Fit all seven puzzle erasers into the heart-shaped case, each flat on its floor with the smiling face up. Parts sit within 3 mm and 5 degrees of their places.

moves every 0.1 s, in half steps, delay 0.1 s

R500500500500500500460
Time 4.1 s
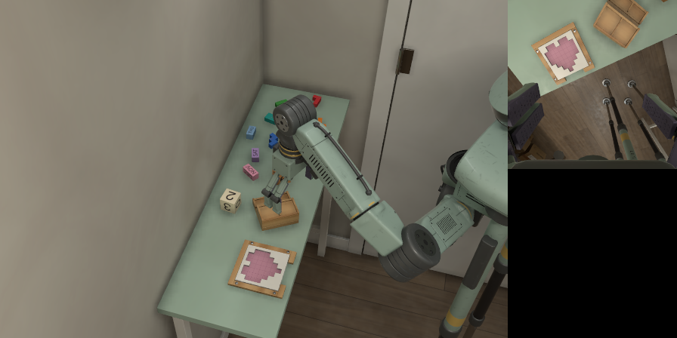C547 R517770486500600500569500572120e572750428

R501502506500500500460
R504502519501500502460
R506506538500502507460
R508508556500504516460
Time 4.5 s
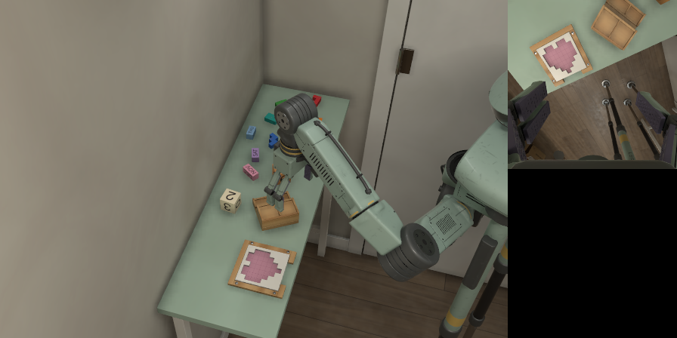C547 R518770490498600500569502572099e571750429

R511512573501508530460e501496502
R514514582503516540460e505498497
R514514587506522545460e500508496
R512514588508528544500e494514497
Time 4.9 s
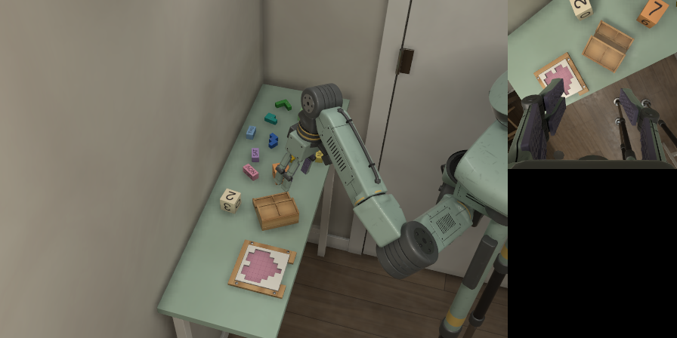C547 R521773508471596504574520564062e571750429

R514518594505532536500e482512508
R517520604504536526500e466510525
R517524608502538515500e454506541
R519526610500538507500e447504552
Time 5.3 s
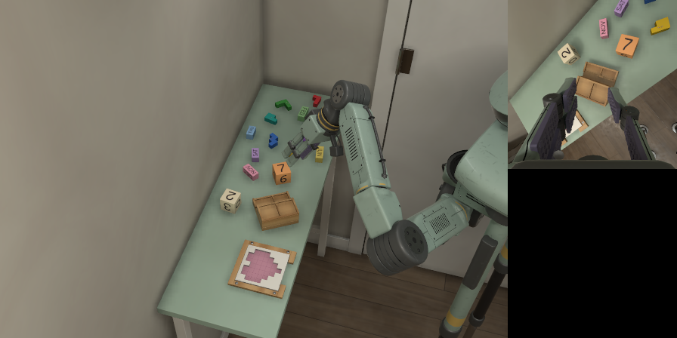C547 R524778529454587516582535544041e565751434

R520528609497538502500e445502560
R520532609497540502500e447502568
R520534604498538504500e439526573
R520536604495538503500e434540581
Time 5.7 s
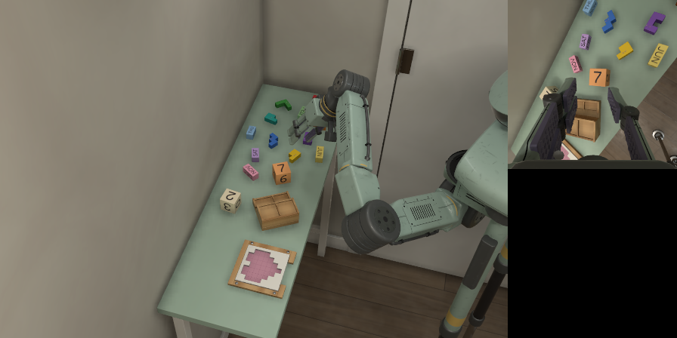C547 R529784553458587526591538518041e552753450

R520542600490536494500
R519546595481534483500
R518546582473532474500
R519550575467528468500
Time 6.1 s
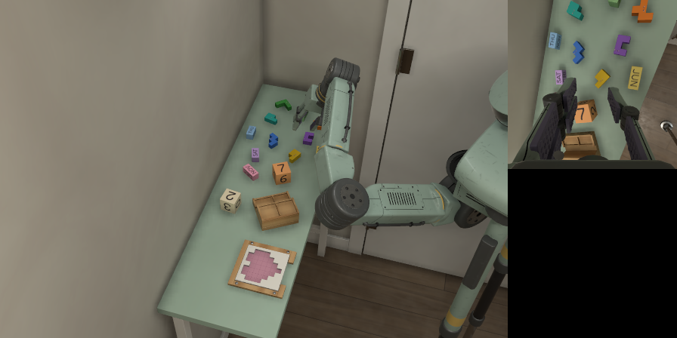C547 R533794573475594522595528489041e541757472

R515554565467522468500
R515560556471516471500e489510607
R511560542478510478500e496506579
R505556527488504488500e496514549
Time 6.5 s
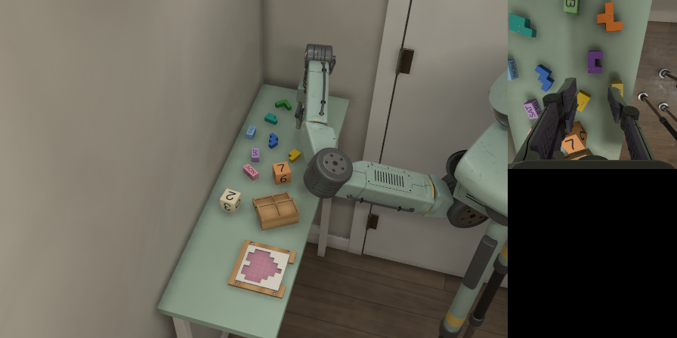C547 R536806586498600502596503473041e538759495

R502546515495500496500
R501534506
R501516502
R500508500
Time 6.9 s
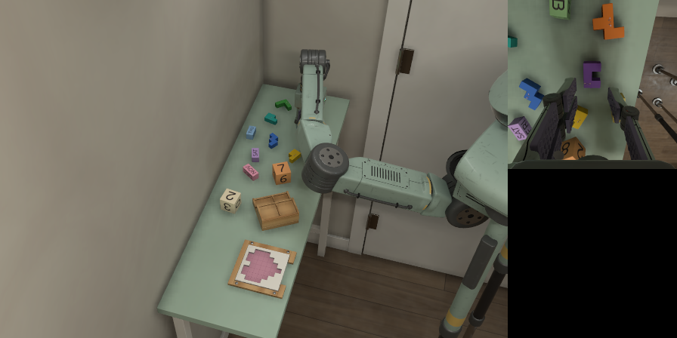C547 R536814588500600500596500473041e537763498

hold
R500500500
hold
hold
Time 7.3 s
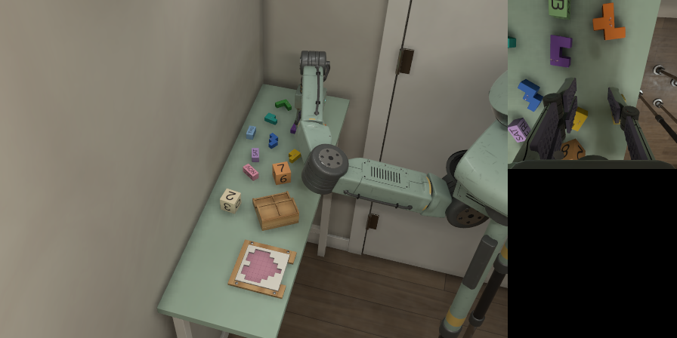C547 R536814588500600500596500473041e537763498

R495498508500504500500
R489496516500508500500
R479496527500518500500
R472498535500526500500
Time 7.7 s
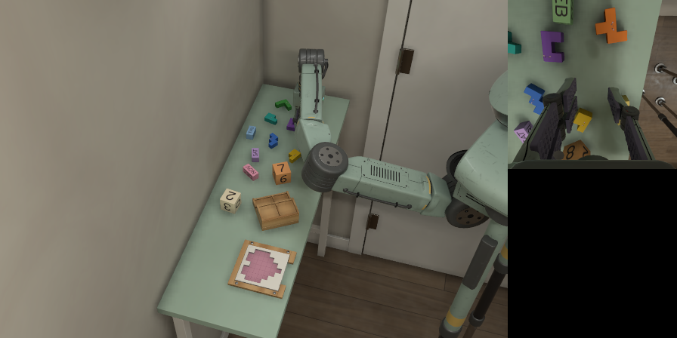C547 R534814591500600500594500467041e537764502

R471500541500526500500e505504544
R471502538500520500500e507500543
R478500529
R487502517
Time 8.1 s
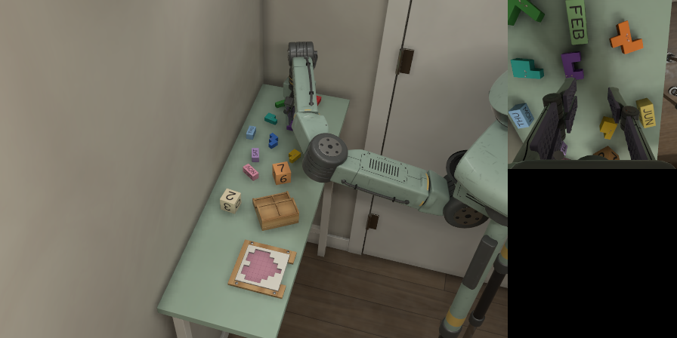C547 R528814599501600500588499453041e539765510

R493502509
hold
hold
hold
R500492500
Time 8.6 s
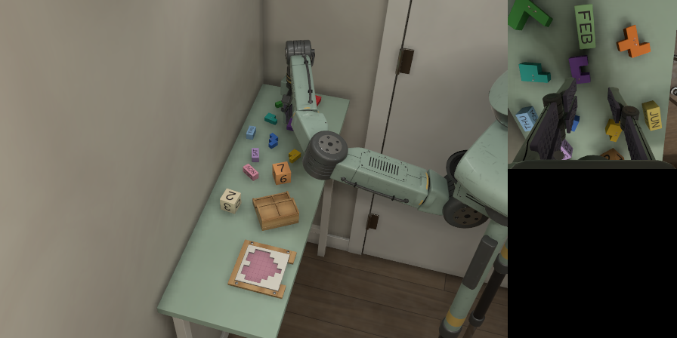C547 R527814600500600500588500453041e539765511

R498484501500496500500
R493476509500488500500
R490478518500482500500
R489498521500484500500
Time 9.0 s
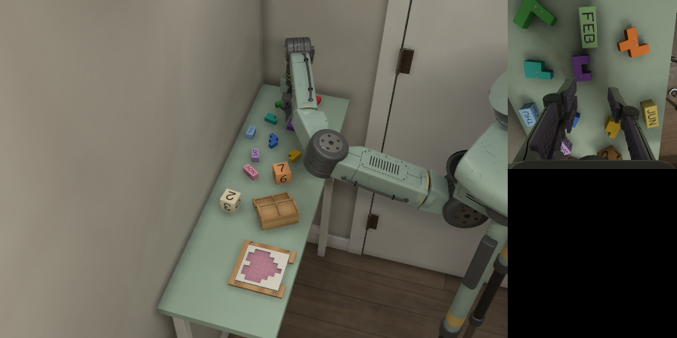C547 R526810601500600500591500459041e540763514

R490520515500490500500
R493524509
R497518502
R500508500
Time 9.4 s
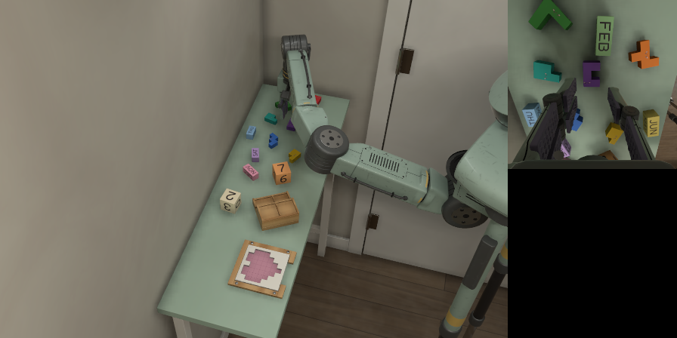C547 R524813604500600500593500464041e540766516

hold
hold
R500508500500498500500
R500518500e499500498
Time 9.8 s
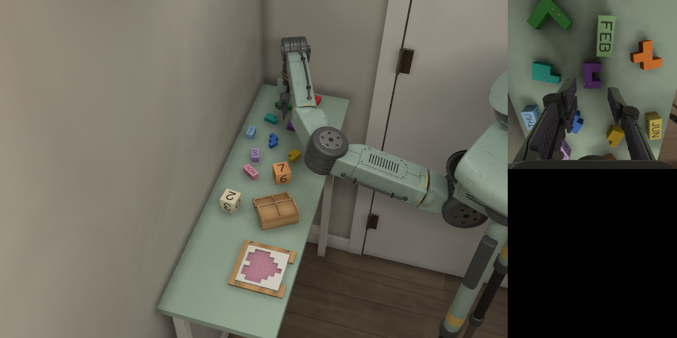C547 R525815604500600500594500465041e540766516

R500526500
R500528500
R500528500
R500524500
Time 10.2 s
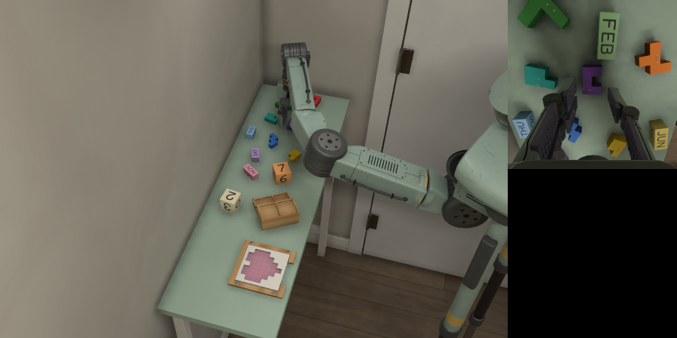C547 R525821604500600500594500465041e539768516

R500516500
R500510500
hold
R500502500
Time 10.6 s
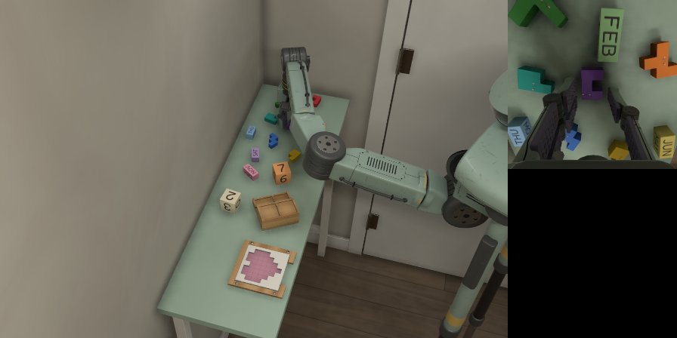C547 R525823604500600500594500465041e539770515

hold
hold
R500500500500500500482
hold
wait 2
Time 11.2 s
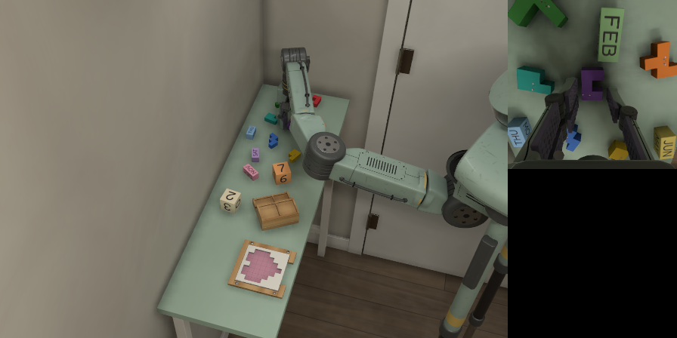C547 R524823604500600500594500465031e539770515

hold
hold
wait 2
R500486500
R499470498
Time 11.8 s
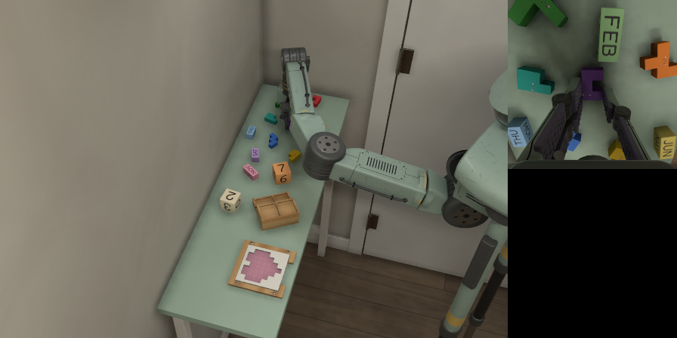C547 R524823604500600500594500465026e539769515

R499448494501500502500
R498430485503500505500e505460481
R493420465513500513500e500452437
R486420445524500525500e495454394
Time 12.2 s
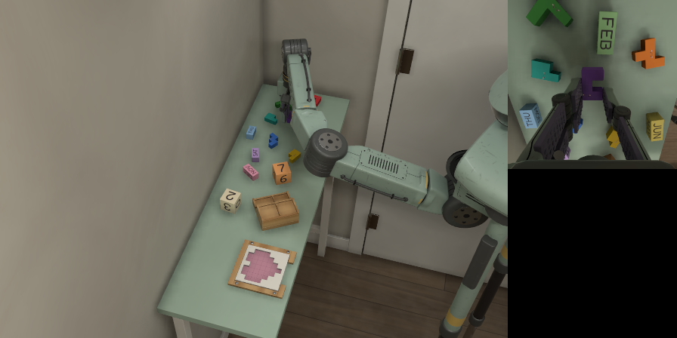C547 R524811602497600502594504465026e539762509

R481438428532500535500e497468358
R478464415534500538500e506484345
R476484405529498537500e517500344
R476494393520498534500e529506353
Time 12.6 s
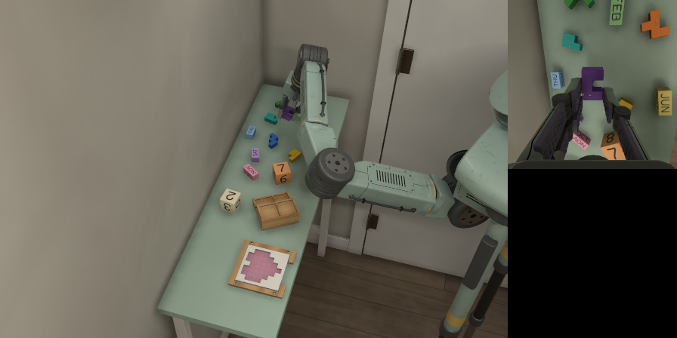C547 R519799585471592526588536470026e540757476

R478498388507498524500e536504376
R478500380494496513500
R476502382487494505500
R475502383486494504500e544502418
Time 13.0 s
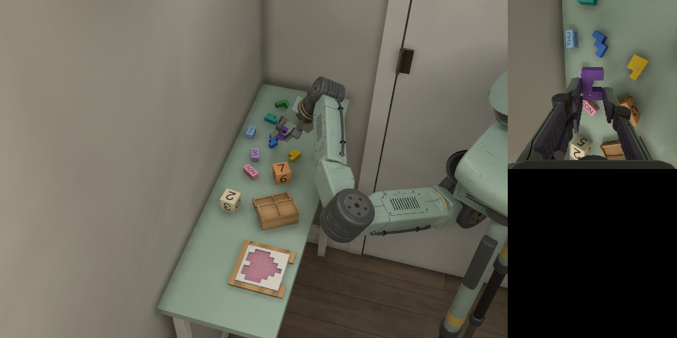C547 R515798560455585528582551474026e549759451

R476502382487494501500e549500422
R477500379485494502500e554504422
R476500382486496504500e556506430
R475502383486494504500e557506436
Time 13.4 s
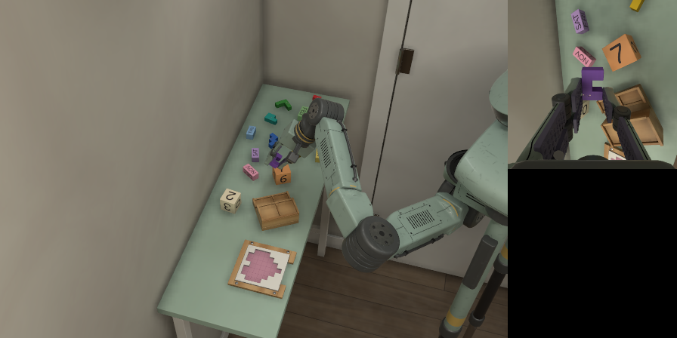C547 R509798534452586518581551472026e561760434

R476502382485494502500e559504442
R477500379484494500500e557508448
R476502382484496489500e548504460
R479506387486496473500e531500477
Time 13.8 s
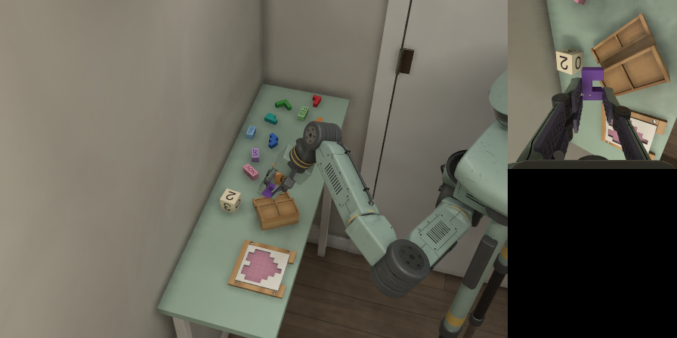C547 R504799508451587507582548470026e573761422

R482516395490496459500e509502492
R485528404492498451500e490510503
R487546419495498452500e478516510
R490558436498498457500e473522514
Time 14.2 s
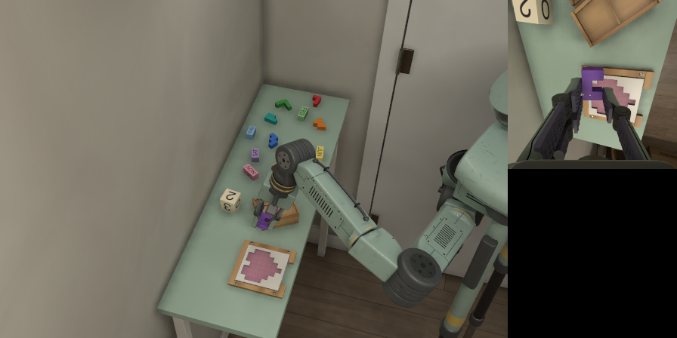C547 R500803485480598500593519469026e573764422

R493564457501500469500e481528507
R497560476500500484500
R499544491
R499532498
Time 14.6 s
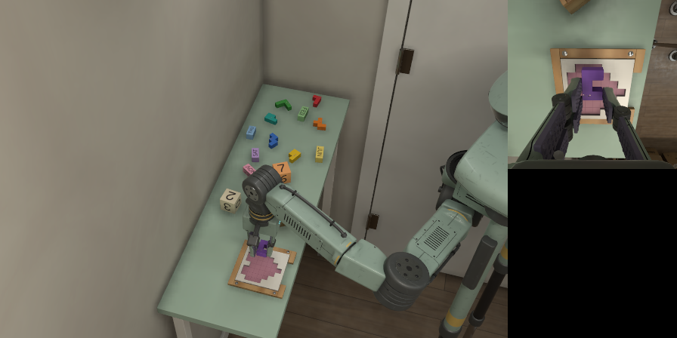C547 R499816477500600500595500469026e570770422

R500516500500500500500
hold
hold
hold
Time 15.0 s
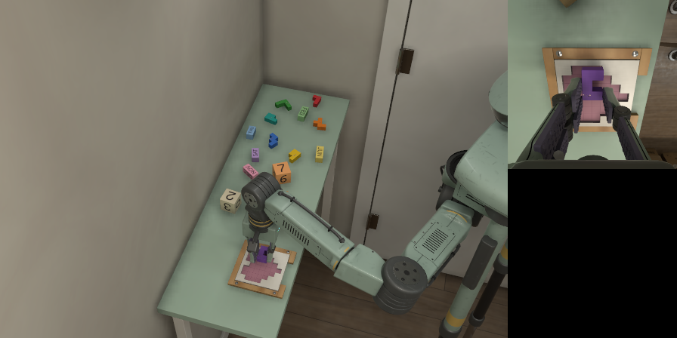C547 R499819477500600500595500469026e570771422

R498502501
R497506499
R499508498
R499510498
R500510500
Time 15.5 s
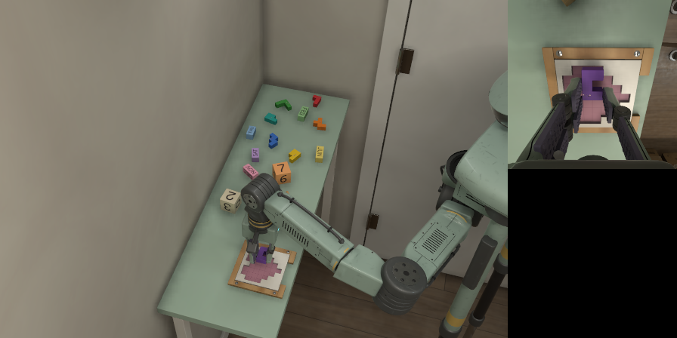C547 R499820477500600500595500469026e570772422

R500510500
R500506500
hold
R500500500
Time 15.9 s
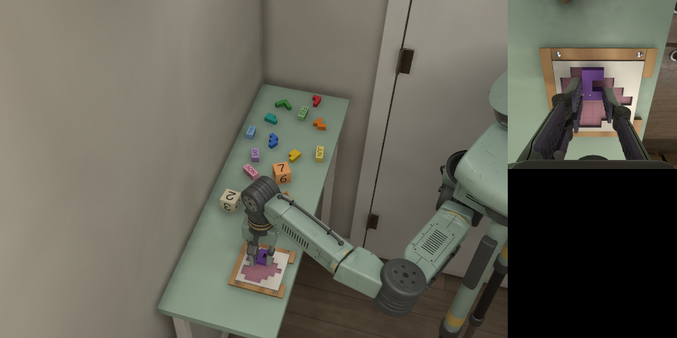C547 R499822477500600500595500469026e570773422

hold
hold
R500500500500500500510
R500500500500500500505
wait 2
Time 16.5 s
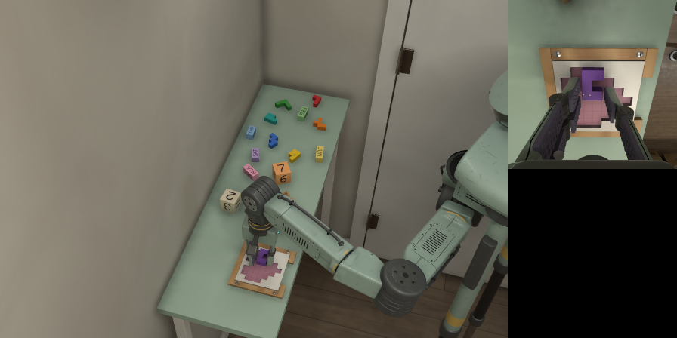C547 R499822477500600500595500469031e569773422

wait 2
R500486500500500500523
R501470502e500478504
R504450507e501468506
R505434516500502504500e503468505
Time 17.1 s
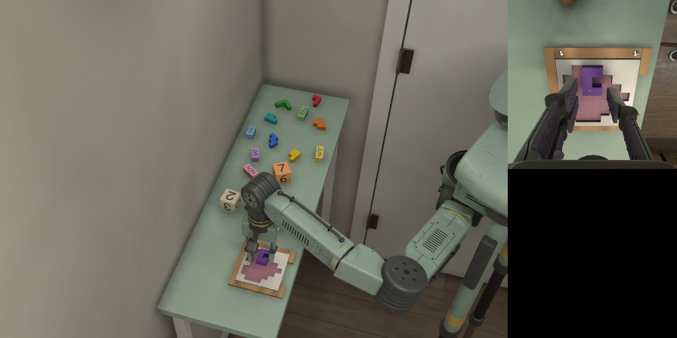C547 R499816477500600500595500469046e570769423

R510422533500504519500e511460503
R517424553498508532500e523458496
R521438571498514543500
R525464581498520548500
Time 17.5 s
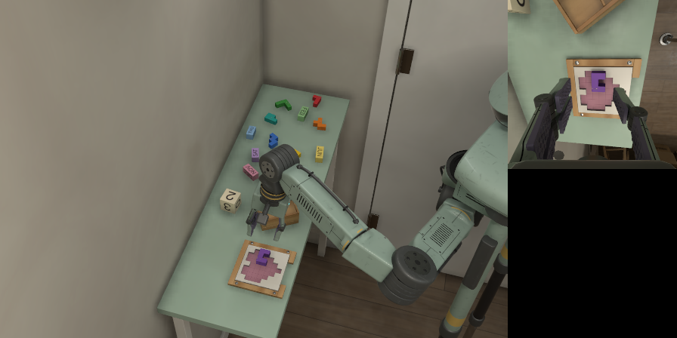C547 R502800488478597499591521463054e574761422

R528484590499526545500
R532494597500532539500e500500500
R535498602500536523500e480496517
R537500606499538510500e463492531
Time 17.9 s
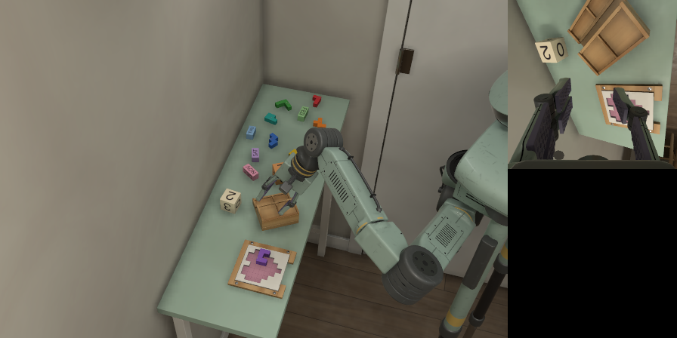C547 R509798509452587507571543444054e573760423

R536502609498538504500
R539502609496538500500
R538500608496538500500e447488559
R539500609497538502500e448486566
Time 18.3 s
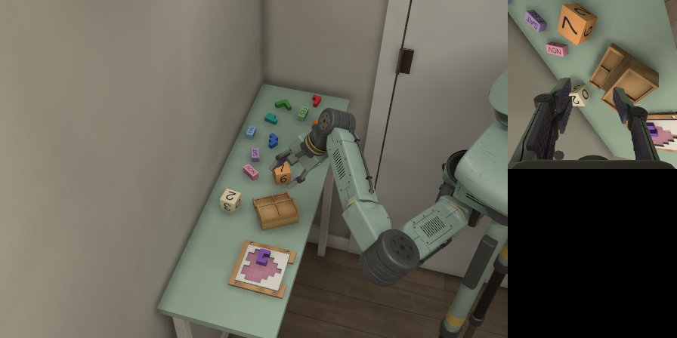C547 R518798533454587518550542425054e561757434

R538500608497538502500e449490567
R538500608497538502500e452490572
R539500609497538502500e454490579
R539500609496538505500e457492581
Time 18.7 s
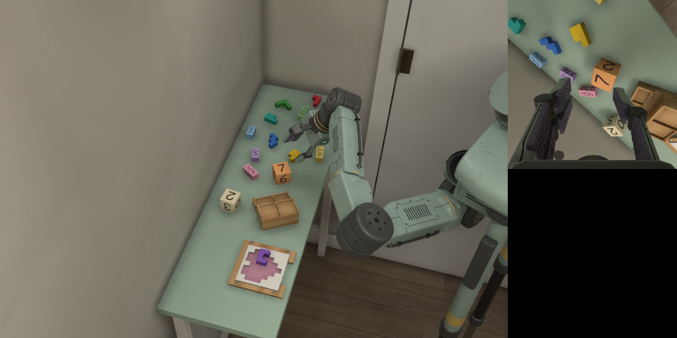C547 R527798558459587527526540412054e550755451

R538500608496538505500e462494585
R539500605494536501500e458514594
R540500604486536492500e454526615
R538504600475534482500
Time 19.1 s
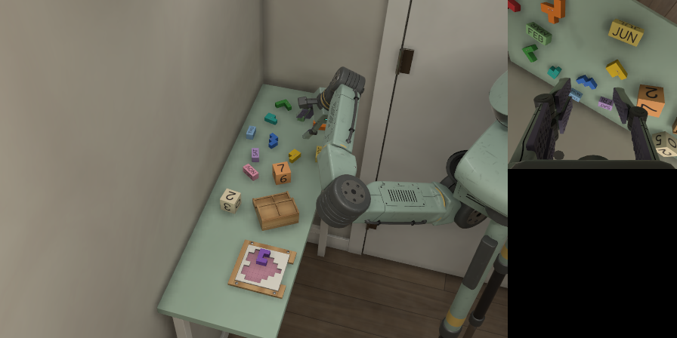C547 R536798581468589531500533406054e541756473

R535510591468528473500
R535516586464524470500
R531528577466516474500
R530540571470510476500e513516625
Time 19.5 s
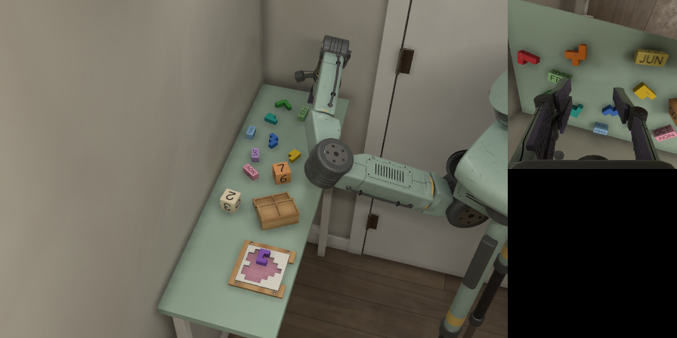C547 R543802600492599510488509401054e539758505

R521550551481506483500e511520586
R511550531490502492500e508512544
R505540513e502506515
R502528503e498506501
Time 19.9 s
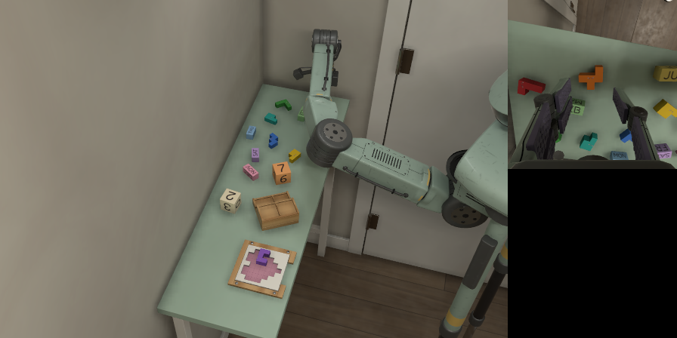C547 R546812608500600500485500401054e542761518

R500516500
hold
R500498500500500500500
hold
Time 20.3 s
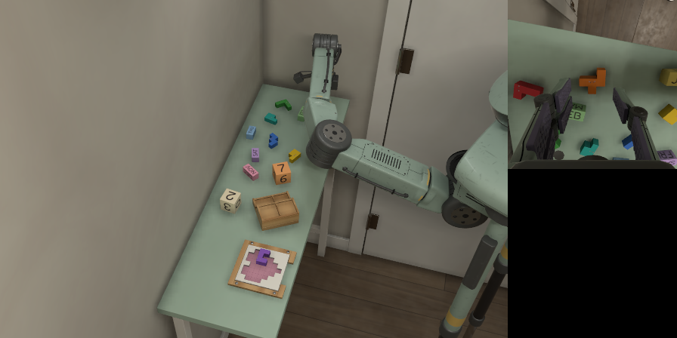C547 R546814608500600500486500401054e541761518

R500502500
R500510500
R498518501
R498524501
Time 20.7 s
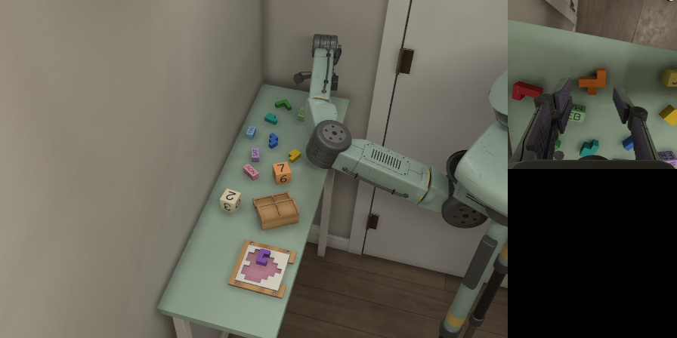C547 R546816608500600500486500401054e541763518

R500528500
R500528500
R500524500
R500516500
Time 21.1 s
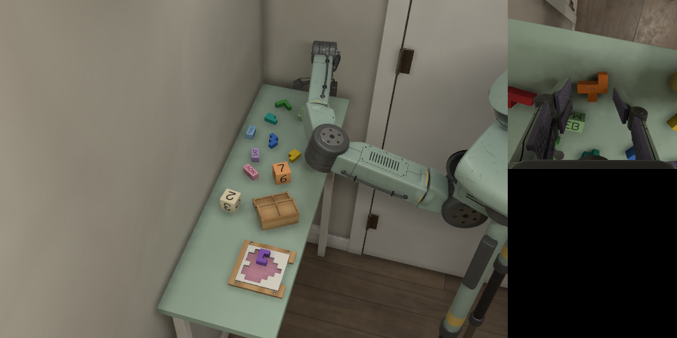C547 R546822608500600500485500401054e540766518

R500510500
hold
R500502500
hold
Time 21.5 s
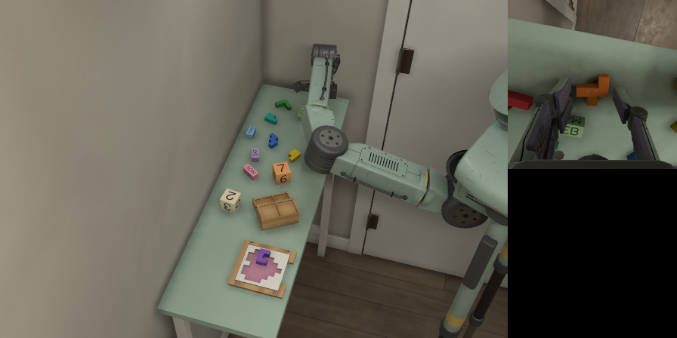C547 R546823608500600500485500401054e540767518

hold
R500500500500500500483
hold
hold
hold
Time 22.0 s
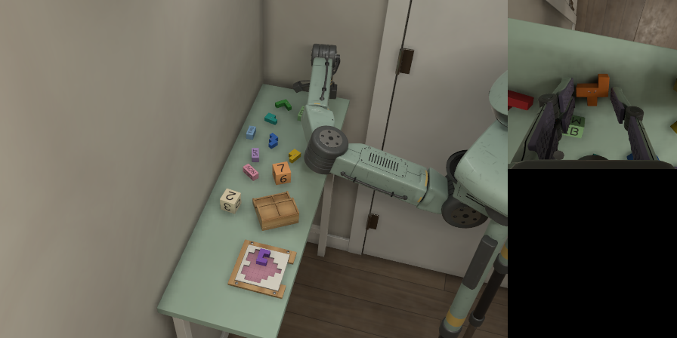C547 R546823608500600500485500401041e540767518

hold
hold
R500500500500500500497
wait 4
R500486500
R499470498e504480500
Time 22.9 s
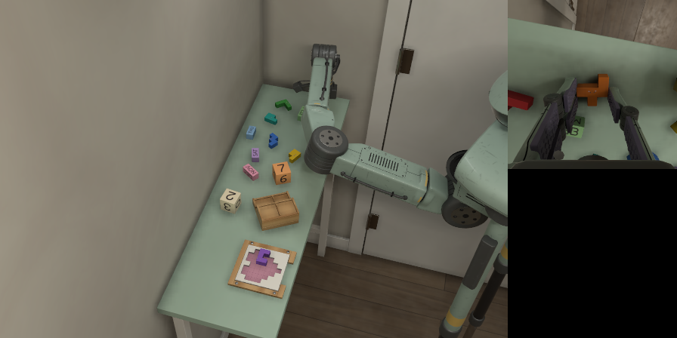C547 R546823608500600500485500401040e540766518

R498446492e506468494
R495428484504498502500e505462481
R488418468515494510500e499456440
R482420450526486520500e497454404
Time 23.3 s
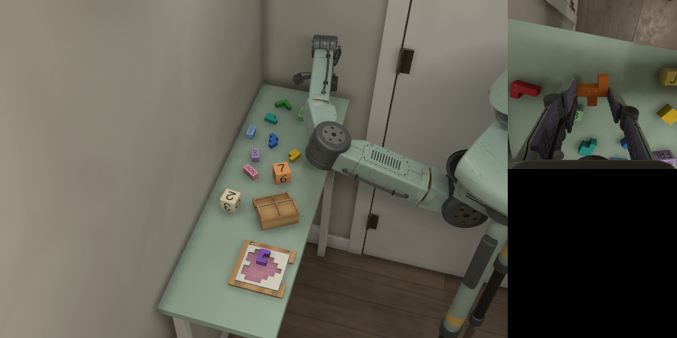C547 R545810605498600503487503401040e541758511

R478438436532474523500e491482382
R474460429537464523500e489510372
R473484427538458517500
R473494427536454514500
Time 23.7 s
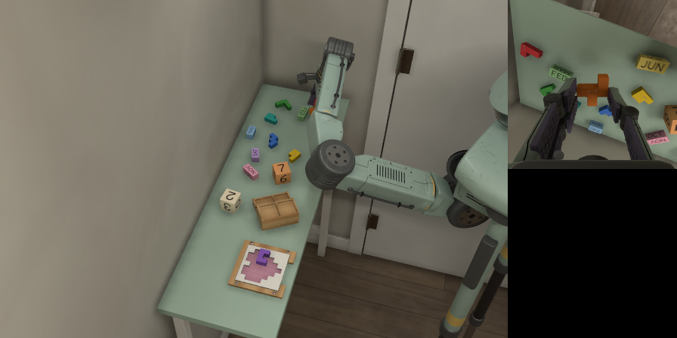C547 R540798591478594525505527404040e539757484

R473498423530448508500
R475500422525446499500
R474502420521444492500e523506417
R473500416518444487500e528502425
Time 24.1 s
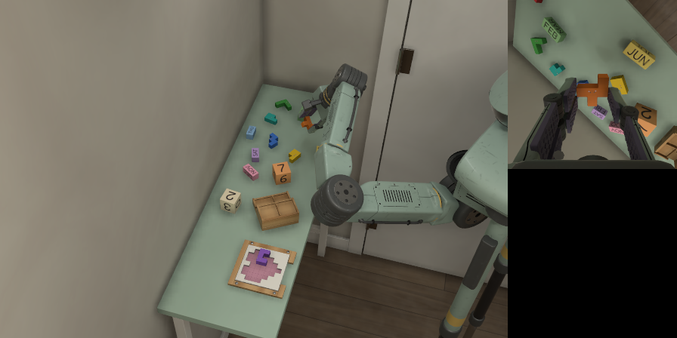C547 R535798574463586534539548422040e543760463

R474498418514444485500e528502433
R474502418514444485500
R474502418515444486500
R473500416516442488500
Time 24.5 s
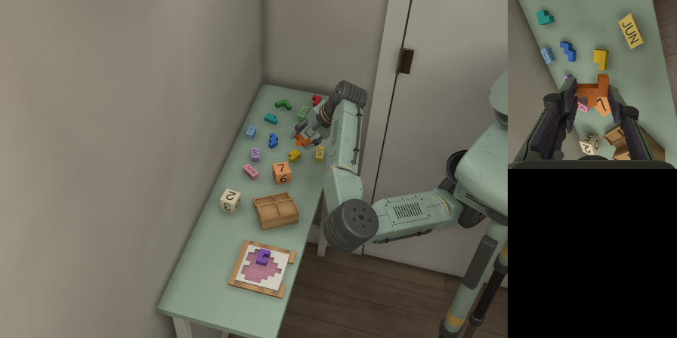C547 R529798556459587528572550452040e550762448

R473500416514442489500e537504441
R473500416514444489500e541502443
R473500416517442490500e542508445
R473500416518442492500e541514448
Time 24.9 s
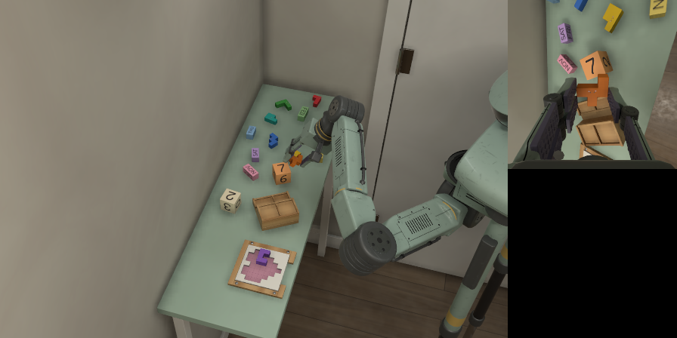C547 R523798537455587520588547494040e558764435

R474500418518444494500e543510451
R474500418516444495500e550494454
R474500418516442495500e551490456
R473500416518442494500e548498463
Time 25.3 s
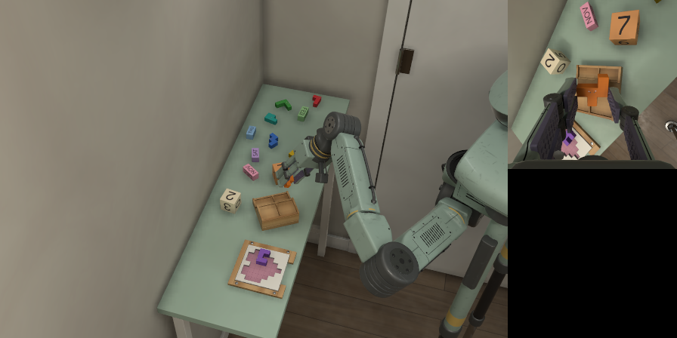C547 R517798519452587512583540538040e569764425

R474500418518444492500e541508467
R475502419516446488500e532506476
R476502421513446478500e520498486
R480506423510448471500e509496495
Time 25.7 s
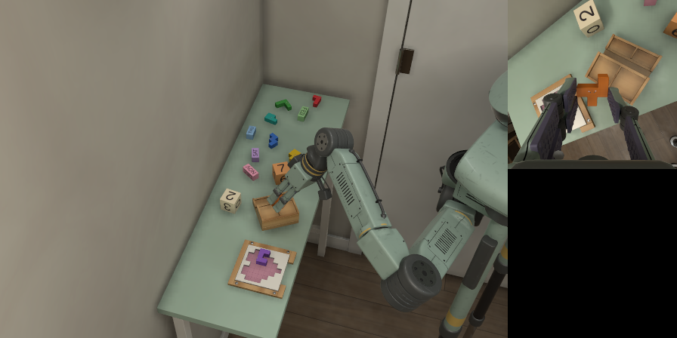C547 R512798501456590504562527574040e576766419

R479514422508452463500e499494503
R480522423506460459500
R482536430504470460500e488504507
R483550436504478463500e491502505
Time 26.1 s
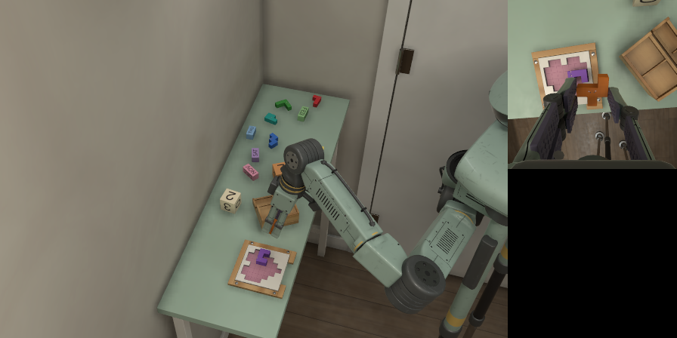C547 R507802484483599499538507592040e575766419

R487558454502488476500
R494556474500496488500
R497546488500500496500
R498530497
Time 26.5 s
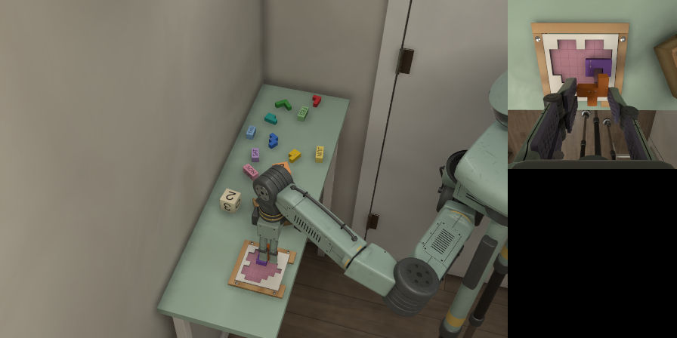C547 R505814475500600500531500595040e574770419

R500516500
hold
hold
hold
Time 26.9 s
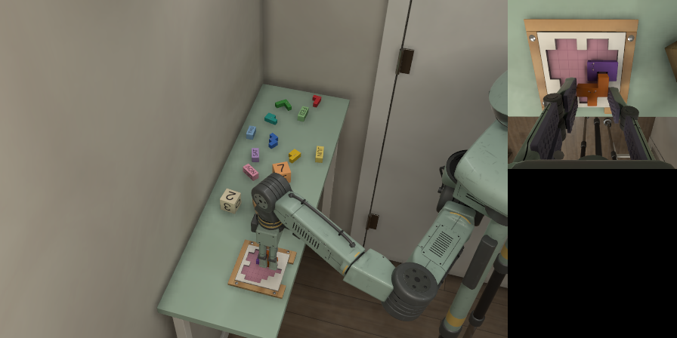C547 R505817475500600500531500595040e574772419

hold
R500502500
R500506500500498500500
R500510500
R500510500
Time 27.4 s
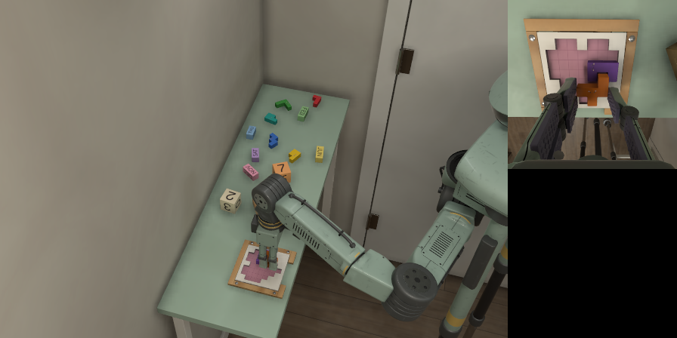C547 R505818475500600500530500595040e574772419

R500510500
R501510502e500500500
R501510502e500500500
R500510500
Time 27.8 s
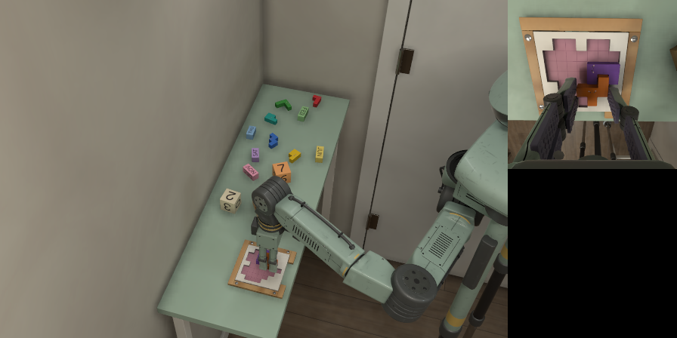C547 R505821475500600500530500595040e574773418

R500512500
R500508500
R500504500
hold
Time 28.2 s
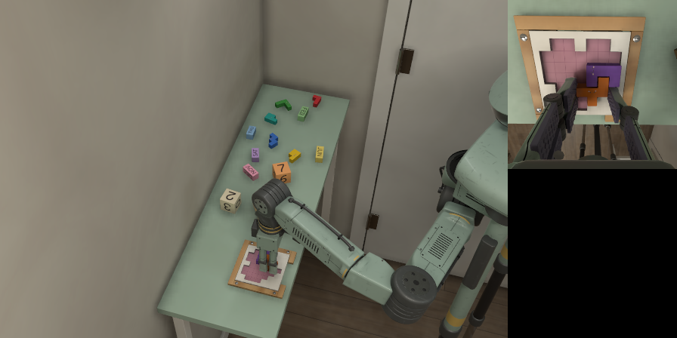C547 R505822475500600500530500595040e574774418

hold
R500500500500500500505
hold
hold
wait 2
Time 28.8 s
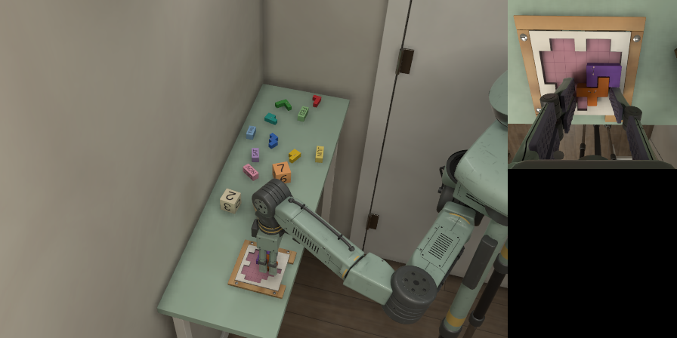C547 R505822475500600500530500595045e574774418

hold
R500488500
R499472503
R500450507e494468510
R501432513499502503500e497460511
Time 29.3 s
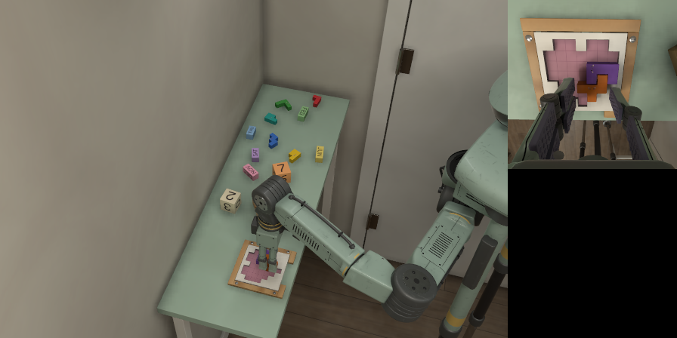C547 R505816476500600500530500595045e574771419

R499420533499504517500e500456512
R498422555497508530500e503458510
R499440573496516540500e504468507
R499462584497524546500e504486502
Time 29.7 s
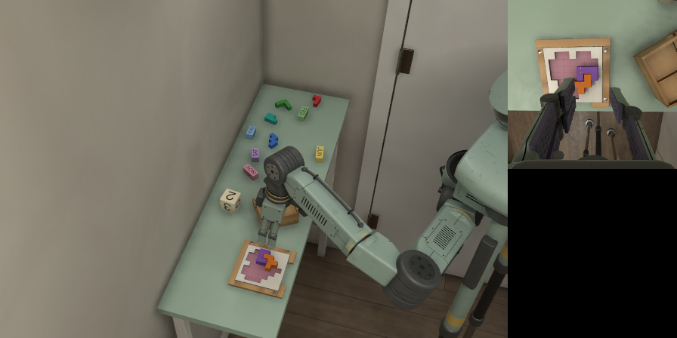C547 R504800487480598498536509593045e574762421

R500482591499532545500e498498504
R500492595498536540500e486506508
R500498602496540528500e470502520
R501500608494544517500e454498536
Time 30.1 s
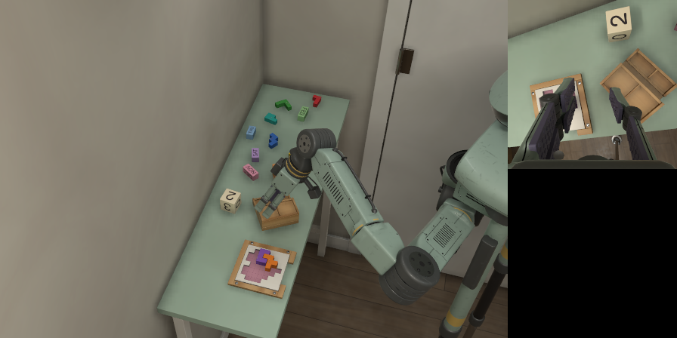C547 R505798507453588505554524580045e571761424

R503500607492544510500e447496548
R503500607491544505500e445494556
R502500610491544505500e444492563
R504500609491544505500e449492563
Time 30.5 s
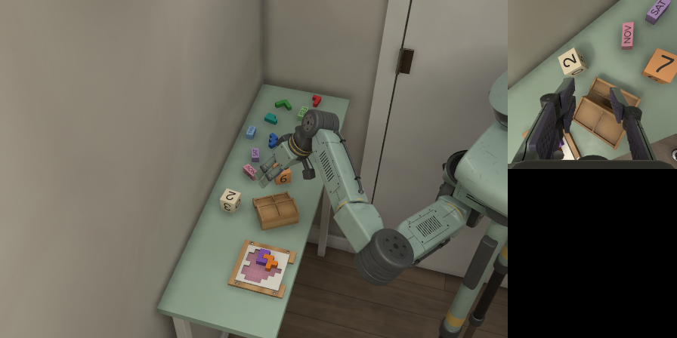C547 R505798532451586516576533556045e559760436

R504500609490544506500
R504500609490544506500
R503502607491544508500
R503500607491542508500e461496576
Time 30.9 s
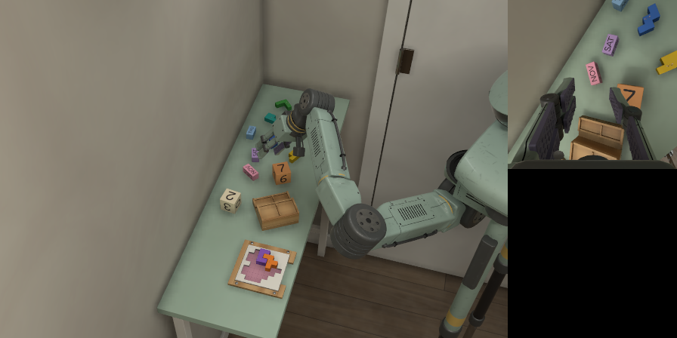C547 R506798556454585525588540524045e548759453

R503500607489542509500e466492580
R503500612490544511500e469496586
R502500610488544507500e472500591
R504500605485542502500e477498599
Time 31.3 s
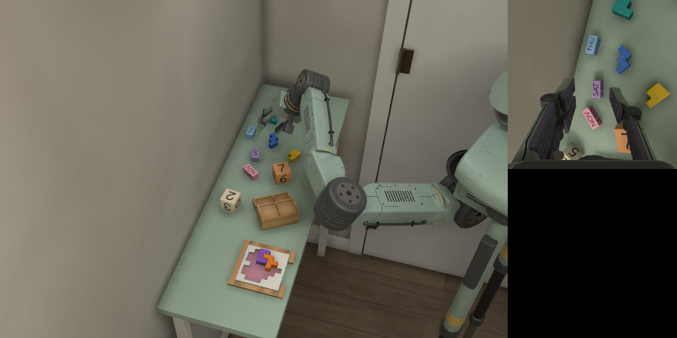C547 R507798580459586531588546491045e541758472

R504502597477538493500
R503504591471534482500
R504508586466530474500
R505514579467524471500
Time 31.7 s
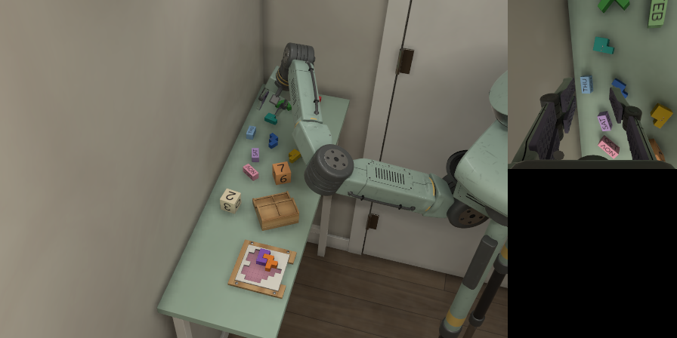C547 R508799601477595521587529459045e539758501

R506524573472518472500
R505534567476512475500
R503544552480506482500
R503550536487502489500
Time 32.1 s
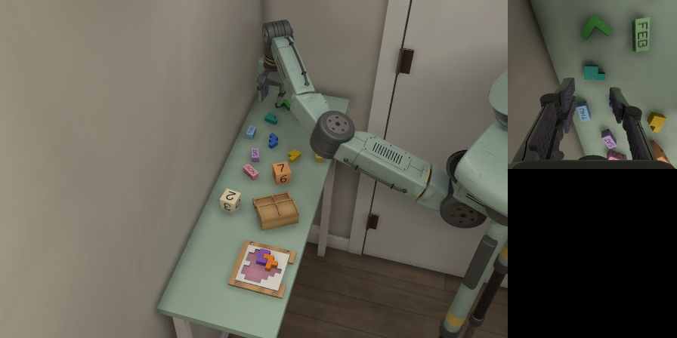C547 R509806615498600503585503447045e547764533

R500548519494500497500
R498536508497500499500
R499522503
hold
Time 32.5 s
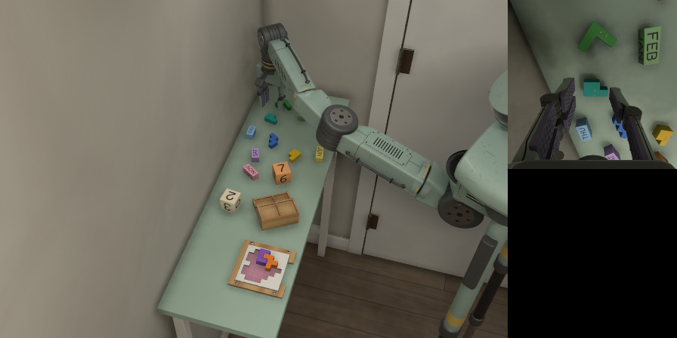C547 R510814618500600499585499447045e549768538

hold
hold
hold
R498510501502500499495e498498497
R498518501
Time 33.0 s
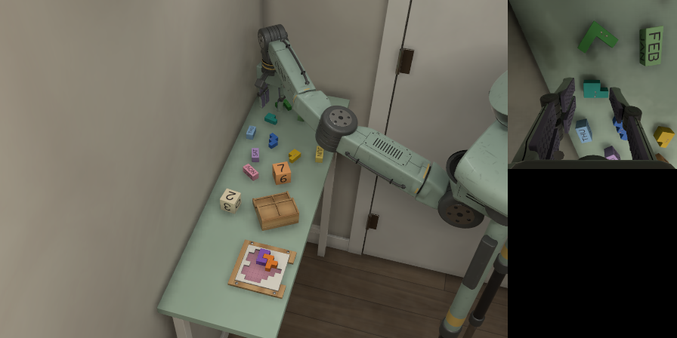C547 R510814618500600500585500447045e548768538

R498526501
R500530500
R500528500
R500522500
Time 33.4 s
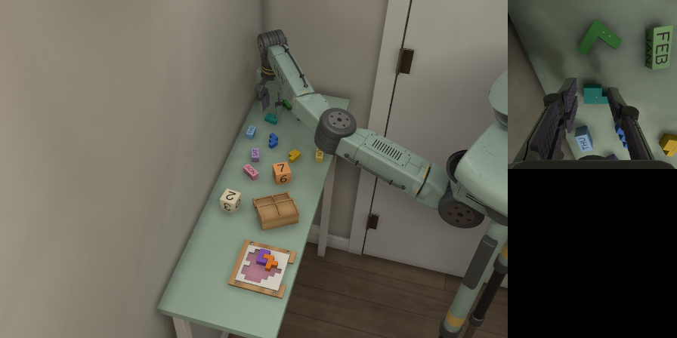C547 R509820618500600500585500447040e547771537

R500516500
R500512500
hold
hold
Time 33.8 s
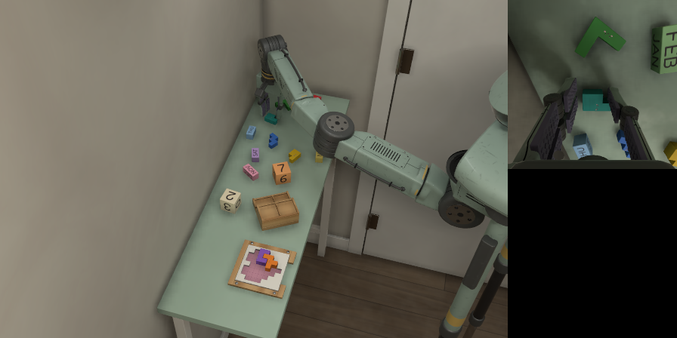C547 R509823618500600500585500447040e547772536

hold
R500500500501500502483
hold
R500500500500500500500
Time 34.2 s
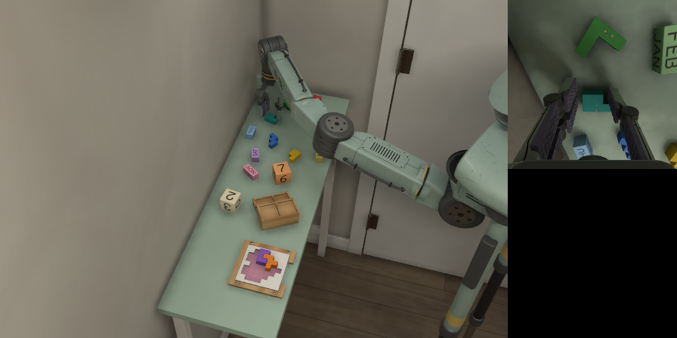C547 R509823618500600501585501447036e546772536

R500500500
hold
hold
hold
hold
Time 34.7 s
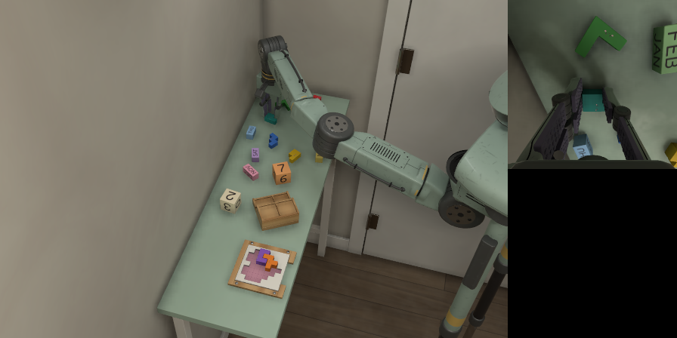C547 R509823618500600501585500447026e547772536

R500488500
R499472498
R499450494
R499432487502500503500e501462486
R494418471512496512500e480448435
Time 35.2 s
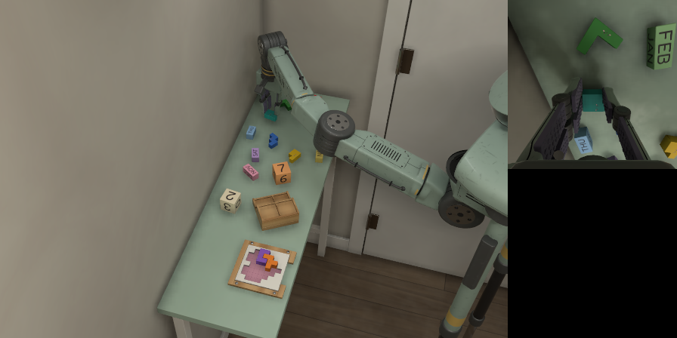C547 R509816617500600501585501447026e547767535

R490418452522492522500
R486434436530486527500
R486458429533480529500
R486478422535474528500
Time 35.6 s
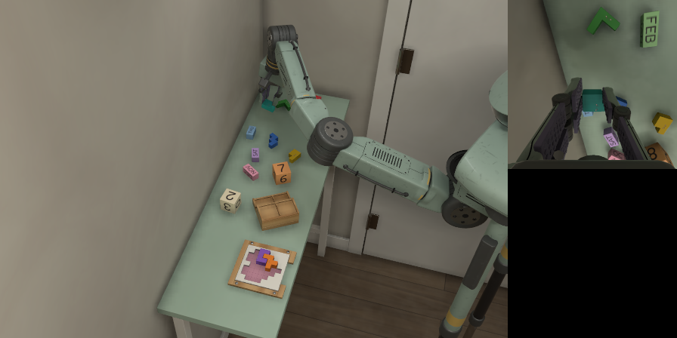C547 R507800606481597517586525456026e539758505

R488488417536470525500e498488350
R487496410529466518500e511488366
R487500403523462507500
R485502395518458499500
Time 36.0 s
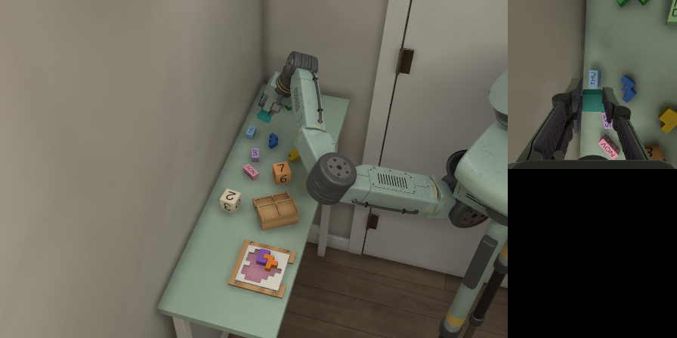C547 R504798587459585532587547486026e541757476

R484500391514456492500
R484502391510456489500e528498421
R485502395510458489500e532494428
R485500393510456489500e534498429
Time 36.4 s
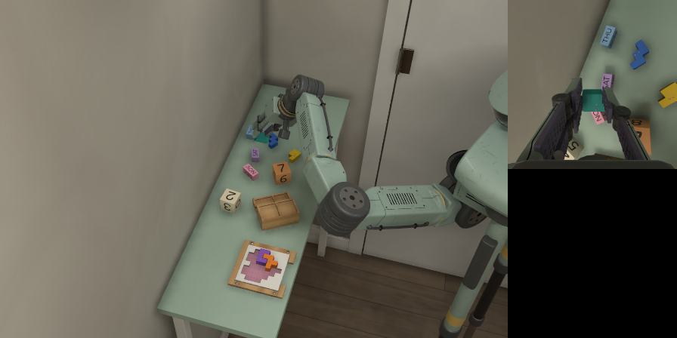C547 R500798564453584527588543520026e547757457

R483500389511456491500e537502429
R485500393510456494500e539504433
R485500393510456494500e541506436
R484500394510458494500e543506440
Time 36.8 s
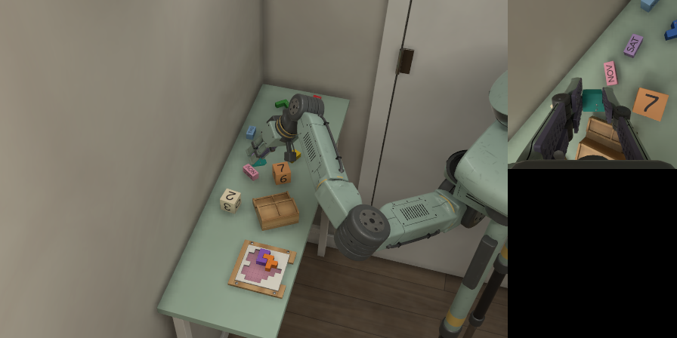C547 R497798540450585519578534552026e555758441

R484500391510456494500e545504443
R485500393509456492500e544504448
R485502395510456489500e540504458
R488504400507460480500e529500474
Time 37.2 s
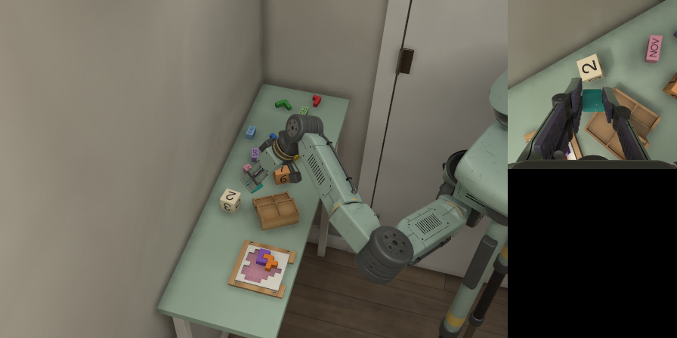C547 R494798516450586509558525577026e565759429

R489506407504462467500
R490512408502466457500
R491522415500472453500
R492536423499480454500
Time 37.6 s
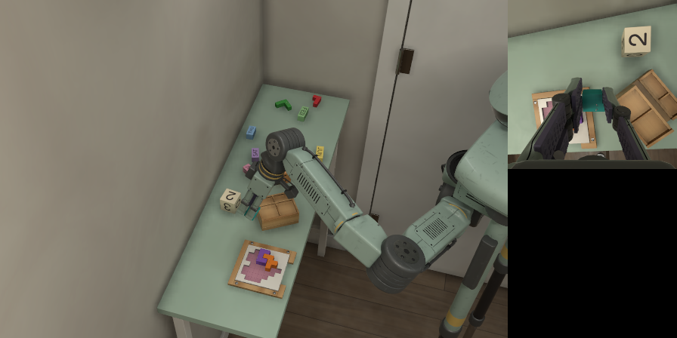C547 R491800495473596502539509591026e566761429

R494550431499486459500e481518511
R496556454500494472500e487520505
R497556472499498487500
R499546487500500496500
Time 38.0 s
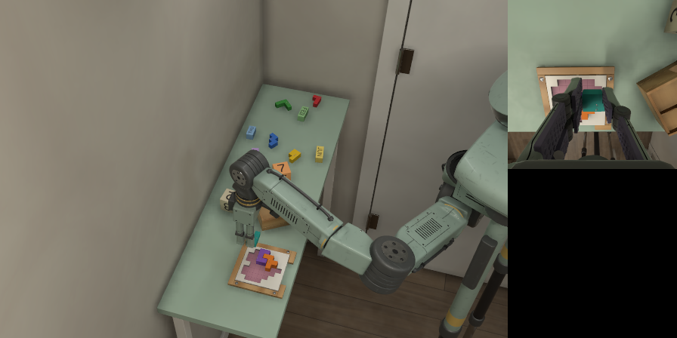C547 R490811482499600500532500595026e563766430

R500532496499500498500
R500516500
hold
R500500500
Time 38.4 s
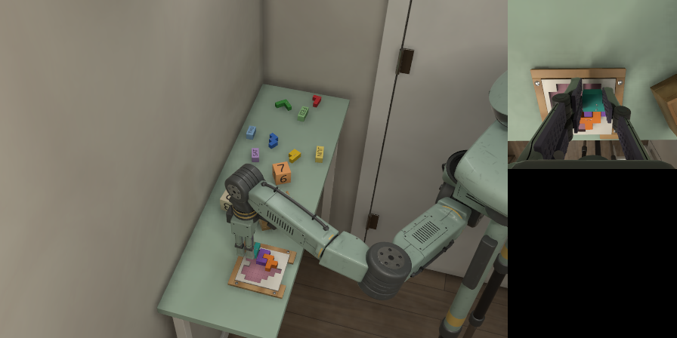C547 R490817482500600500532500595026e562768429

hold
hold
R500504500
R500506500
R498508501
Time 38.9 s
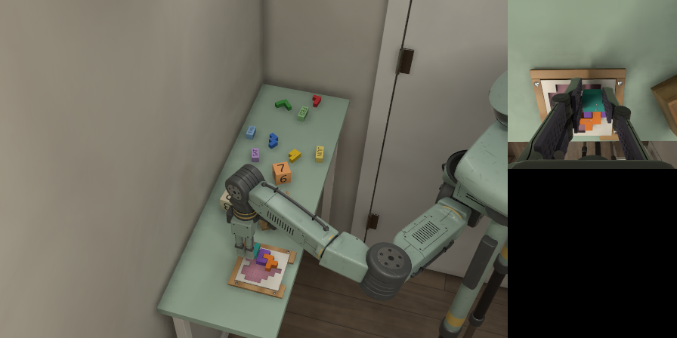C547 R490818481500600500532500595026e562768429

R500510500
R500510500
R500510500
R500510500
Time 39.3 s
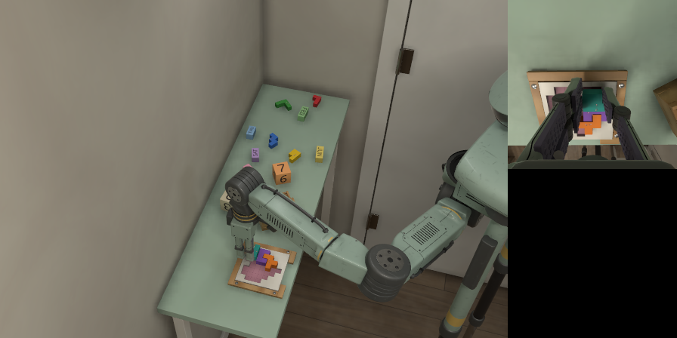C547 R490820481500600500532500595026e562770429

R500510500
R500510500
R500510500
hold
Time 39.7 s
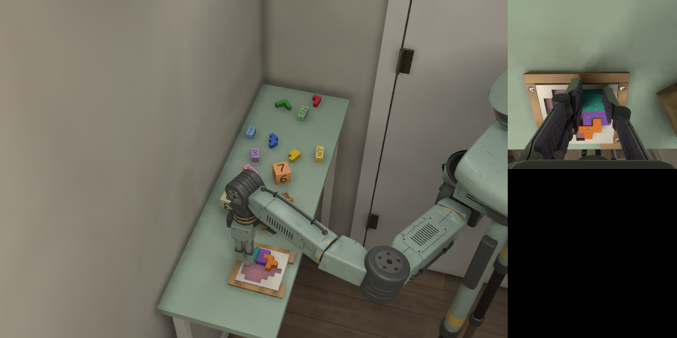C547 R490822481500600500532500595026e562771429

R500502500
hold
hold
R500500500500500500510
R500500500500500500505
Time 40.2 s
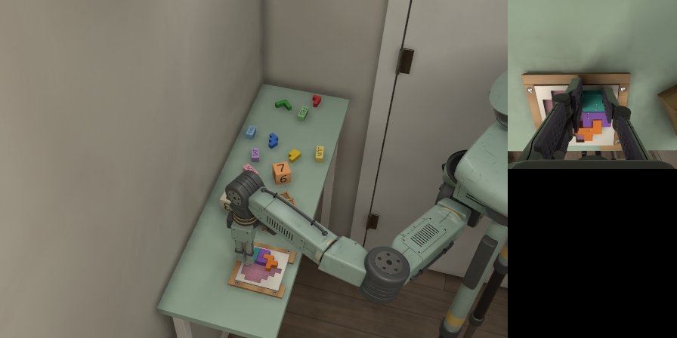C547 R490822481500600500532500595027e562771429

hold
hold
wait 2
R500488500500500500509e503488501
R501472502e502480503
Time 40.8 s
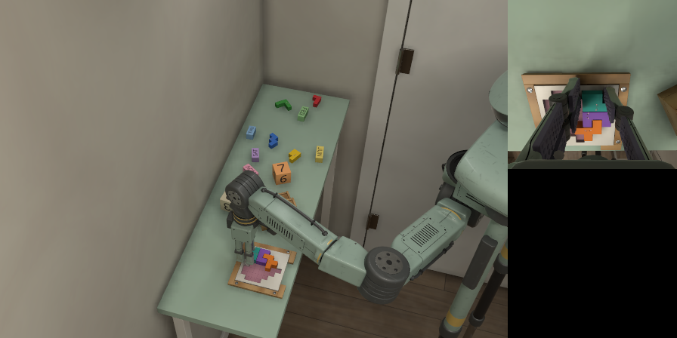C547 R490821481500600500532500595032e562770429

R504452507501500502500e501472506
R505436516500502504500
R510428533500510519500
R515432549498520532500
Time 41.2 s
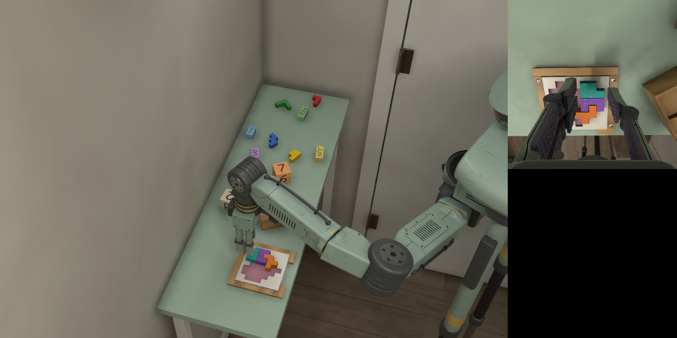C547 R491809485494600500535502594040e564764429

R521446559496530540500e529472483
R521470562494538541500e527484482
R520486565491544540500e522496482
R521492567492546537500e513506487
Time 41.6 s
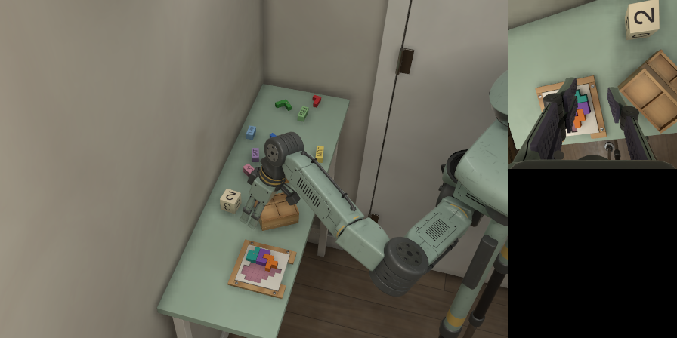C547 R496801499464593501556521580040e569760426

R525496574490550529500e502504496
R528498574485550523500e490496511
R528500579484552512500e479494519
R530502582482554506500e469494530
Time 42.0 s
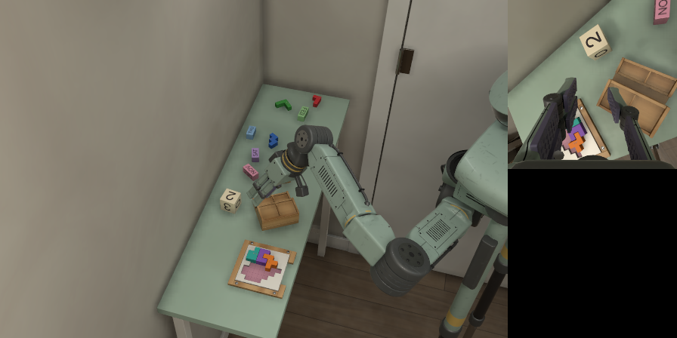C547 R502800516450586509577539551040e567759428

R530502582481554504500e466492536
R531500579481554504500e465492539
R532500581481554504500e464492542
R530500582481554504500e463492547
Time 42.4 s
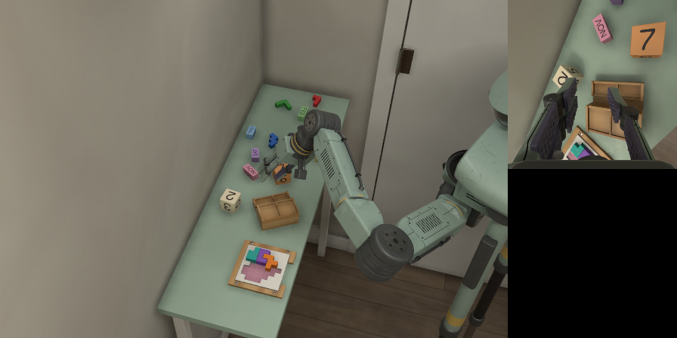C547 R508800534452586517588547510040e560757436

R531502579479554501500e462492553
R531500579478554494500e459490561
R528502572477550485500e458490571
R529504569473548479500
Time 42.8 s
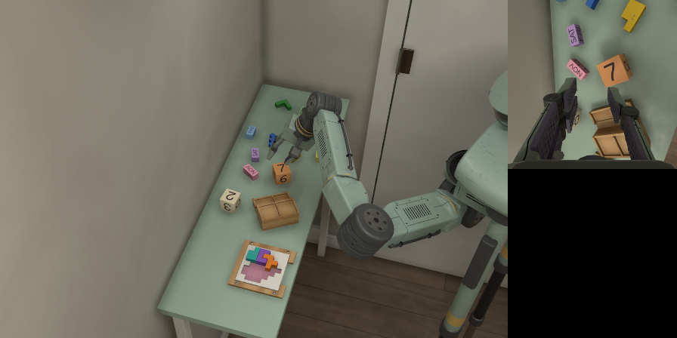C547 R515800551464591519585541467040e551755450

R528508567472544472500
R528514567473542470500
R529524564477534469500
R527532561479524473500e472514598
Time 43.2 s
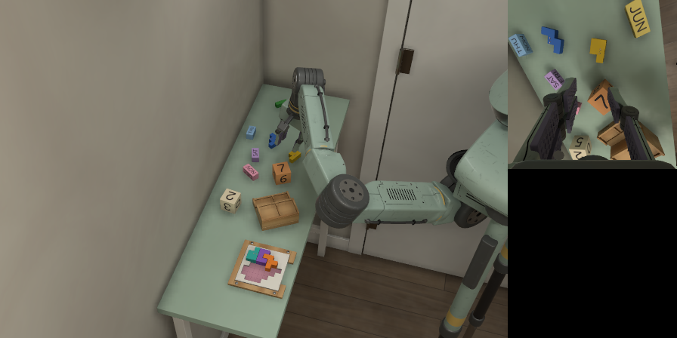C547 R521804565490599507576513436040e541756472

R520540546486514480500e481514574
R514546531491506489500e487520545
R506540515e492518518
R501526506
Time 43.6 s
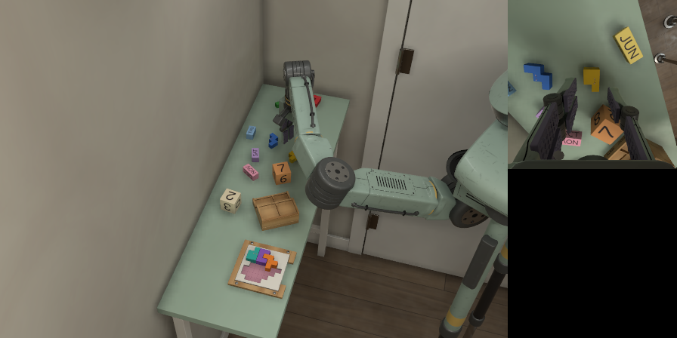C547 R525813573500600499572500431040e538760484

R501512502
R500504500
hold
hold
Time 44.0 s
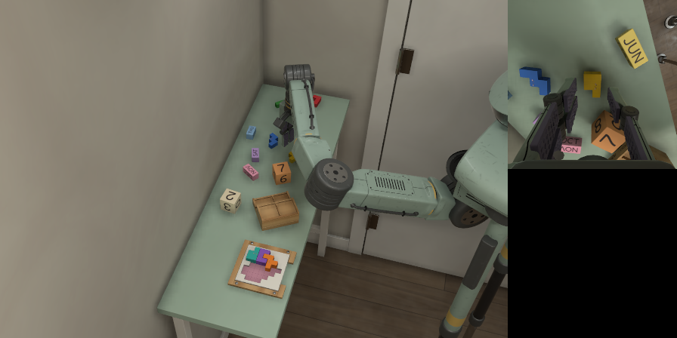C547 R525814573500600500572500431040e538761484

R500508500
R500518500
R500526500
R500528500
R500526500
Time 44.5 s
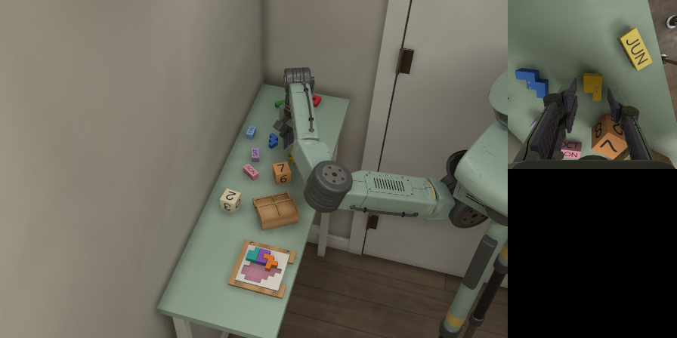C547 R525818573500600500572500431040e537764484

R500524500502502499500
R500516500e499504498
R499510498500500500500
hold
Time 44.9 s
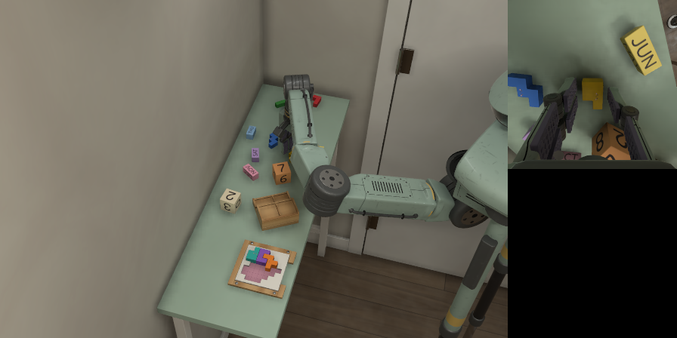C547 R525823573500600501572500430040e537765483

R500502500
hold
hold
R500500500500500500483
hold
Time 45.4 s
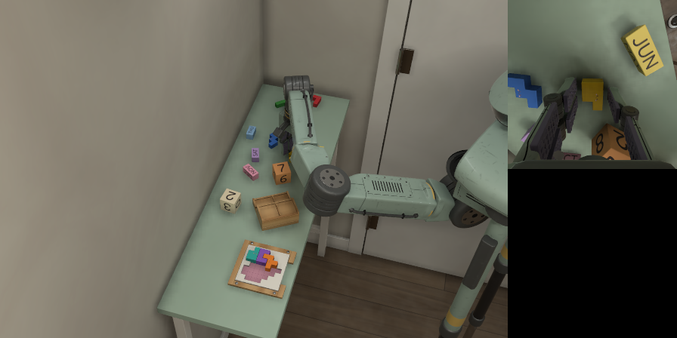C547 R525823573500600500572500430038e537765483

hold
hold
hold
hold
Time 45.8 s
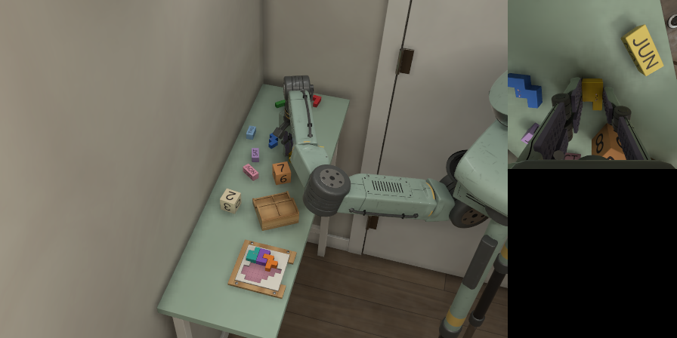C547 R525823573500600500572500430026e537765483

R500500500500500500496
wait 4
R500488500
R499472498
R499452494
R495436487501500502500e511466487
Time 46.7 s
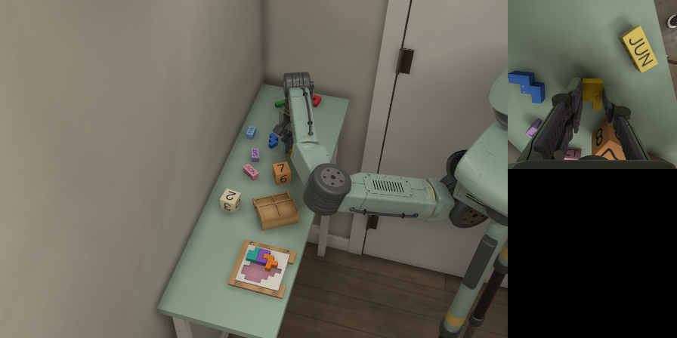C547 R525817572500600500572500430026e538763483

R487426470510498513500e519458454
R480420451518496527500e530458417
R475438434522494538500
R470460422525492543500
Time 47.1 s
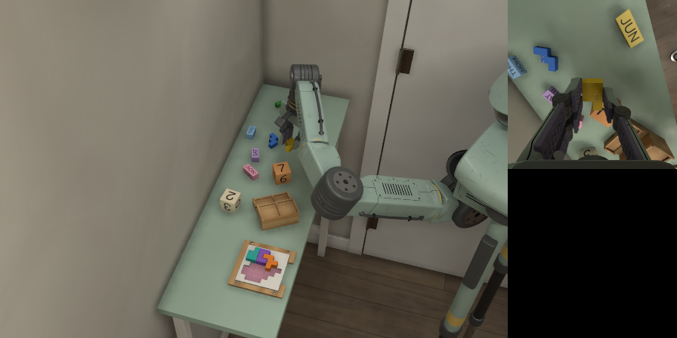C547 R521802562481598512572522434026e544755466

R465482414522488541500
R463494406517486536500e560510385
R463498399507484524500e560508404
R464500391498482513500e555508421
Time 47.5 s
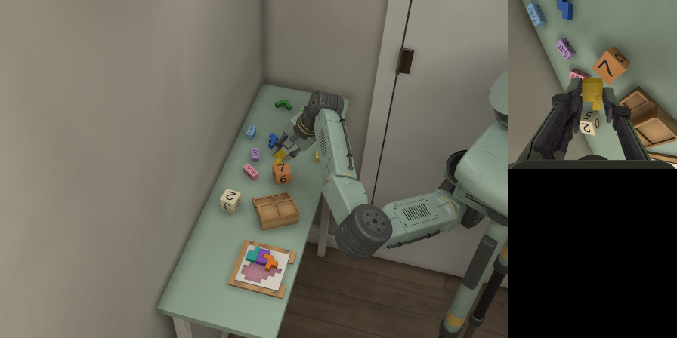C547 R513799542455587520568548445026e556757441

R463500390494482506500e552508434
R462502392494484501500e550508443
R462500388494482501500e551508449
R462500388494482501500e550508454
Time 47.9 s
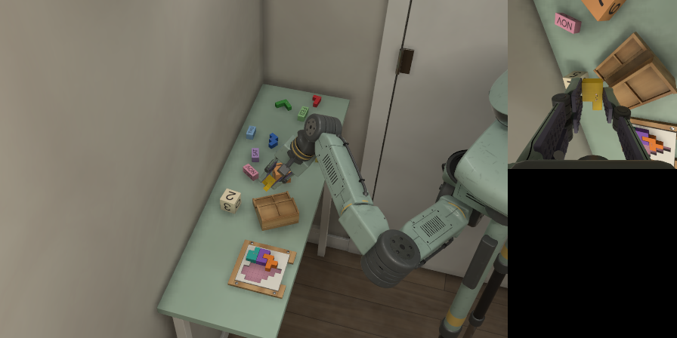C547 R504799518450586511574549453026e568759427

R463500390494482501500e548506460
R463500390494482497500e541508467
R465504390493482483500e526504480
R467510397495484468500e505498497
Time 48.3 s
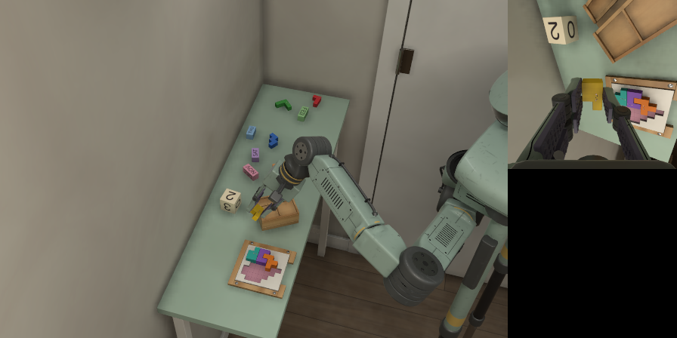C547 R496800493454589501581543461026e576761420

R472520410498486457500
R475528419501488451500
R481542432502492452500
R485554446503496461500
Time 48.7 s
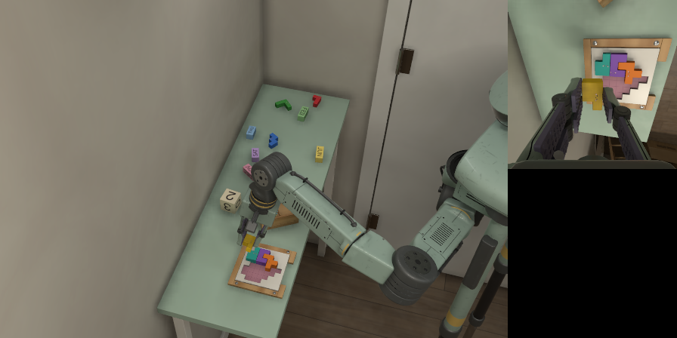C547 R491806475487599499594512468026e570763424

R490558464502498476500e477524512
R495556480501500486500e489520504
R498542492
R498526497
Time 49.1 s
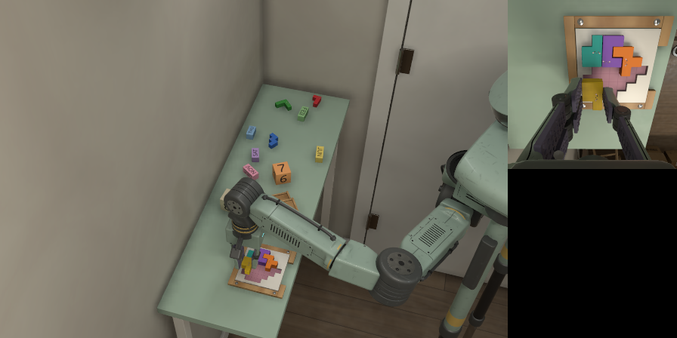C547 R489817470500600500595500469026e567768425

R499514498
hold
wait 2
R500502500
R500506500500498500500
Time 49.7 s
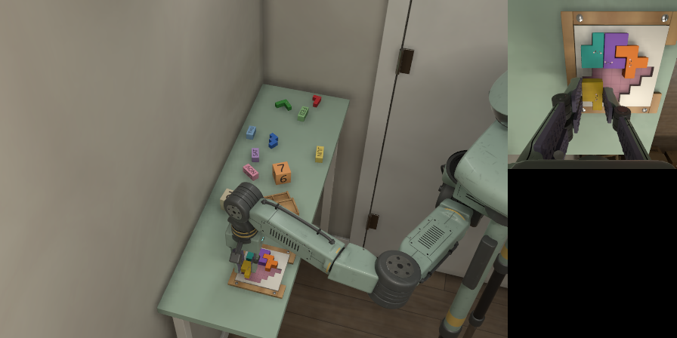C547 R489819469500600500595500469026e567770425

R500508500
R500510500
R500510500
R500510500
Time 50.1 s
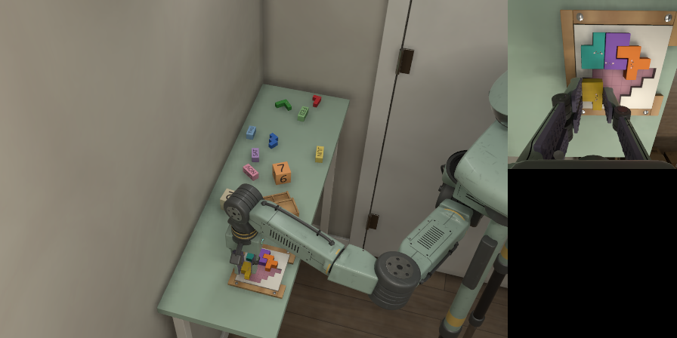C547 R489821469500600500595500470026e567771425

R500506500
hold
hold
R500500500500500500510
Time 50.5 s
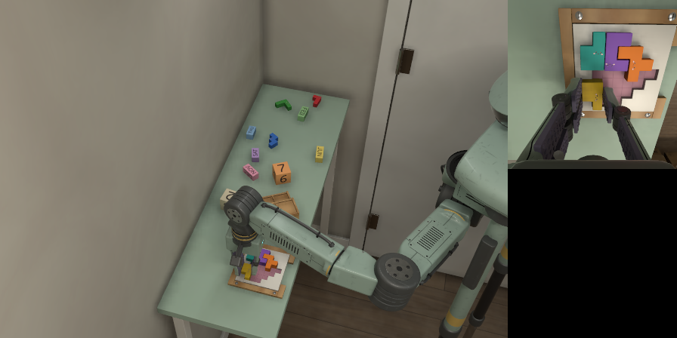C547 R489822469500600500595500470026e567771424

R500500500500500500505
hold
hold
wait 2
R500486500
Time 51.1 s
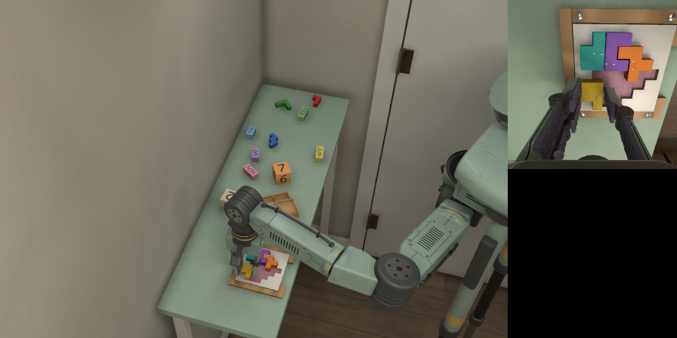C547 R489822469500600500595500470031e567771424

R499470503
R501446509499500503500e501470506
R503430517500502507500e504460507
R504422537497508523500e518458499
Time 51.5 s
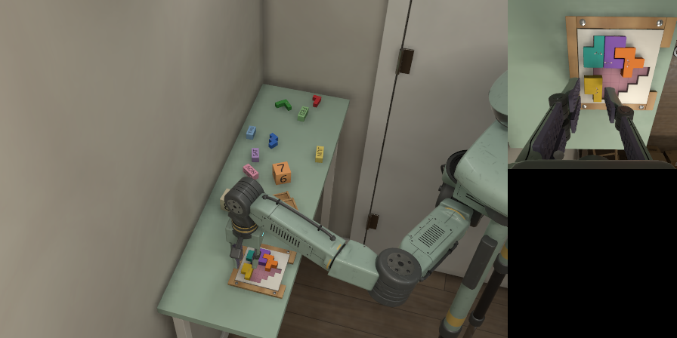C547 R489811471497600500595503469031e567766425

R507426559495514538500e529462490
R508446572493524546500e530476484
R508468581492534549500e526488485
R508486584489542544500
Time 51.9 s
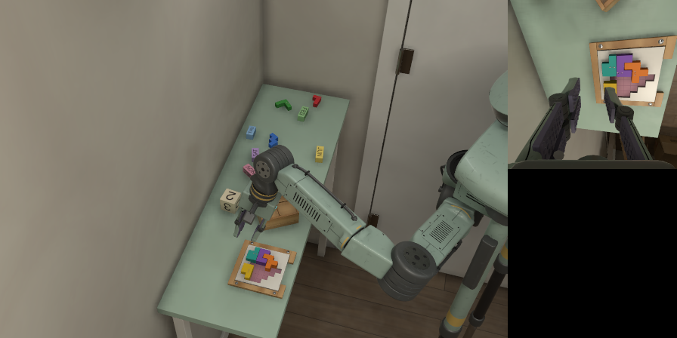C547 R491799486465594498583530453031e573760423

R508494588489546537500
R511498598488550523500
R513500601486552511500e466492529
R514500603481554504500e458488539
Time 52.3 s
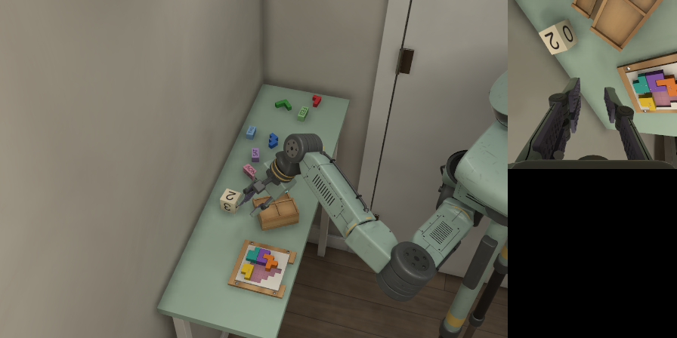C547 R493799507448585506553537424031e569760426

R515500600481554504500e456490544
R516500602481554504500e456492547
R516500602483554503500e456490552
R515500600484552505500
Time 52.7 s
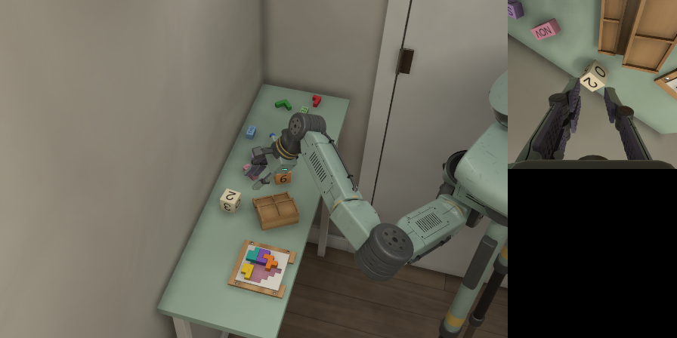C547 R497798529450585514516525405031e559757437

R514500603483554507500
R514500603482554508500
R515500605482554508500e461492567
R517500604485554509500e466490569
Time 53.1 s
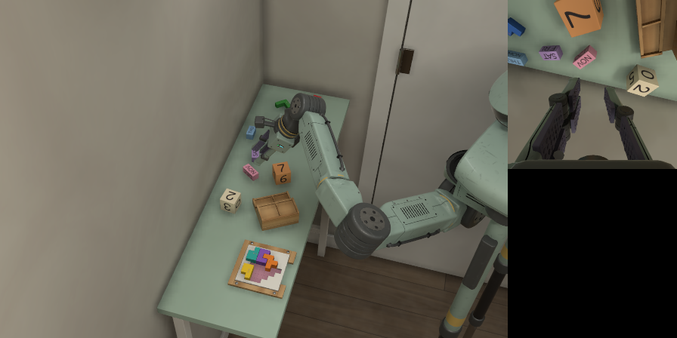C547 R500799552453585522475511404031e550756451

R516500598483552507500
R516500593479550496500
R515504591472548484500
R515510584469542474500
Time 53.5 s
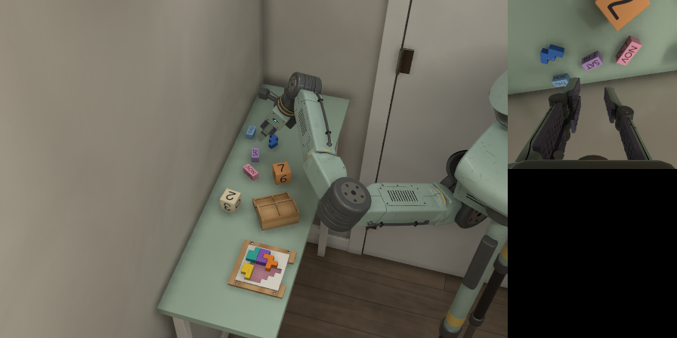C547 R504799573465591524440498420031e542755471

R517514580466536467500
R518524578467528464500e486510650
R515538572472518468500e497520641
R509548555481510476500e501530604
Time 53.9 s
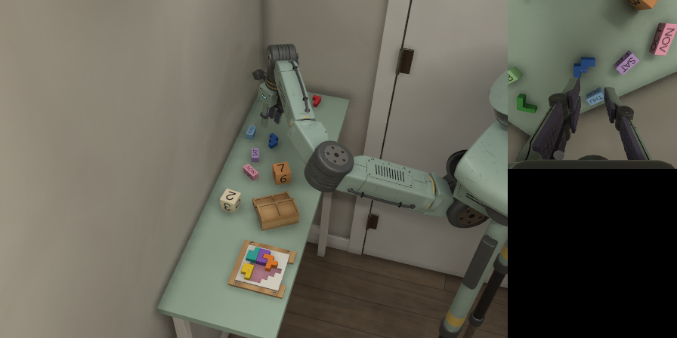C547 R507804590493600505424498435031e539758502

R505552536489504486500e501532564
R501544518e498522529
R500530507
R498514501
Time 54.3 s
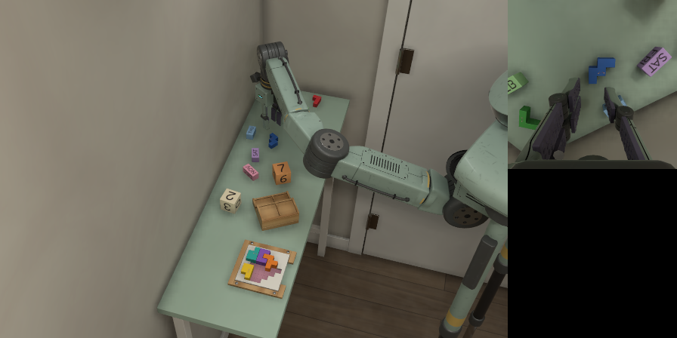C547 R508814595500600500423500437031e539764511

R499504498500500500500
hold
R500500500
R498502501500500500495
R498508501
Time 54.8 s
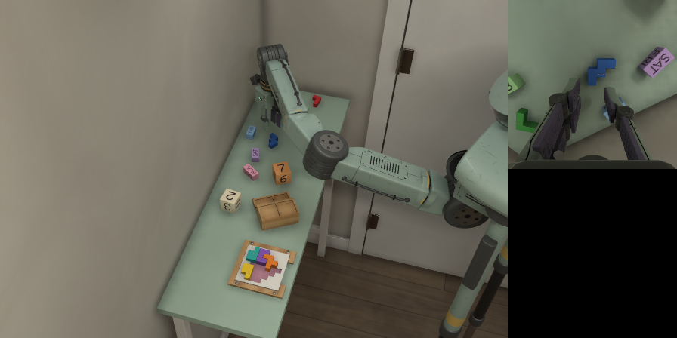C547 R508814595500600500423500437031e539764511

R500518500
R500526500
R500528500
R500526500
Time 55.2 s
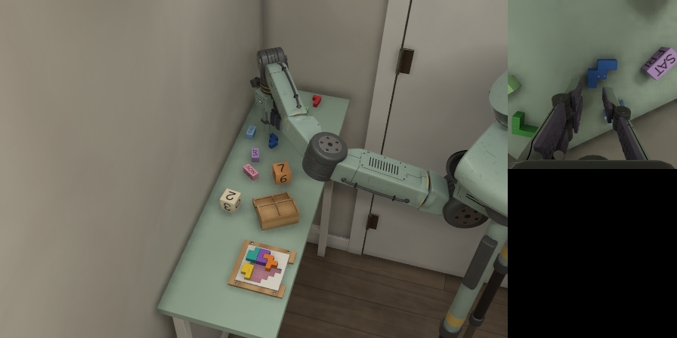C547 R508819595500600500423500437026e538767511

R500524500
R500518500
R498510501
R500504500
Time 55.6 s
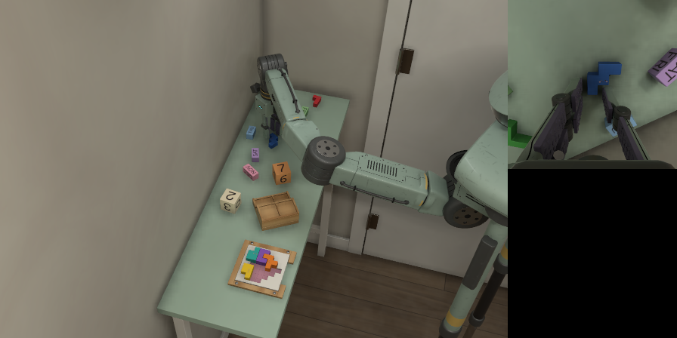C547 R508823595500600500423500437026e538769510

R500502500
hold
hold
R500500500500500500483
hold
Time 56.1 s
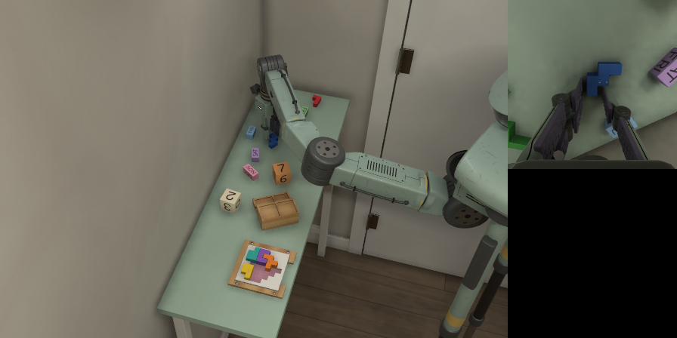C547 R508823595500600500423500437026e538769510

hold
hold
hold
hold
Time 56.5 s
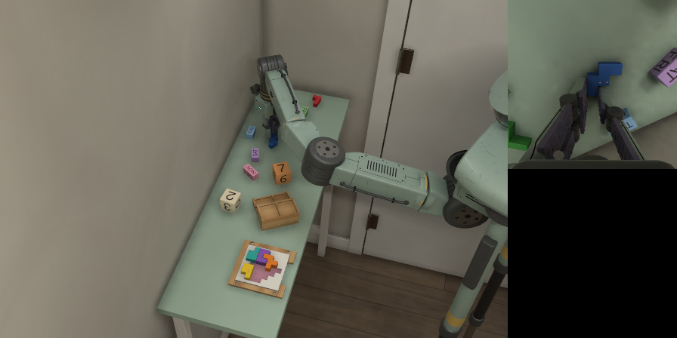C547 R508823595500600500423500437013e538769510

hold
hold
R500486500e503486498
R501470497
R500448493501500502500
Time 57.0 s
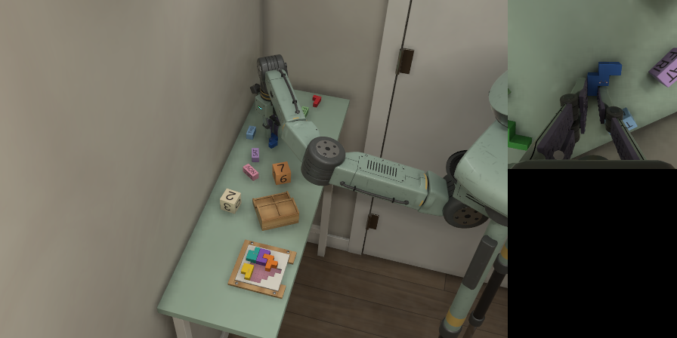C547 R508822595500600500423500437012e538767510

R499432487502498503500
R498420469510494513500e505454441
R497420451521490524500e505446395
R494436434528482532500e504474365
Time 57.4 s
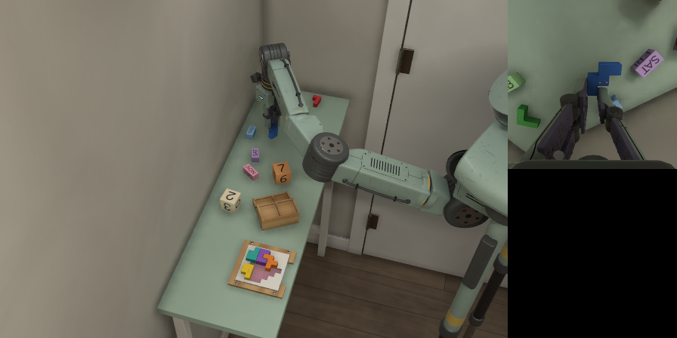C547 R508807590492600506425498434012e539758498

R490460424532474535500e506504357
R490480420533466532500e514512359
R493490418533460525500e526508371
R495496410528456516500
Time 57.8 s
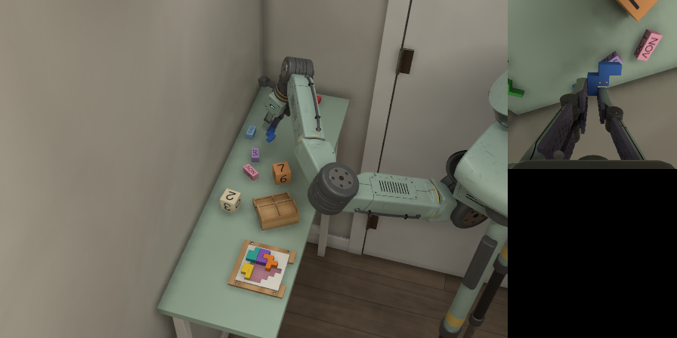C547 R506798574465590524441499419012e542758468

R494500404522452506500
R492502400519450496500
R493502397515450491500e539504424
R494502399514450489500e541500432
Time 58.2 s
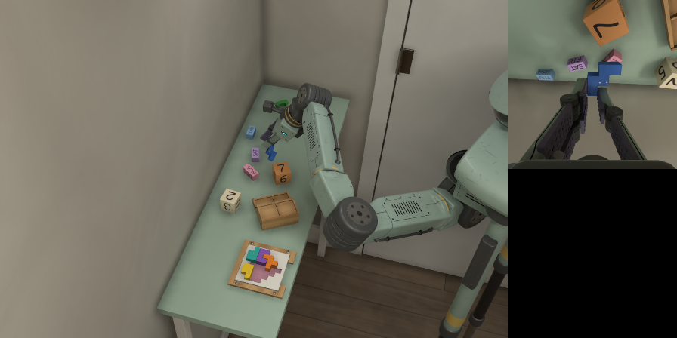C547 R504798553453585524473513404012e550761448

R494500396514448489500e543504435
R493500397514448492500e546506436
R494502399515450494500e547508442
R493500397515450494500e550510443
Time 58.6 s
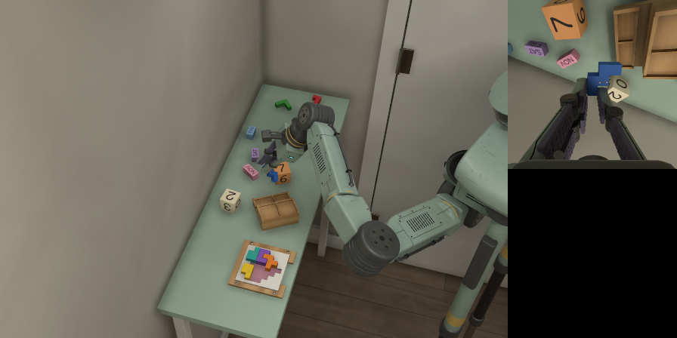C547 R503798530451586516512525404012e560762434

R494500399515450494500e550510447
R494500399514450496500e550508452
R494500396514450496500e552508455
R494500396514448496500e552510458
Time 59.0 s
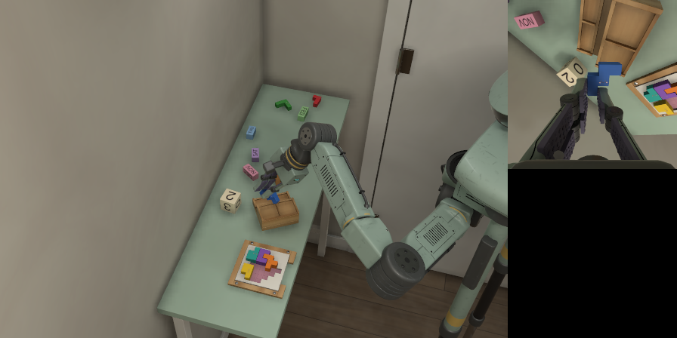C547 R502798508449586507548534419012e572764422

R495502401514450492500e545510466
R495504405511452479500e531494482
R497508409511454468500e523480491
R497514416511462459500e505482501
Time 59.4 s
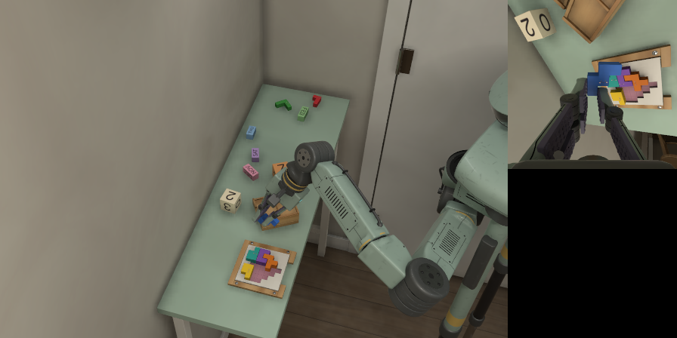C547 R500799486459591498577534447012e580764417

R499522419509468455500e491494508
R499538424507474456500
R500552437506484464500
R500558456504492475500
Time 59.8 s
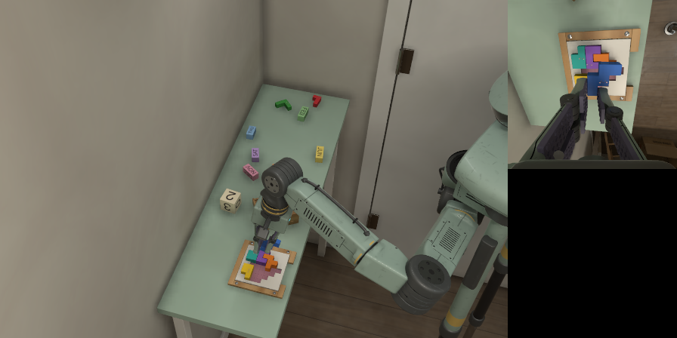C547 R500805469490599499594509468012e577766418

R498556473501498486500e492526498
R500544488500500496500e498518497
R501530497e502512496
R500514500500500500500e502504499
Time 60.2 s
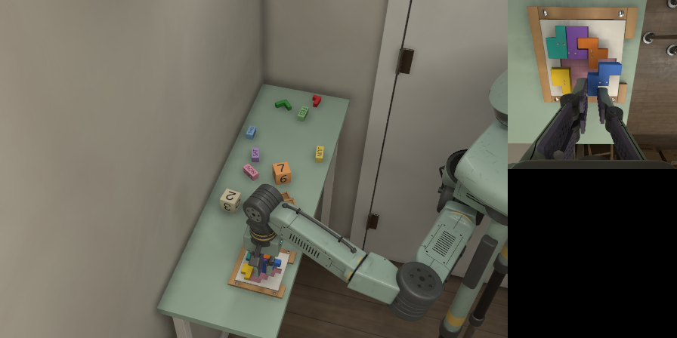C547 R500816463500600500595500470012e576771417

hold
hold
hold
R500502500
R500504500
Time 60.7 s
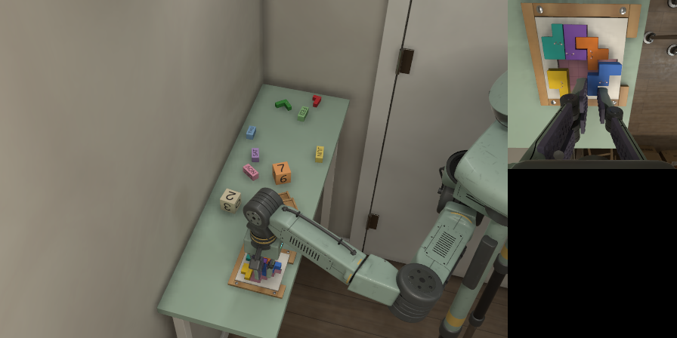C547 R500817464500600500595500470012e576771417

R500506500
R500508500
R500510500
R500512500
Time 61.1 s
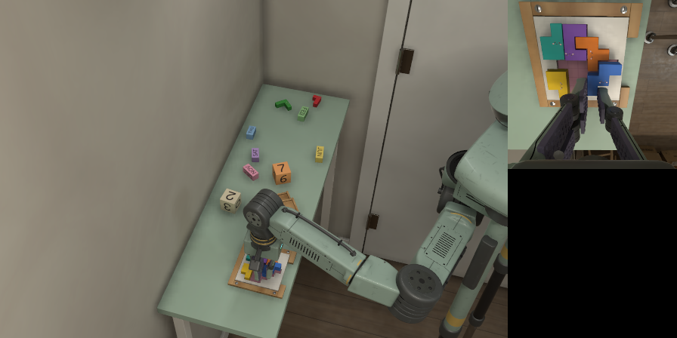C547 R500819463500600500595500470012e576772417

R500510500
R500510500
R500510500
R500510500
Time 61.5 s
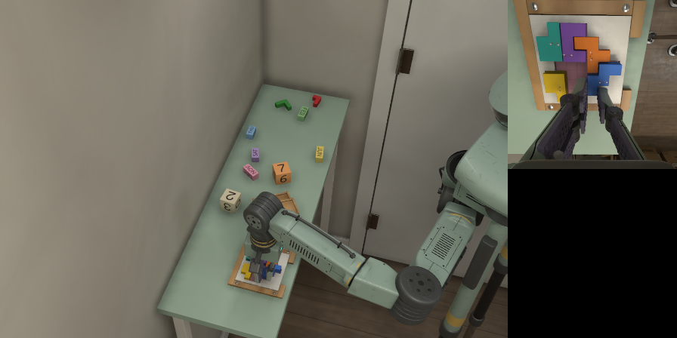C547 R500821463500600500595500470012e576773417

R500508500
hold
hold
R501502502500500500510
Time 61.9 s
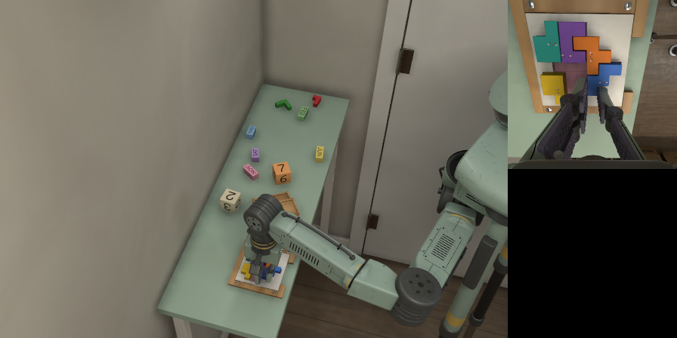C547 R500823463500600500595500470012e576774417

R501502502500500500505
hold
hold
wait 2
R500486500500500500509
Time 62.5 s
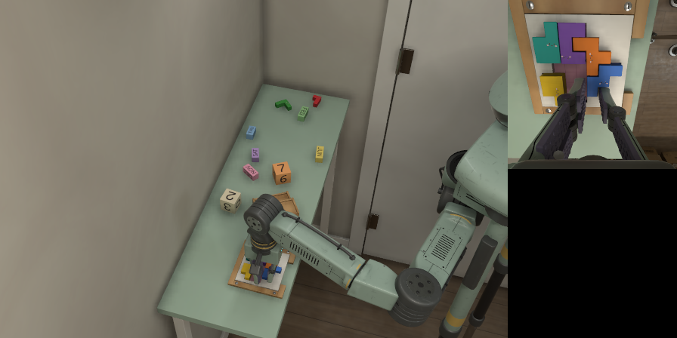C547 R500823464500600500595500470017e576774417

R500468500
R501448506e499472505
R504430514499500503500e501458509
R508416533496500514500e509454507
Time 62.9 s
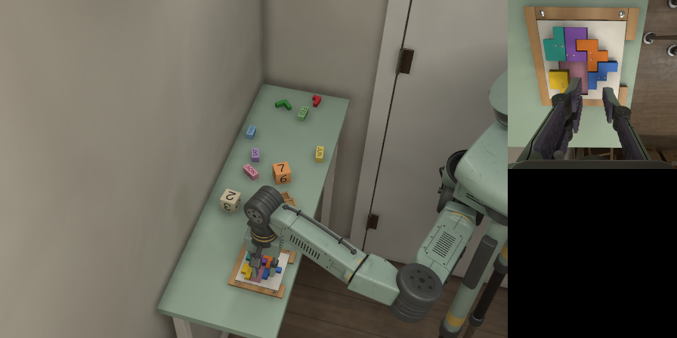C547 R501812465499600500595501470026e576768418

R511414554496500525500e515456502
R517434576498500536500e520466498
R522460592499502542500e519478496
R524480604503504545500e512490497
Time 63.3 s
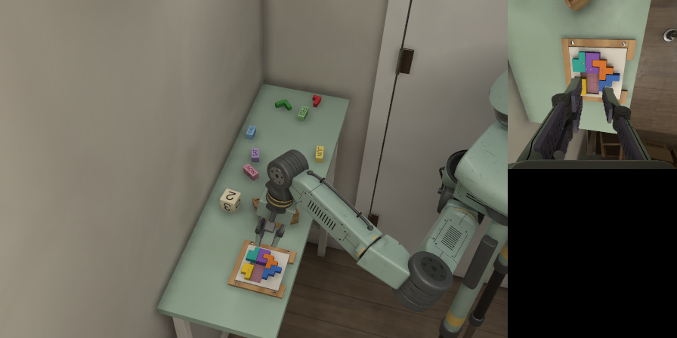C547 R504797481473596498592525469026e580760418

R525494609507504540500e498498501
R527500612510506529500e479498512
R528500618514508520500e463498524
R530500617514508508500e451492538
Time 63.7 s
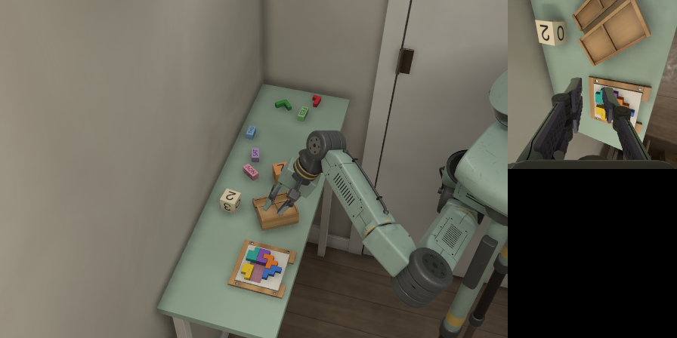C547 R510796506452587505582547468026e576759421

R529502615513508499500e442488548
R530502617514508496500e439488554
R530500614514508496500e441490561
R533500618514508496500e440492568
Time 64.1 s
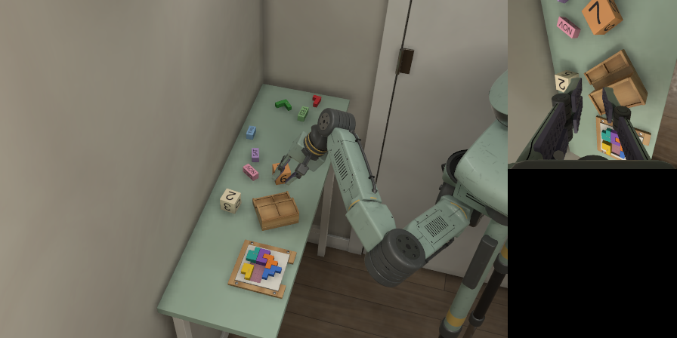C547 R517797531453587517581550468026e563756433

R533500618513508495500e443490573
R531500616511508496500e446490578
R530500614511508496500e450492581
R530500617511508496500e442520590
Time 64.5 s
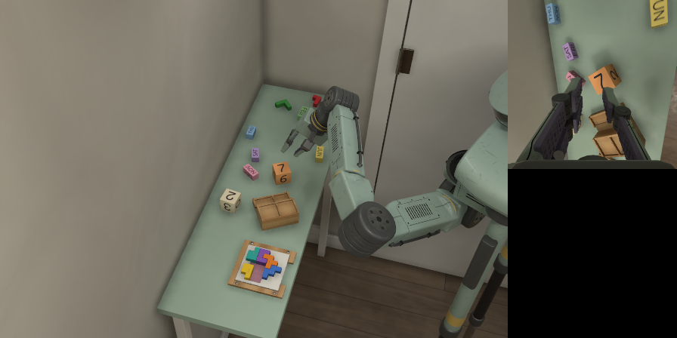C547 R524797557458587526581549468026e551753451

R529498615511508496500e444532594
R530500614510508494500e457516593
R531500616510508494500e468502595
R533500618507508491500e476498605
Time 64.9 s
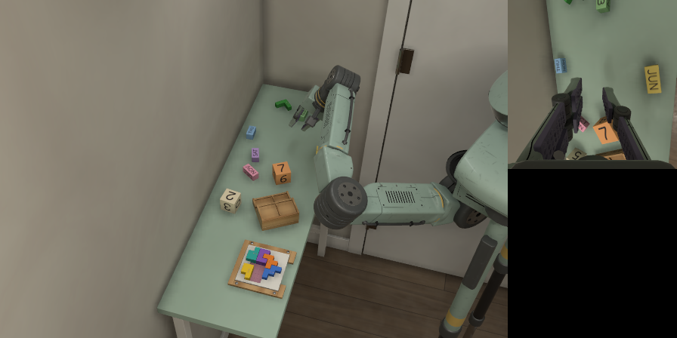C547 R531796582463586535581548467026e541757472

R533500615499508487500e483498617
R530500610488506479500e494492631
R530502605477504472500
R530510605468504470500
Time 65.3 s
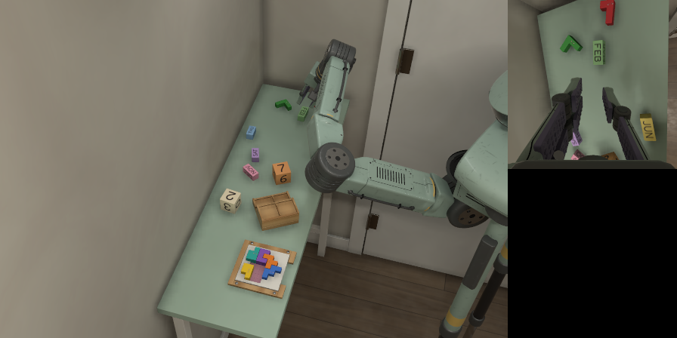C547 R538797607479594528586532460026e540756502

R530520601465504472500
R529534588468502477500
R524548572475500482500e549518622
R513556550484500489500e537518583
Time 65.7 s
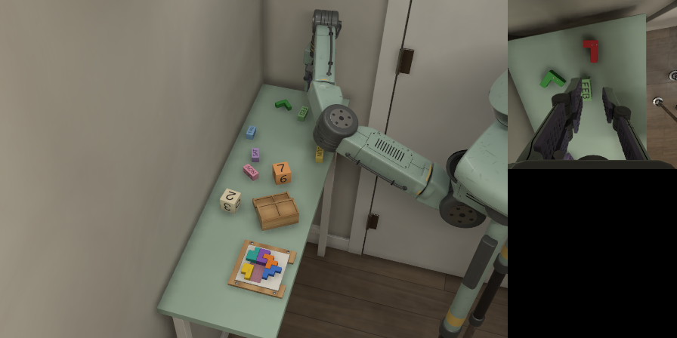C547 R544804626498600504589504454026e549760535

R506554529491500496500e520522546
R501546513497500499500e504522519
R500532504e496514500
R500514500
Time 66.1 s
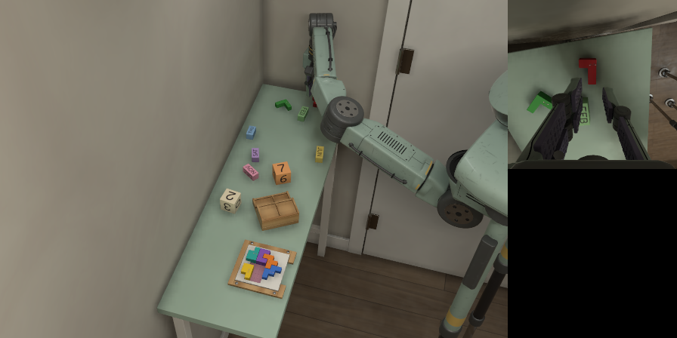C547 R545814631500600500589500454026e552764541

hold
hold
R497510499
R497518499
R500524500
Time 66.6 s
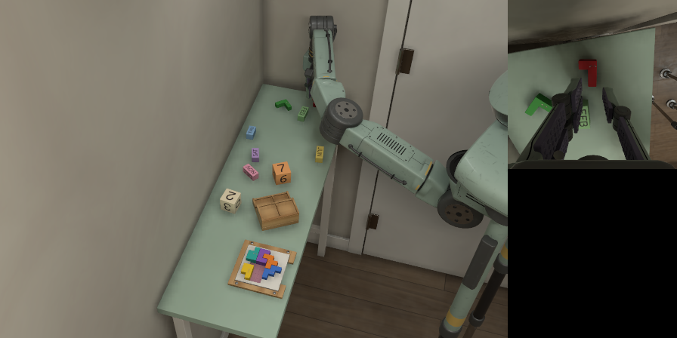C547 R545816631500600500589500454026e551765541

R500526500
R499526498
R500522500
R500516500
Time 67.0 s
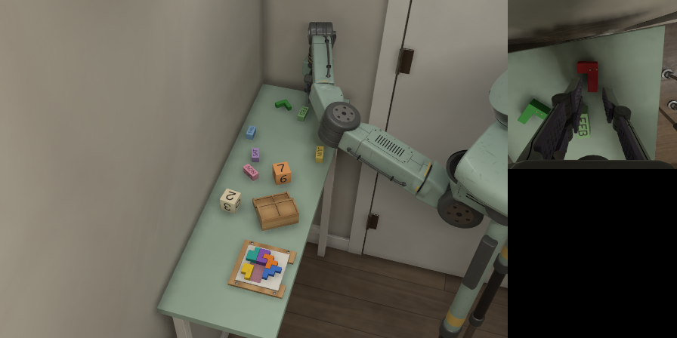C547 R545821630500600500589500454026e550768540

R500510500
hold
hold
hold
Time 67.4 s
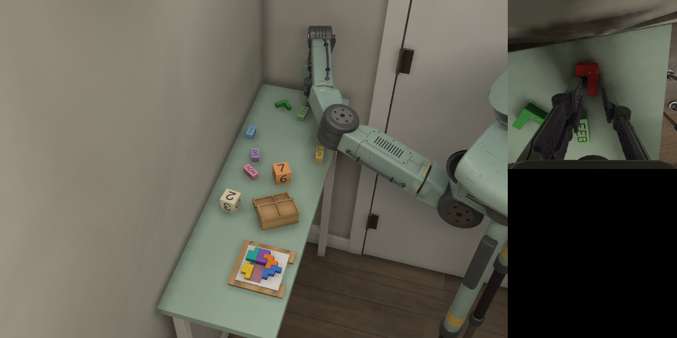C547 R545823630500600500589500454026e550769540

R501500502500502500483
hold
R500500500
hold
hold
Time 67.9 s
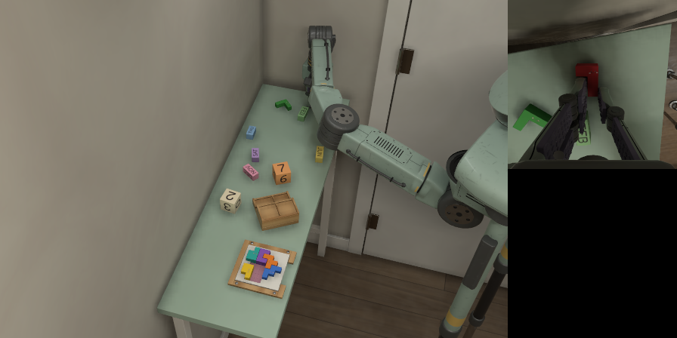C547 R545823631500600500588500453013e550769540

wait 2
R500500500500500500497
R500500500500500500497
R500500500500500500497
hold
R500500500500500500497
R500500500500500500497
R500500500500500500497
R500500500500500500497
R500500500500500500497
R500492500500500500497
R500478500500500500497
R500458496500500500497e505474497
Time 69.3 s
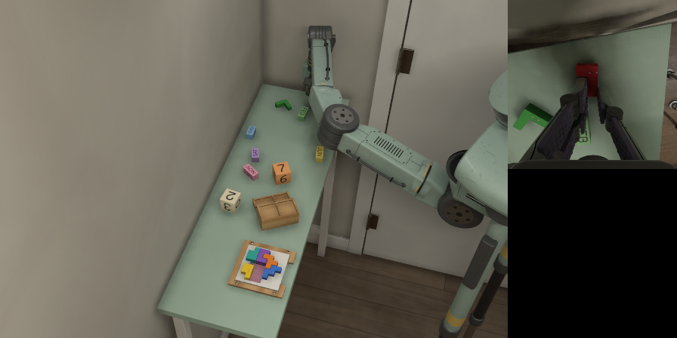C547 R545822631500600500588500453012e550768541

R497438490500498500497e506464494
R491422477508496505500e492456467
R484412458519492512497e474448420
R478422439528484516500e462450385
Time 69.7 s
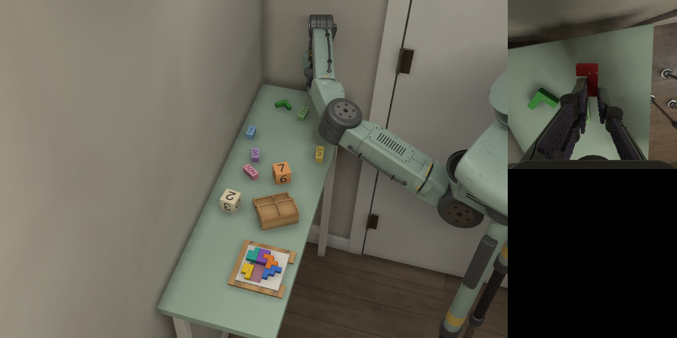C547 R544807627497600505589505455012e548758532

R474446425534472517500e455478361
R473472419538464517500e457506356
R474490420538458513500
R471496420536452509500
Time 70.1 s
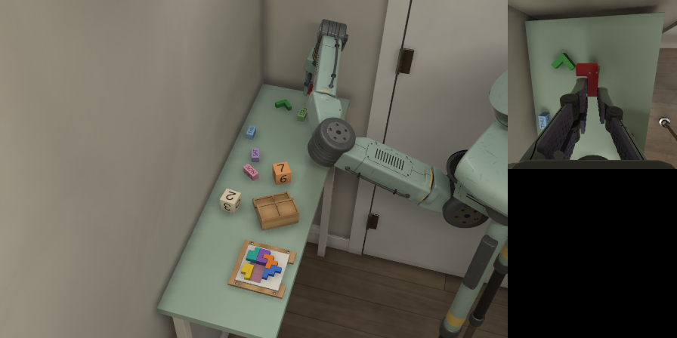C547 R538797611479594528594527480012e540756501

R474498420532450502500
R474502420528448497500
R472502417523446491500e510502411
R471500412517444485500e514498417
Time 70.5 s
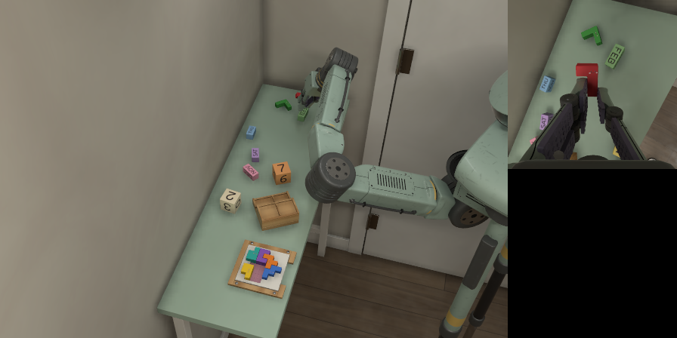C547 R532797593465585539593527524012e540758479

R474500413513446483500e516500428
R471500412513444483500e517506430
R471502412514444485500e520506432
R471502412517444485500e524508430
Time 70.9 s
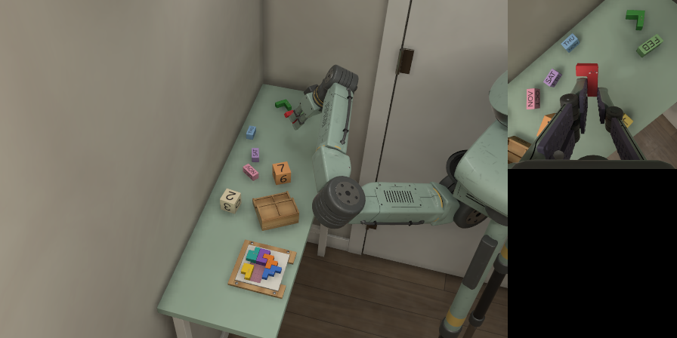C547 R526797574460586533577512563012e544759462

R473500411515444486500e527508431
R471500412515444486497e530506436
R471500412516444488497
R472500414516444488500
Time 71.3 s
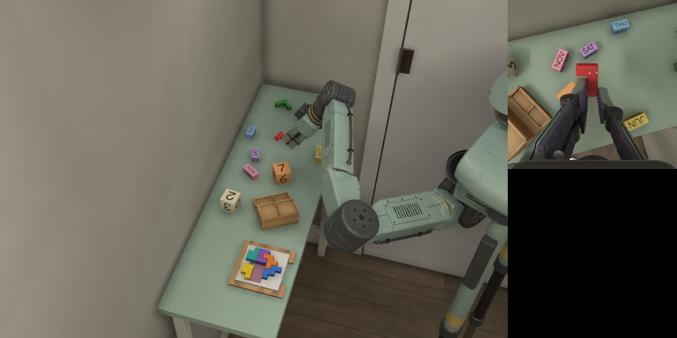C547 R520797554456586526545495589012e550761448

R473502411517444490497
R473500411517444493500e539506444
R472500410517444493497e543502447
R472500414517444493500e540506451
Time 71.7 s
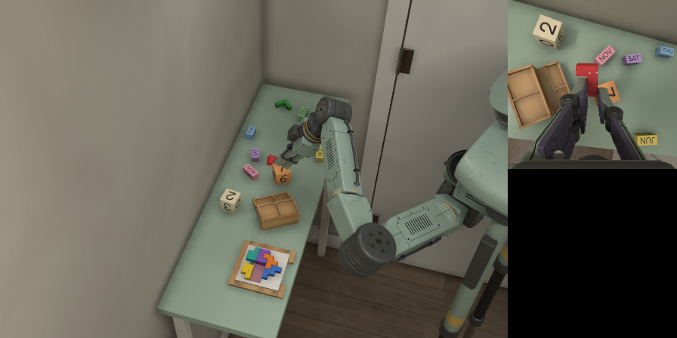C547 R514797535453586518503481598012e558764435

R472500414518444494497e537512457
R472500414518444494500e539512456
R473500411519444496497e541510459
R474500413518446492500e542494468
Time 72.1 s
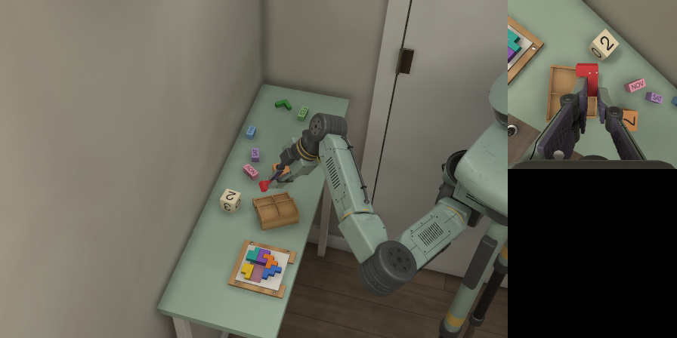C547 R508797516451587510462468587012e567766425

R475500415516446484497e535484477
R476502416512446477500e519488489
R477504418510448471497e507496496
R476508416509452464497e499494503
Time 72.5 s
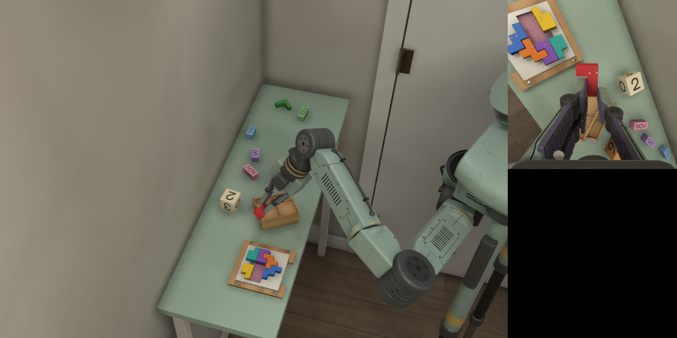C547 R502797497461592502426468560012e572765422

R475516415507458461497e494496506
R477532418505468462500
R479550424503478466497
R484560442501488474497e490512503
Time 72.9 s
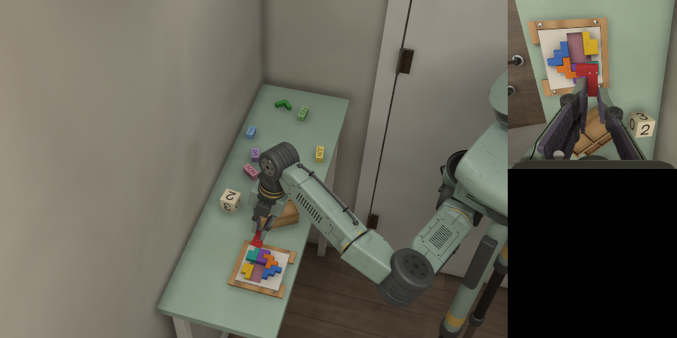C547 R497803479489599500406490534012e570767423

R491560466501494486497e497510499
R496552481499498494500
R498540492499500498497
R499522498500500500497
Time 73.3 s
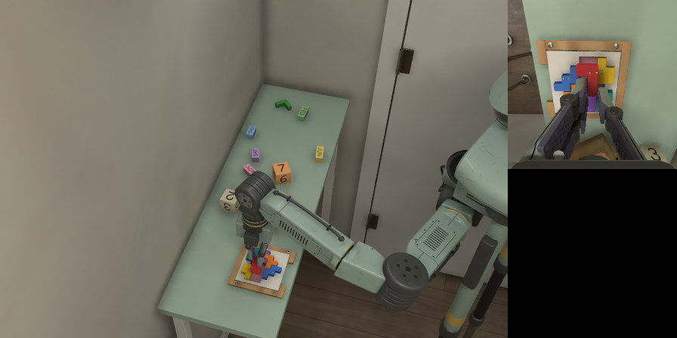C547 R495815472500600500405500530012e569770422

R500510500
R501502502500502500497
R500500500500502500497
R500500500500500500497
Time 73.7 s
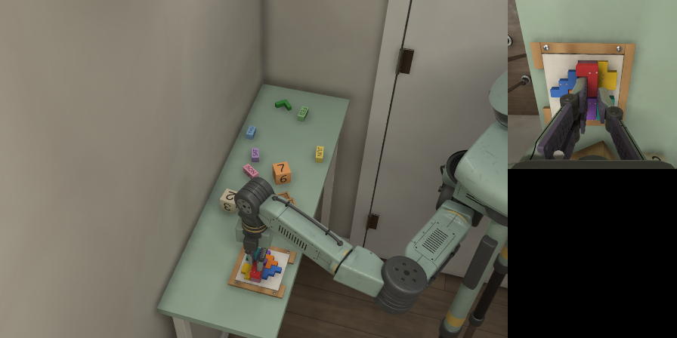C547 R495817471500600500405500530012e569771422

hold
R498502501
R498506501500498500497
R500508500
R500510500
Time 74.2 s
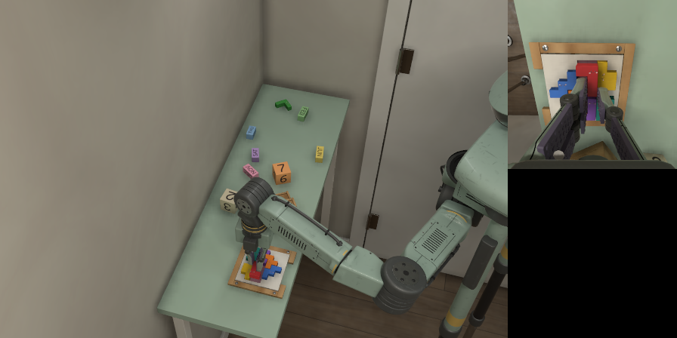C547 R495818472500600500404500529012e569772422

R500510500
R500510500
R500510500
R500508500
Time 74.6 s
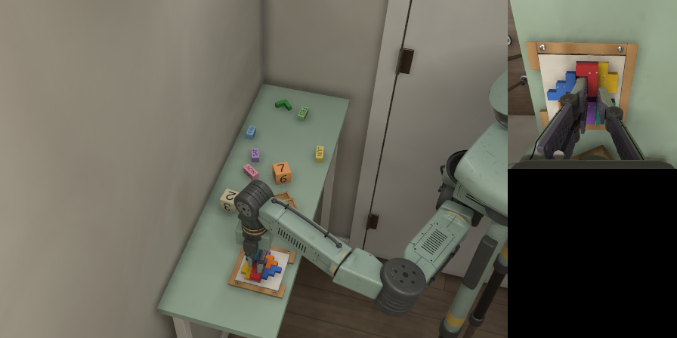C547 R495820472500600500404500529012e569773422

hold
hold
hold
R500500500500500500505
hold
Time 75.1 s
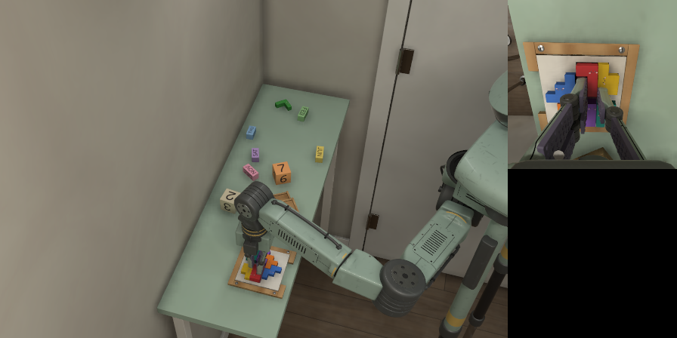C547 R495821472500600500404500529012e569773422

hold
hold
hold
hold
R500496500506502499500
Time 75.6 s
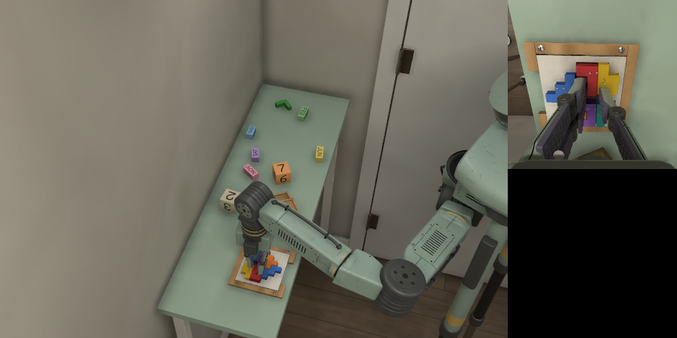C547 R495821472500600500404500529017e569773422

R501490502512504497500
R499486505522502494500
R496486509532500491500e498520497
R494488513535500489500
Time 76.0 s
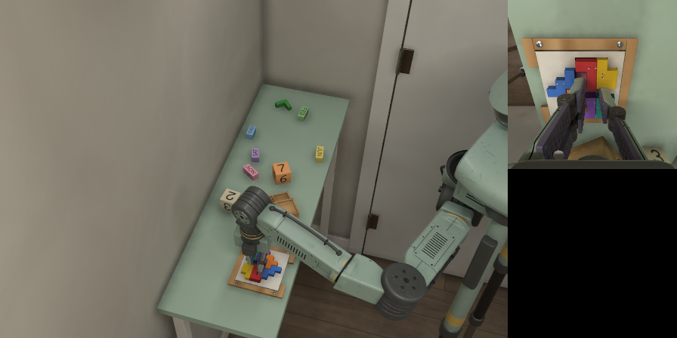C547 R495818473505599516405500531017e570777421

R494492517537500488500
R494498517535500489500
R494500513533500490500
R496500509527500491500
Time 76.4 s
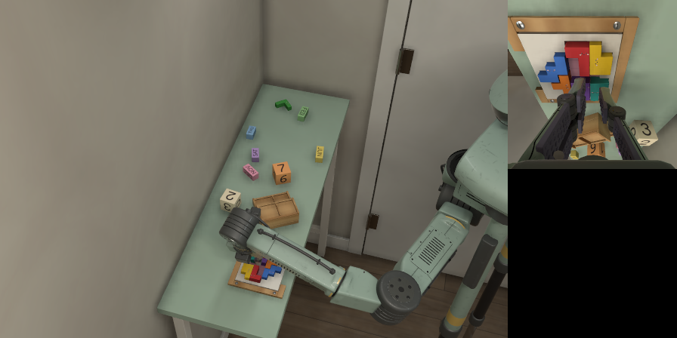C547 R493817476513590541405500531017e568785422

R499502505522500494500
R499502503512500497500
hold
hold
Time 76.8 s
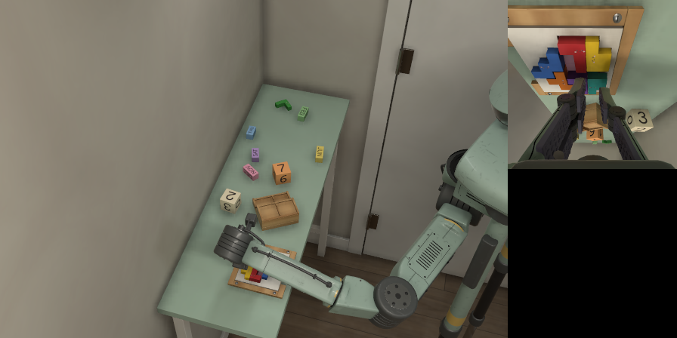C547 R493817477516585550405499531017e568788422

hold
R500504500
R500508500
R500510500
R500510500
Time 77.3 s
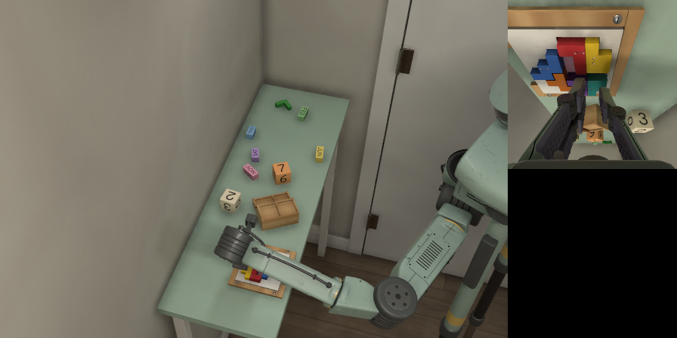C547 R493819477516585550405499531017e568789422

R499508498
R498504497
R499502494
R499500494
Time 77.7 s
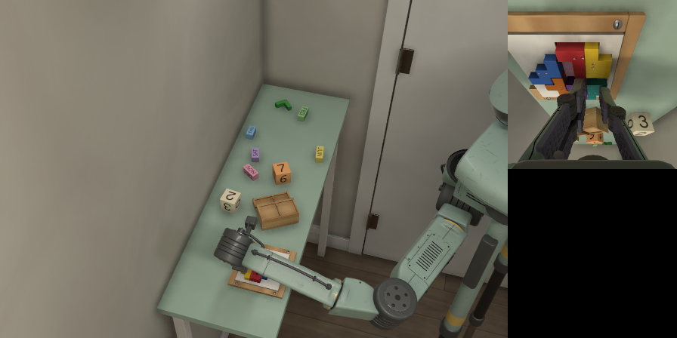C547 R493820476516585550405499531017e568790422

hold
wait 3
R499500498
hold
R499502498
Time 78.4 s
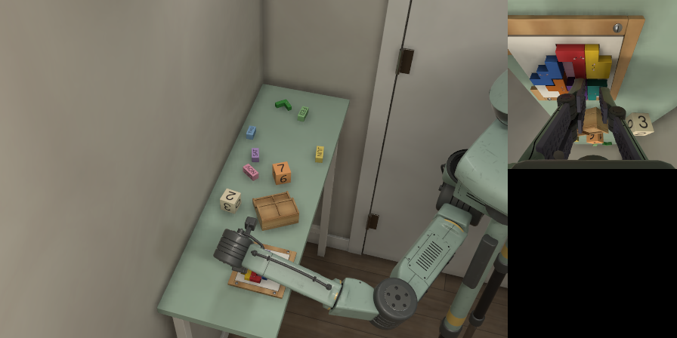C547 R493820476516585550405500531017e568790422

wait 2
R500486500e500486500
R501470502e497474499
R501446509496500505500
R502430520490498511500
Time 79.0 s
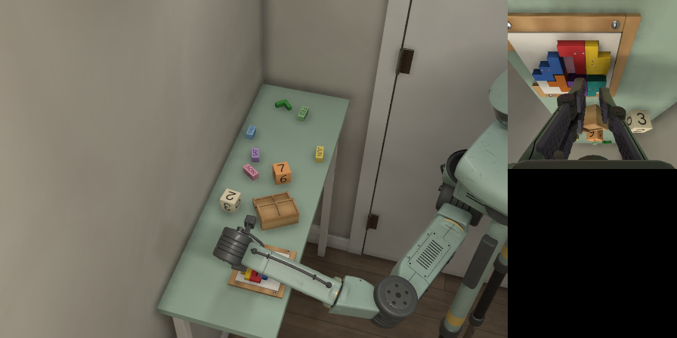C547 R493815476515585550405499531017e568785422

R505426536480496526500
R507434551470496539500
R510454564465498546500e524440490
R508472572465500551500e522444494
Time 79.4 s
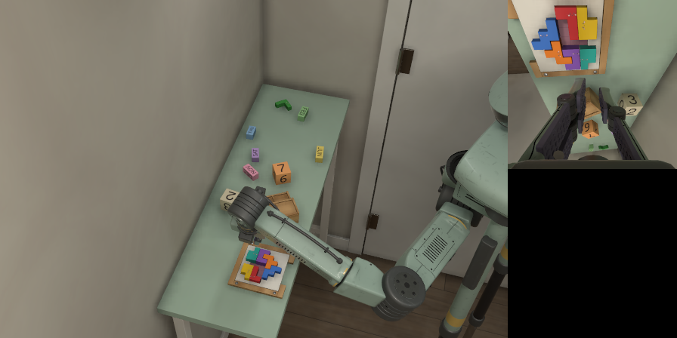C547 R494800485494594534406483530017e571773421

R509486578468502552500e512444505
R511494586469504551500
R514496599474510543500
R517498608483514531500
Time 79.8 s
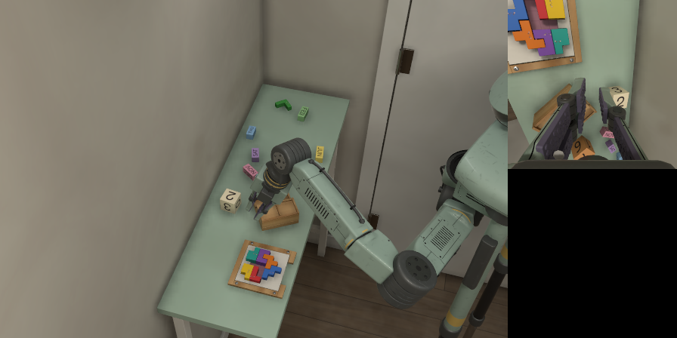C547 R496797503458590511418458539017e570761424

R520500616494518517500e453476551
R521500618501522506500e449486556
R521500622504524500500e444492563
R522500624503524498500e445494568
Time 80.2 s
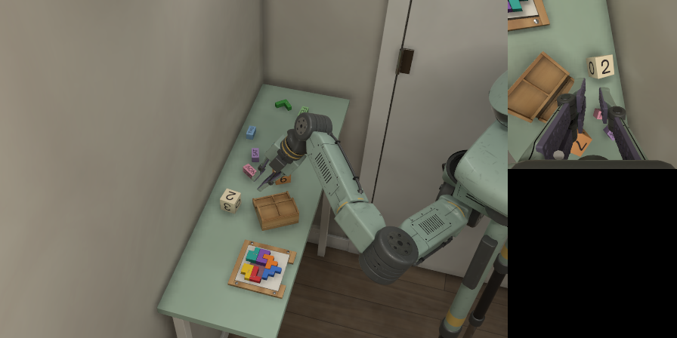C547 R501797528450585514430451552017e559757437

R522500624504524500500e447496575
R523500621504524500500e451500575
R521500622503524501500e455498580
R521500622503522501500e459498587
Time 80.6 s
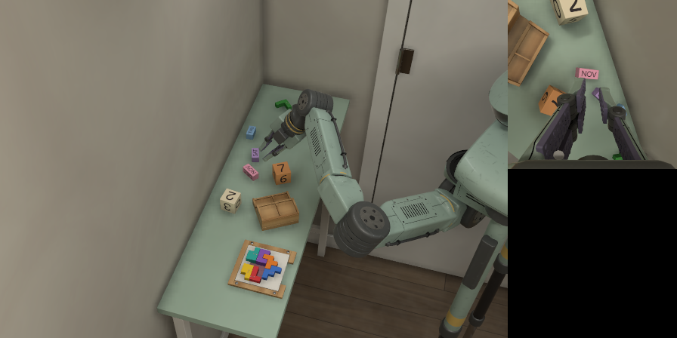C547 R506797556454585524440450563017e548756455

R523500621503522501500e464500589
R522500624503524501500e467504594
R522498620501522502500e473504595
R522500620499522498500e479504606
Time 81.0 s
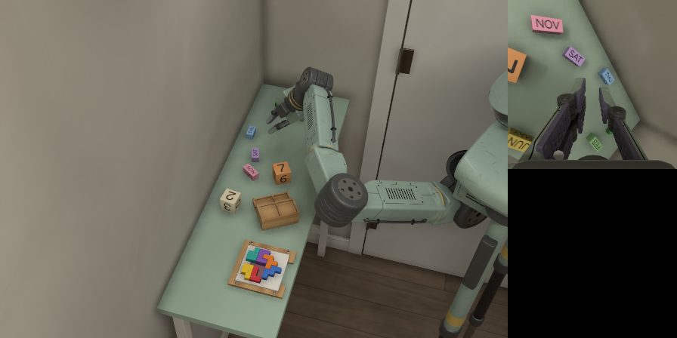C547 R511797583459585533452449571017e541756476

R523500617487522487500e486502626
R522502612477520477500e496502651
R521506602471516471500e510504659
R517512588468512470500
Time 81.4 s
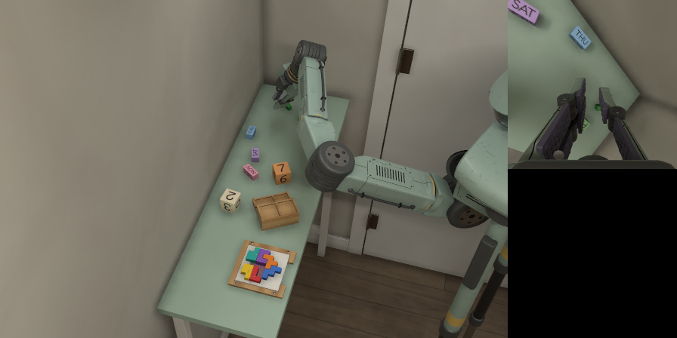C547 R516798608475593527458465584017e540757507

R515520577471510475500
R515530568476506479500
R512536560478502483500
R510546548483502487500
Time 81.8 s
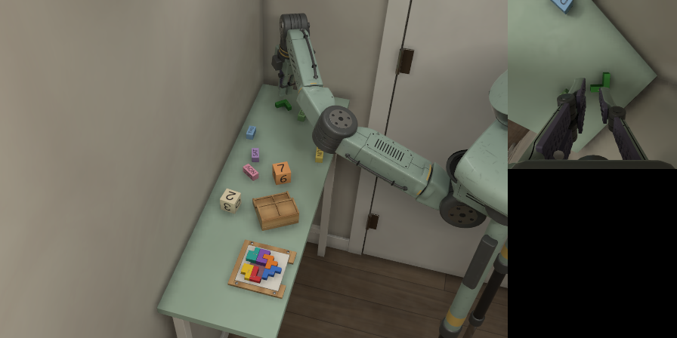C547 R519803624495600507460491591017e551762539

R506554534490500492500
R500548516496500498500
R499532505
R498516501
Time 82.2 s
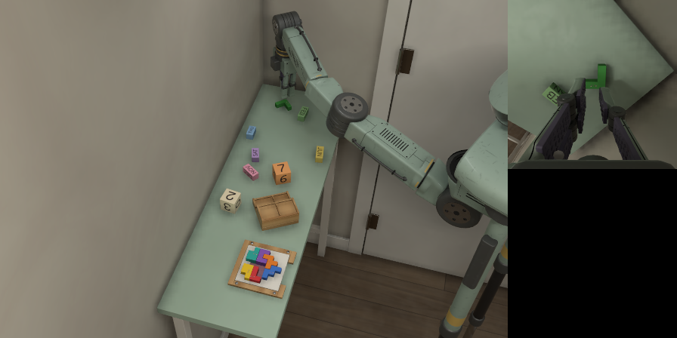C547 R521813630501600500460500592017e556768549

hold
hold
R500500500
R500500500500500500537
R498502501
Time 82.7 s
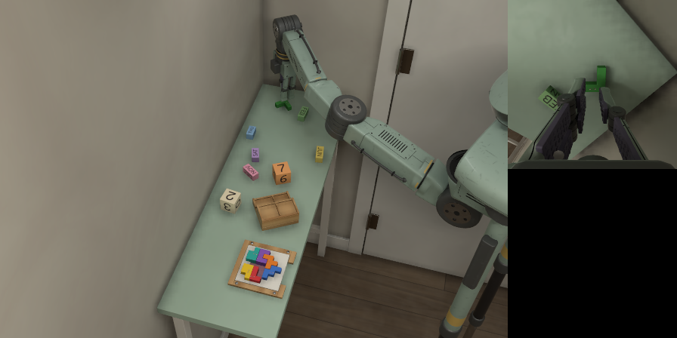C547 R521814630500600500460500592017e556768548

R498506501500498500500
R500512500
R500516500
R500520500498500501500
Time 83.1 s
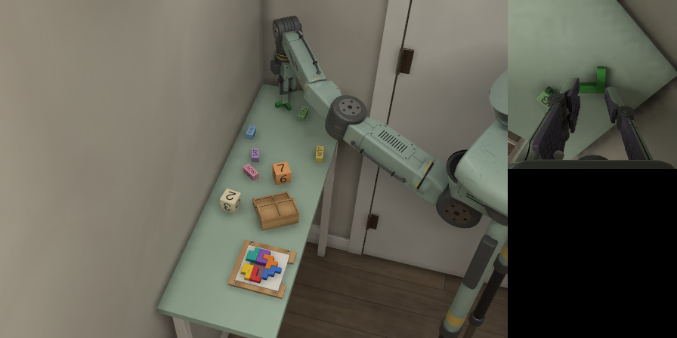C547 R520816630500600500460500591042e555769548

R500524500
R500522500
R500520500e496504493
R500516500e497500495
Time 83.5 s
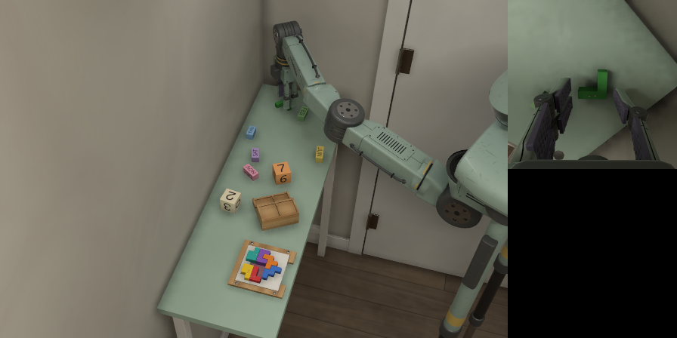C547 R520821630500600499459500591054e554771548

R500510500
R500506500
hold
hold
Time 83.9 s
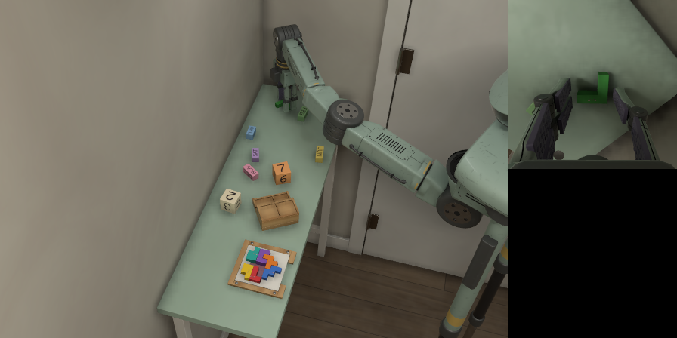C547 R520823630500600499459500591054e554771547

hold
R500500500500500500483
hold
hold
hold
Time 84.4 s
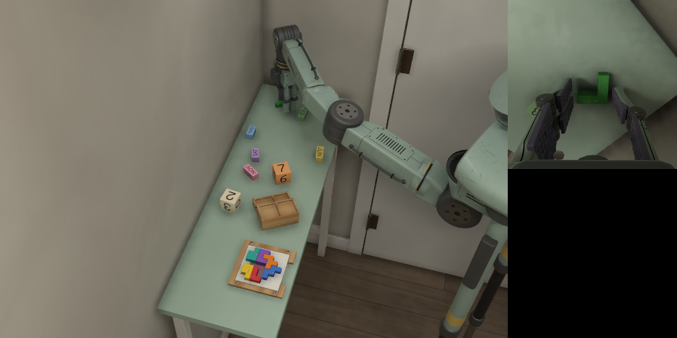C547 R520823630500600500459500591045e554771547

hold
hold
R500500500500500500497
R500500500500500500497
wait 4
R500486500
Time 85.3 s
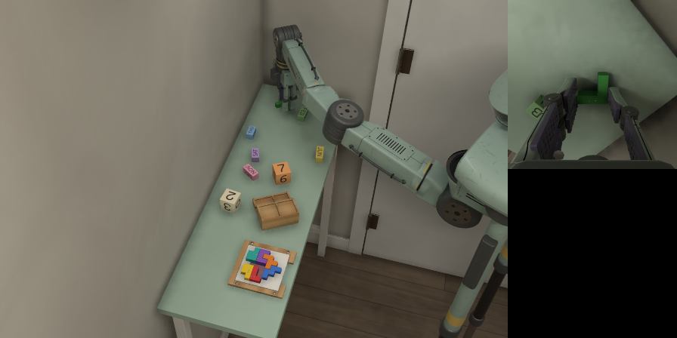C547 R520823630500600500459500591040e554771547

R499468498
R499444494501500502500
R498428485504500502500
R493422469512500509500
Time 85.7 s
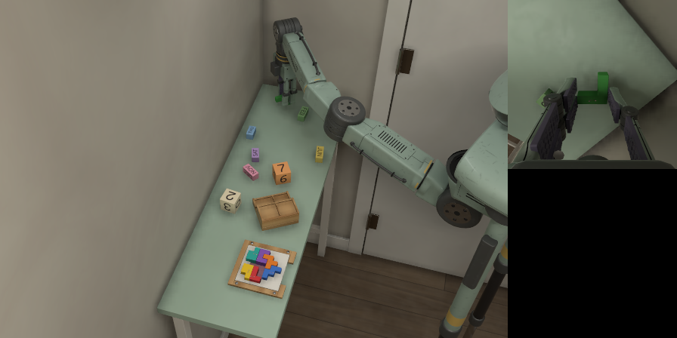C547 R520812629499600501459499591040e554766546

R490424455518502515500e450452392
R489440442524504521500e447454371
R487460431527506526500e451466350
R485476420527508530500e461478340
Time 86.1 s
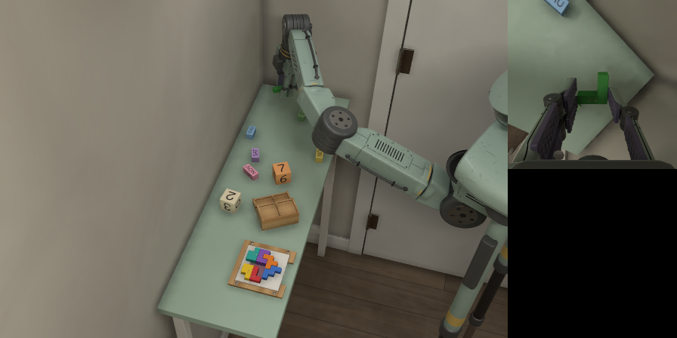C547 R518799617483597518464476590040e543757518

R483488408527510533500e475486336
R483496396521512536500e490492334
R483500385508514530500e505496351
R484500382496516521500e508516377
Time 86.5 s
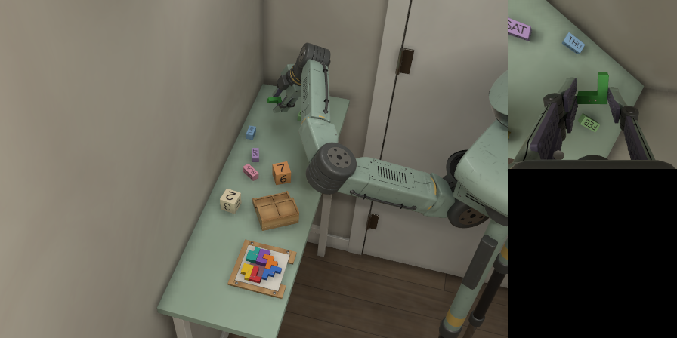C547 R514797595462586535481456588040e540755484

R482500378488514514500e510530392
R481502377481512511500e518520401
R482502378478512510500e529502408
R483502377477512509500e538496410
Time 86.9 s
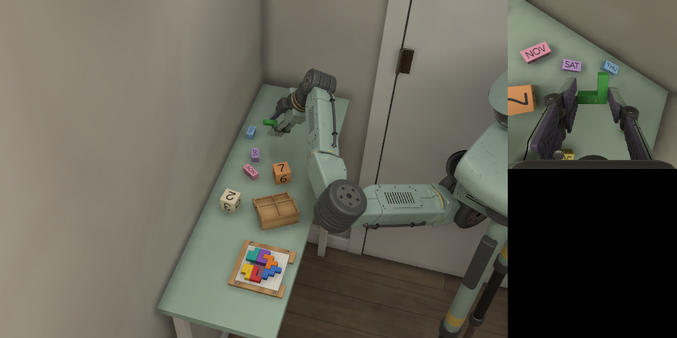C547 R510797568455584530495464593040e545758460

R482502378477512509500e542498415
R481502377476512507500e546502417
R481502377476512507500e551502421
R480502375475512505500e555504424
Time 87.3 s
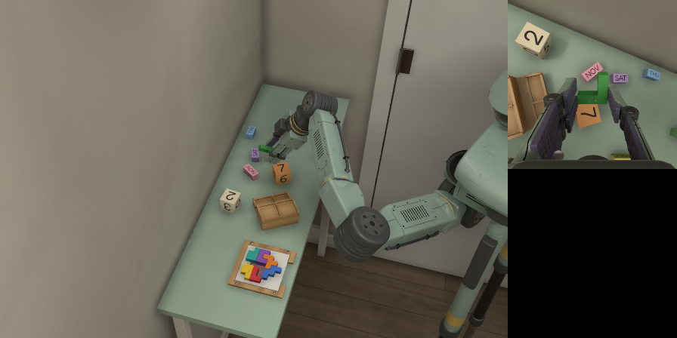C547 R506797541452585520505480598040e555759442

R480500375475512505500e558504429
R482500378475512505500e559504435
R483502377475512501500e559504442
R483502380475512494500e553504452
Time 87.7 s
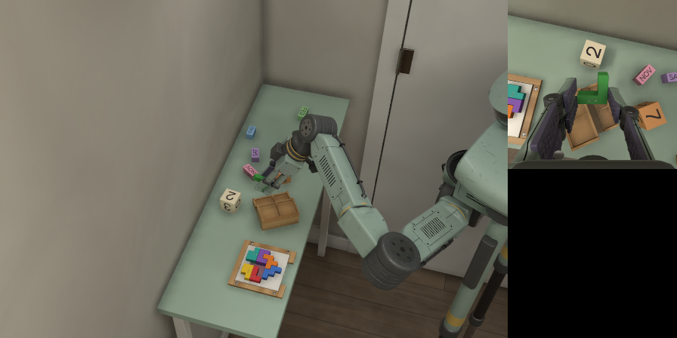C547 R502797514450586510516498599040e568760427

R484502382477512481500e540500469
R485504384478512467500e523496484
R487510392484512458500e503500498
R489522395490510452500e496496505
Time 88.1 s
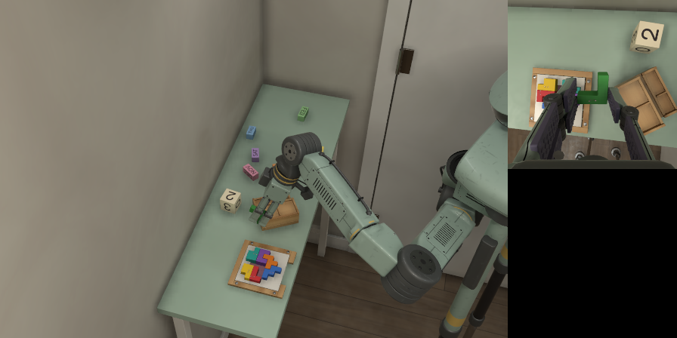C547 R499798489470596500526508596040e574761422

R489540407497508455500e491504505
R491554422499504463500e486518504
R495562447499502475500e486532499
R497562472499500487500e491532496
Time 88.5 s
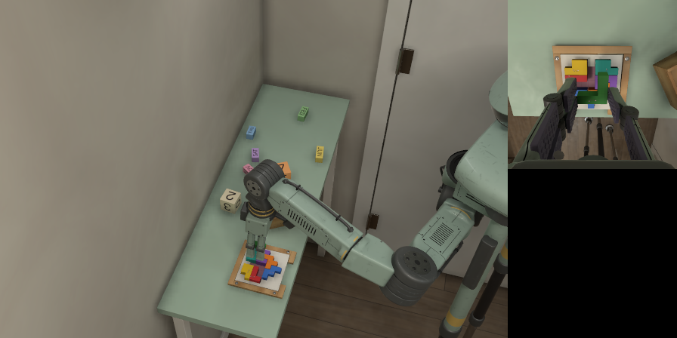C547 R497809472498600500531500595040e572765422

R497548488500500496500e498518497
R500532496e501510497
R500514500e501508497
hold
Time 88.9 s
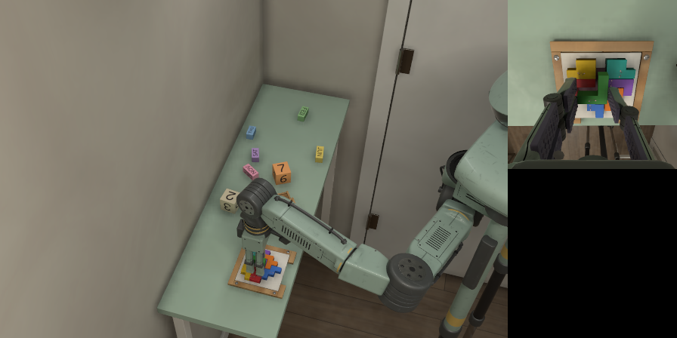C547 R496817470500600500531500595040e572768421

hold
hold
R500502500
R499504498
R501506497
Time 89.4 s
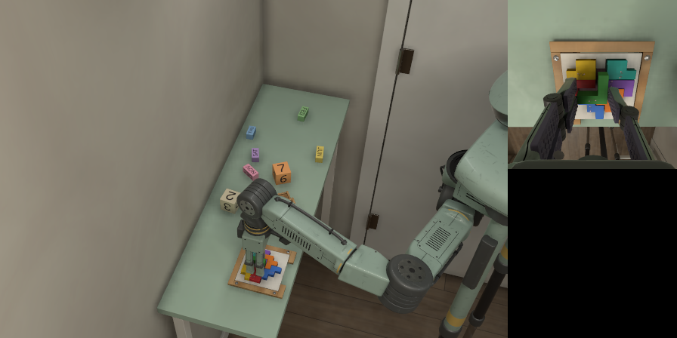C547 R496817470500600500531500595040e572768421

R499508498
R500510500
R500510500
R500510500
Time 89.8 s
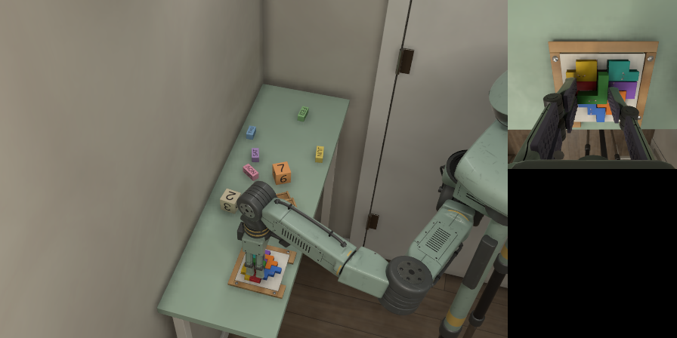C547 R496819470500600500531500595040e572769421

R500508500
R500506500
hold
hold
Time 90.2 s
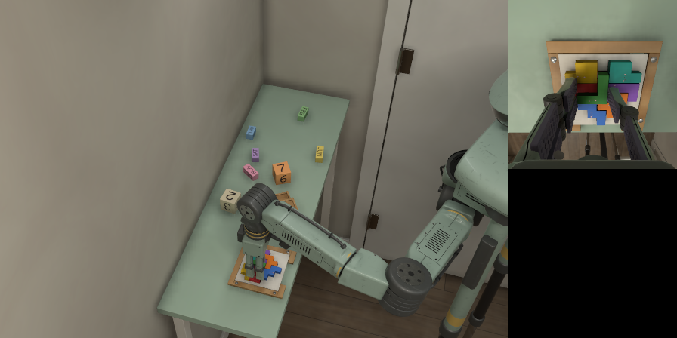C547 R496821470500600500531500595040e572770421

hold
R500500500500500500505
hold
hold
hold
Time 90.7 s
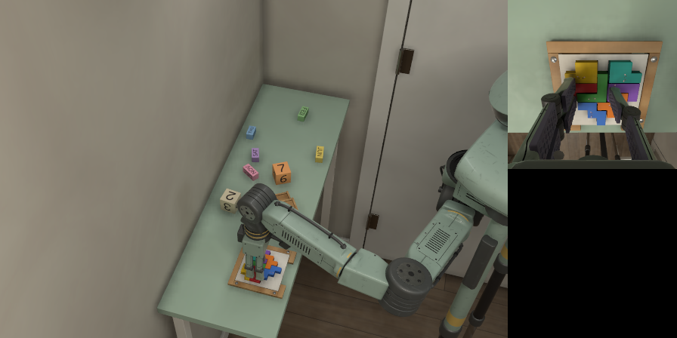C547 R496821470500600500531500595045e572770421

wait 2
R500490500500500500540
R500476500500500500540
R500456500500500504540
R503438501497500511538e517466497
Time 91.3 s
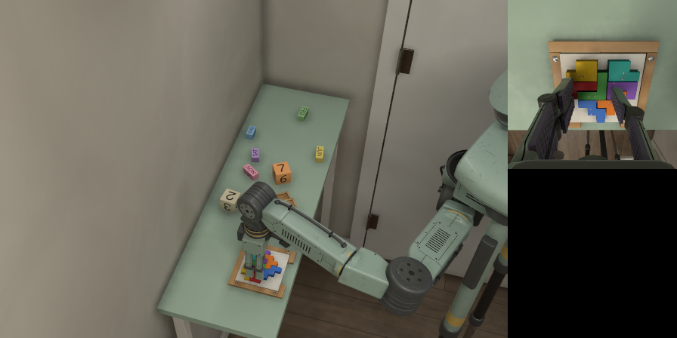C547 R496817470499600500531500595056e572768421

R503428501494500529500e539456487
R503426501491500545500
R507428500492500549500
R510436501493500546500
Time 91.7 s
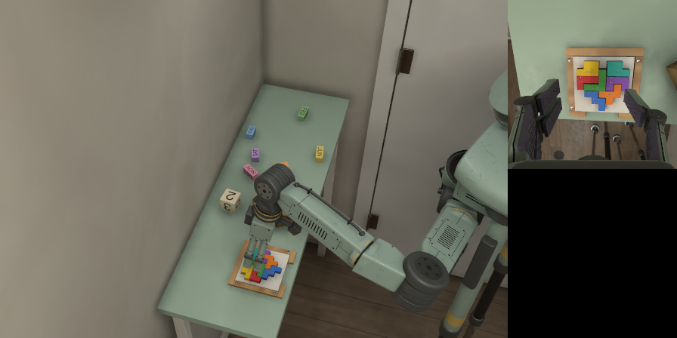C547 R497801470475597495530512595090e583760416

R510446501495500538500e553482480
R510454501496500528500
R508468502498500515500
R505478501
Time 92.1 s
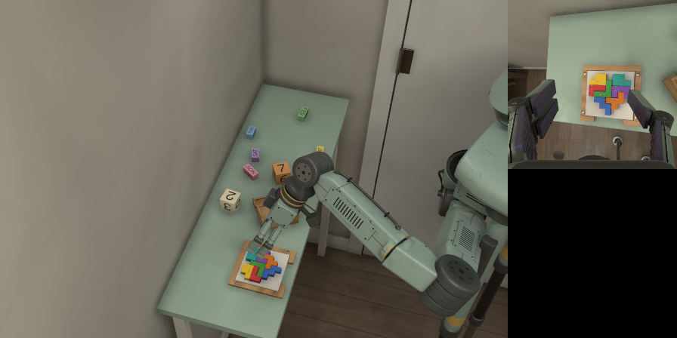C547 R499790470451587491525523594090e592757413

R503488501
R502498499500500500500
hold
hold
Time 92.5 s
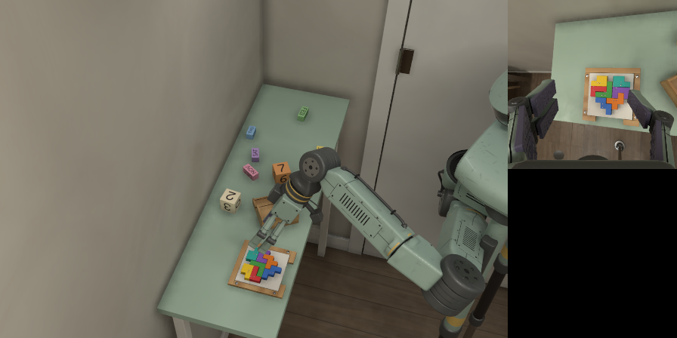C547 R500788470449586491525524594090e592757413

R500500500
hold
hold
hold
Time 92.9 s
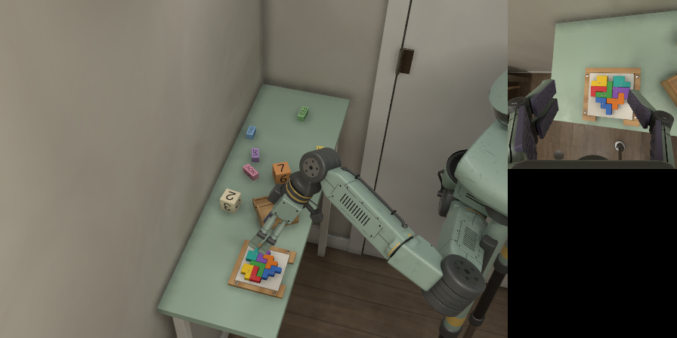C547 R500788470450586491525524594090e592757413

hold
hold
hold
hold
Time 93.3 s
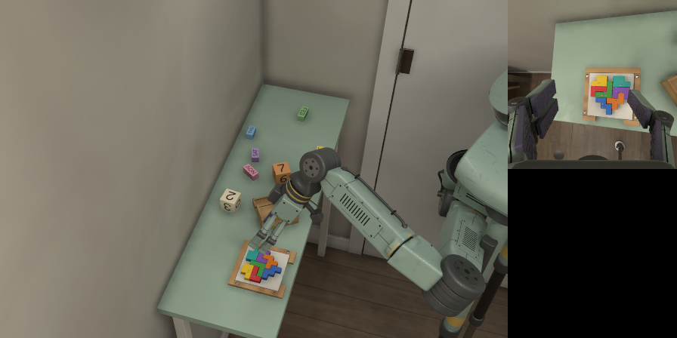C547 R500788470450586491525524594090e592757413

done
